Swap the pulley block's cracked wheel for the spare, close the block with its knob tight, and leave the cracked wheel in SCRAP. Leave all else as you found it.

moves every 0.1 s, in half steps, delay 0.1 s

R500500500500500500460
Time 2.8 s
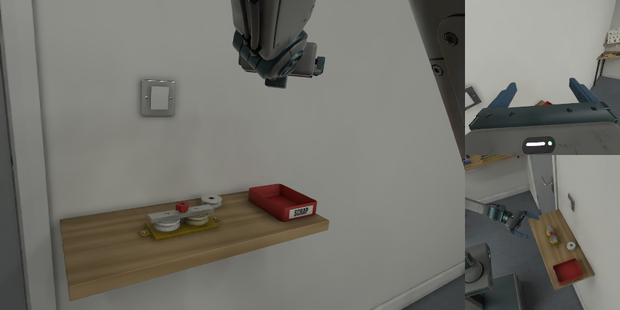C513 R523491410524508597597504475110e506474266

R499504501498500507460
R496508501494500517460
R489514503488502534470
R484520504482504553500
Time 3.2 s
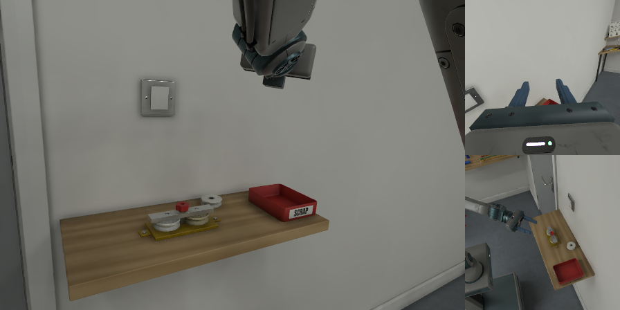C513 R523492410524512596596511475042e507473266

R484532504475508569500
R479538504470512579500
R470542504468520584500
R469542502465528584500
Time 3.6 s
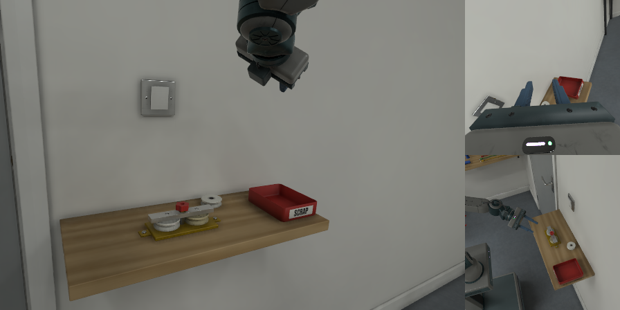C513 R518499411517540590578551463040e534456275

R469542502463534583500
R469542502463540583500
R467540501462546579500
R466540502461550574500
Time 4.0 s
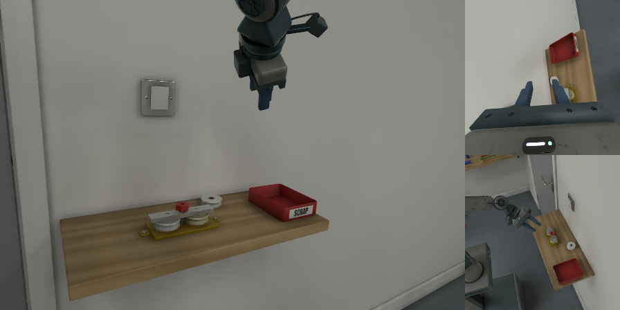C513 R511508411506568573525569433040e550450291

R467540501462556570500
R467538501461560566500
R466536499459564562500
R466538502461570557500
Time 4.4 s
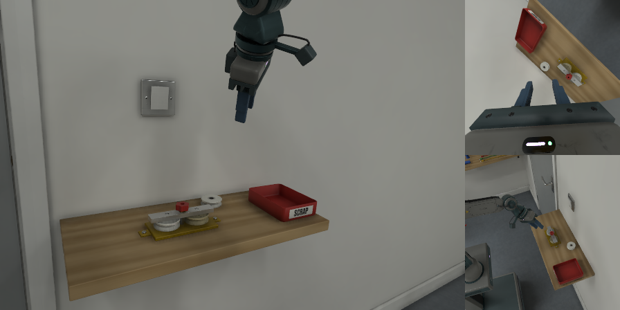C513 R504515411493586551463545419040e561450311

R466538502464574552500
R463538502465578548500
R465536504470582543500
R465538507474586539500
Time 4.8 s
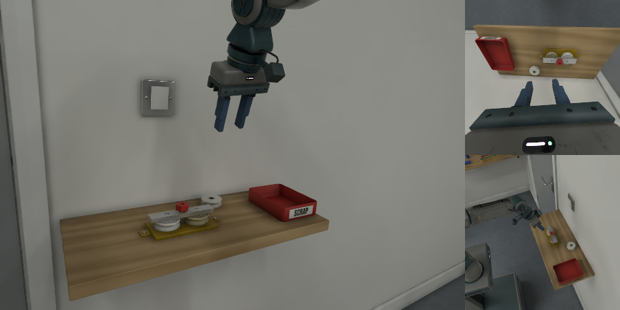C513 R497524411484593534415504447040e565454326

R466538508478590535500
R466538508478590532500e478512532
R467536507477590528500e477514534
R469536508476592526500
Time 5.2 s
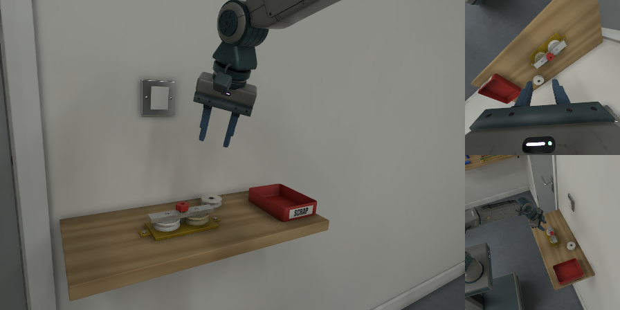C513 R490532413482594529403478509040e561456333

R467536507474592522500
R469536505471592519500
R472536505473594515500
R472538505472594511500
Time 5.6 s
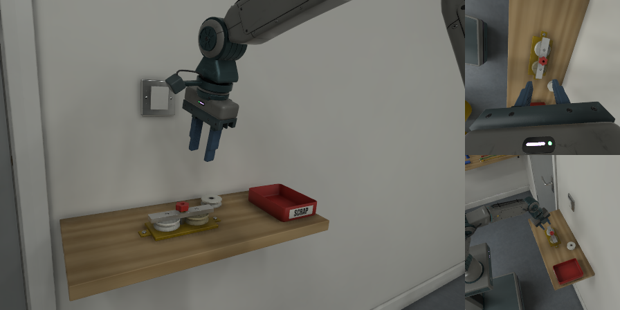C513 R483539414486597522435474571040e553460340

R472542505473594507500e454536545
R474546508473594504500
R480550511476590501500
R480550511480582497500
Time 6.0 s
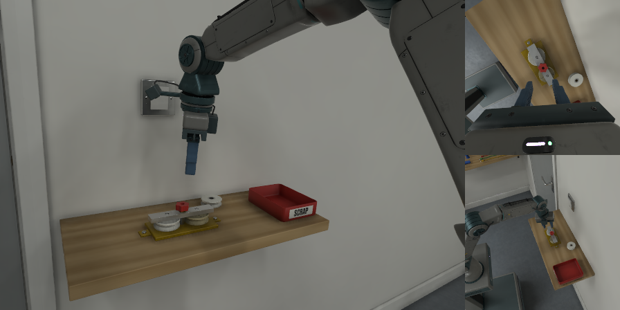C513 R478548416493599510496490599040e544467348

R486548511485568496500
R489542511489554497500
R494530508494538497500
R496520504497524497500
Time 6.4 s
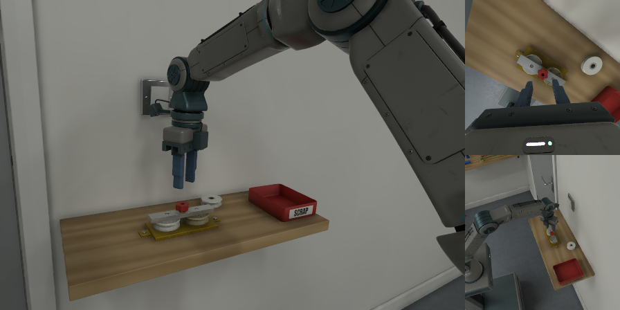C513 R475558418499600501540499591040e535475355

R497510503499514499500
hold
hold
R501500499500500500500
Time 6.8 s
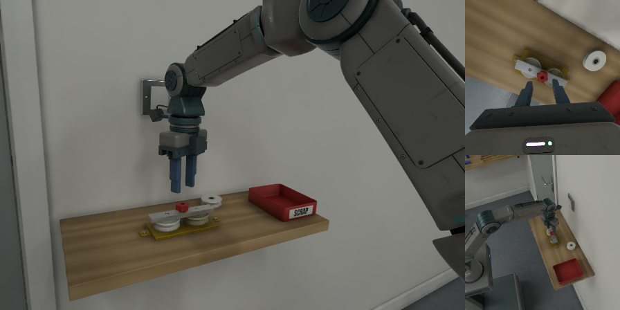C513 R474560418500600500548500587040e532477356

hold
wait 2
R500516500
R501536499500498500500
R501550499
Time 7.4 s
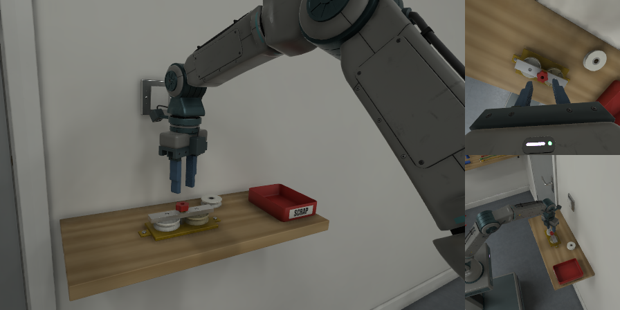C513 R475561418500600500549500587040e532477356

R500550500e498514516
R500540500
R500528500
R500514500
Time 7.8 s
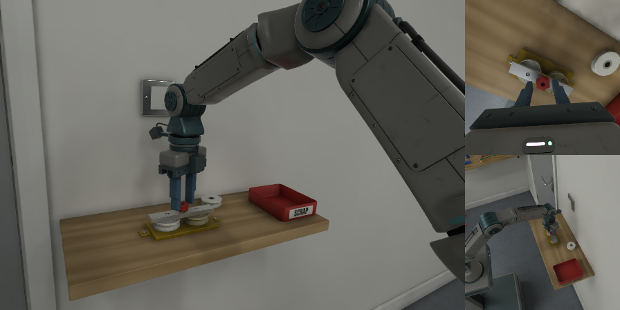C513 R475571418500600500548500588040e532479359

hold
hold
R500500500500500500475
hold
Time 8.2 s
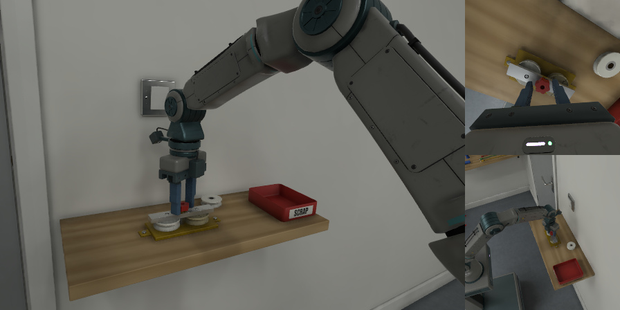C513 R475573418500600500548500588040e531480359

hold
hold
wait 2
R499500499500456500500
R499500499500410500500
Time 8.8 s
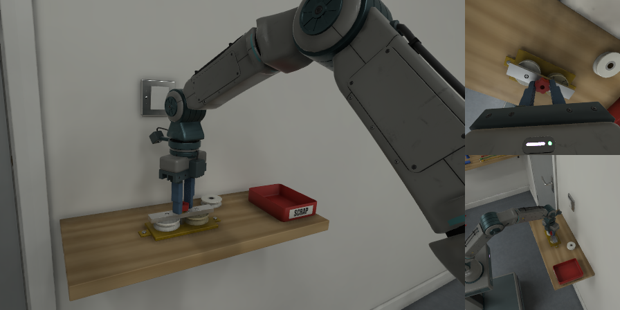C513 R475573418500600500546500589029e531480359

R500500497500388500500e525510520
R500500497501386499500
R500500497501386499500
R500500497501388499500e524512522
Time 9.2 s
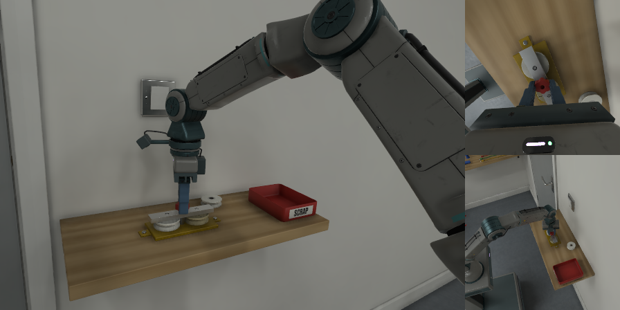C513 R475572419500600500470500595029e536482363

R500500497501388499500
R501500496501386499500
R501502496500386497500e522516520
R502502493500386497500
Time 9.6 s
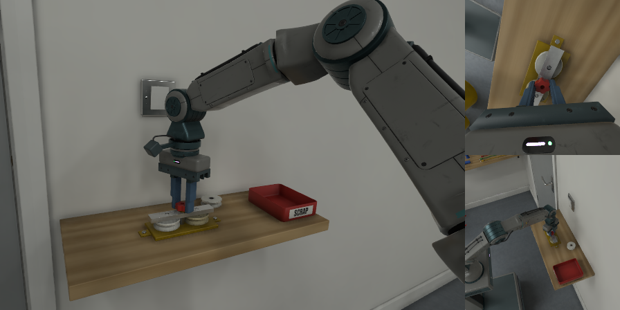C513 R474572419500600500410500544029e540484367

R502502493499386499500
R503502494500386497500e521520522
R503502494500388497500
R504502493499388496500
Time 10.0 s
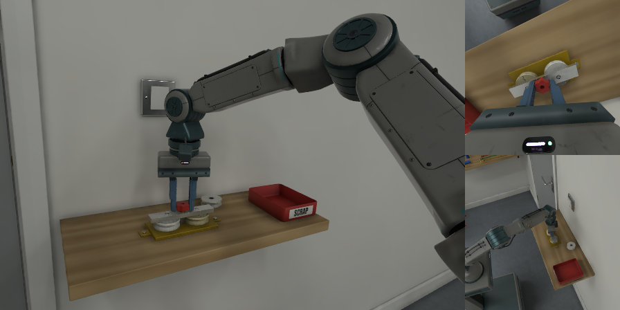C513 R474572419499600501406500465029e545488371

R504502493499386496500e517524520
R504502493499386496500e518526522
R506502494499386496500e517526520
R506502494501388496500e514524517
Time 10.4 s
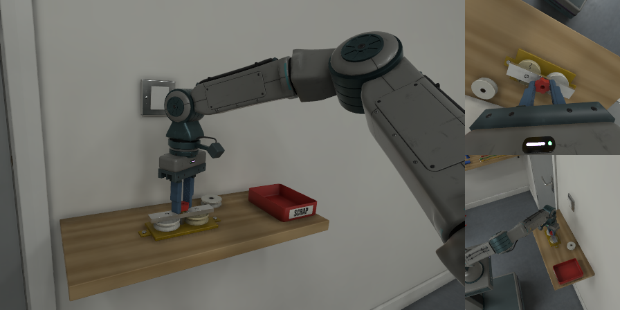C513 R474572419499600500460500408029e549493375

R506502494501388496500e514524517
R506502494501386496500e512524516
R506502497500386497500e512524516
R506502497500386497500
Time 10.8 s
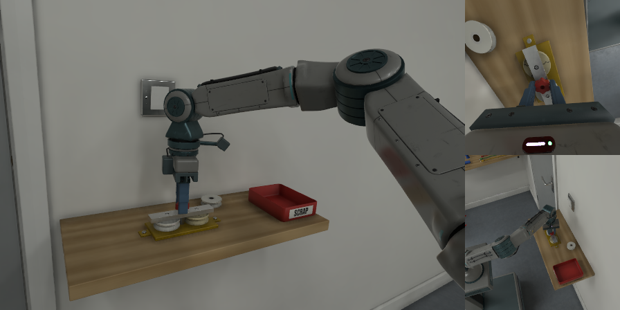C513 R474572418499600500539500408029e552498379

R506502497500388497500
R506502497500388497500e511526514
R504502499500386497500
R504502499500390497500
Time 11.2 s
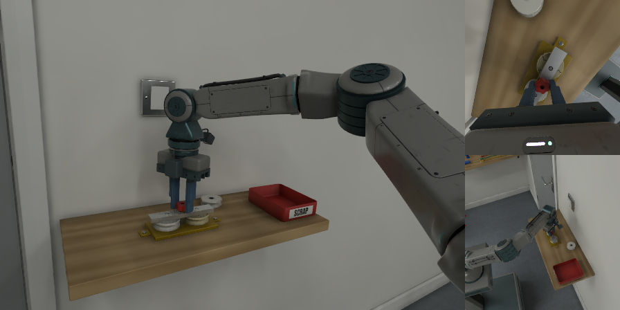C513 R474572418499600500593500465029e554502381

R504502499501410499500e507522510
R504502499501434499500
R504502499500460497500
R504502499500480497511
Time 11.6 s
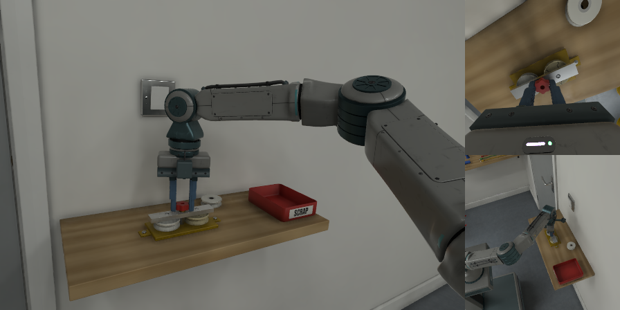C513 R474572418499600500598501522029e555507383

R503502500500492497500
hold
R500502500500500500500
hold
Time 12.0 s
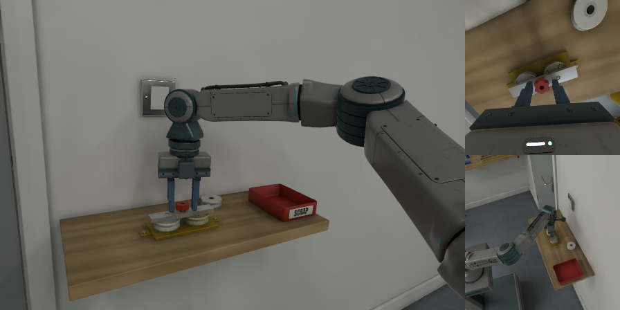C513 R475572418500600500596500528040e555507384

hold
hold
R500498500500546500500
R500498500500592500500e494480491
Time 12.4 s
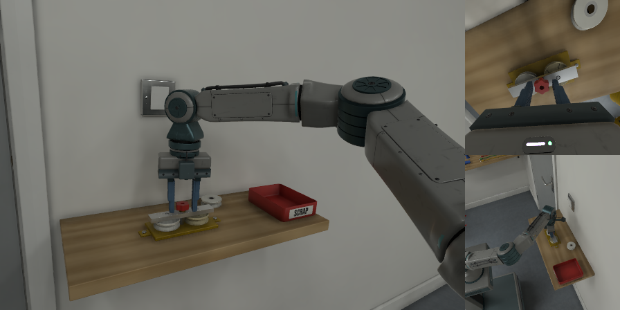C513 R475572418500600500597500525040e555507384

R499498499500614500500
R500500500500616500500e492478489
R500500500501616501500
R500500500501616501500
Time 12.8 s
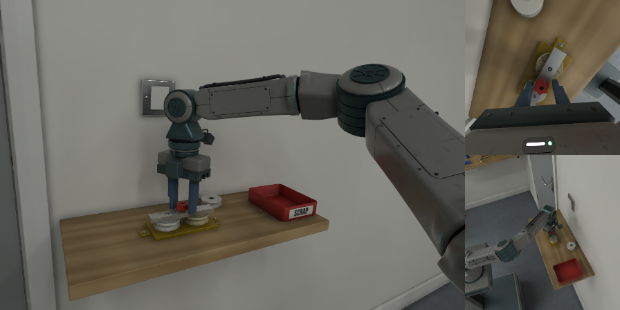C513 R475572418500600500585500447040e554503382

R500498500499616501500e490478487
R500498500499616501500
R500500500500616500500
R499500499500616500500e485474481
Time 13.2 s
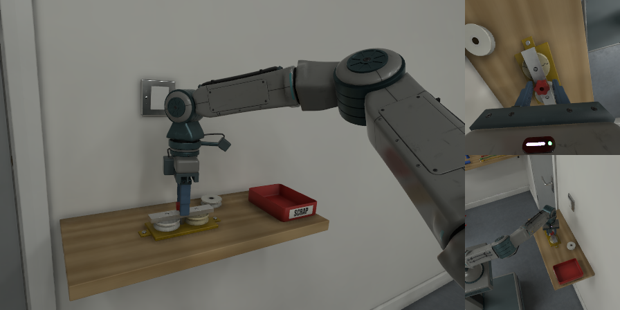C513 R475572418500600500518500402040e552498379

R500498500501616501500
R501498501501616501500e488478484
R500498500499616501500
R500500500499616501500
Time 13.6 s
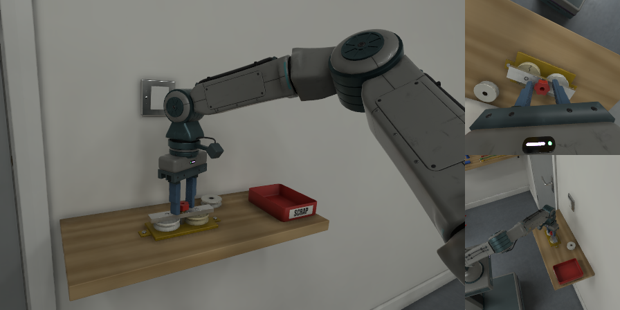C513 R474572418500600500439500421040e548492375

R500500500499614501500
R501498499501614501500e483480480
R500500500501616501500
R500500500499616501500
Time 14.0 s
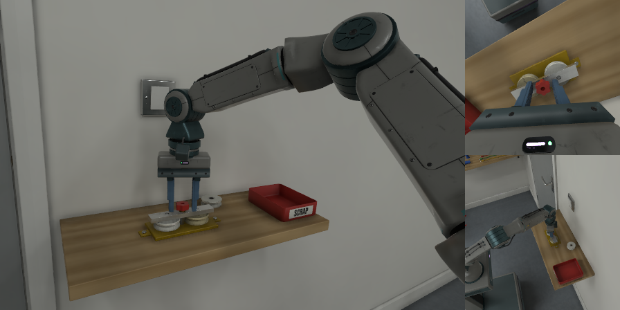C513 R475572418500600500400500491040e544488371

R500498500499616501500e479482481
R500498500500616500500
R500500500500616500500
R499500499501616501500e481486480
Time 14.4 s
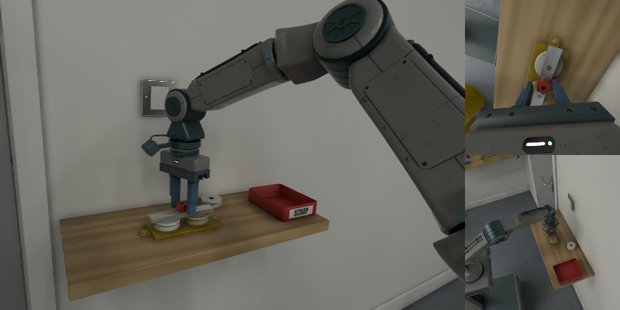C513 R475572418501600500427501568040e540484366

R500500500500616503500
R501498501500610503500
R500498500500590500500
R500500500500566500500
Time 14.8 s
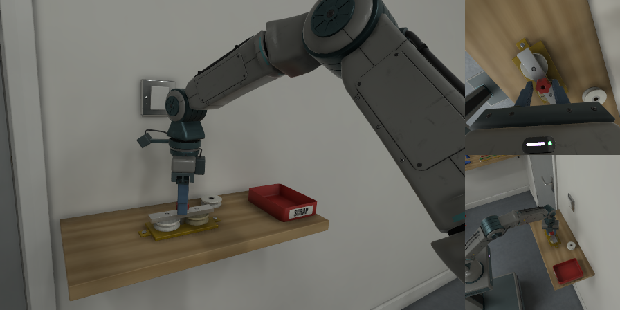C513 R475572418500600500498500600040e535481362

R500500500500540500500
R500500500500520500500
hold
R501500501500502500500
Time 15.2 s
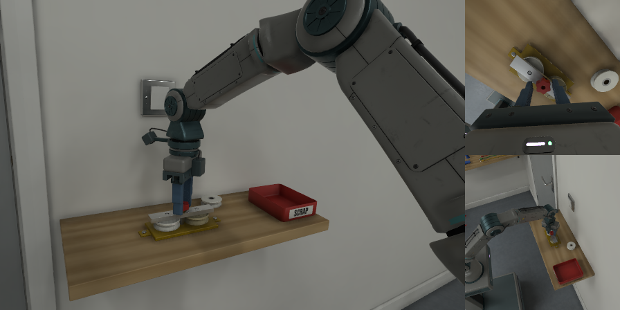C513 R474572418500600500524500597040e533480360

hold
R501500499500500500475
hold
R500500497
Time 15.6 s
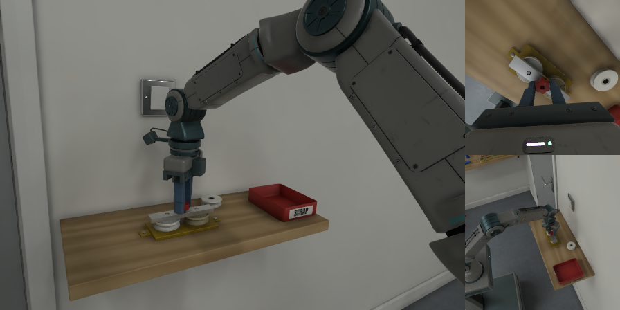C513 R475572418500600500525500597029e533480360

hold
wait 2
R500500497500452500500e515506513
R500500497500406500500
R500500497500384497500
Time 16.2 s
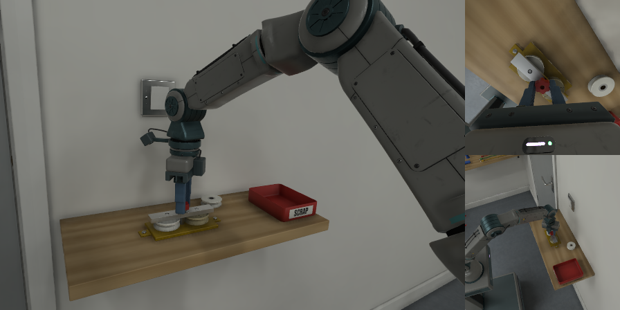C513 R475572418500600500503500600029e534481361

R500500497500384497500
R500500497501382499500e525514523
R501500496500382500500
R501500496499382499500
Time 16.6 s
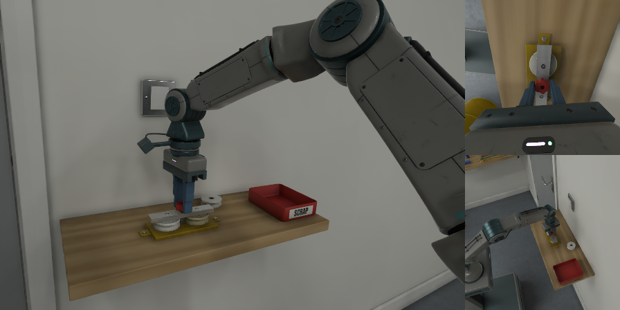C513 R475572419500600500429500570029e538483365

R500500494500382497500e524516522
R500500494500382497500
R502500493499382499500
R503500494499382499500e522522520
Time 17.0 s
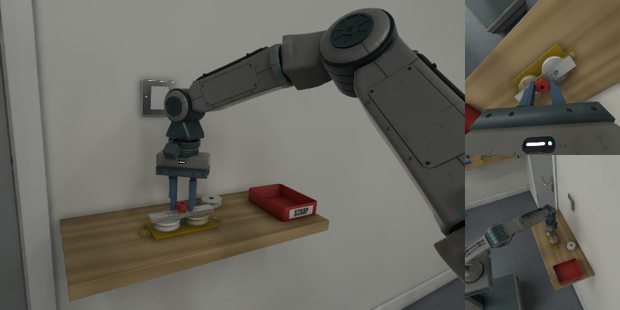C513 R474572419500600501400500495029e543486370

R503500494500382497500
R503500494500382497500
R503500494500382497500e518524522
R504500496501382496500
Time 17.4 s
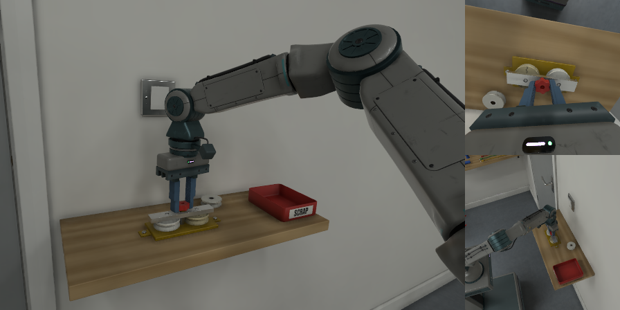C513 R474572419499600500437499422029e547491374

R504500496501382496500e515526519
R504500496501382496500
R504500496501382496500
R504500496501382496500e514526517
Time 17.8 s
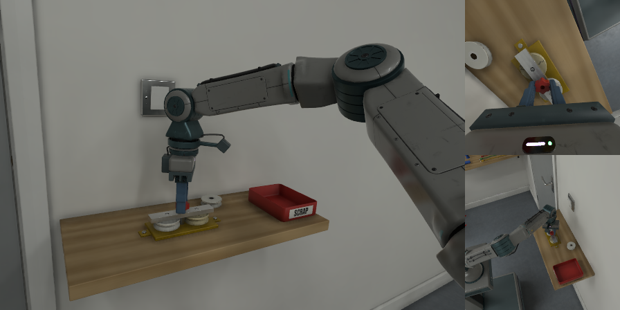C513 R474572418499600500515500401029e551496378

R504500496500382497500
R506500497501382499500
R504500499501384499500e511526514
R504500499500384497500
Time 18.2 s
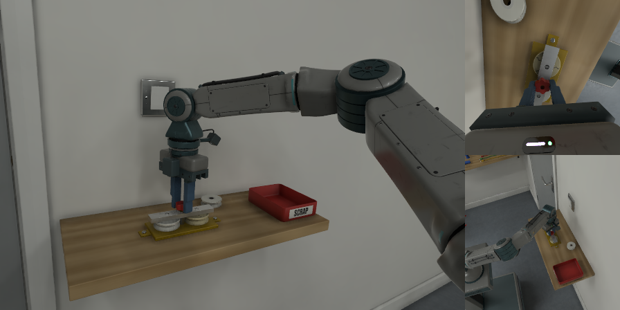C513 R474572418500600500583500445029e553501381

R504500499500386497500
R503500497500406497500e507520510
R501500499500430497500
R501500499499458499500
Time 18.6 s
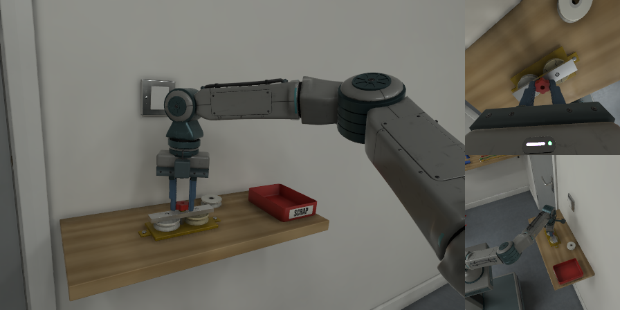C513 R474572418500600500599500513029e555506383

R501500499499478499511
hold
hold
hold
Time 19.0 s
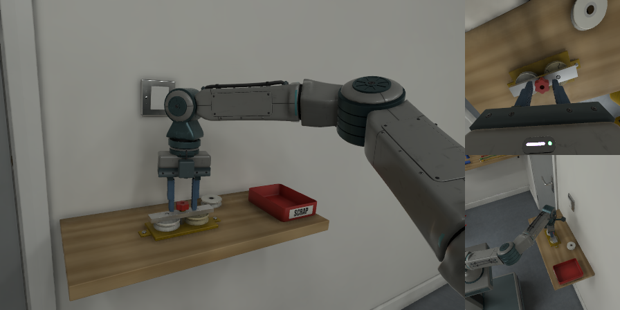C513 R474572418500600500596500528040e555507384

R500500500500508500500
R501500501500546500500
R500500500500588500500e496482490
R500498500501610501500
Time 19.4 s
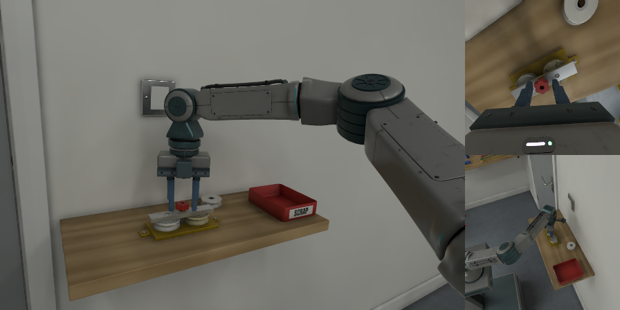C513 R475572418500600500600500506040e555506383

R501498499501616501500e495476489
R501498499500616500500
R500500500499616501500
R499500501500616500500e489476486
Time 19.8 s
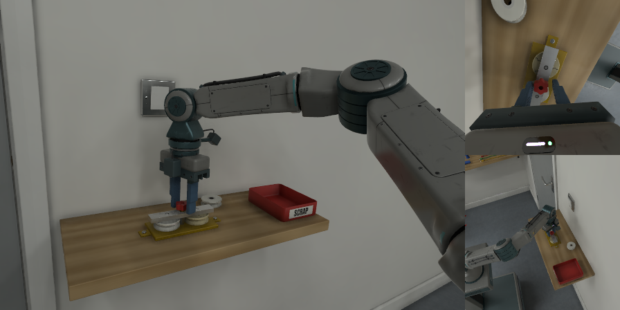C513 R475572418500600500572500431040e553501381

R500500500500616500500
R500500500500616500500
R500498500501616501500e490478484
R500498500500616503500
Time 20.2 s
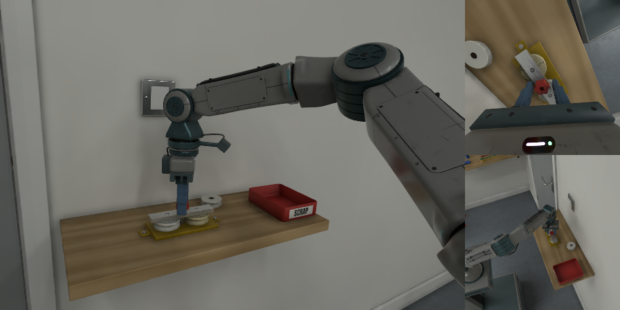C513 R474572418501600500497500400040e550496378

R500500500500616503500
R500500500499616501500
R501498499500616500500e482478481
R500500500500616500500
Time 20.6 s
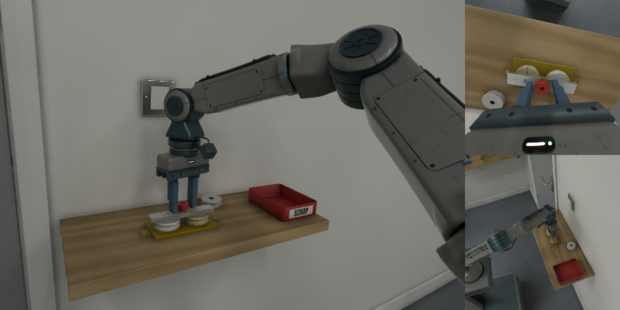C513 R475572418500600500424500435040e547491374

R500500500499614501500
R500500500500614503500e482480481
R501498501501616501500
R500500500500616500500
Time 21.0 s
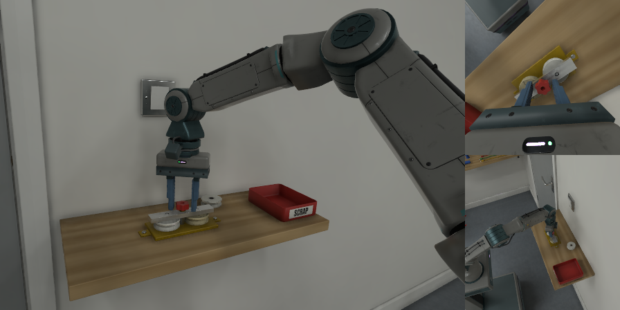C513 R475572418500600500401500512040e544487370

R499498499499616501500e479486481
R500500500499616501500
R503500500501616501500
R499500499501614501500e479486481
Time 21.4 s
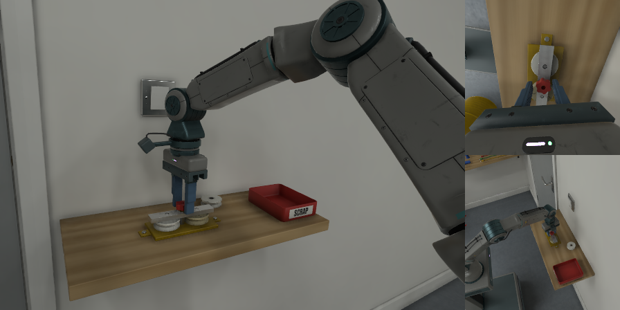C513 R475572418500600500443501582040e539483366

R500498500500612500500
R501500501499592501500
R500500500501566501500
R500498500501538501500
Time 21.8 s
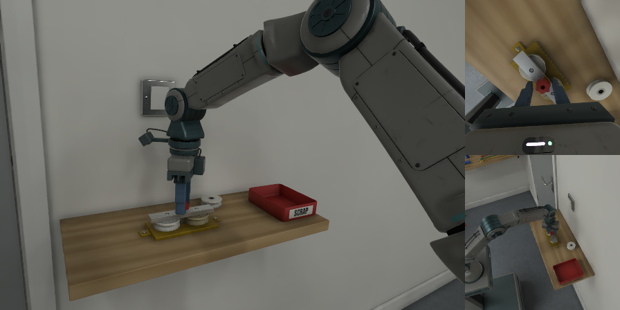C513 R475572418500600500511500599040e534481362

R500498500500520500500
hold
hold
hold
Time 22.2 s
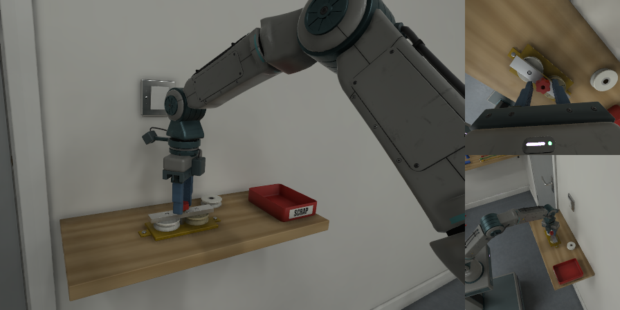C513 R474572418500600500524500597040e533480360

R501500501500500500475
hold
hold
R500500497
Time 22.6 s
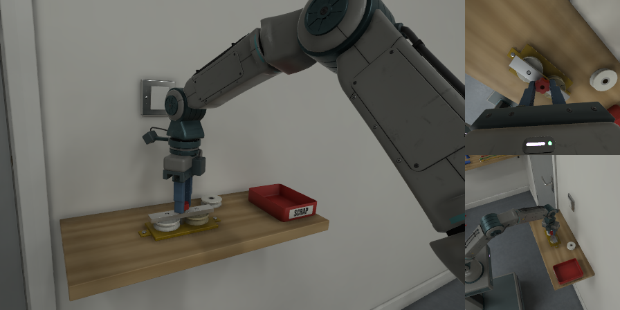C513 R475572418500600500524500597029e533480361

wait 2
R500500497500454500500
R500500497500406500500e522510520
R500500497500384497500
R500500497500384497500
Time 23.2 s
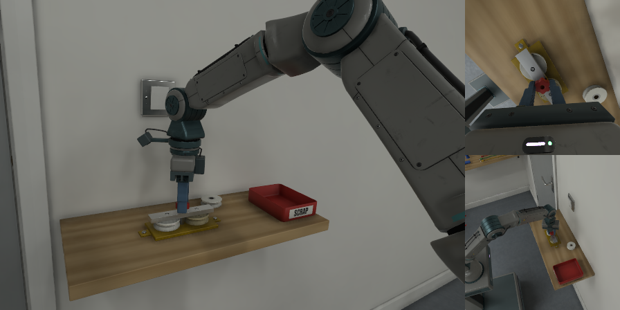C513 R475572418500600500483500599029e535481362

R500500497500382497500e525514523
R501500496499382499500
R501500496499382499500
R501500496499382499500
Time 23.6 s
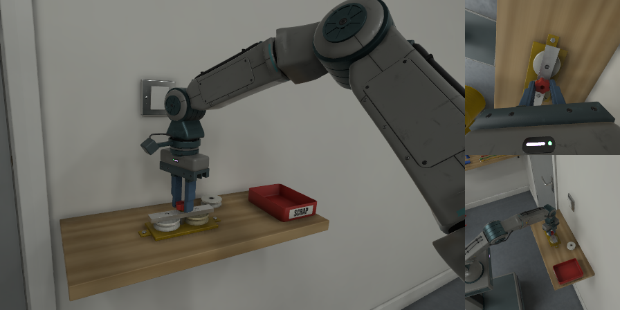C513 R474572419500600500416500554029e540484367

R501500496500382497500e524520522
R501500496500382497500
R503500494500382497500
R503500494500382497500e519524520
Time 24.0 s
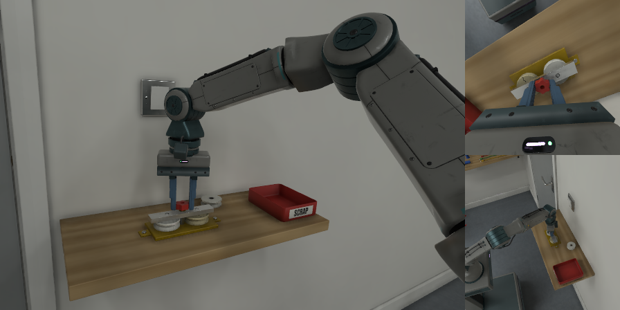C513 R474572419499600500403500474029e545488371

R503500494500382497500
R503500494499384496500
R504500496500384497500e514524520
R504500496500382497500
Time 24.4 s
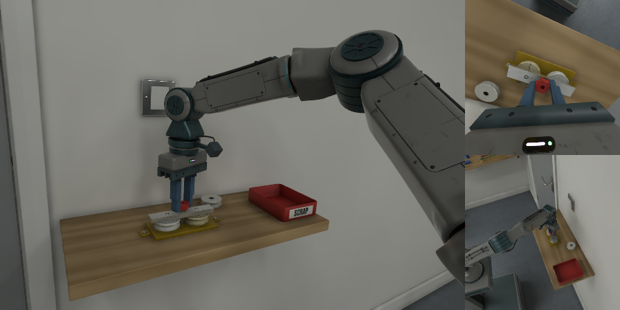C513 R474572419499600500454500411029e548492375

R504500496500382497500e515526519
R504500496501382496500
R504500496503382497500e514526517
R504500496501382499500
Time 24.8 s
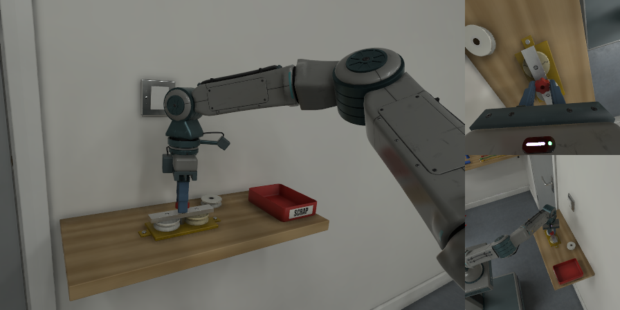C513 R474571418500600500535500406029e551497378

R503500497501382499500
R503500497501382499500e511526514
R503500497501384499500
R503500497499388499500
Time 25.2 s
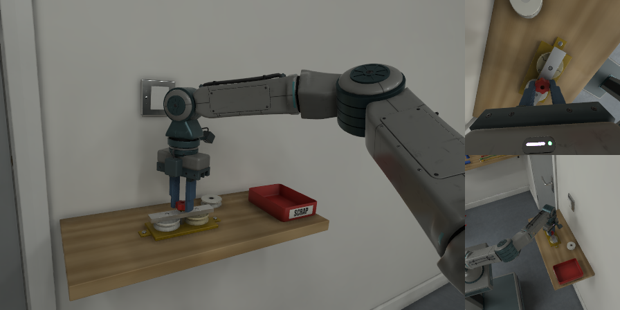C513 R474571418500600500593500463029e554503381

R503500497500406497500e505522511
R501500499501430499500
R501500499499458499500
R501500499499478499511
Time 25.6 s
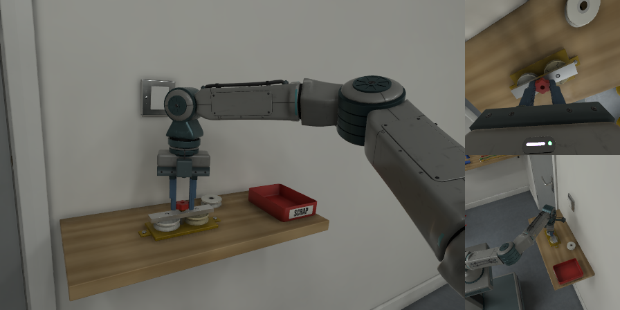C513 R474571418500600500598500522029e555507384

hold
hold
hold
R501500501500508500500
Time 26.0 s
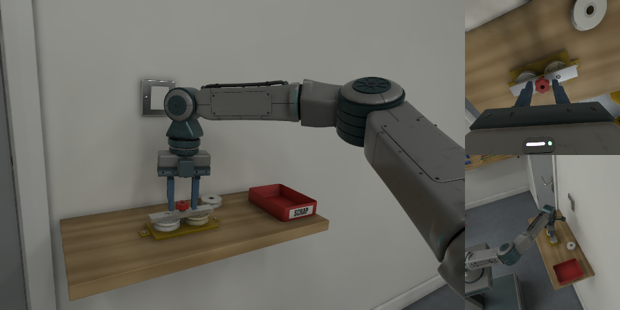C513 R474571418500600500596500528040e555507384

R500500500500546500500
R500500500500588500500e497482491
R500500500501612501500
R500500500501616501500
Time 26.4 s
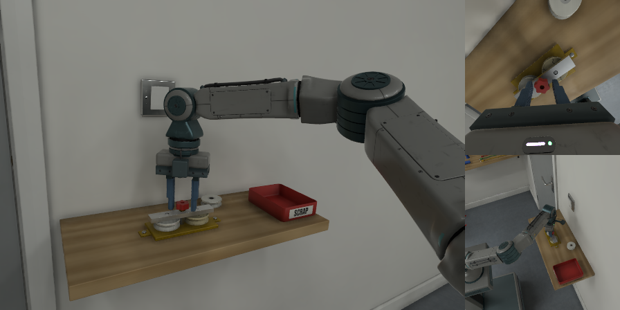C513 R474571418500600500599500486040e554505383

R501500499500616500500e493478487
R500498500499616501500
R501500501499616501500
R500498500500616500500e488474484
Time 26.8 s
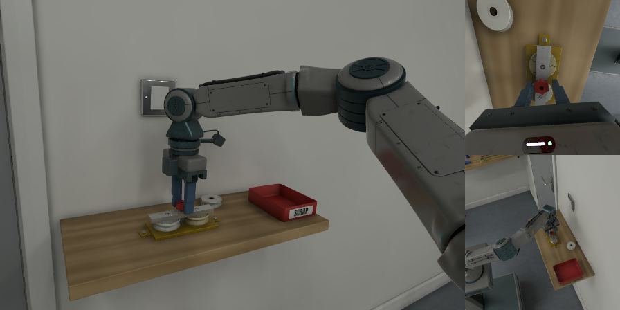C513 R474572418500600500556500417040e553500380

R499500499500616500500
R500500500501616501500
R500500500501616501500e489478483
R500500500499614501500
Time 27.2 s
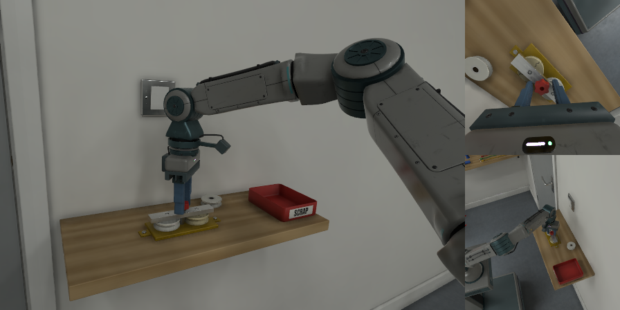C513 R474572418500600501476501403040e550494377

R500500500499614501500
R501498501500616500500
R500498497500616500500e483480483
R500500500500616503500
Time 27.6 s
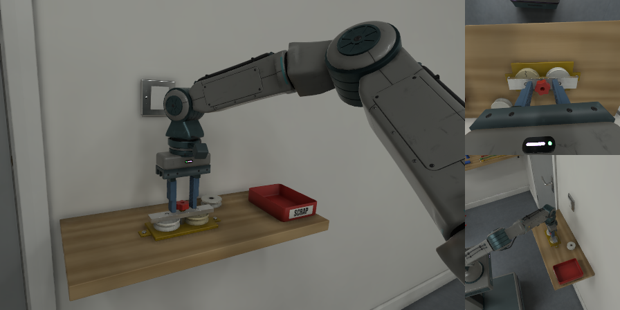C513 R475572418501600500412501452040e546490373

R501502501500616503500
R500498500501616501500
R499500499500616500500e479484481
R500500500499616501500
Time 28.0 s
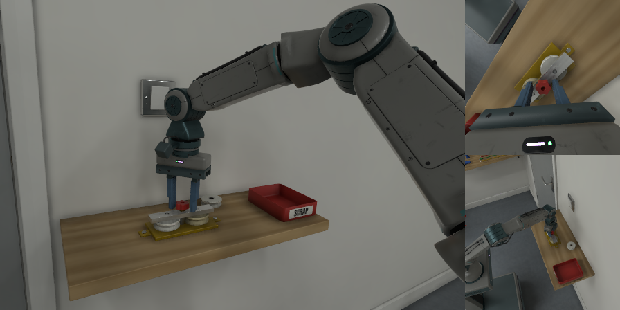C513 R474572418500600500405500533040e542486369

R501500501499616501500
R500498500501614501500
R499500499501614501500e481486480
R500500500499612501500
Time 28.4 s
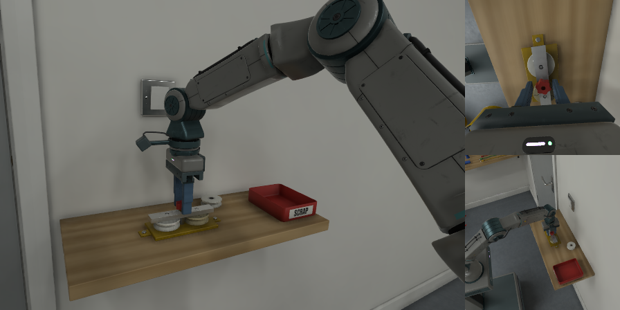C513 R474572418500600500460500592040e538482364

R501500501499592501500
R500500500500566500500
R501500499500540500500
R500500500500520500500
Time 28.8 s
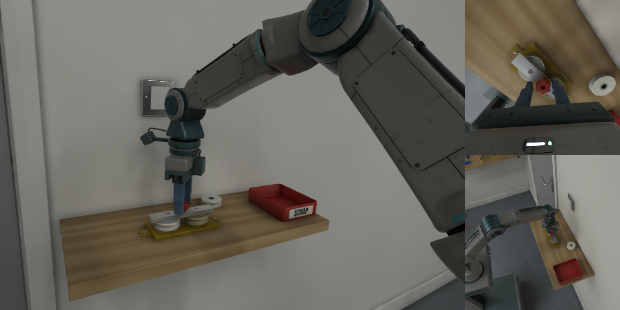C513 R474572418500600500519500598040e534481361

hold
hold
hold
R500500500500500500475
hold
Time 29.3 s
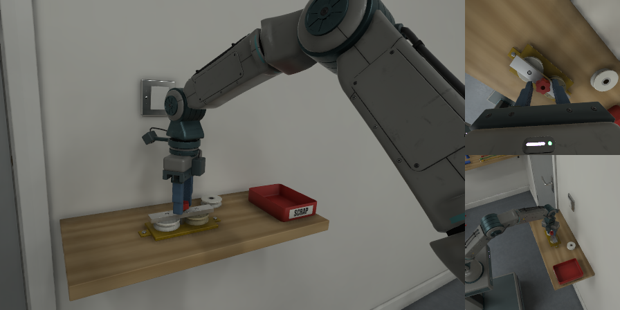C513 R474572418500600500524500597040e533481361

hold
hold
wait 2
R500500497500454500500
R500500497500408500500e524508519
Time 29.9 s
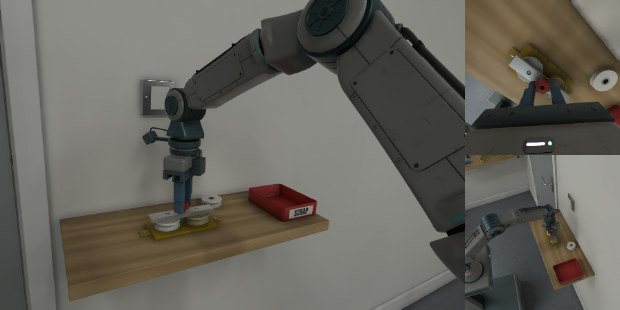C513 R475572418500600500524500597029e533481361

R500500497500384500500
R500500497501382499500
R500500497501382499500e524516522
R501500496501382499500
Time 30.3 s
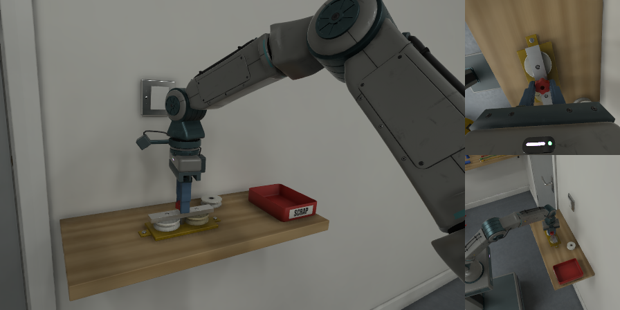C513 R475572419500600500454500589029e538482365

R501500496500382497500
R501500496500382497500e524516522
R501500496499382499500
R501500496499384499500
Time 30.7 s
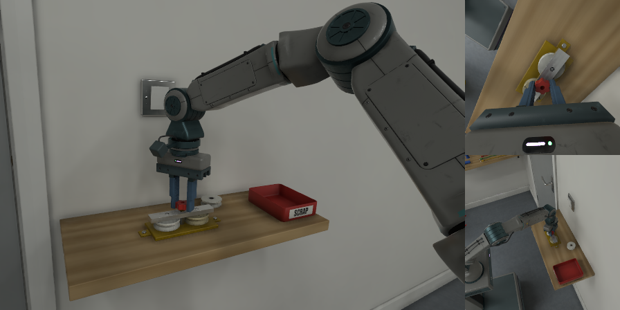C513 R474572419500600501403500525029e542486369

R503500494500384497500e519522520
R503500494500382497500
R503500494500382497500
R503500494499382496500e517526520
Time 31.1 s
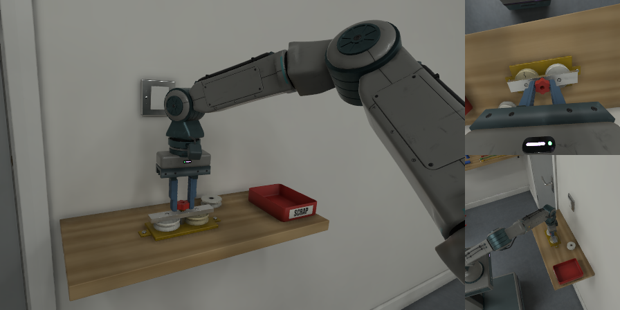C513 R474572419499600501416500446029e547490373

R503500494499382496500
R504500496500382497500
R504500496500382497500e515526519
R504500496500382497500
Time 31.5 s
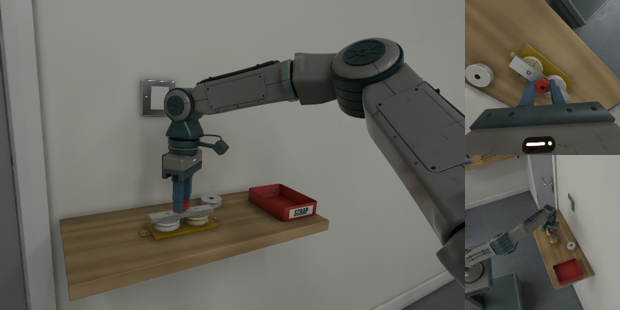C513 R474572419499600500484500401029e550495377

R504500496501384499500
R503500497501384499500e512526516
R503500497501382499500
R503500497501382499500
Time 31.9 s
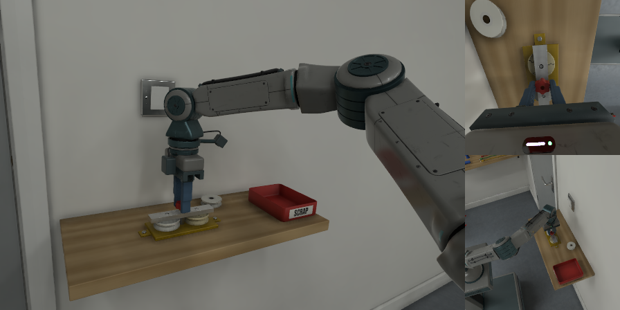C513 R474572418500600499562500422029e553500380

R503500497501382499500e510526513
R503500497501386499500
R503500497501406499500
R501500499501432499500e506516509
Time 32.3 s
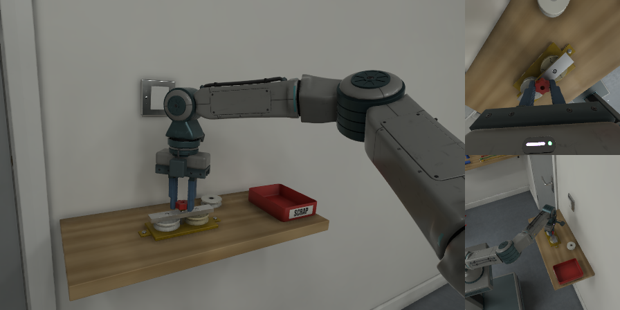C513 R474571418500600500600500493029e555505383

R501500499500460500500
R501500499499478499511
hold
hold
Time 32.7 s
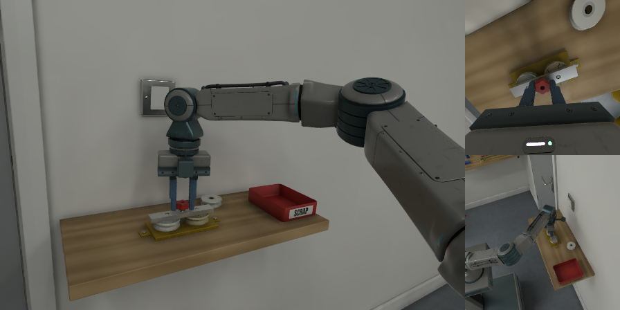C513 R474571418500600500596500526034e555508384

hold
R501500501500508500500
R500498500500546500500
R500498500501588501500
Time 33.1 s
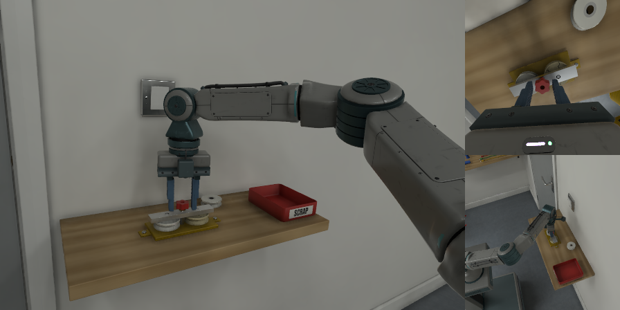C513 R474571418500600500597500526040e555508384

R500498500501610501500e496478490
R500500500500616500500
R500500500499616501500
R500498500501616501500e492476486
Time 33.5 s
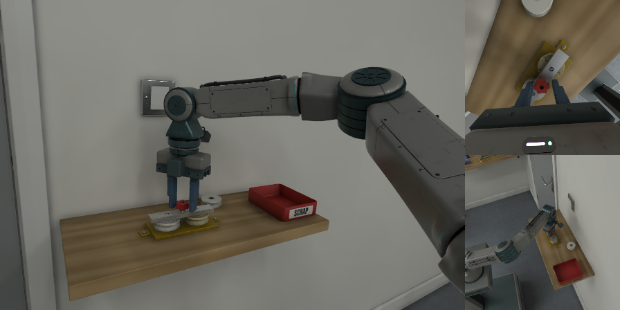C513 R474571418500600500590500457040e554503382

R503498500501616501500
R501500501499616501500
R500500500499616501500e488474484
R499500499500616500500
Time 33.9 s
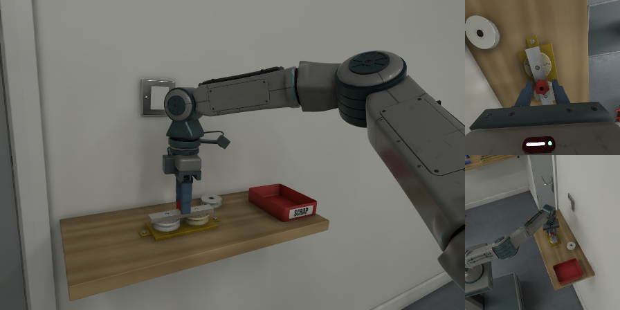C513 R475571418500600500528500404040e552498379

R500500500500616500500e488478484
R500498500500616503500
R500500500500616503500
R500498500500616500500e482478481
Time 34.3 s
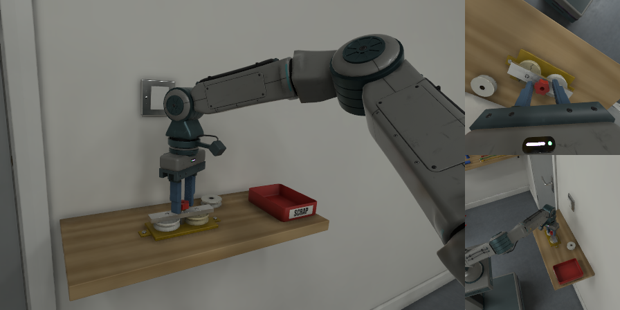C513 R474571418500600500448500415040e549493375

R499500499500614500500
R500500500499616501500
R501498499500616503500e482480481
R501498501501616501500
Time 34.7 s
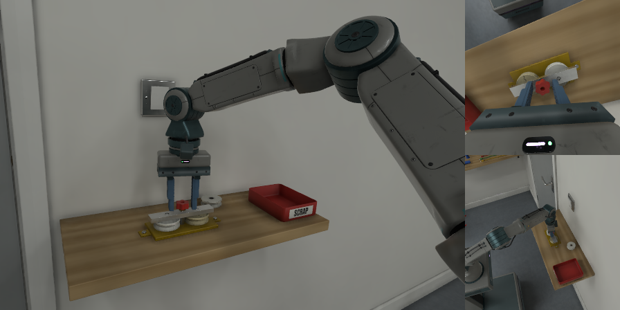C513 R474572418500600500402500481040e545488371

R500500500500614500500
R500498500499616501500e479484481
R500498500500616503500
R501500501500616503500
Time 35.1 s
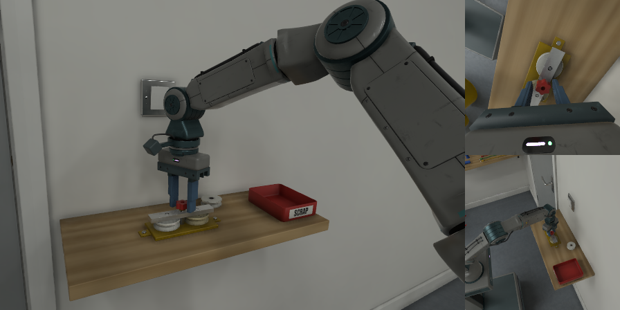C513 R474571418500600500420500560040e540484367

R499500499500616500500e479488481
R499500499500612500500
R500498500500590500500
R500500500500566503500
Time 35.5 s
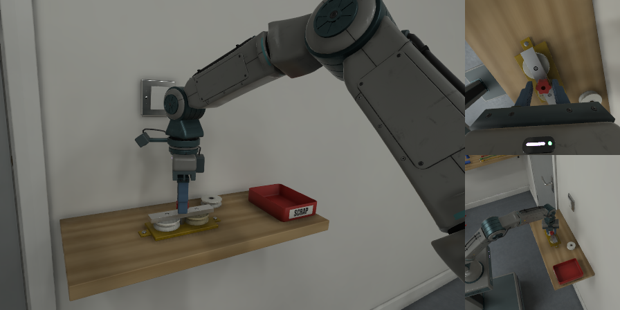C513 R474571418501600500490500599040e536481363

R501500501501540501500
R503500500500520500500
hold
R500500500
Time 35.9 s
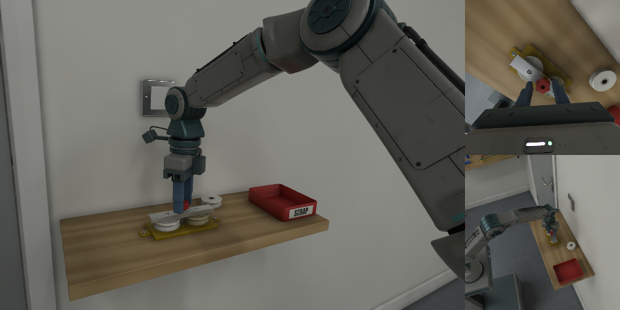C513 R475571418500600500524500597040e534480361

hold
R500500500500500500475
hold
hold
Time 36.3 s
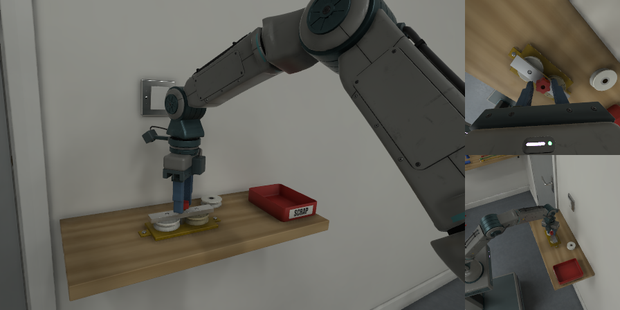C513 R475571418500600500524500597029e534480361

hold
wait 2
R500500497500456500500
R500500497500412500500e520510517
R500500497500390497500
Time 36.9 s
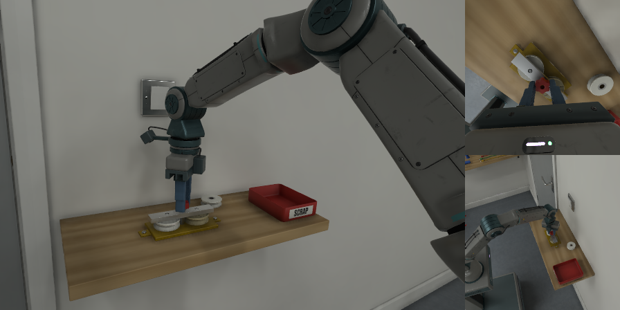C513 R475571418500600500505500600029e534480361

R500500497500388497500
R500498497500388497500e524514522
R500498497500388500500
R501498496500388500500
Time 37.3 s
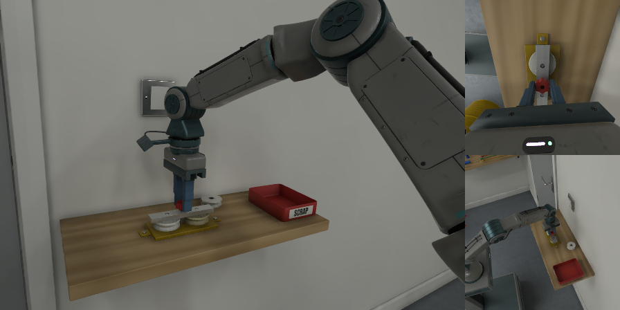C513 R475571419500600500432500574029e539483365

R501498496499390499500
R501498496499390499500e522518520
R501498496500388497500
R503498494500388497500
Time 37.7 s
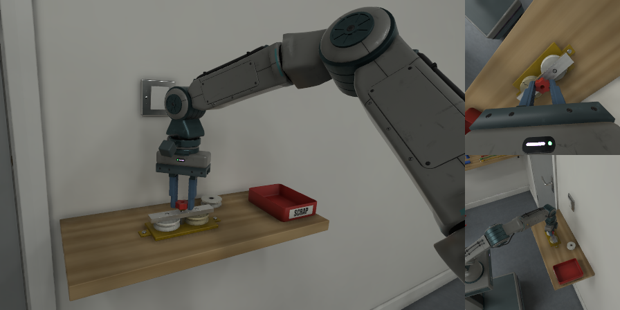C513 R474571419500600500400500504029e543486369

R503498494500388497500e521522522
R503498494500388497500
R503498494500388497500
R503498494500388497500
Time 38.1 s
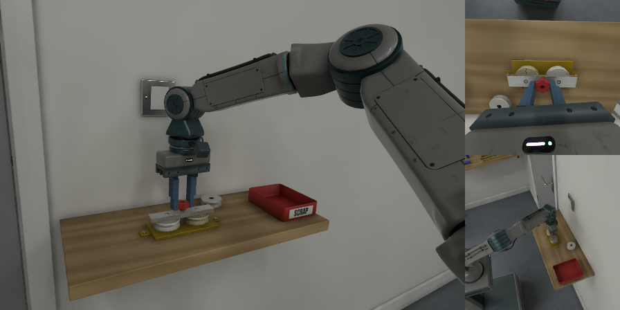C513 R474571419499600500427500432029e548490373

R504496496500388497500e515526519
R504496496500388497500
R504496496501388496500
R504496496501388496500e512522516
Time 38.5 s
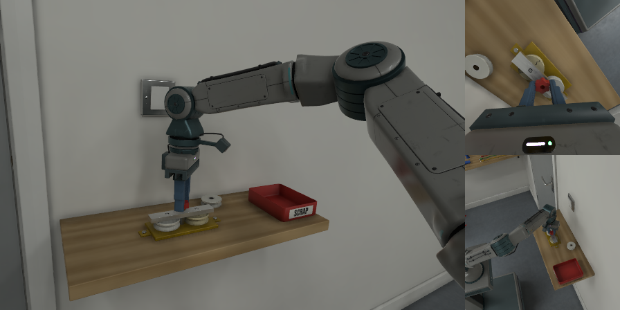C513 R474571419499600500497500400029e551495377

R504496496501388496500
R506496497501390499500
R506496497501390499500e513524513
R504496499501388499500
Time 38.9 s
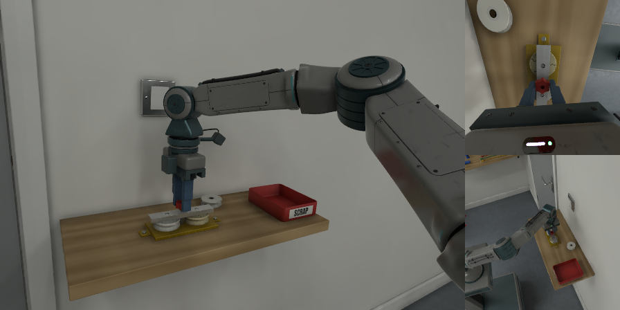C513 R474571418500600500569500428029e553500380

R504498499500392497500
R503498497499410499500
R501498499499434499500e506518509
R503498500500460500500
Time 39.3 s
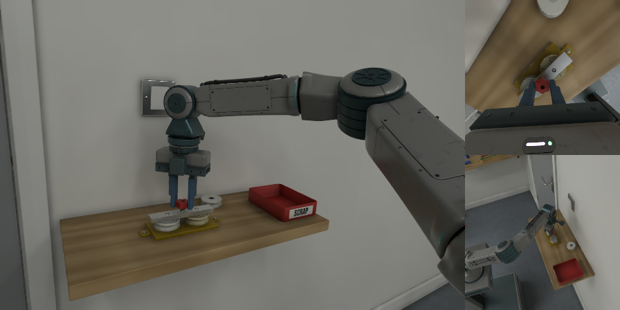C513 R474570418500600500599500489029e554504382

R501500501500480500500
R500496500500492500500
R499492499
hold
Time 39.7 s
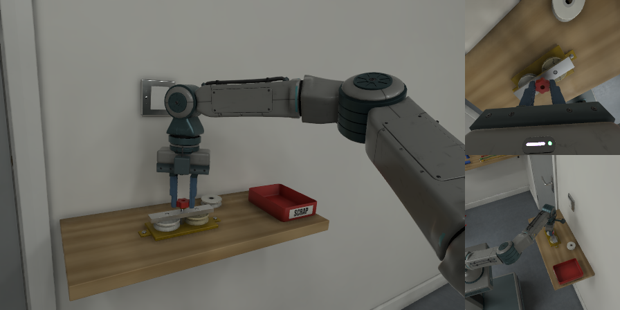C513 R475570418500600500600500503029e555506383

hold
hold
R494488491500504500500
R486480480500510500500
R471484456500520500500
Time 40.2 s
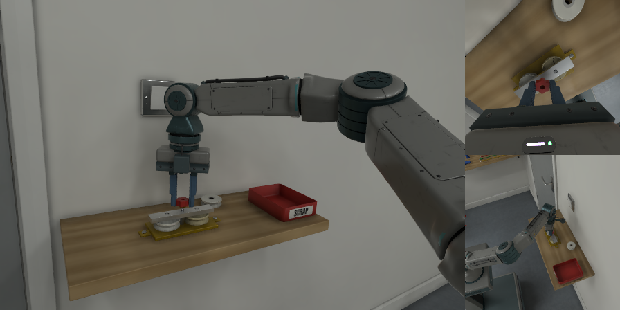C513 R474568418500600500600500502029e555505383

R456494434500530500500
R446498421500536500500e468482487
R445500417500538500500
R447510423500536500500
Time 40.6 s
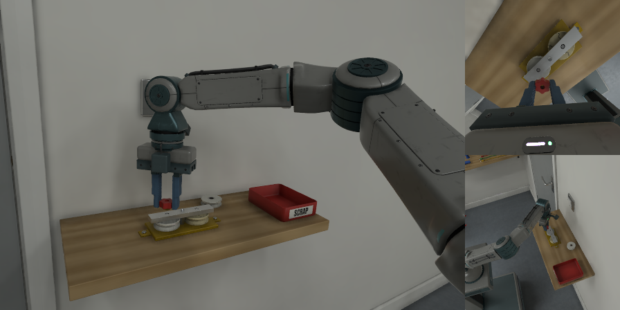C513 R466566406500600500598500482029e550500380

R453520431499532501500
R468540453499520501500
R486556477500510500500e486522508
R496558493500504500500
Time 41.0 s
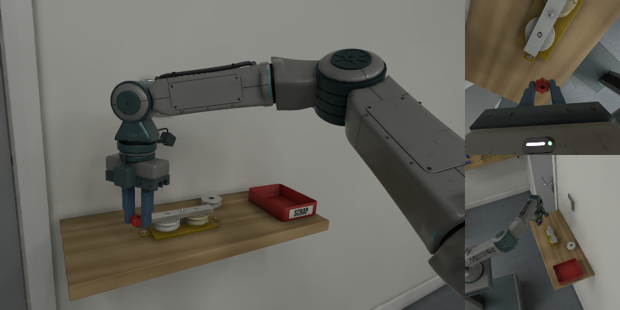C513 R457571392500600500592500461029e542498377

R499548499
R500530500
R500518500
R500510500
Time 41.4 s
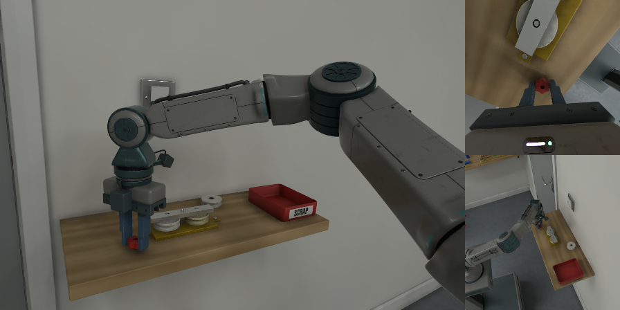C513 R456581391500600500591500460029e541503379

R500504500500500500511
hold
hold
hold
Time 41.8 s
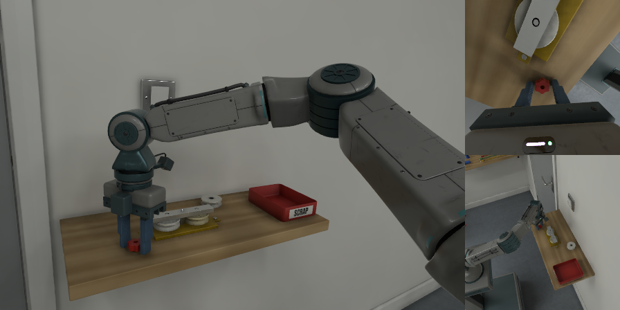C513 R456582391500600500591500460040e541503380

hold
hold
R500484500
R500466500
R503448503500502500500
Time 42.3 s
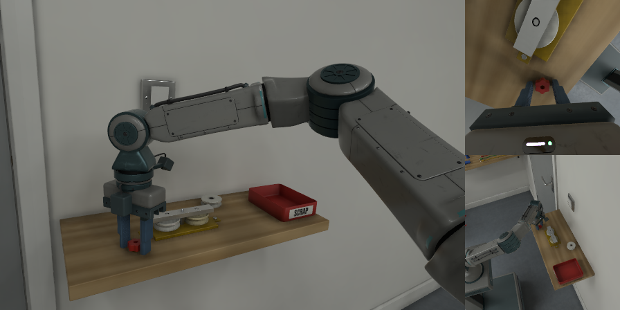C513 R456581391500600500592500460040e541503379

R507442507500506500500
R517446523500514500500e518480493
R529456541500526500500e525488498
R543476564500540500500
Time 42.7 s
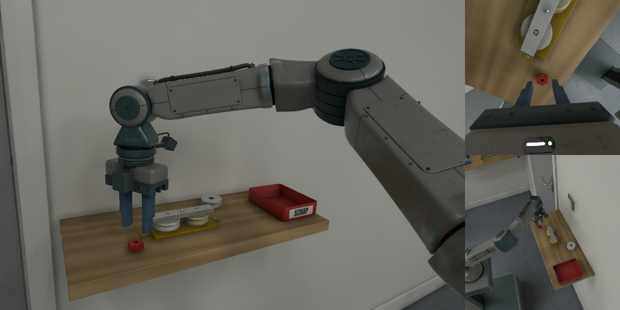C513 R457570393500600500590500455040e543498377

R550490574500548500500
R553498577500550500500
R550500574500546500500
R543500561500540500500
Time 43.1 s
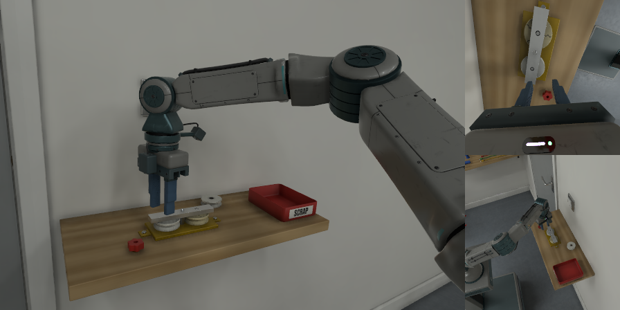C513 R467567407500600500571500430040e549497378

R533502549500532500500e517510509
R521506530500520500500e513510507
R508510514
R503508506500502500500
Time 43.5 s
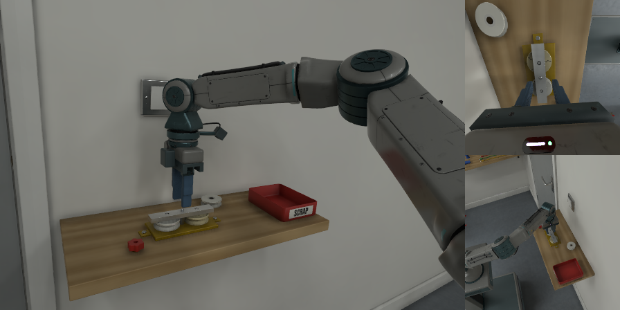C513 R474567417500600499553499415040e552498379

hold
hold
hold
hold
R500500500
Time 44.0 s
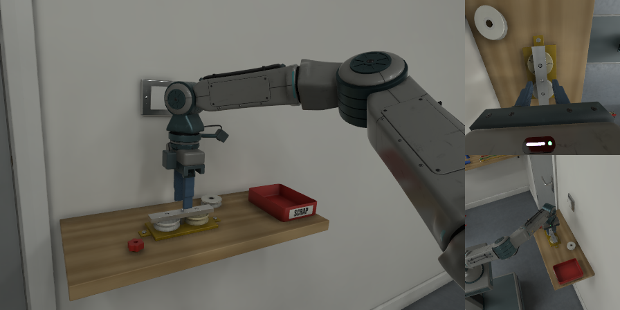C513 R475568418500600499552499415040e552498379

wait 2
R499516501
R497530500503502500500
R497534500
R500524500
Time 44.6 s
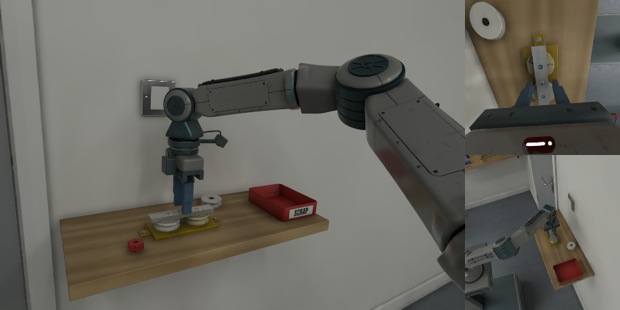C513 R474572418500600501551500414040e552499380

R500514500
hold
hold
R500500500500500500474
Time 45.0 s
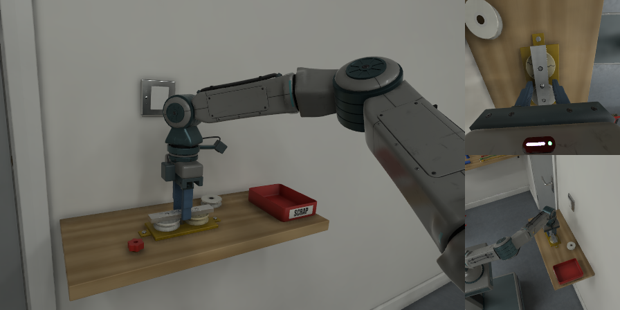C513 R474575418500600501551500414040e552500380

hold
hold
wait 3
R500488500
R500474500
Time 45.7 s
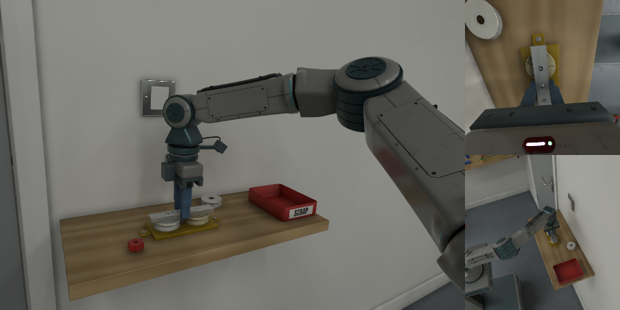C513 R474575418500600501551500414026e552500380

R501464499
R503464497
R507468490
R513474476e521482493
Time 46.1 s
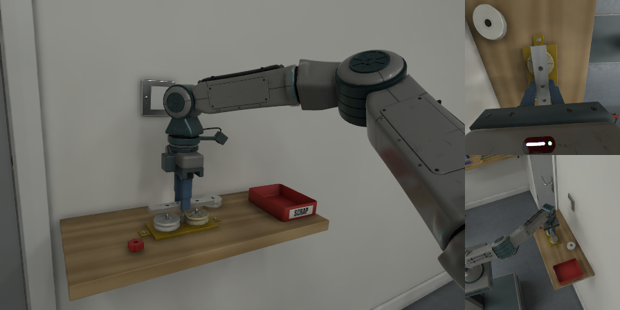C513 R474569418500600501551501414026e552498379

R528484454
R539498437
R541518436
R533536445
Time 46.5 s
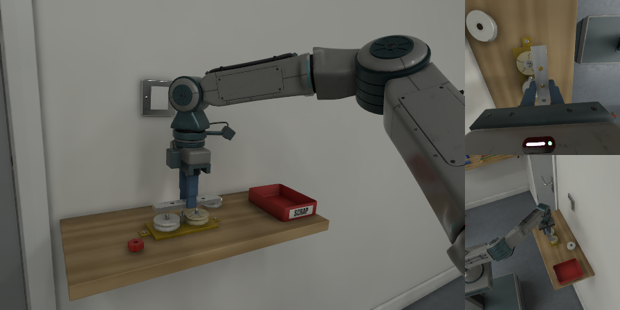C513 R479566410500600501551501414026e559491376

R520552469497500500500
R509560489e505524514
R501554499e498528518
R500542500e498520513
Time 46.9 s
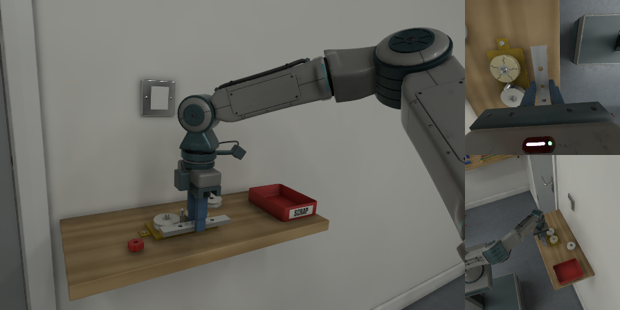C513 R484575402500600500551500414026e564491376

R501526499
R500516500
R500506500
R500504500500500500514
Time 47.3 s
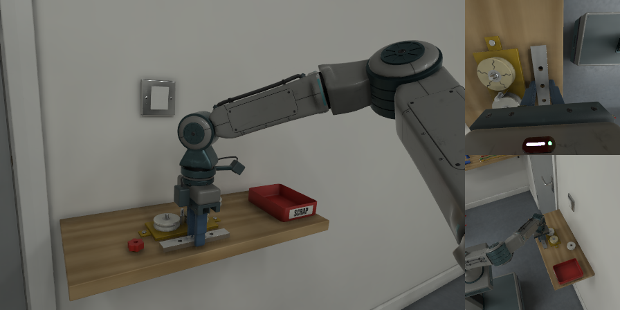C513 R484582402500600500551500414026e563494377

hold
hold
hold
hold
hold
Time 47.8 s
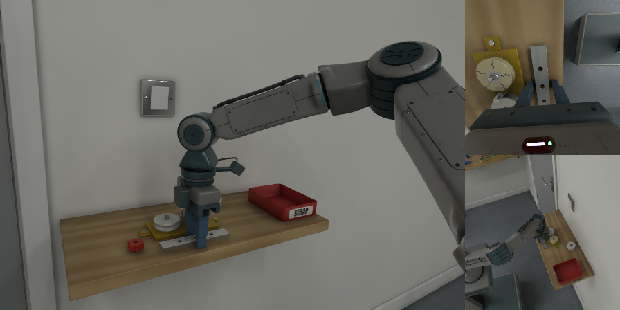C513 R484582402500600500552500414040e563494378

R500484500
R500468500
R500448500
R500442503503496500529
R498444516509484497500e499482487
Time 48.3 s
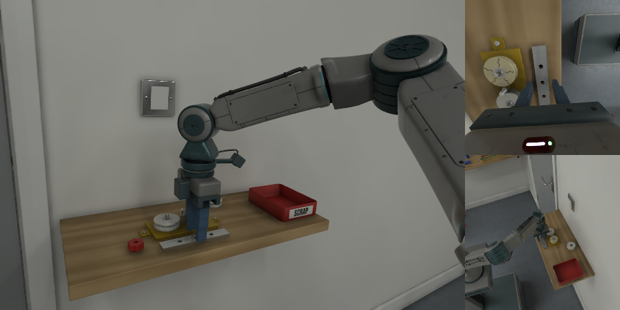C513 R484576402500600500551500414040e564492376

R497452528513474493500e492488491
R497468540519464490500e485494496
R494482545521458488500e480496497
R496492548523456483500e477500500
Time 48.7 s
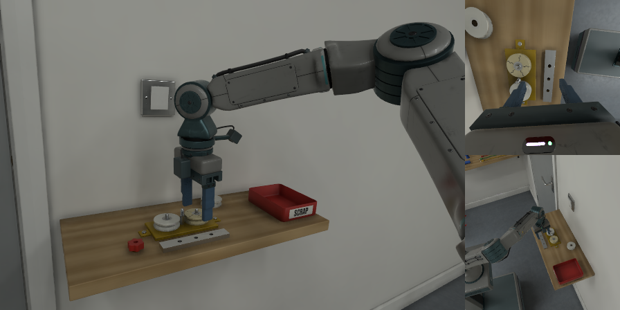C513 R484567407503600509565505424069e563488374

R495496549523456483500e479502501
R496498548522458482500e479504501
R498498544519462482500e479504501
R497502537516468482500e482504501
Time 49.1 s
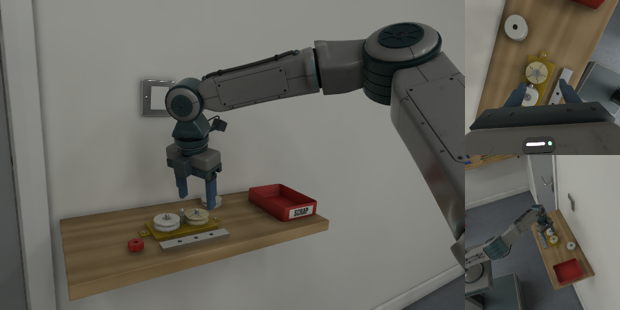C513 R483566418509596526586506450069e558489374

R498506530513476487500
R497510517509484492500
R500512508
R500510503501498499500
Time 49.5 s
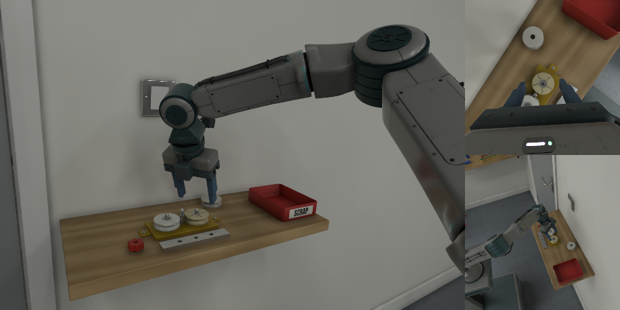C513 R482567424512592537594500467069e555490374

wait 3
R500500500
hold
hold
R500514500
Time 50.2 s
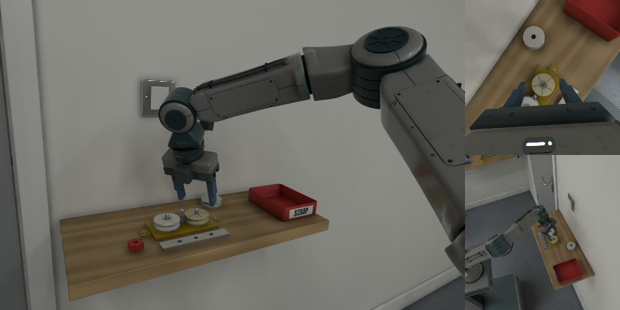C513 R482568424513592537595500468069e555490374

R500530500
R500542500
R501542499
R500532497
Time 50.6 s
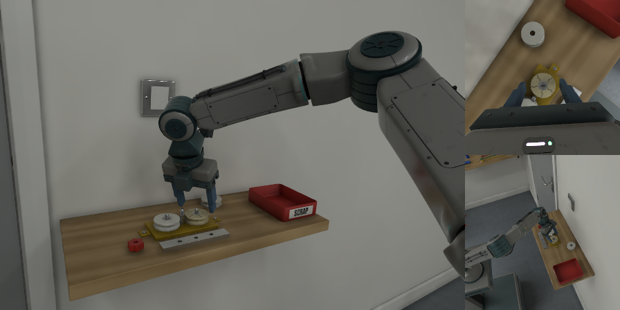C513 R482573424513592537595500467069e554492376

R500522500e501514510
hold
R501504501
hold
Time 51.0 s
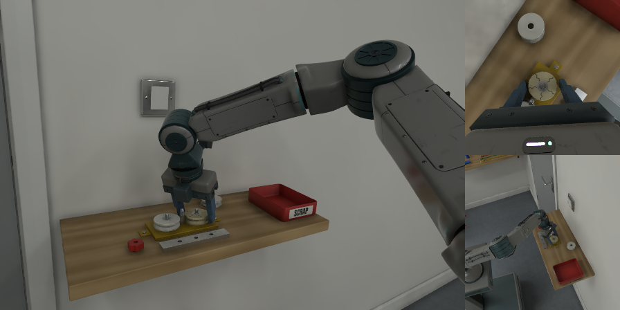C513 R482578424513592537595500468069e554495377

R500500500500500500475
hold
hold
hold
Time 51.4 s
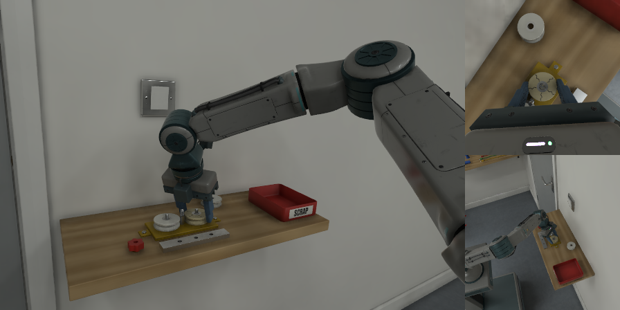C513 R482578424513592537595500468057e554495377

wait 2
R501484499
R501466499
R500452500
R500450500
R504450501
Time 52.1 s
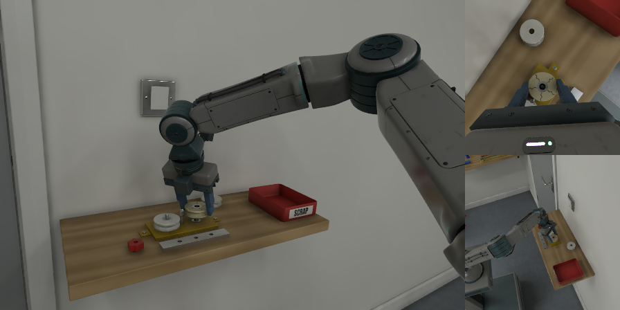C513 R482573424513592537595500468057e555492376

R515454507500498500500e519484490
R541468525500494500500e540490495
R566484542500490500500e558494497
R585494551500488500500e571496498
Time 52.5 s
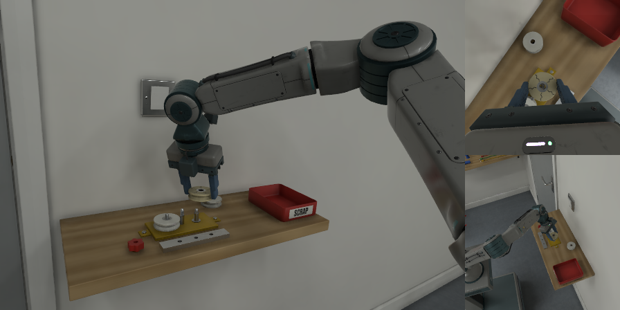C513 R486564426512592537595500469057e559488373

R592498555499486499500e575500497
R597500557499486499500e576504496
R597500560500486500500e575508494
R598498558500486500500e574510493
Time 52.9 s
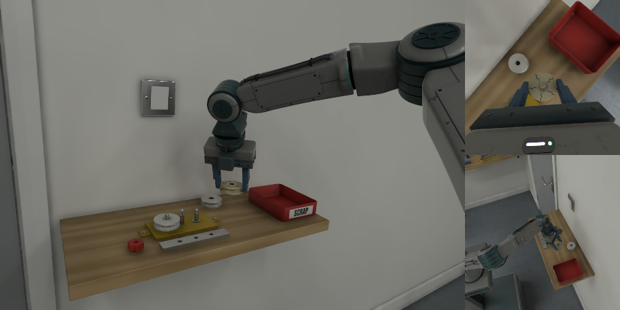C513 R504563437509592538598500479057e574488373

R597498557500486500500e568514493
R594500557501486499500e564518494
R588502554503486500500
R576506546501490501500
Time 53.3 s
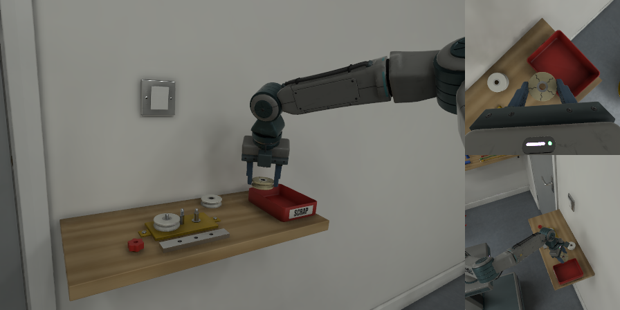C513 R524563449505592539599500489057e588491372

R559512535500492500500
R534516520
R513516507
R503512500
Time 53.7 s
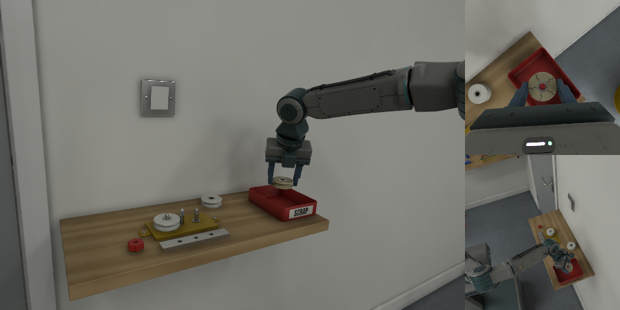C513 R537565457502592539600500495057e595495371

R500506500
hold
hold
hold
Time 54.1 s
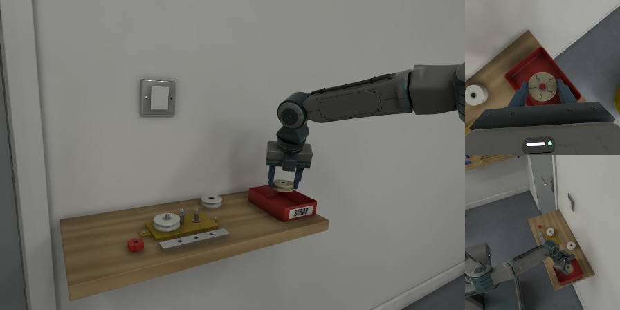C513 R537567457502592539600500495057e595495371

R499512496
R496526493e506514506
R497540494500498500500
R499546499
R500544500
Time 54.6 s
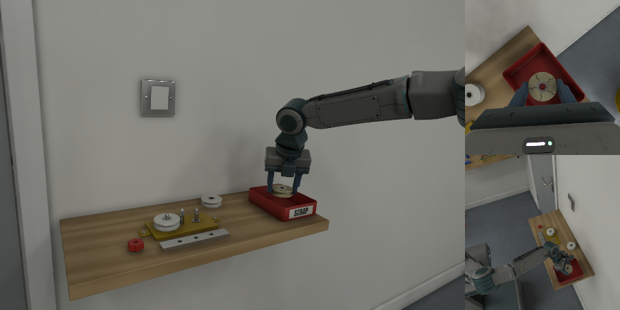C513 R537572456502592539600500495057e596498372

R500532500
R500520500
R500512500
R499506499
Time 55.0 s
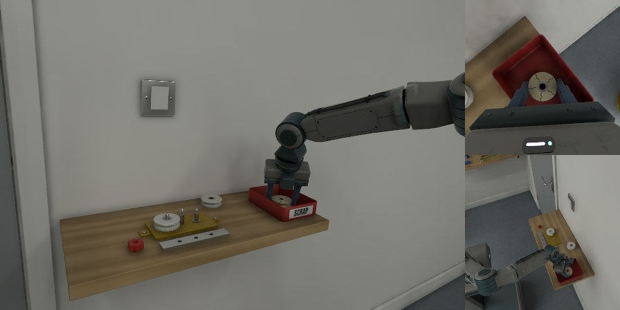C513 R537579456502592539600500496057e596500374

R500502500500500500510
R500500500
hold
hold
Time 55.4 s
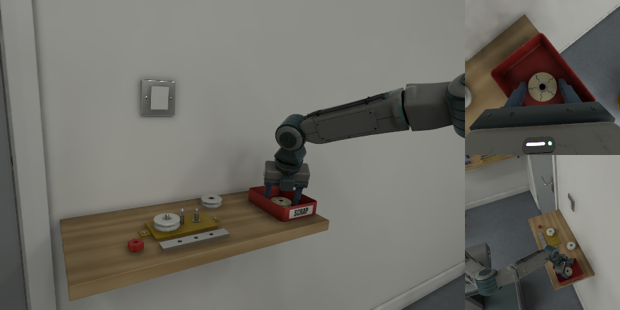C513 R537580456502592539600500496067e596501374

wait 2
R500484500
R500466500
R499448499e500482489
R497442500500500500507e500482489
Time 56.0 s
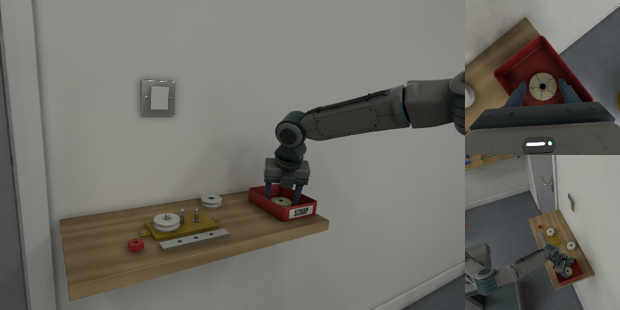C513 R537577456502592539600500496067e596499373

R484442498e492480491
R465448498503496500500
R432468499506492500500
R410486499508490500500
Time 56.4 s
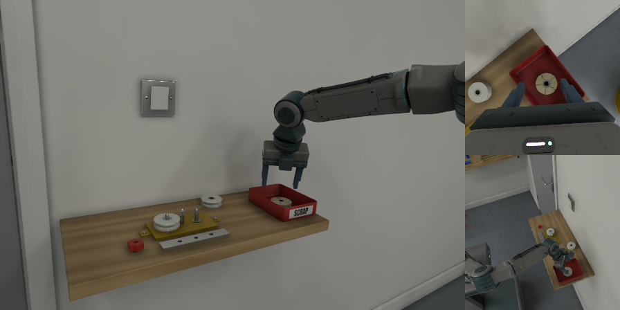C513 R533565456501592540600500497074e594495372

R397498500508490500500e443506522
R395498498510490502500e440510522
R394500500510490502500e436510520
R395500498511488500500e435510519
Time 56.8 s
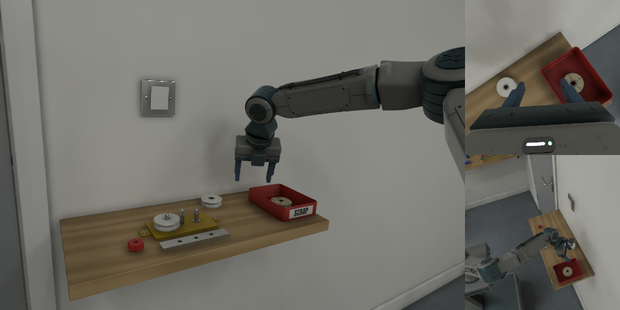C513 R513564456498589545600501504074e583495376

R400506497508490500500e435514519
R411514497508490500500e440518516
R438530499
R466542499504496501500
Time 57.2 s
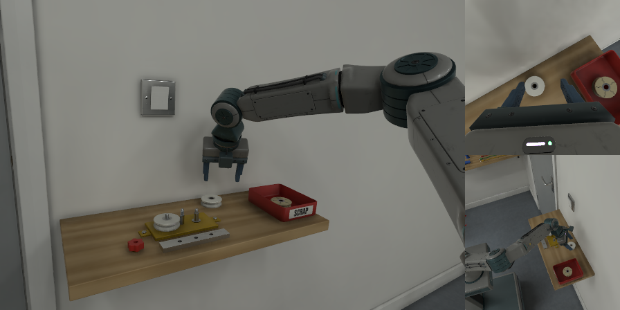C513 R493565455494586551599500511074e569498379

R490536501
R499524501
R500512500500500500500
hold
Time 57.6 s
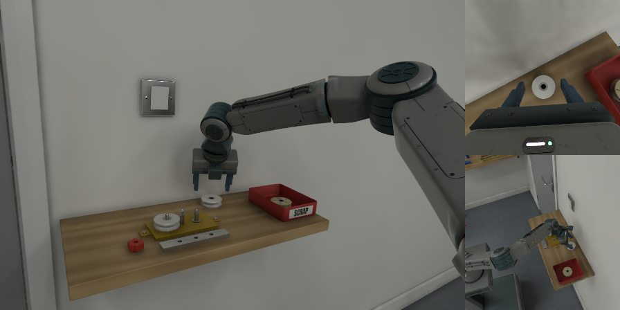C513 R488572456493585552599500513074e566501381

hold
hold
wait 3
R501512499
R501524499
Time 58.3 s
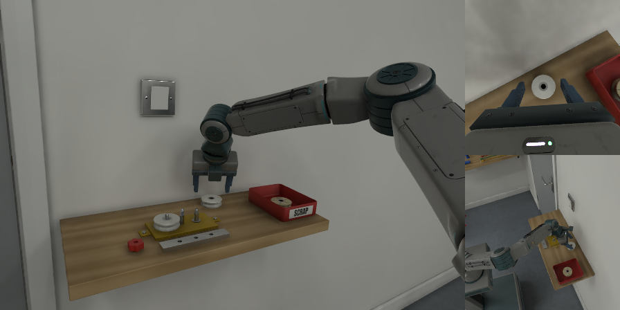C513 R488573456493585552599500513074e566501381

R500534500
R500534500e498518510
R500526500e500516508
R500516500e500510506
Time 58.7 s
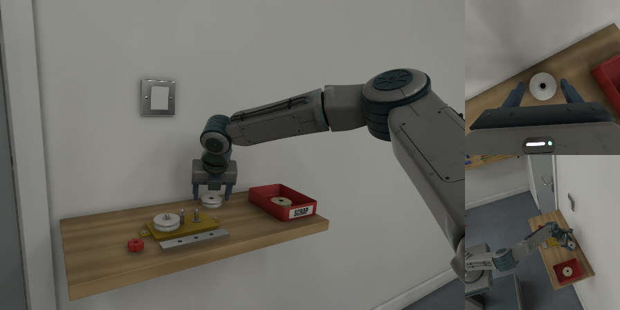C513 R488579455493585552599500513074e566504383

R500508500
hold
hold
R500500500500500500470
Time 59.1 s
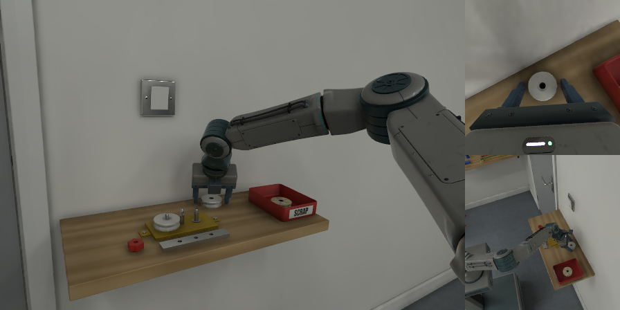C513 R488581455493585552599500513074e566505383

hold
hold
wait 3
R501482499
R501464499
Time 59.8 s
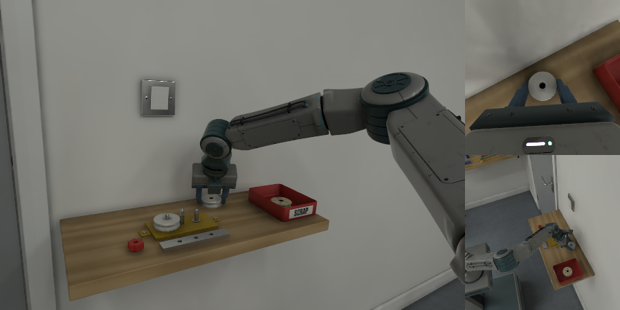C513 R488581455493585552599500513056e566505383

R500444497
R497438494500502500500e499474487
R496438479499510499500e496470484
R492448457497518500500
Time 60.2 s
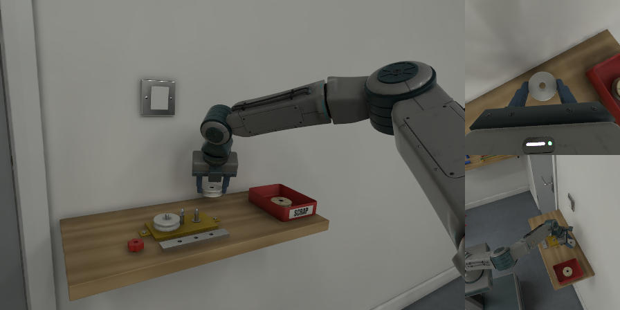C513 R488571455493585552599500512056e566500381

R486468430497530500500
R480486408499538499500
R479496398500542500500e457462472
R482502401500540500500e456472478
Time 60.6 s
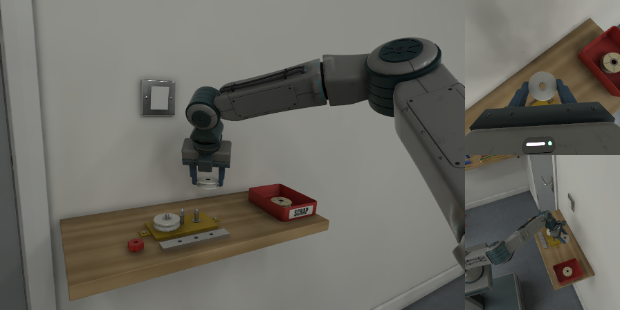C513 R486564442504586551600500493056e561492376

R487516421500534500500e462486487
R488526445501524499500e468498495
R493528470501512499500
R497522489500504500500
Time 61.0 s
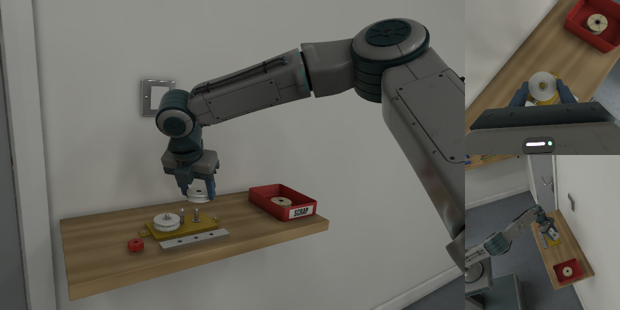C513 R482566425516585550595500470056e554488373

R501512499
R500506500
hold
hold
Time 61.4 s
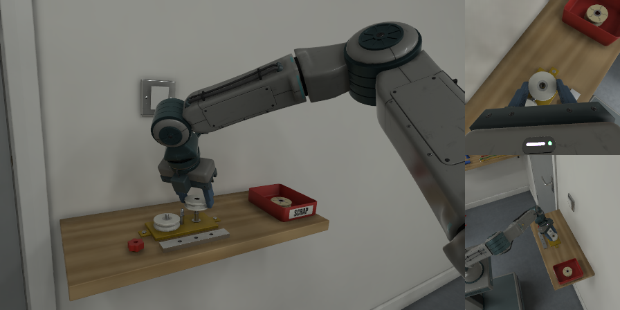C513 R482569424517585549595500468056e552489373

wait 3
R500502500
R500506500
R500508500
R500510500
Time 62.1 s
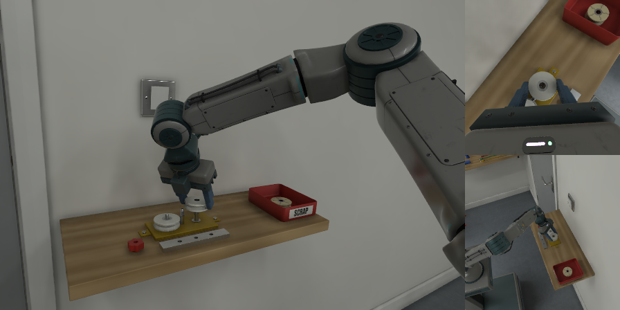C513 R482570424517585550595500468056e552490374

R500510500
R500512500
R500510500
R500510500
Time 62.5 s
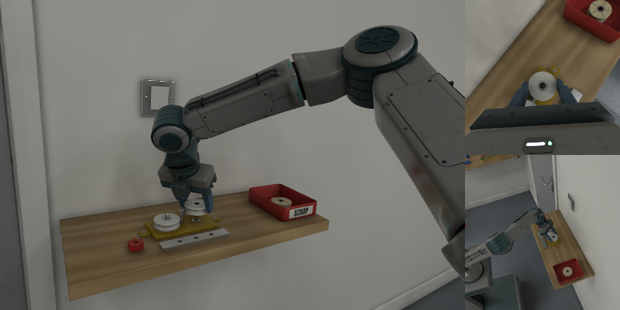C513 R482573424517585550595500468056e552490374

R500510500
R500510500
R500510500
R500510500
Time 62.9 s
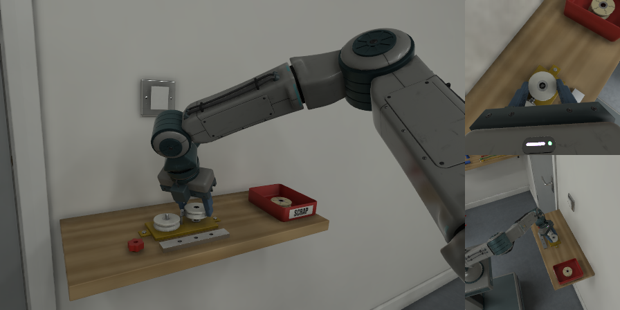C513 R482575424517585550595500468056e551491375

R500510500
R500510500
R501510499
R501512499
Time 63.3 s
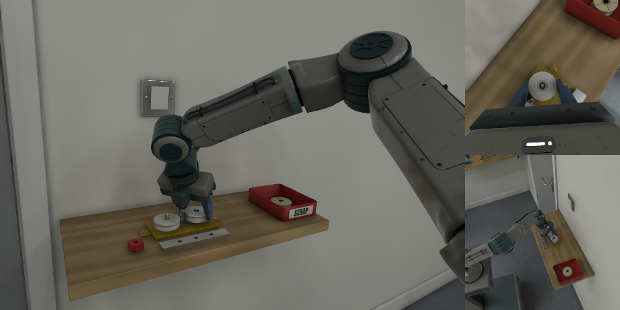C513 R482577424517585550595500468056e551492375

R500508500
R500504500
hold
hold
R500502500500500500512
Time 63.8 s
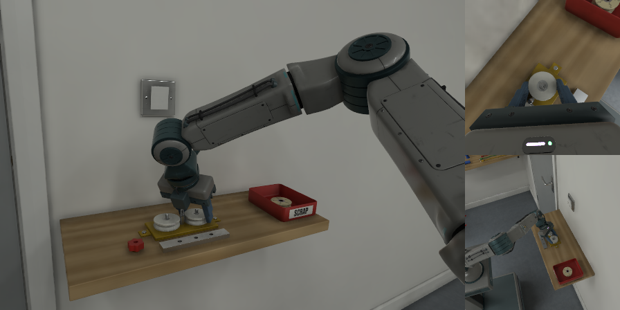C513 R482578424517585550595500468056e551493376

hold
hold
hold
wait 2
R500482500e506498500
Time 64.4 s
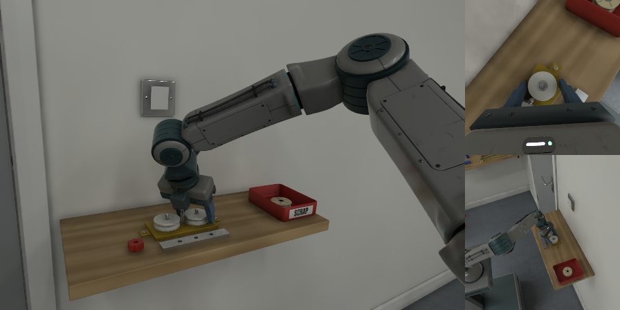C513 R482579424517585550595500468068e551493376

R500462500
R501444499499502501500
R502440493497506503472
R500454480490516513500
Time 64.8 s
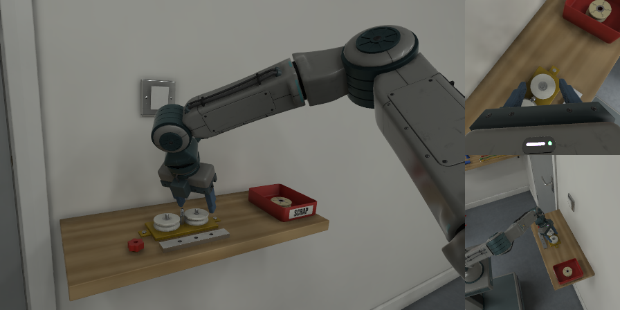C513 R482570424517586549594500467068e552490374

R502474467481526521500e525492498
R505492459476536526500e530502505
R506502455473540526500e531506506
R504506452471542525500e528506506
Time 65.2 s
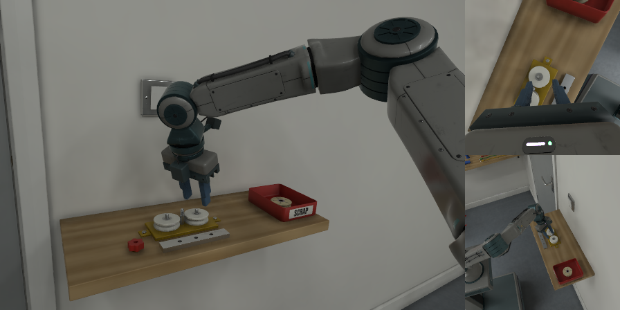C513 R483565417512593534585508448040e557488373

R504506452470542521500e527508507
R505508453470542518500e524510507
R505516456471540517500e524514510
R503528463476532512500e518520513
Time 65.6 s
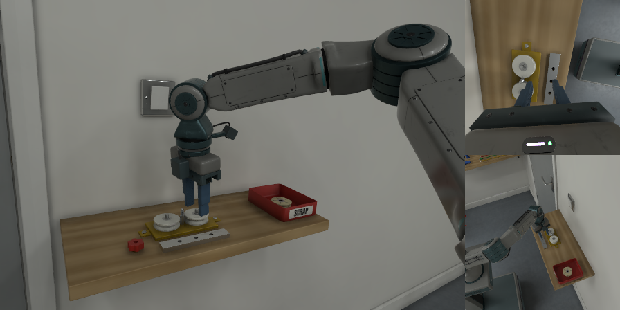C513 R484567407504599512564506424040e562489374

R502538473482524507500
R500534486489514503500
R501524496
R500512500
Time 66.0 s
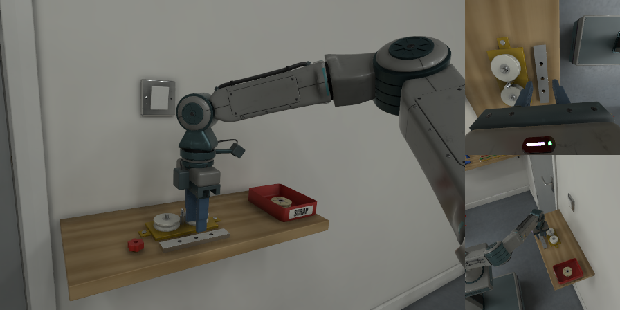C513 R484573402501600500552500414040e565493376

R500506500
hold
hold
hold
hold
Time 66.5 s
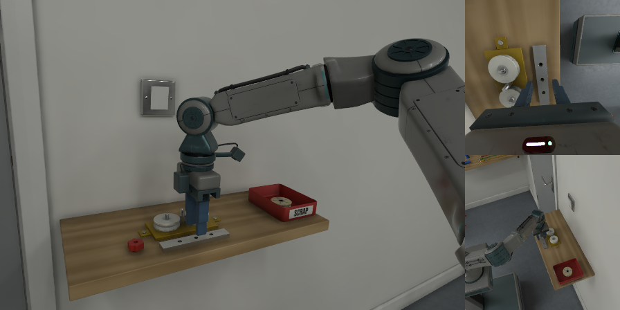C513 R484575402501600500552500414040e565493377

hold
R500510500
R500520500
R501528501500500503500
R501528501
R501524499500500500500
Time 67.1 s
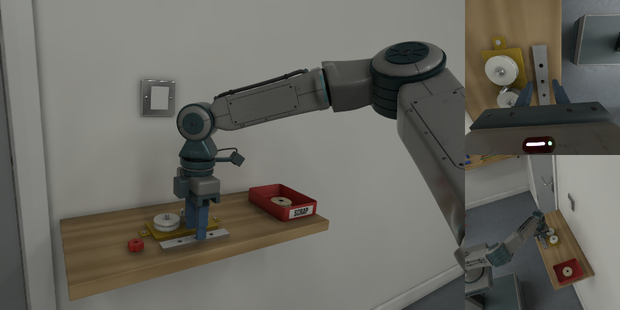C513 R484578402500600500552500414040e565495378

R499516499
hold
R501502501
R501500501500500500474
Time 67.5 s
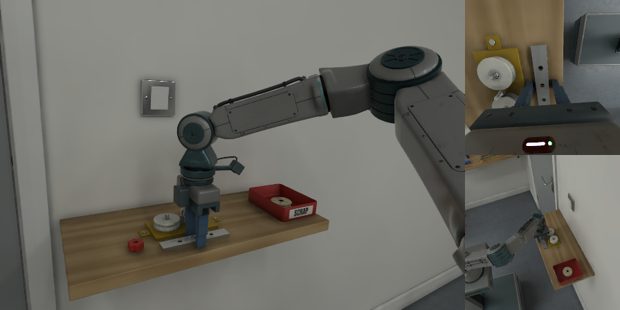C513 R484582402500600500552500415040e564496378

hold
hold
hold
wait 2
R500484500
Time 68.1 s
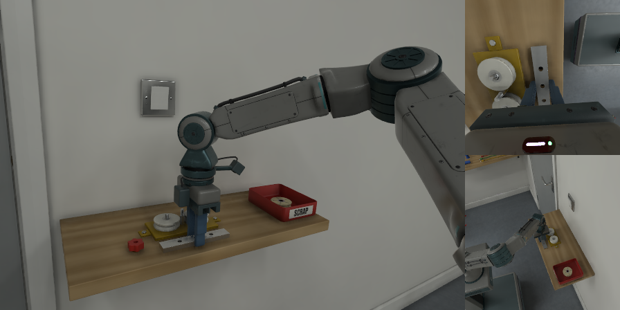C513 R484582402500600500552500415026e564496378

R500468500e506490494
R499450499e507484490
R500442500e506480489
R493440513
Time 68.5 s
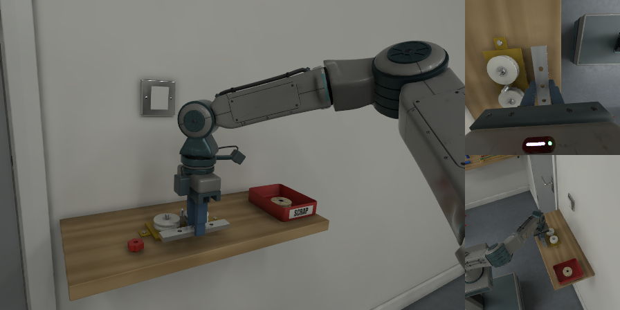C513 R484575402500600500552500415026e565494377

R484450529
R468472550
R458490563
R461504563
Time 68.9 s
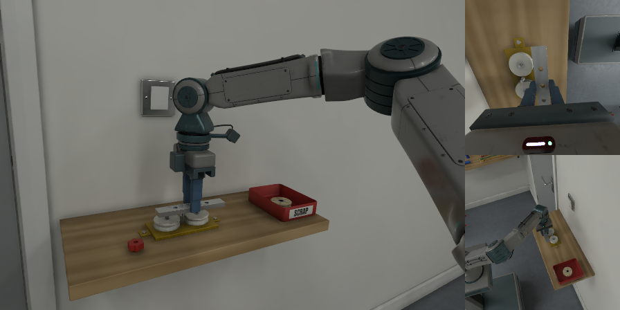C513 R479566410500600500552500415026e561493377

R471510548e463536516
R484512527
R493512510501500501500
R499508504
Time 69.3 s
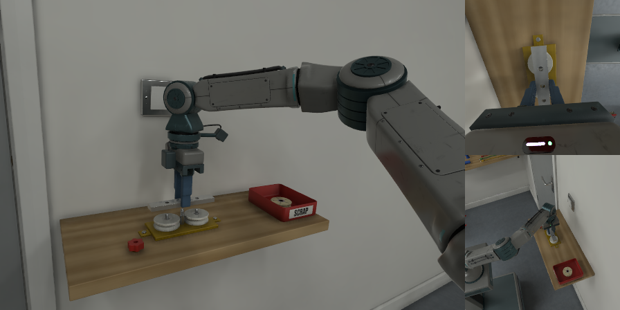C513 R474568418500600500552500415026e553500380

R501504501
R501502501
hold
hold
hold
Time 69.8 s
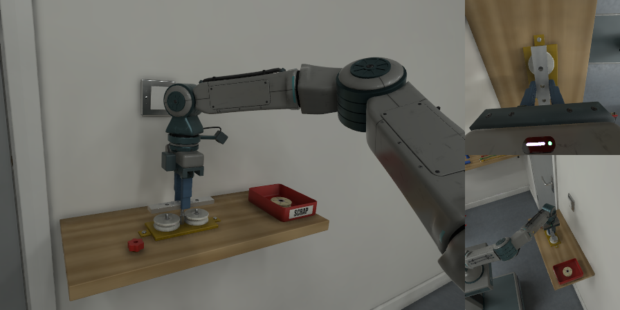C513 R474569418500600500552500415026e553500380

hold
R499500499
R500504500
R500506500
R501508499
R501508499
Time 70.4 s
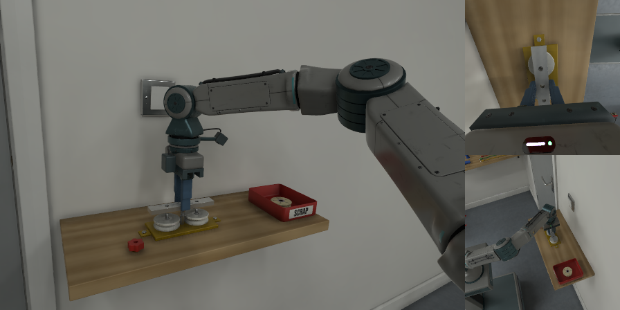C513 R474570418500600500552500415026e553501381

R500510500
R500510500
R500508500
R500508500
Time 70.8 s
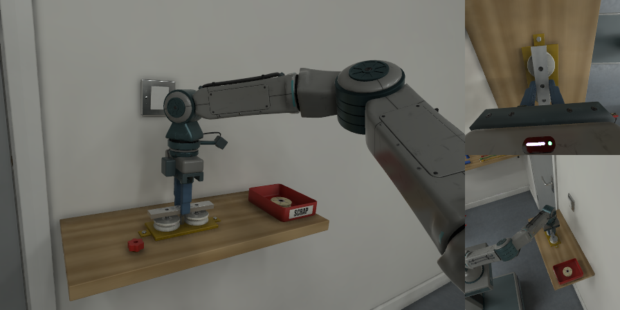C513 R474573418500600500552500415026e553501381

R500510500
R500510500
R500508500
R500506500
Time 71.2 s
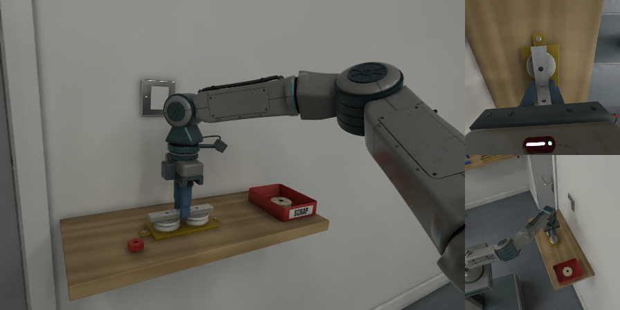C513 R474575418500600500552500415026e553502381

hold
hold
R500504500500500500514
hold
hold
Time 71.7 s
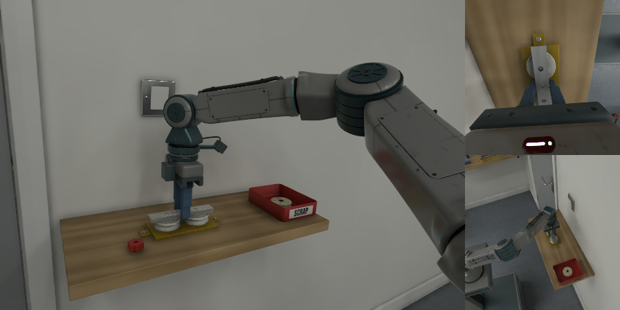C513 R474575418500600500552500415040e553502381

hold
hold
hold
R501480499
R499464496
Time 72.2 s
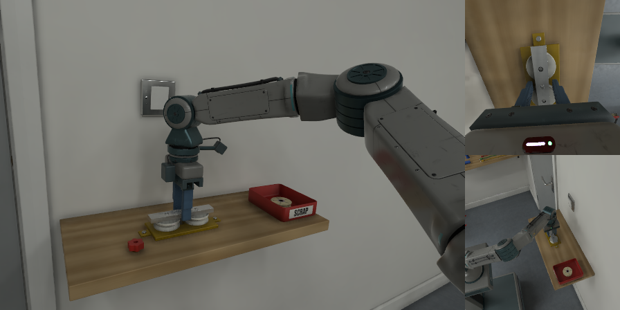C513 R474575418500600500552500415040e553503381

R488456481500490500500
R474462461500480500500
R456476434500466500500e480490491
R445492414500456500500e472498494
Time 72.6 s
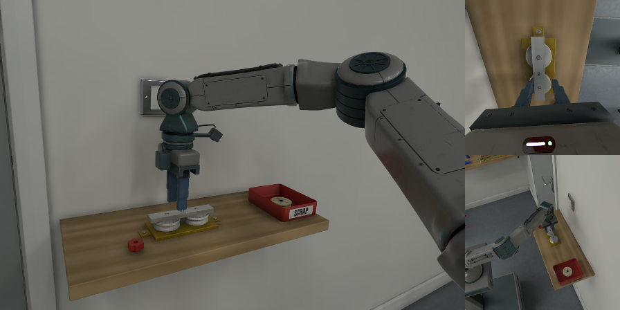C513 R471567413500600500560500420040e552499379

R439502409499454499500e463500494
R442506414500456500500e460500494
R456522431500466500500e467508498
R472538454500478500500e476518504
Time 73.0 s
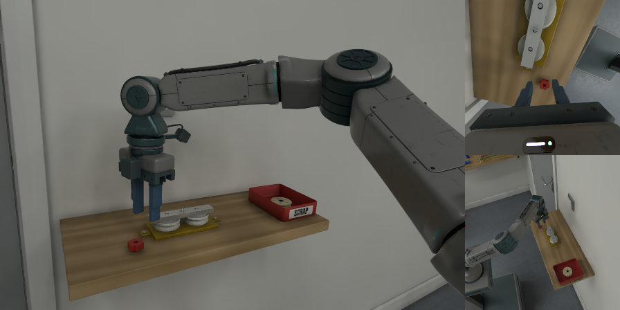C513 R458568395500600500582500443040e545498378

R486536480500488500500
R496524493
R500512500
R500506500
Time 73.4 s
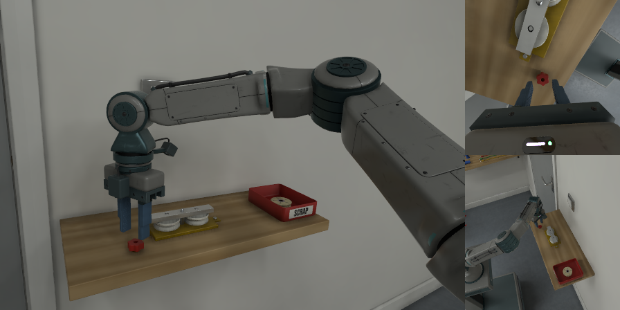C513 R456574391500600500586500449040e542501378

hold
hold
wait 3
R501510501
R501522501
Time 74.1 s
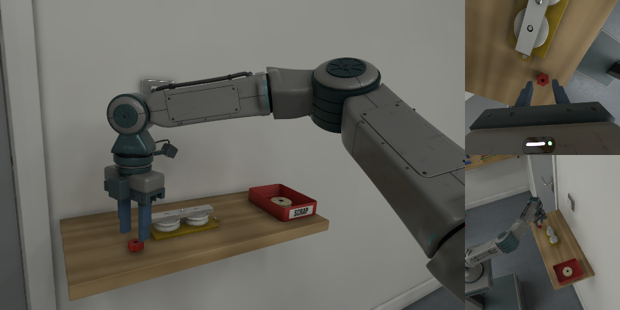C513 R456574391500600500586500449040e542501379

R501530501
R500532500
R500526500
R500516500
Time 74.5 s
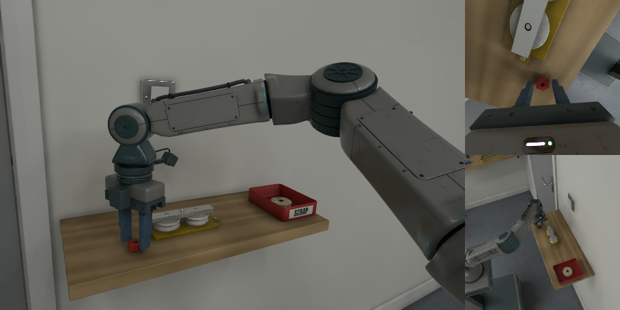C513 R456580391500600500586500449040e541503380

hold
hold
R500500500500500500475
hold
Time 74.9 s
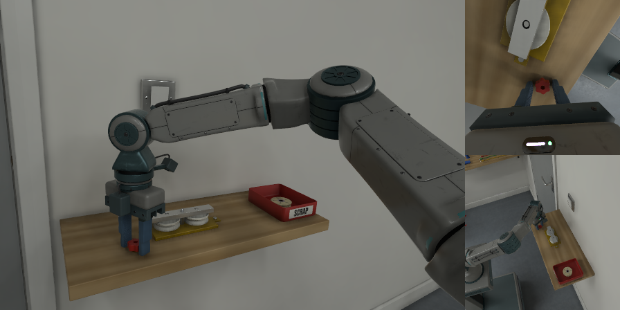C513 R456582391500600500586500449040e541504380

hold
hold
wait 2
R500484500
R500466500
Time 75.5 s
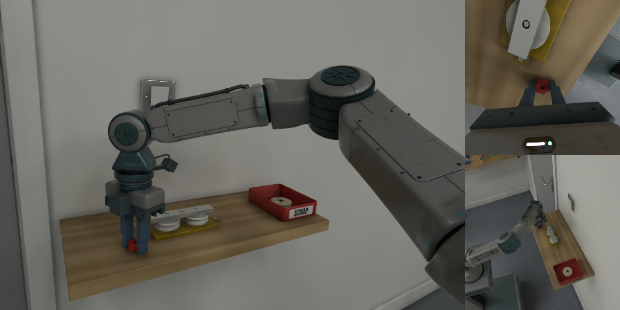C513 R456582391500600500586500449029e541504380

R503448500500498500500e506484494
R504440504499494499500
R514444520499484499500
R524454533500472500500
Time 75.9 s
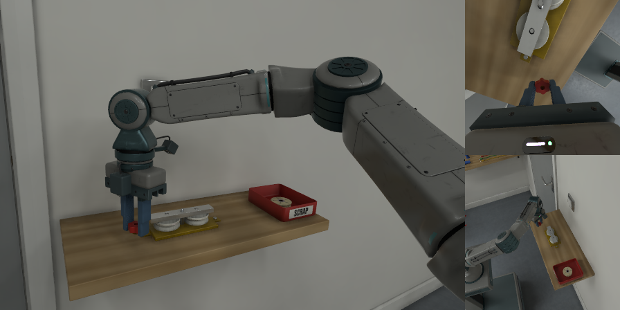C513 R456571392500600500588500452029e542501379

R533474549500460500500
R539488557500452500500
R540498561500448500500e532524519
R541498563500448500500e531526517
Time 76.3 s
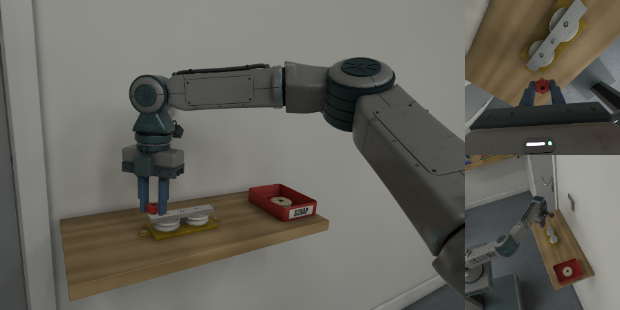C513 R463566402500600500598500480029e547501380

R540500559500450500500e524524516
R537502556501452499500
R532504547501458499500
R526506539500468500500
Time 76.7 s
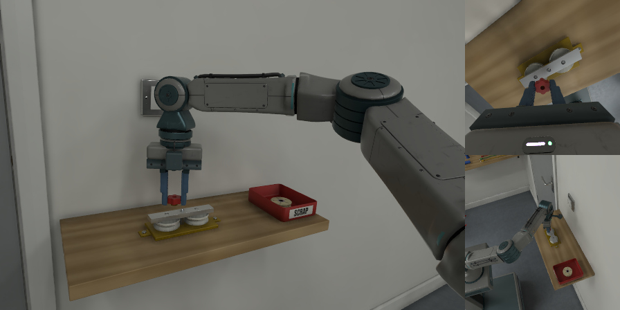C513 R472566414500600500599500515029e553506383

R515512521500480500500
R507514510
R500510503
hold
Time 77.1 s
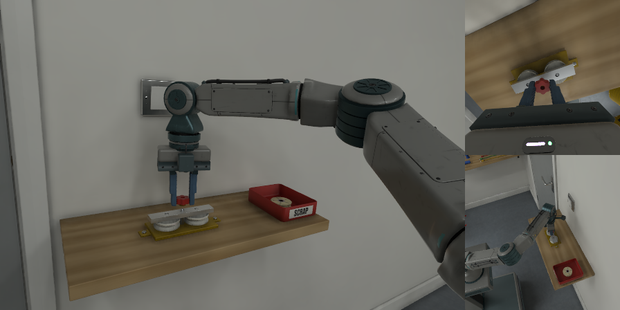C513 R474569418500600500596500527029e555508384

R500500500
hold
hold
R500500500
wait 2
R500504500
R500508500
R500510500
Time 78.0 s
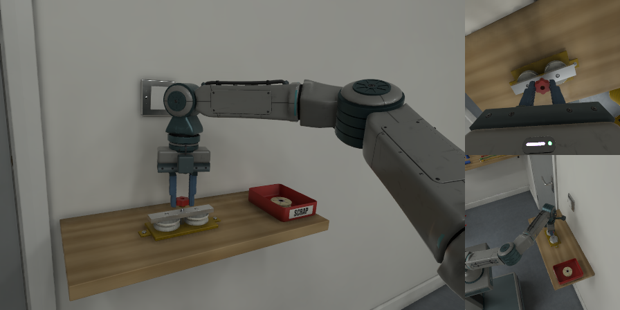C513 R474569418500600500596500527029e555508384

R500508500
R500506500
R500504500
hold
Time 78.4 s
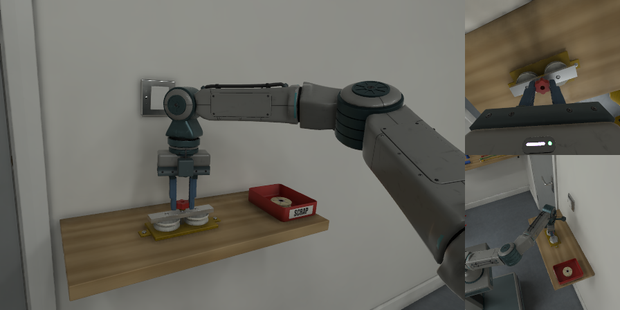C513 R474571418501600500596500527029e555509384

hold
R500502500
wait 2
R500502500501544501500e500498500
R500502500500592503500
R500502500500614503500
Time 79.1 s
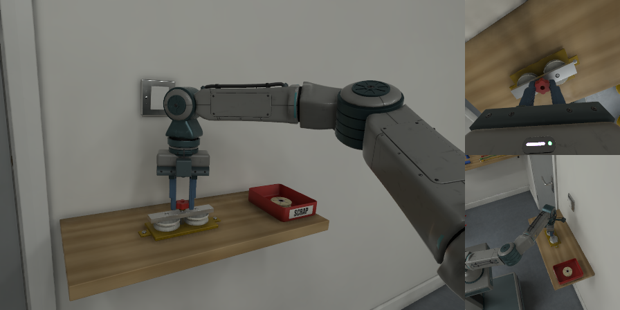C513 R474571418500600500600500507029e555509384

R500502500500616503500e496476490
R500502500499618501500
R500502500500618503500e495476489
R501502499501616501500
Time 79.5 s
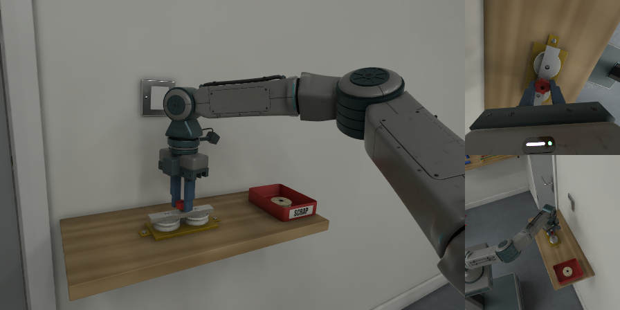C513 R474571418500600500572500431029e554504382

R501502499500616503500e495478489
R501502499500616503500
R501502499500616500500
R501500499500616500500e488474484
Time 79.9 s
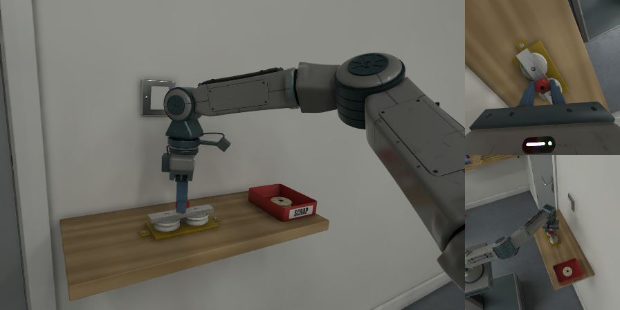C513 R474571419500600500497500400029e552499379

R503500497500616500500
R503500497499616501500
R503500497499616501500e486478483
R501500496499616501500
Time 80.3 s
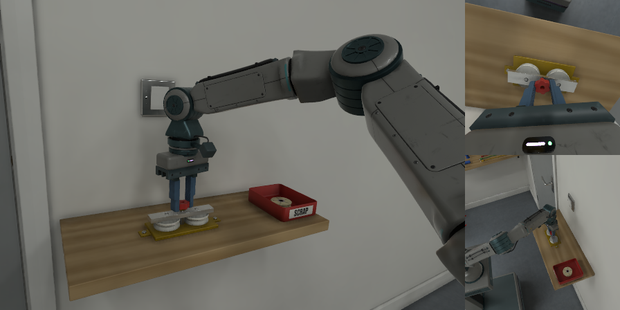C513 R474571419500600500424500435029e549493376

R501500496499616501500
R501500496499616501500e485478481
R501500496500616503500
R501500496500616503500
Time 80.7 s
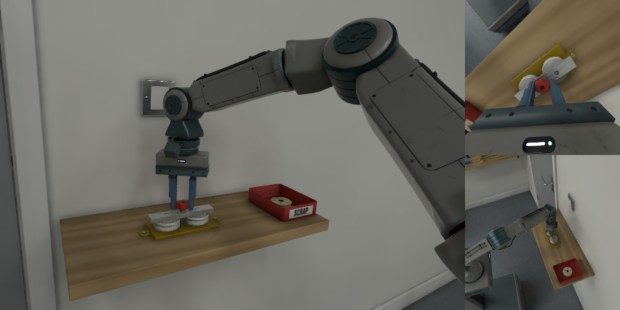C513 R474572419501600500401501512029e545489372

R500500497500616503500e485482481
R500500497500616503500
R499500496500616503500
R499500496500616503500
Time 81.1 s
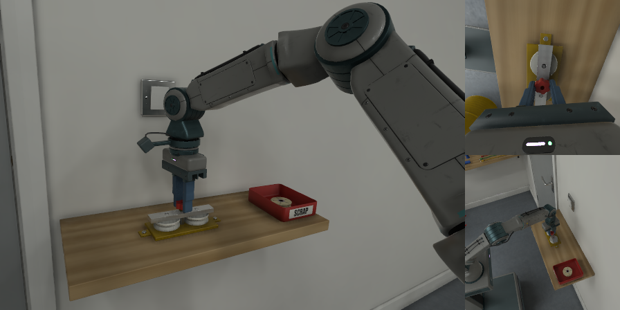C513 R474572419501600500442501582029e541485368

R499500496500612503500e483484480
R499500499500592503500
R499498499500566503500
R499498499501540501500
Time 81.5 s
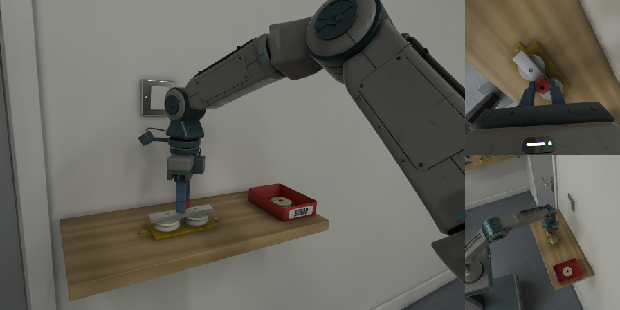C513 R475572418500600499511500599029e537483364

R499498499501520501511
hold
hold
hold
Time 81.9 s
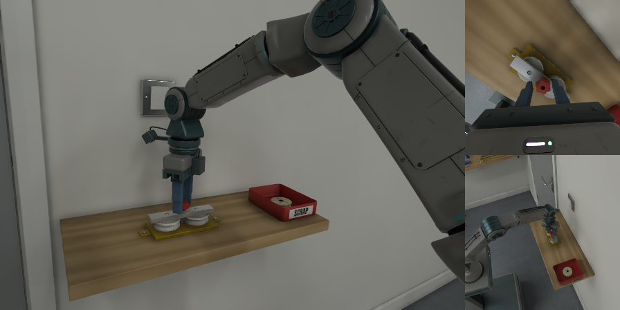C513 R474571418500600500524500597040e536482363

R500502500500492500500
R500500500500454500500
R500500500501412499500e521512519
R501500501501390499500
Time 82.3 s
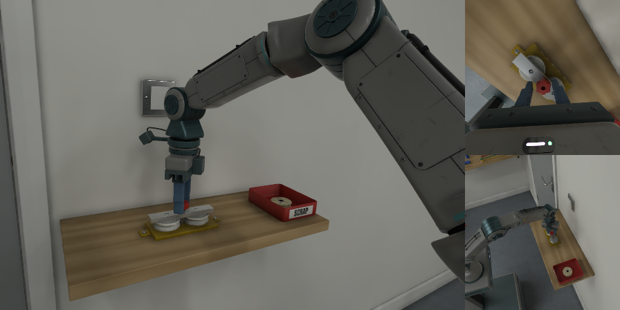C513 R474572418500600500503500600040e536482363

R503500500500384497500
R500500500500384497500
R499500499500384500500e524520524
R500500500500384500500
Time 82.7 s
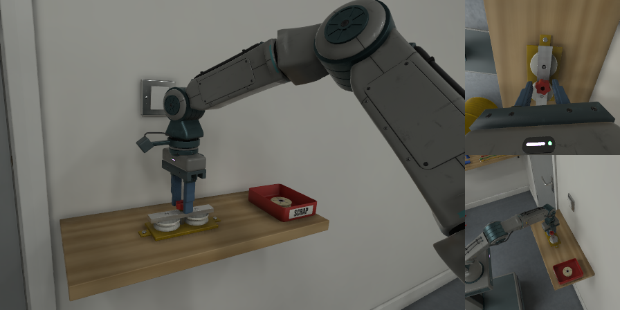C513 R474572418500600500428500570040e541485367

R503500500499384499500
R500500500500384497500e518522522
R500500500501384499500
R501500501500386500500
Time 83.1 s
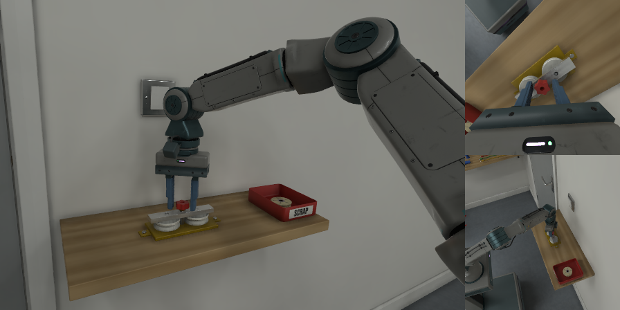C513 R474571418500600500400500493040e545489372

R499500499499384499500e519526520
R499500499500384497500
R500500500501384499500
R500500500500384500500e517526517
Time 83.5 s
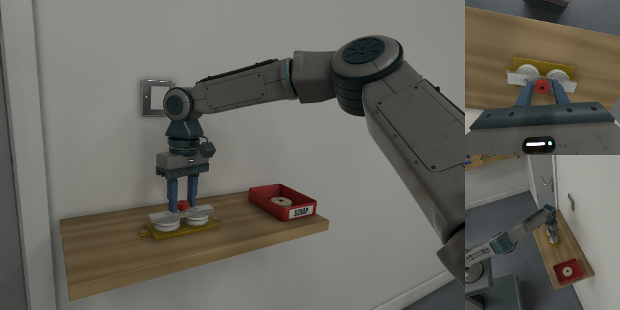C513 R474571418500600500438500422040e549494376

R500500500500384500500
R501502501501386499500e514526517
R499498499501386499500
R500500497500384497500e510528516
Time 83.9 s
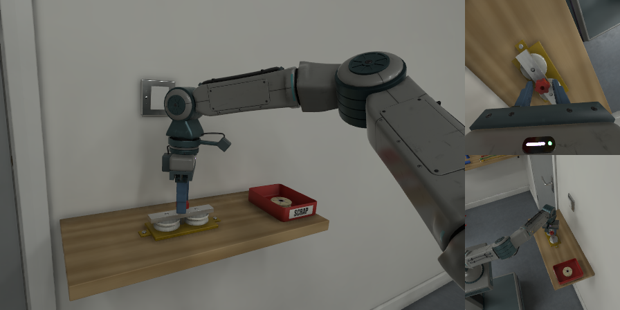C513 R474571418500600500516500401040e552499379

R500500500499384499500
R501500501500384500500
R500500500500384500500e510526513
R500500500501384499500
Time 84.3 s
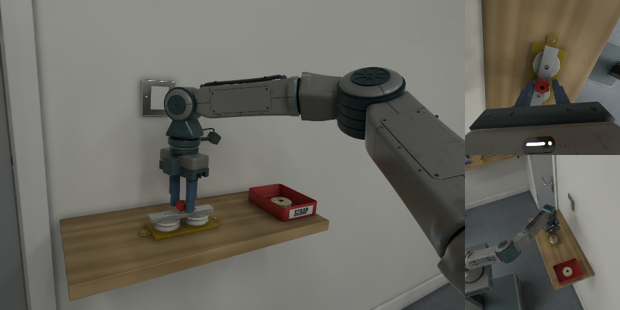C513 R474571418500600500584500445040e554504382

R500502500501388499500
R500500500500408500500e506520509
R501500499500434500500
R500500500500460500500
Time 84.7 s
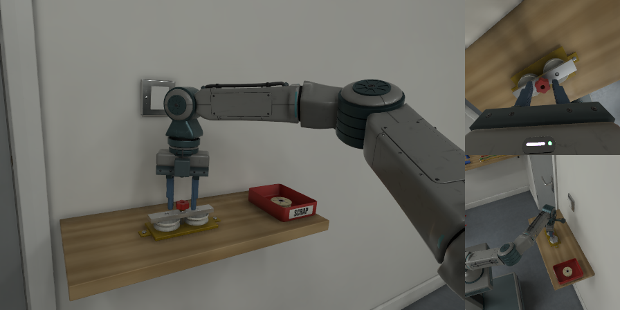C513 R474571418500600500599500514040e555508384

R500498500500480500475
hold
hold
hold
R500500500500500500500
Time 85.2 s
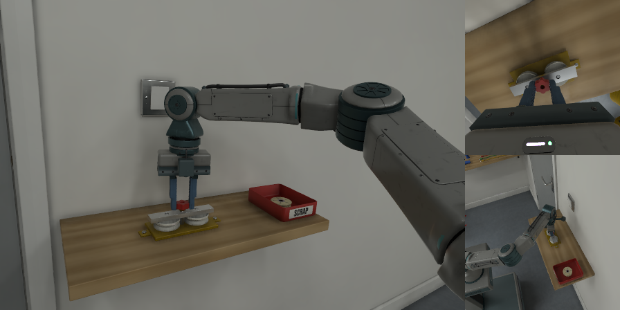C513 R474571418500600500596500528029e556509385

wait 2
R500500500500546500500e497494497
R500502500500592500500
R500502500500614500500e494480491
R500502500500616500500
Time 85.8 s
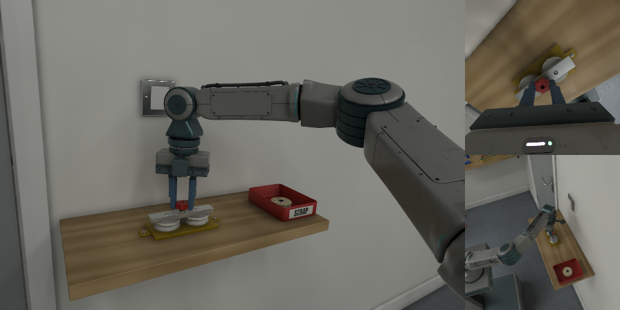C513 R474571418500600500599500486029e555508384

R500502500499616501500
R501502499500616503500e496478490
R501502499501616501500
R501502499500616500500
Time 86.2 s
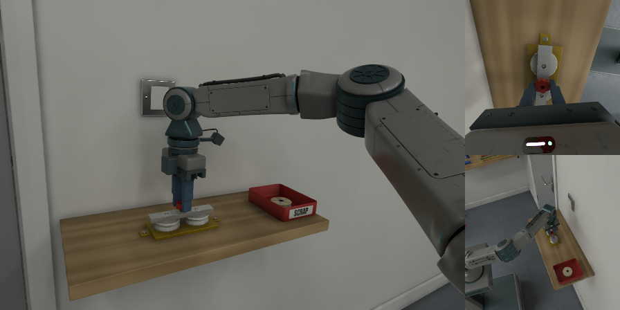C513 R474571418500600500557500418029e553503382

R501502499499616501500e493476487
R503502497499616501500
R503502497500616500500e490476484
R503502497500616500500
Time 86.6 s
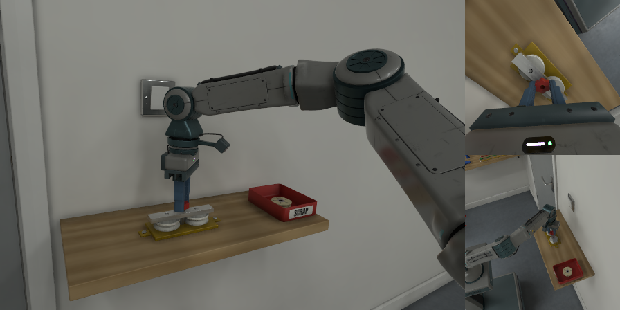C513 R474571419500600500477500403029e551498379

R503502497500616500500
R503502497499616501500e486476483
R501502496499616501500
R501502496499616501500e486480483
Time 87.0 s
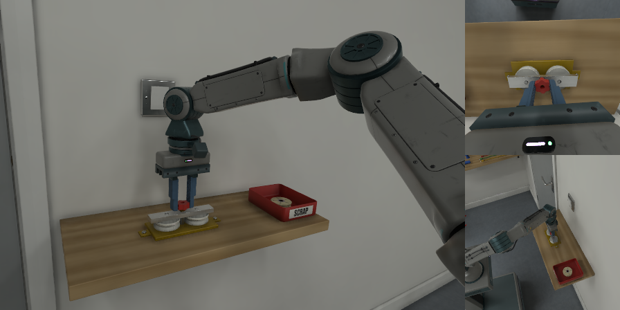C513 R474571419500600500412500452029e548493375

R501502496499616501500
R501502496499616501500
R500502494500616503500e485480481
R500502494500616503500
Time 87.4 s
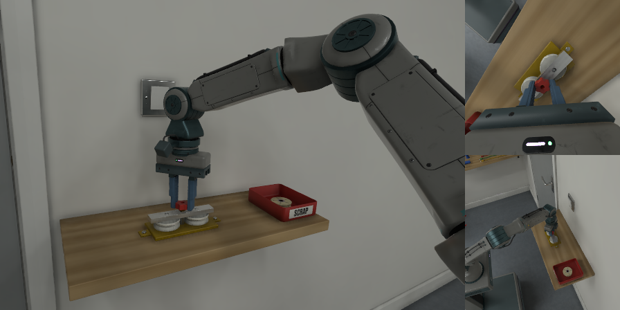C513 R474571419501600500405501532029e544488371

R499500496500616503500
R499500496500616503500
R499500496500616503500e482484481
R499500496500612503500
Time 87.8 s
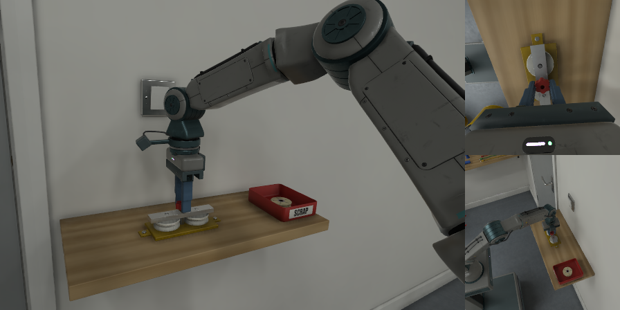C513 R475572419501600500461500592029e540484367

R497500497500592503500
R497500497500566503500
R499500499500538503500
R499500499501520501511
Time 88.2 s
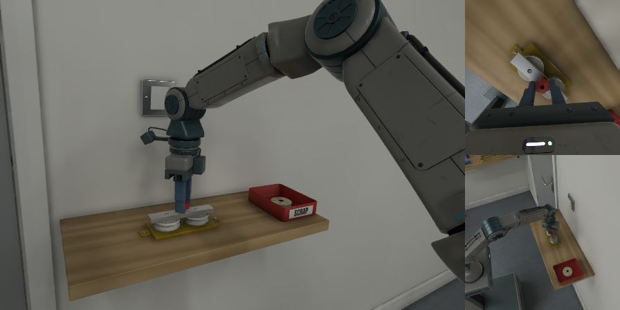C513 R475572418500600500519500598029e536482363

hold
hold
R500500500
R500500500500492500500
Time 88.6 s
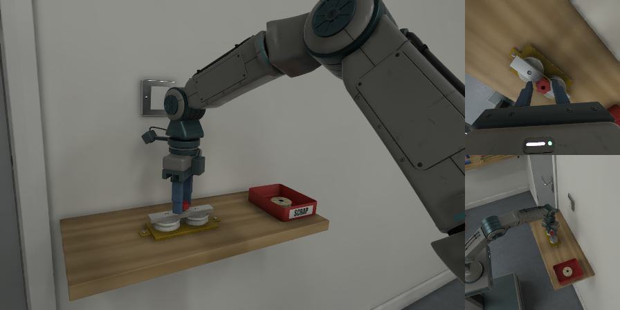C513 R474572418500600500524500597040e536481363

R500500500500454500500e513508513
R500500500500412500500
R501500501500388500500
R500500500501384499500e522516523
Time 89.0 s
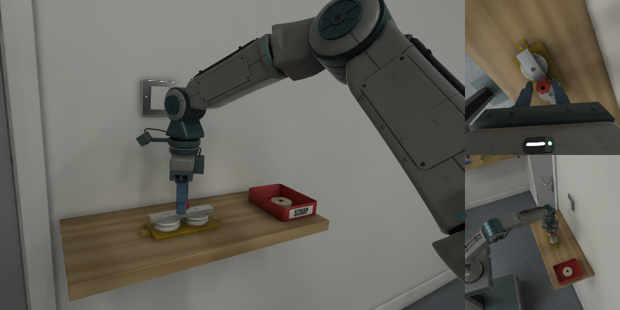C513 R474572418500600500483500598040e538483365

R500500500500384497500
R500502500500384497500
R500500500500384500500e522520523
R500500500500384500500
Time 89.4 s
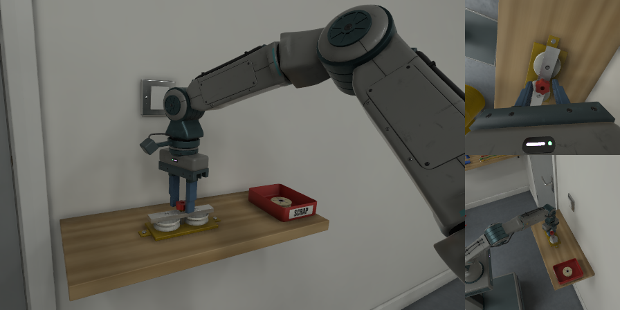C513 R474572418500600500415500553040e542486369

R503500500501386499500
R499500499501384499500e518524522
R499500499500384497500
R501502501499384499500
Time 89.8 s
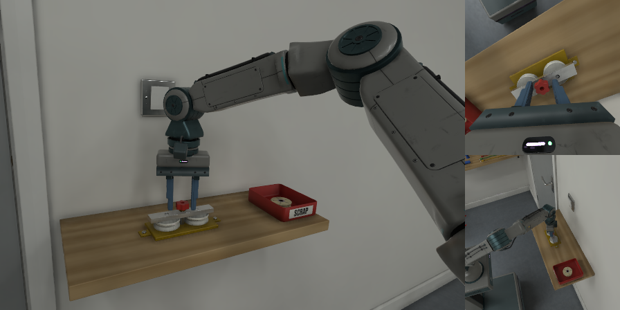C513 R474571418500600500404500473040e547490373

R500500500499384499500e517526520
R500500500501384499500
R501500501501386499500
R499500499501384499500e514526517
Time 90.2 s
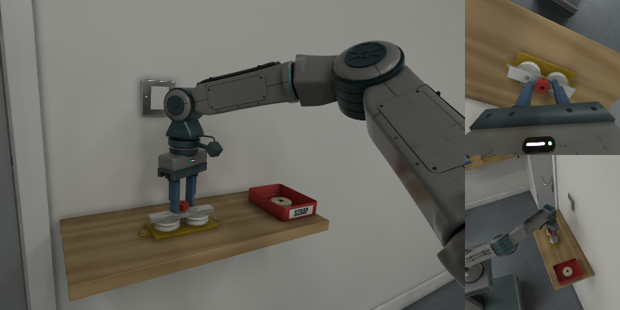C513 R474572418500600500455500411040e550495377

R501500499499384499500
R501502501499384499500
R500500500501384499500e511526514
R499500499501384499500
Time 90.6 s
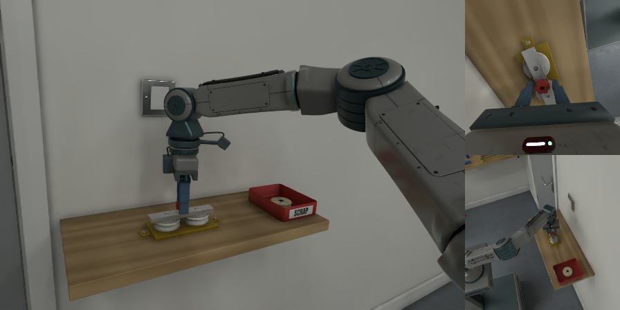C513 R474571418500600500536500407040e553500380

R500500500500386500500
R500500500500384500500e510526513
R500500500500384500500
R500500500501388499500
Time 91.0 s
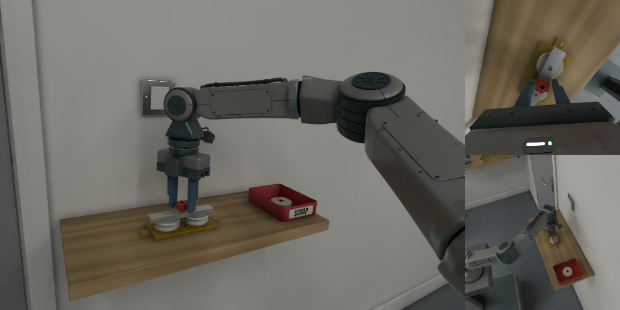C513 R474571418500600500593500464040e555506383

R500500500501408499500e503518509
R501500499500434500500
R501500501500462500500
R500500500500480500500
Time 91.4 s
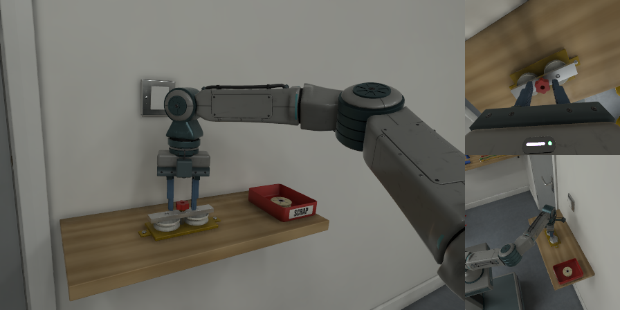C513 R474571418500600500597500522040e556510385

R499500499
hold
hold
R500500500500500500475
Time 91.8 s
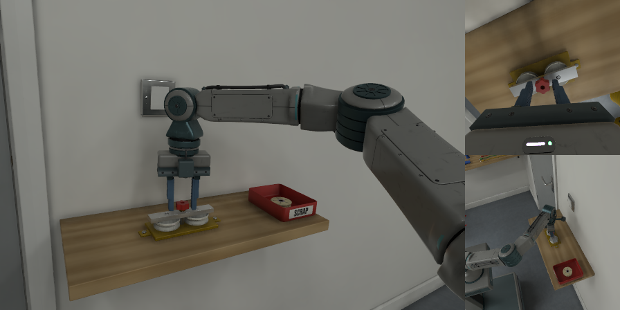C513 R474571418500600500596500528040e556510385

R500500500
hold
hold
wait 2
R500500500500546500500
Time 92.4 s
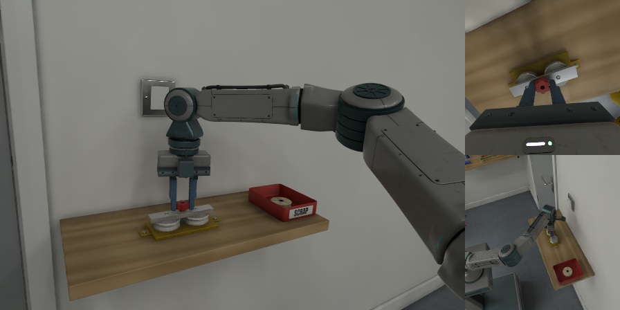C513 R474571418500600500596500528029e556510385

R500500500500592500500e496486493
R500500500500614500500
R500500500499616501500
R500500500499616501500e496478490
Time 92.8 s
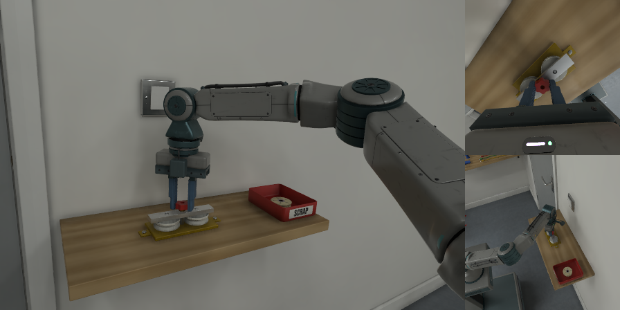C513 R474571418500600500597500476029e555507384

R501500499500616503500
R501500499501616501500e495478489
R501500499500616500500
R501500499500616500500
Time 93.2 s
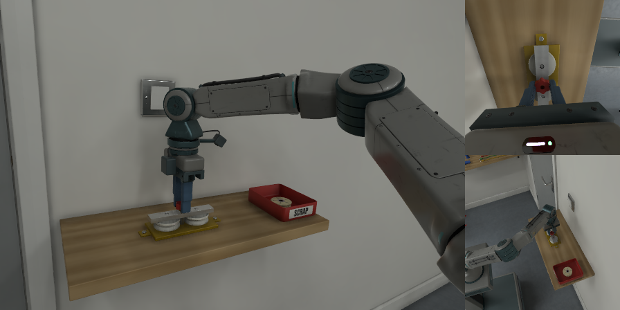C513 R474572418500600500548500412029e553502381

R501500499500616500500e492474486
R503500497500616503500
R503500497500616503500
R503500497500616500500e488476481
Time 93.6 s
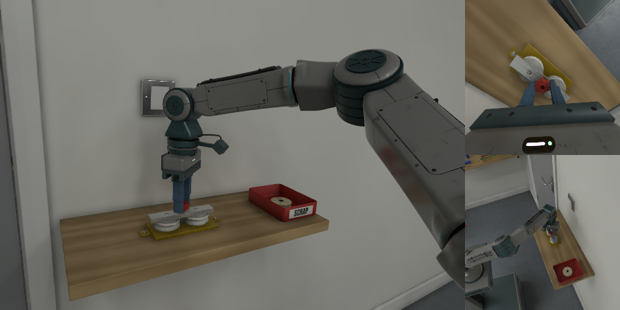C513 R474572419500600500467500406029e551497378

R503500497499616499500
R501500496499616501500
R501500496499616501500e485476481
R501500496499616501500
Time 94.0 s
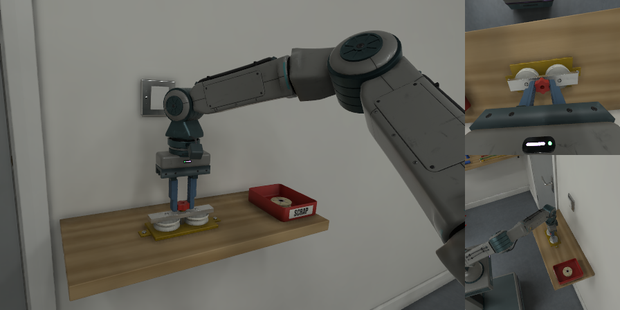C513 R474572419500600501408500461029e548492374

R501500496499616501500e485482484
R501500496499616501500
R500500494500616503500
R499500496500616503500
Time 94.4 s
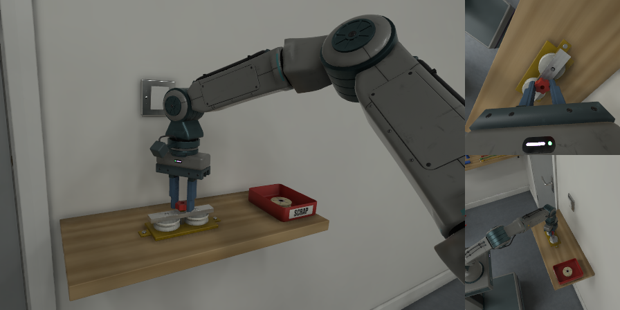C513 R474572419501600500409501542029e544488371

R499500496500616503500e485484481
R499500496500616503500
R497500497500612503500
R499500499500592503500
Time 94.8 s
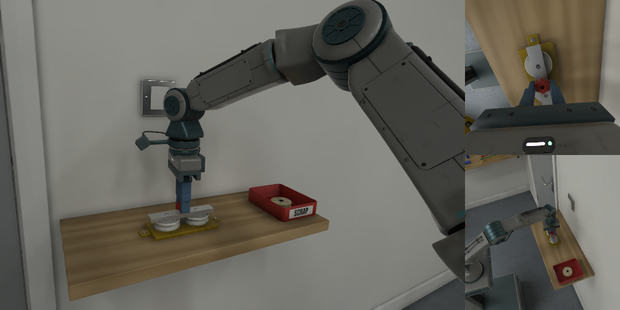C513 R475572419501600500470501596029e539484366

R499500499500566503500
R499500499501538501500
R499500499501520501511
hold
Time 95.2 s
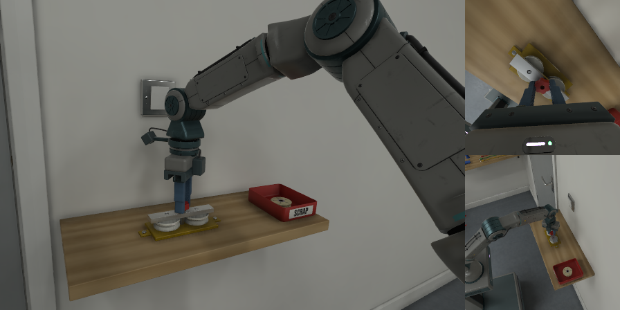C513 R475572418500600499521500598029e536482363

hold
hold
R500500500500492500500
R500500500500454500500e514508512
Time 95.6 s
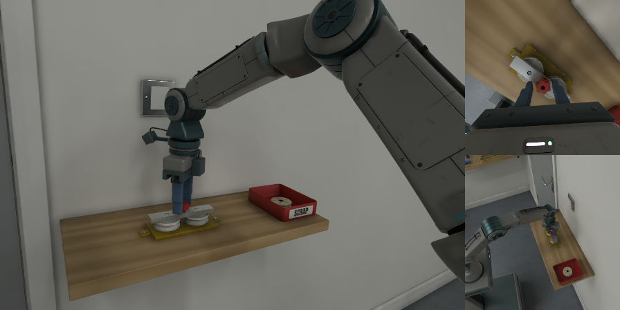C513 R474572418500600500524500597040e536482363

R500500500501412499500
R501500501501388499500e525514523
R500498500501384499500
R500500500499384499500
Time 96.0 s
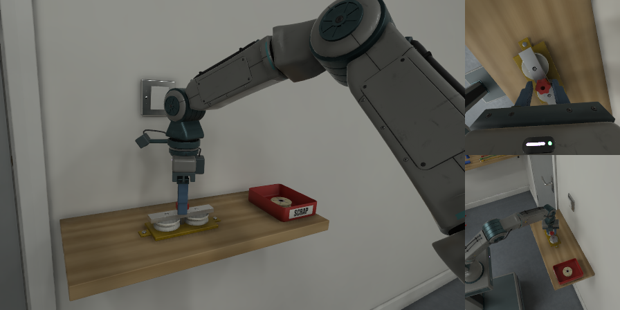C513 R474572418500600500472500596040e539484366

R500500500499384499500e521520522
R500500500501384499500
R501500501501386499500e524522522
R501500499500384497500
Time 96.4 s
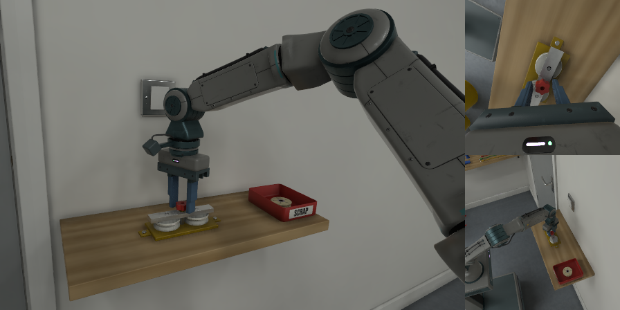C513 R474572418500600500410500544040e544487370

R500500500499384499500
R500500500500384500500e519524520
R500500500500384500500
R501502499500384497500
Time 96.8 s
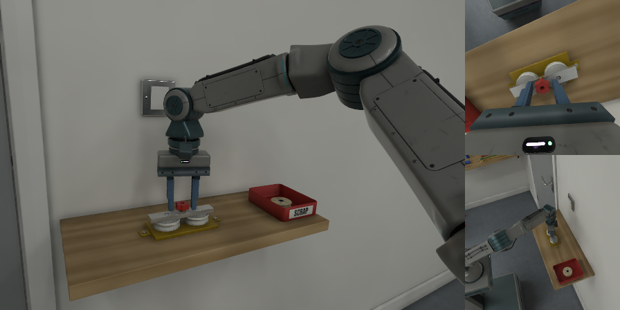C513 R474572418500600500407500463040e548492374

R499500499501386499500e514524517
R499500499501386499500
R501500501500384500500
R500500500499384499500e512528519
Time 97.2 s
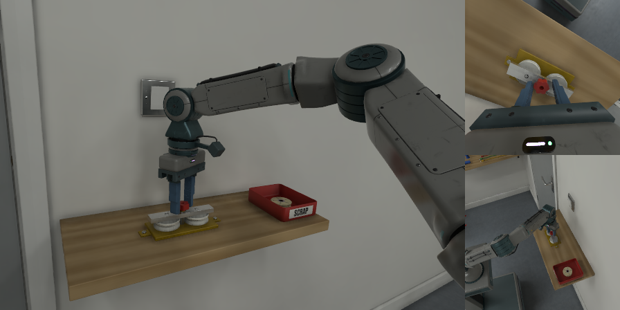C513 R474572418500600500464500407040e551497378

R500498500501384499500
R500500500501384499500e510528516
R501500499501384499500
R500500500499384499500
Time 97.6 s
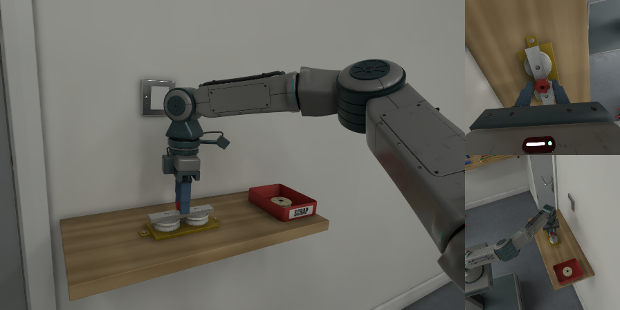C513 R474571418500600500546500411040e553502381

R500500500499384499500e507526513
R499500499500384500500
R501500501501388499500e507524510
R500500500501408499500
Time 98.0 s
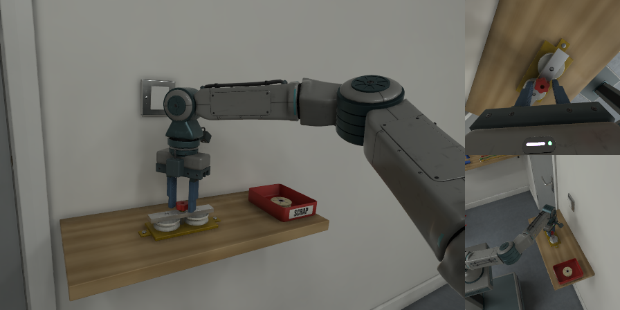C513 R474571418500600500597500474040e555507384

R500500500500434500500
R500500500500460500500
R500500500500480500500
hold
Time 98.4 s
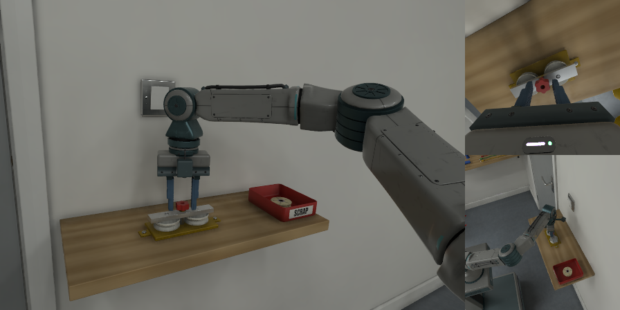C513 R474571418500600500597500525040e555510385

hold
hold
R500500500500500500475
hold
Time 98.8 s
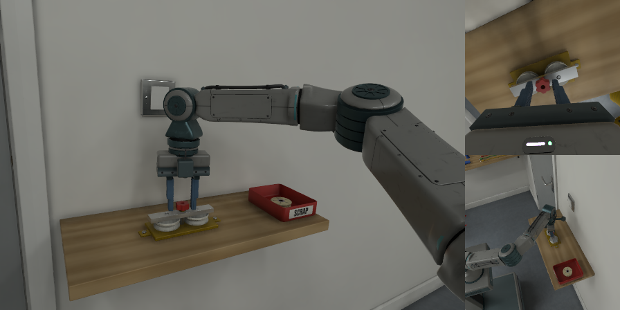C513 R474571418500600500596500528040e555510385

hold
hold
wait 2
R500500500499546501500e501496499
R500500500500592503500
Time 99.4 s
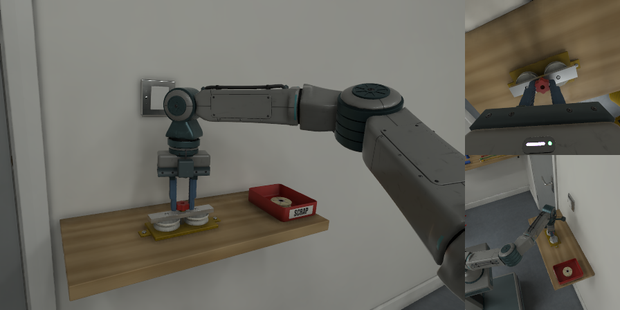C513 R474571418500600500597500525029e555510385

R500500500500614503500e497478491
R500500500500616503500
R500500500500616503500e497480491
R501500499500616503500
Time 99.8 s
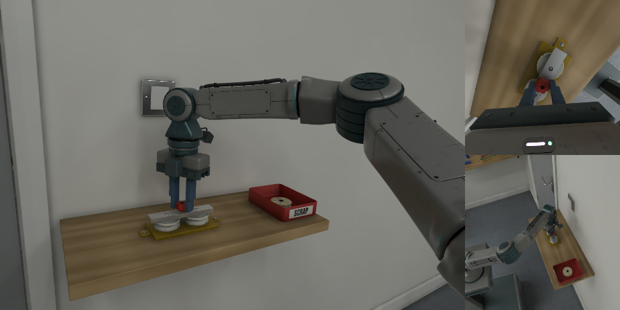C513 R474572418500600500585500448029e554506383

R501500499500616503500e496478490
R501500499501616501500
R501500499500616500500
R501500499501616501500e492474486
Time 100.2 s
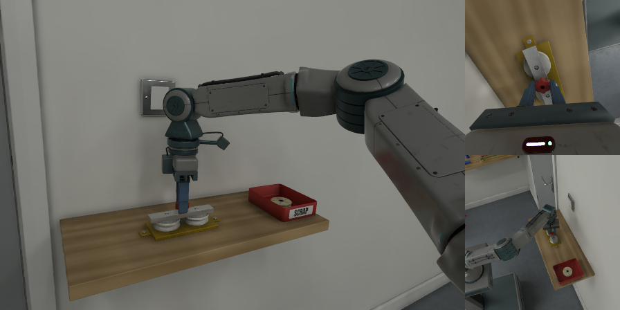C513 R474572418500600500519500402029e553501381

R503500497501616501500
R503500497500616503500
R503500497499616501500e489476483
R501500496499616501500
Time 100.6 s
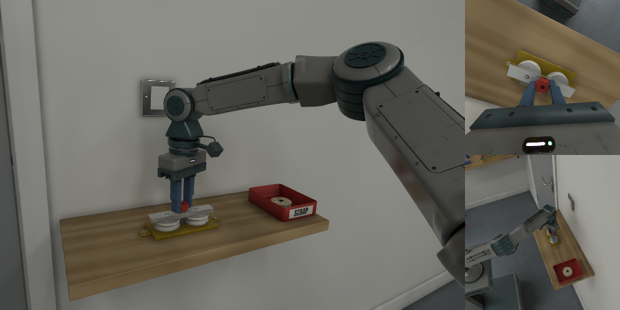C513 R474572419499600500440500420029e550495377

R501500496499616501500e486478483
R501500496499616501500
R501500496499616501500
R501500496499616501500e483480483
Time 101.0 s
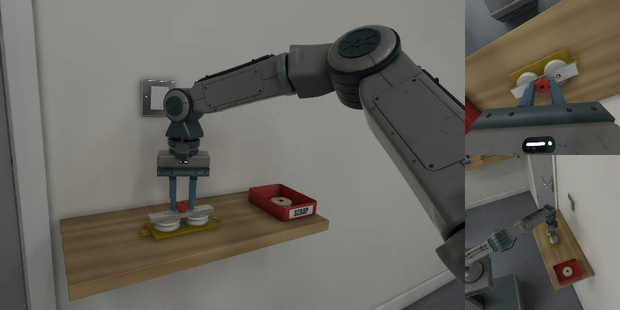C513 R474572419500600501400500491029e547491374

R501500496499616501500
R500500497499616504500
R499500496500616503500e483482480
R499500496500616503500
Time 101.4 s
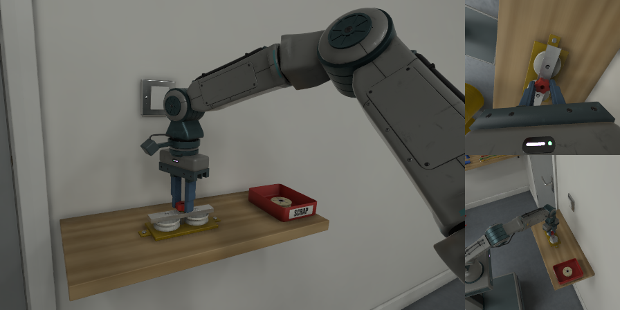C513 R474572419501600500427500568029e543487370

R499500496500616503500
R497500497500612503500
R499500499500592503500e488488484
R499498499501566501500
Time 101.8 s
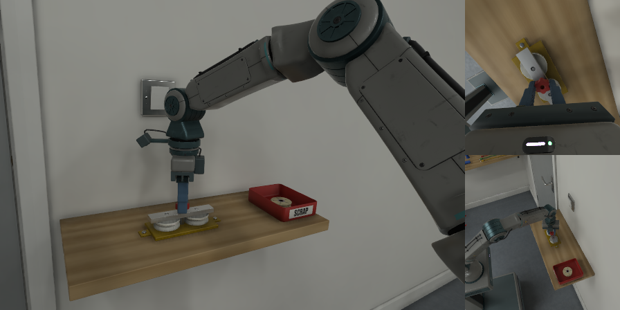C513 R475572418501600500499500600029e538483365

R499498499501538501500
R499498499501520501511
hold
hold
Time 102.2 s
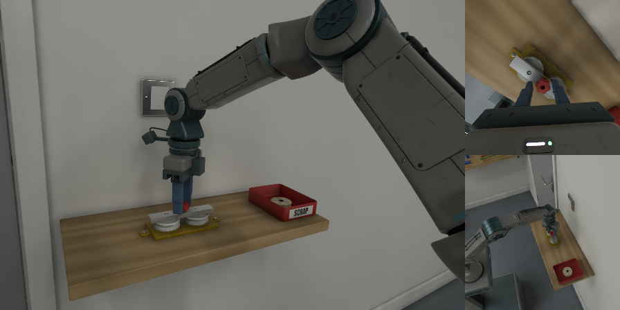C513 R474572418500600500524500597040e537482364

hold
R500502500500492500500
R500500500500454500500
R500500500500412500500e520512517
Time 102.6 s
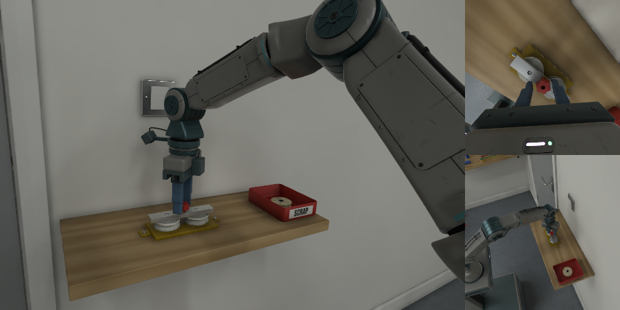C513 R474572418500600500519500598040e537482364

R501500501501390499500
R500500500501384499500e524516524
R499500499500384497500
R501502501500384497500
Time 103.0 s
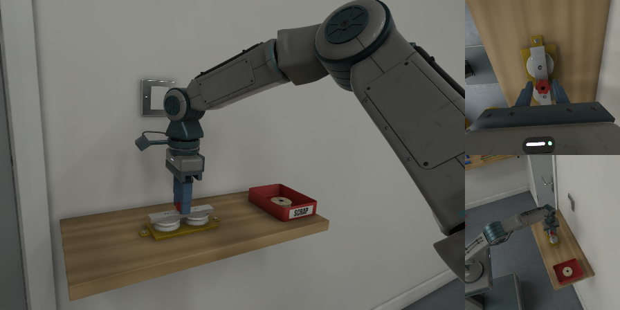C513 R474572418500600500444500583040e541485367

R501502501500384500500e522520520
R500500500500384500500
R501500499500384497500e522524523
R499500499500384497500
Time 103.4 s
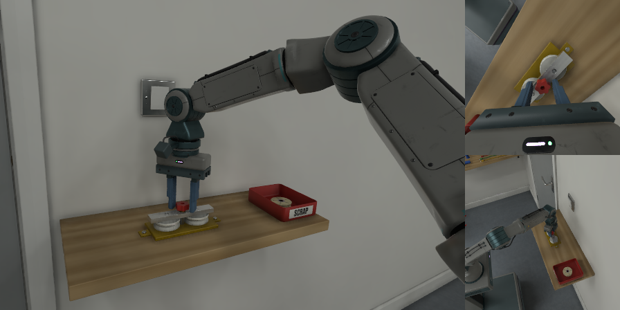C513 R474572418500600500401500514040e545488371

R500500500499384499500
R501500501500386500500e518524519
R500500500500384500500
R500500500501384499500e517526517
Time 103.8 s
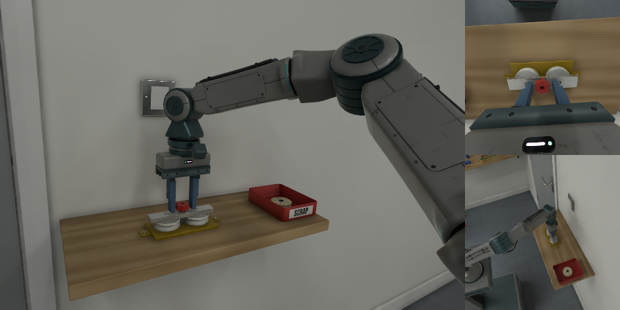C513 R474572418500600500423500437040e549493376

R499500499501384499500
R501500499501384499500
R500500500499384499500e512526516
R500500500499384499500
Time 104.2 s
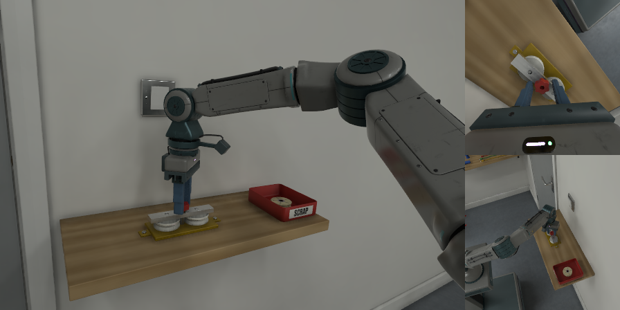C513 R474572418500600501495501400040e552498379

R500502500501386499500e510528516
R501500499501386499500
R500500500500384500500e508528514
R499500501500384500500
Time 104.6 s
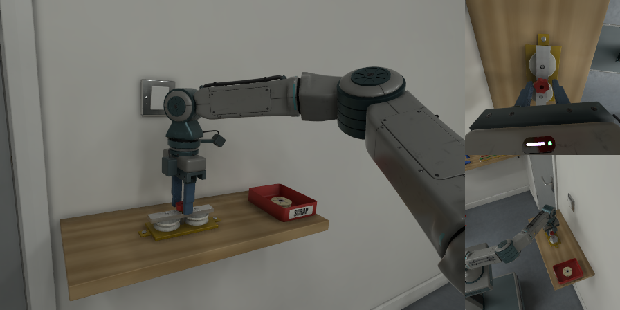C513 R474572418500600500570500429040e554504382

R500500500501384499500e505526511
R501498499501388499500
R500500500500408500500
R500500500500434500500
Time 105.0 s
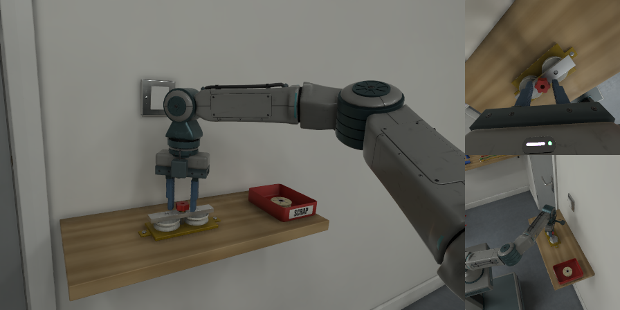C513 R474572418500600500600500502040e555509384

R500500500500460500500
R500500500500480500500
hold
R500500500500498500500
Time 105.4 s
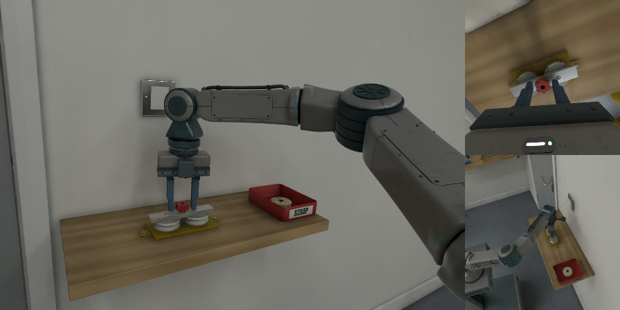C513 R474572418500600500596500528040e556510385

Re500506503
R500500500500500500475
hold
hold
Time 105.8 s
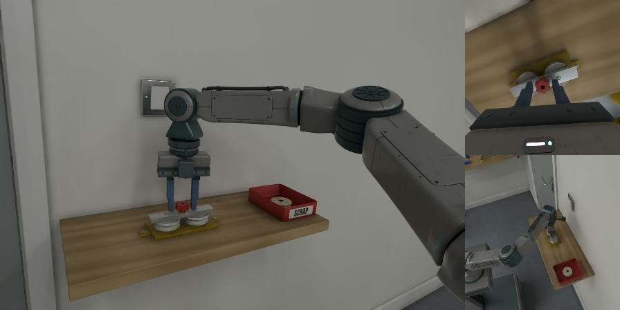C513 R474572418500600500596500528040e556511385

hold
hold
R499500499
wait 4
R500500500500542500500
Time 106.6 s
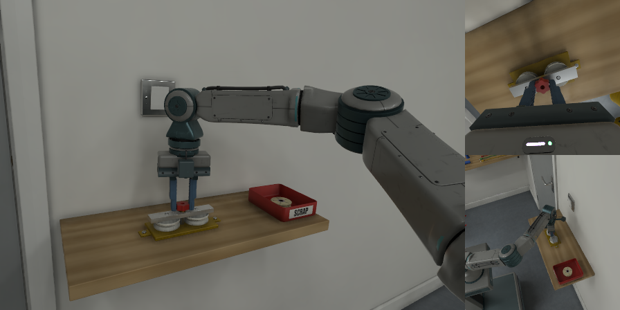C513 R474572418500600500596500528029e556511385

R500500500500584500500e497486494
R500500500500606500500
R500500500500606500500
R500500500499606501500e496480490
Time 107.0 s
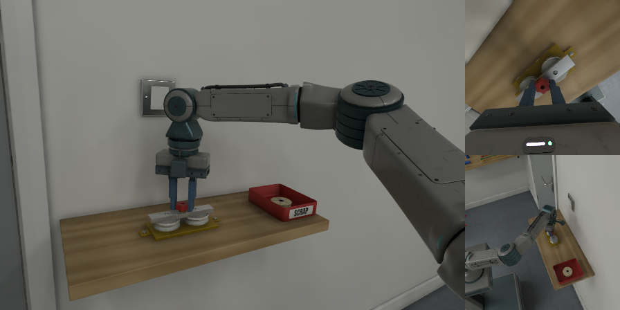C513 R474572418500600500598500481029e555508384

R500500500500606503500
R500500500501606501500e496480490
R501502499501606501500
R501502499500606503500
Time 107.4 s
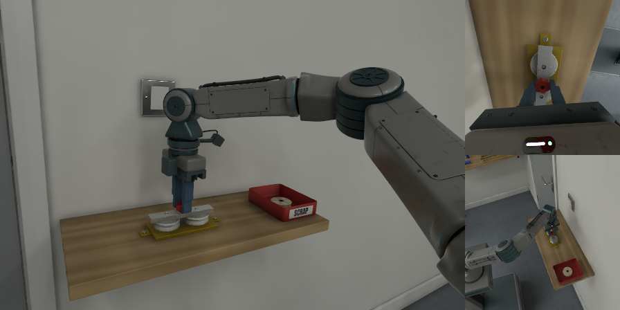C513 R474572418500600500558500418029e553504382

R501502499500606503500e495478489
R501502499501606501500
R500502497500606500500e490478487
R500502497500606500500
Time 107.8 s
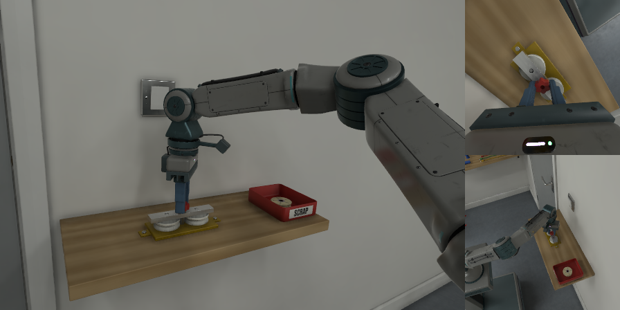C513 R474572419500600500485500401029e552499379

R500502497500606500500
R500502497499606501500e490480484
R500502497500606503500
R500502497500606503500e489480486
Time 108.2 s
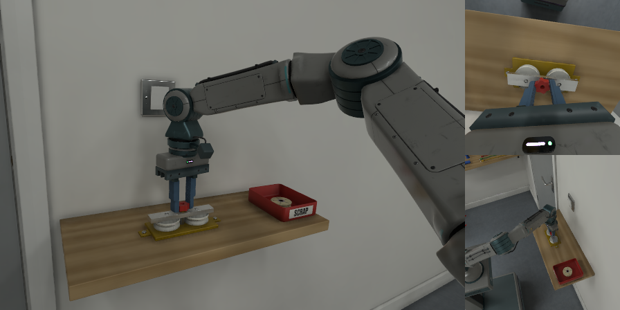C513 R474572419500600500421500439029e549494376

R500502497499606501500
R500502497499604501500
R500502497499606501500e486482483
R500502497499606501500
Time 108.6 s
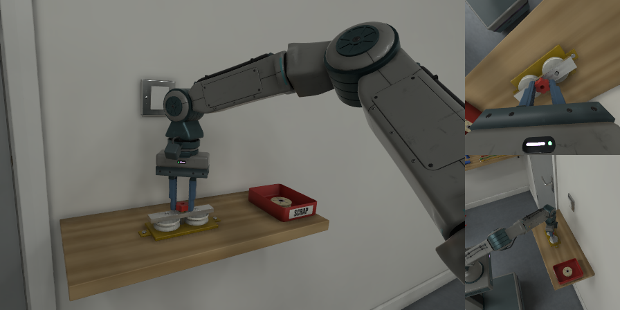C513 R474572419500600500401500510029e545489372

R500500497500602503500
R499500496500578503500
R497500497500552503500e497494494
R497500497500538503500
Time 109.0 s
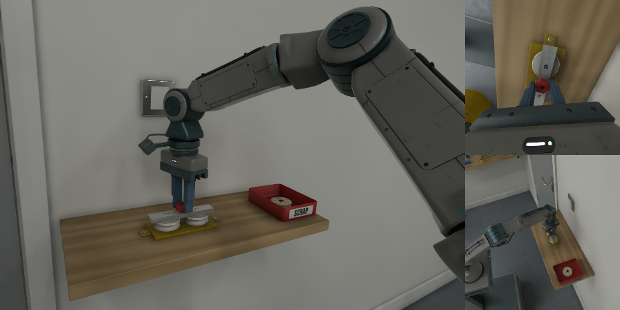C513 R474572419501600500430501571029e542486369

R497500497500536503500
R497500497500536503500
R499500499500536503500
R499500499501536501500
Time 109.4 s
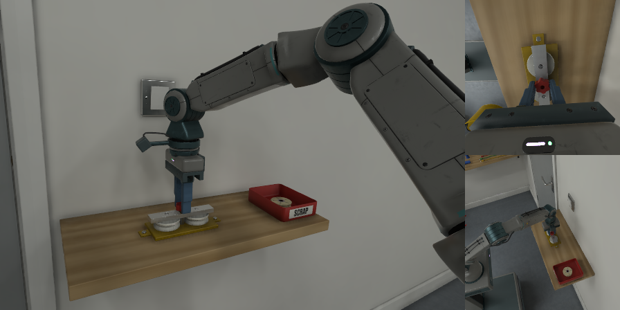C513 R474572419501600500451501587029e541485368

R499500499501536501500
R499500499501536501500
R499500499499536501500
R500500497500538500500
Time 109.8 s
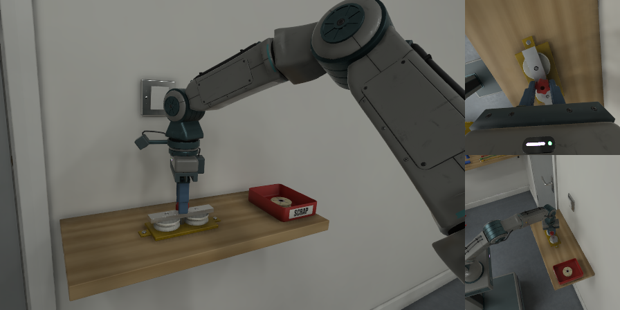C513 R474572418500600500475500597028e539484366

R500500497500536500500e497498497
R501500499500528500500
R501500499499520501500
R501500499500516500500
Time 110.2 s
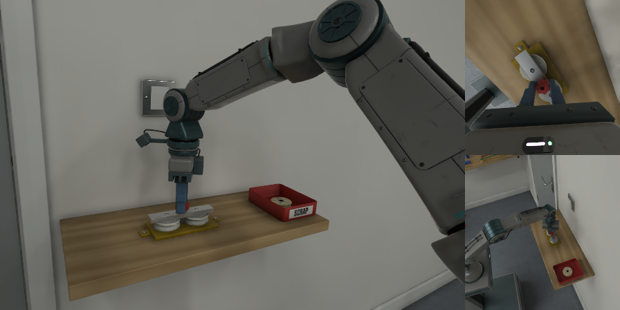C513 R474572418500600500497500600028e538484366

R501500499500516500500
R501500499500516500500
R501500499500514500500
R501500499500510500500
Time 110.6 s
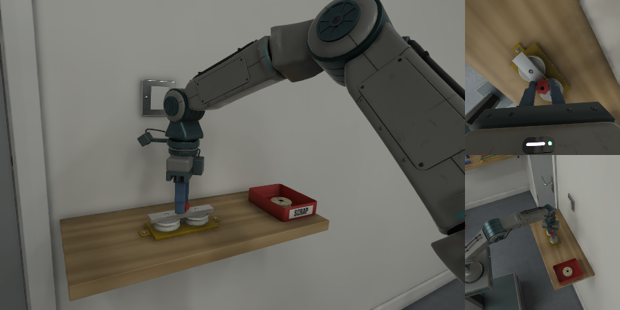C513 R474572418500600500506500600028e538483365

hold
hold
R501500499500504500516
hold
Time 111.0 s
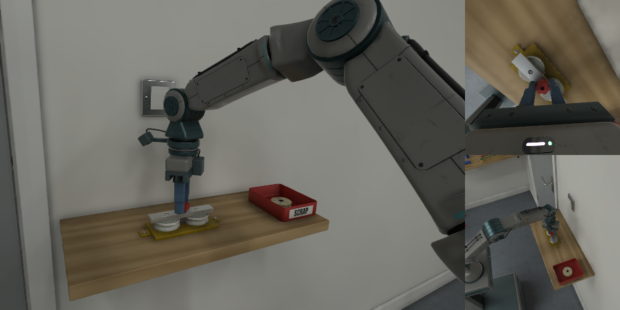C513 R474572418500600500509500600028e537483365

hold
hold
R500498500
R500484500
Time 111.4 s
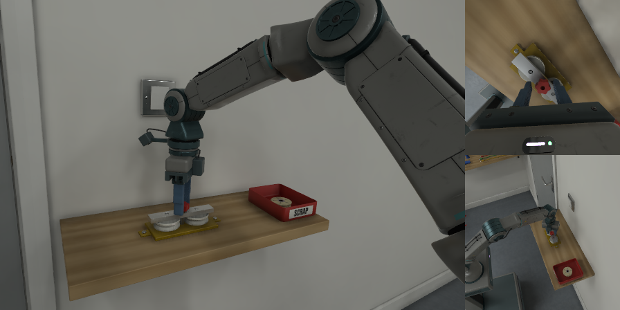C513 R474572418500600500511500599044e538483365

R501468499
R503448497501498501500
R506434492503496503500
R516428479507490504500
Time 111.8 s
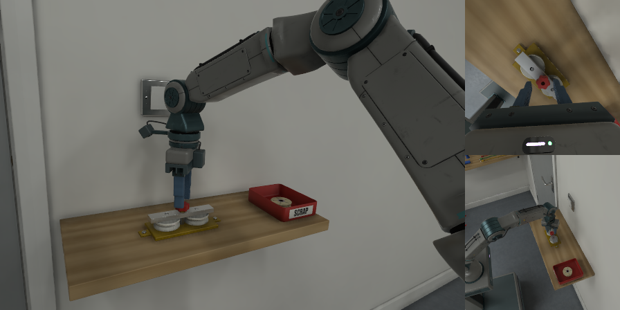C513 R474566418500600500510500599044e538481363

R525432465513482507500e547440448
R533442454515476510500
R538450450518474510500
R539454448520474509500
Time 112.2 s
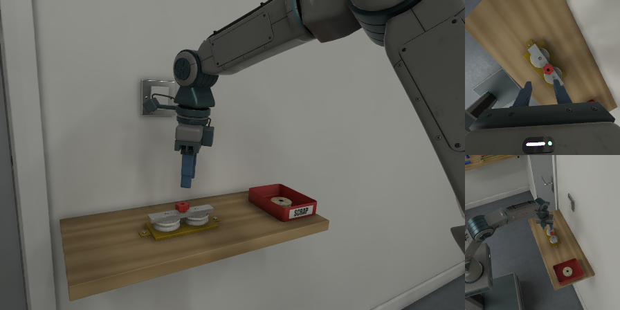C513 R479552412494600508499492600044e547469352

R538456447520474509500
R538458450520476509500
R535462452520478506500
R529468461517482503500
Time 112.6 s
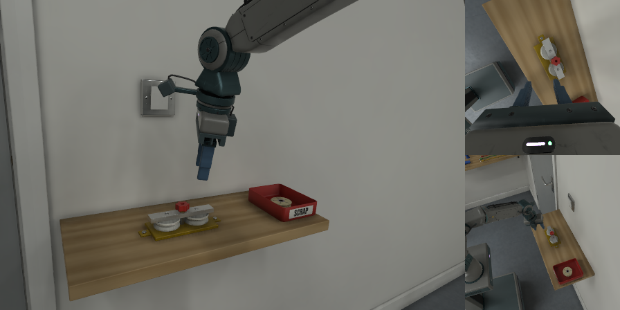C513 R487543401485597521482477596044e557456332

R523474469511484503500
R516484479508490503500
R510490487506494500500
hold
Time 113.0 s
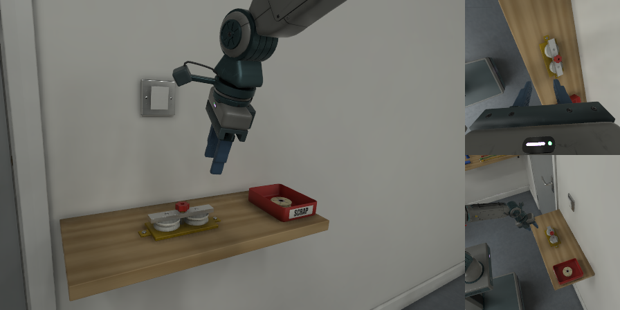C513 R492538394479594528472467590044e559451316

hold
hold
hold
hold
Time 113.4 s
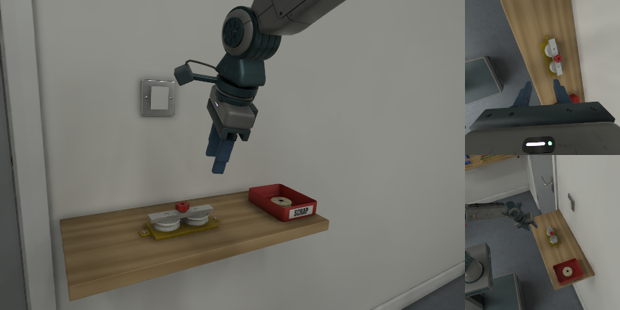C513 R492537394479593529471466589044e559451314

hold
hold
hold
hold
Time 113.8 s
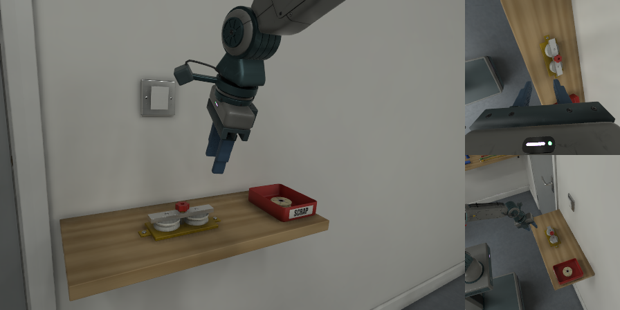C513 R492537394479593529471466589044e559451314

hold
hold
hold
hold
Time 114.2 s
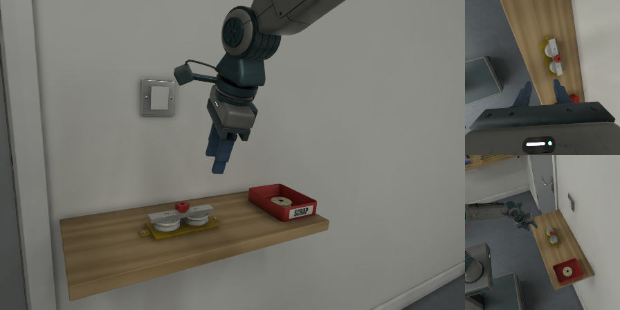C513 R492537394479593529471466589044e559451314

done
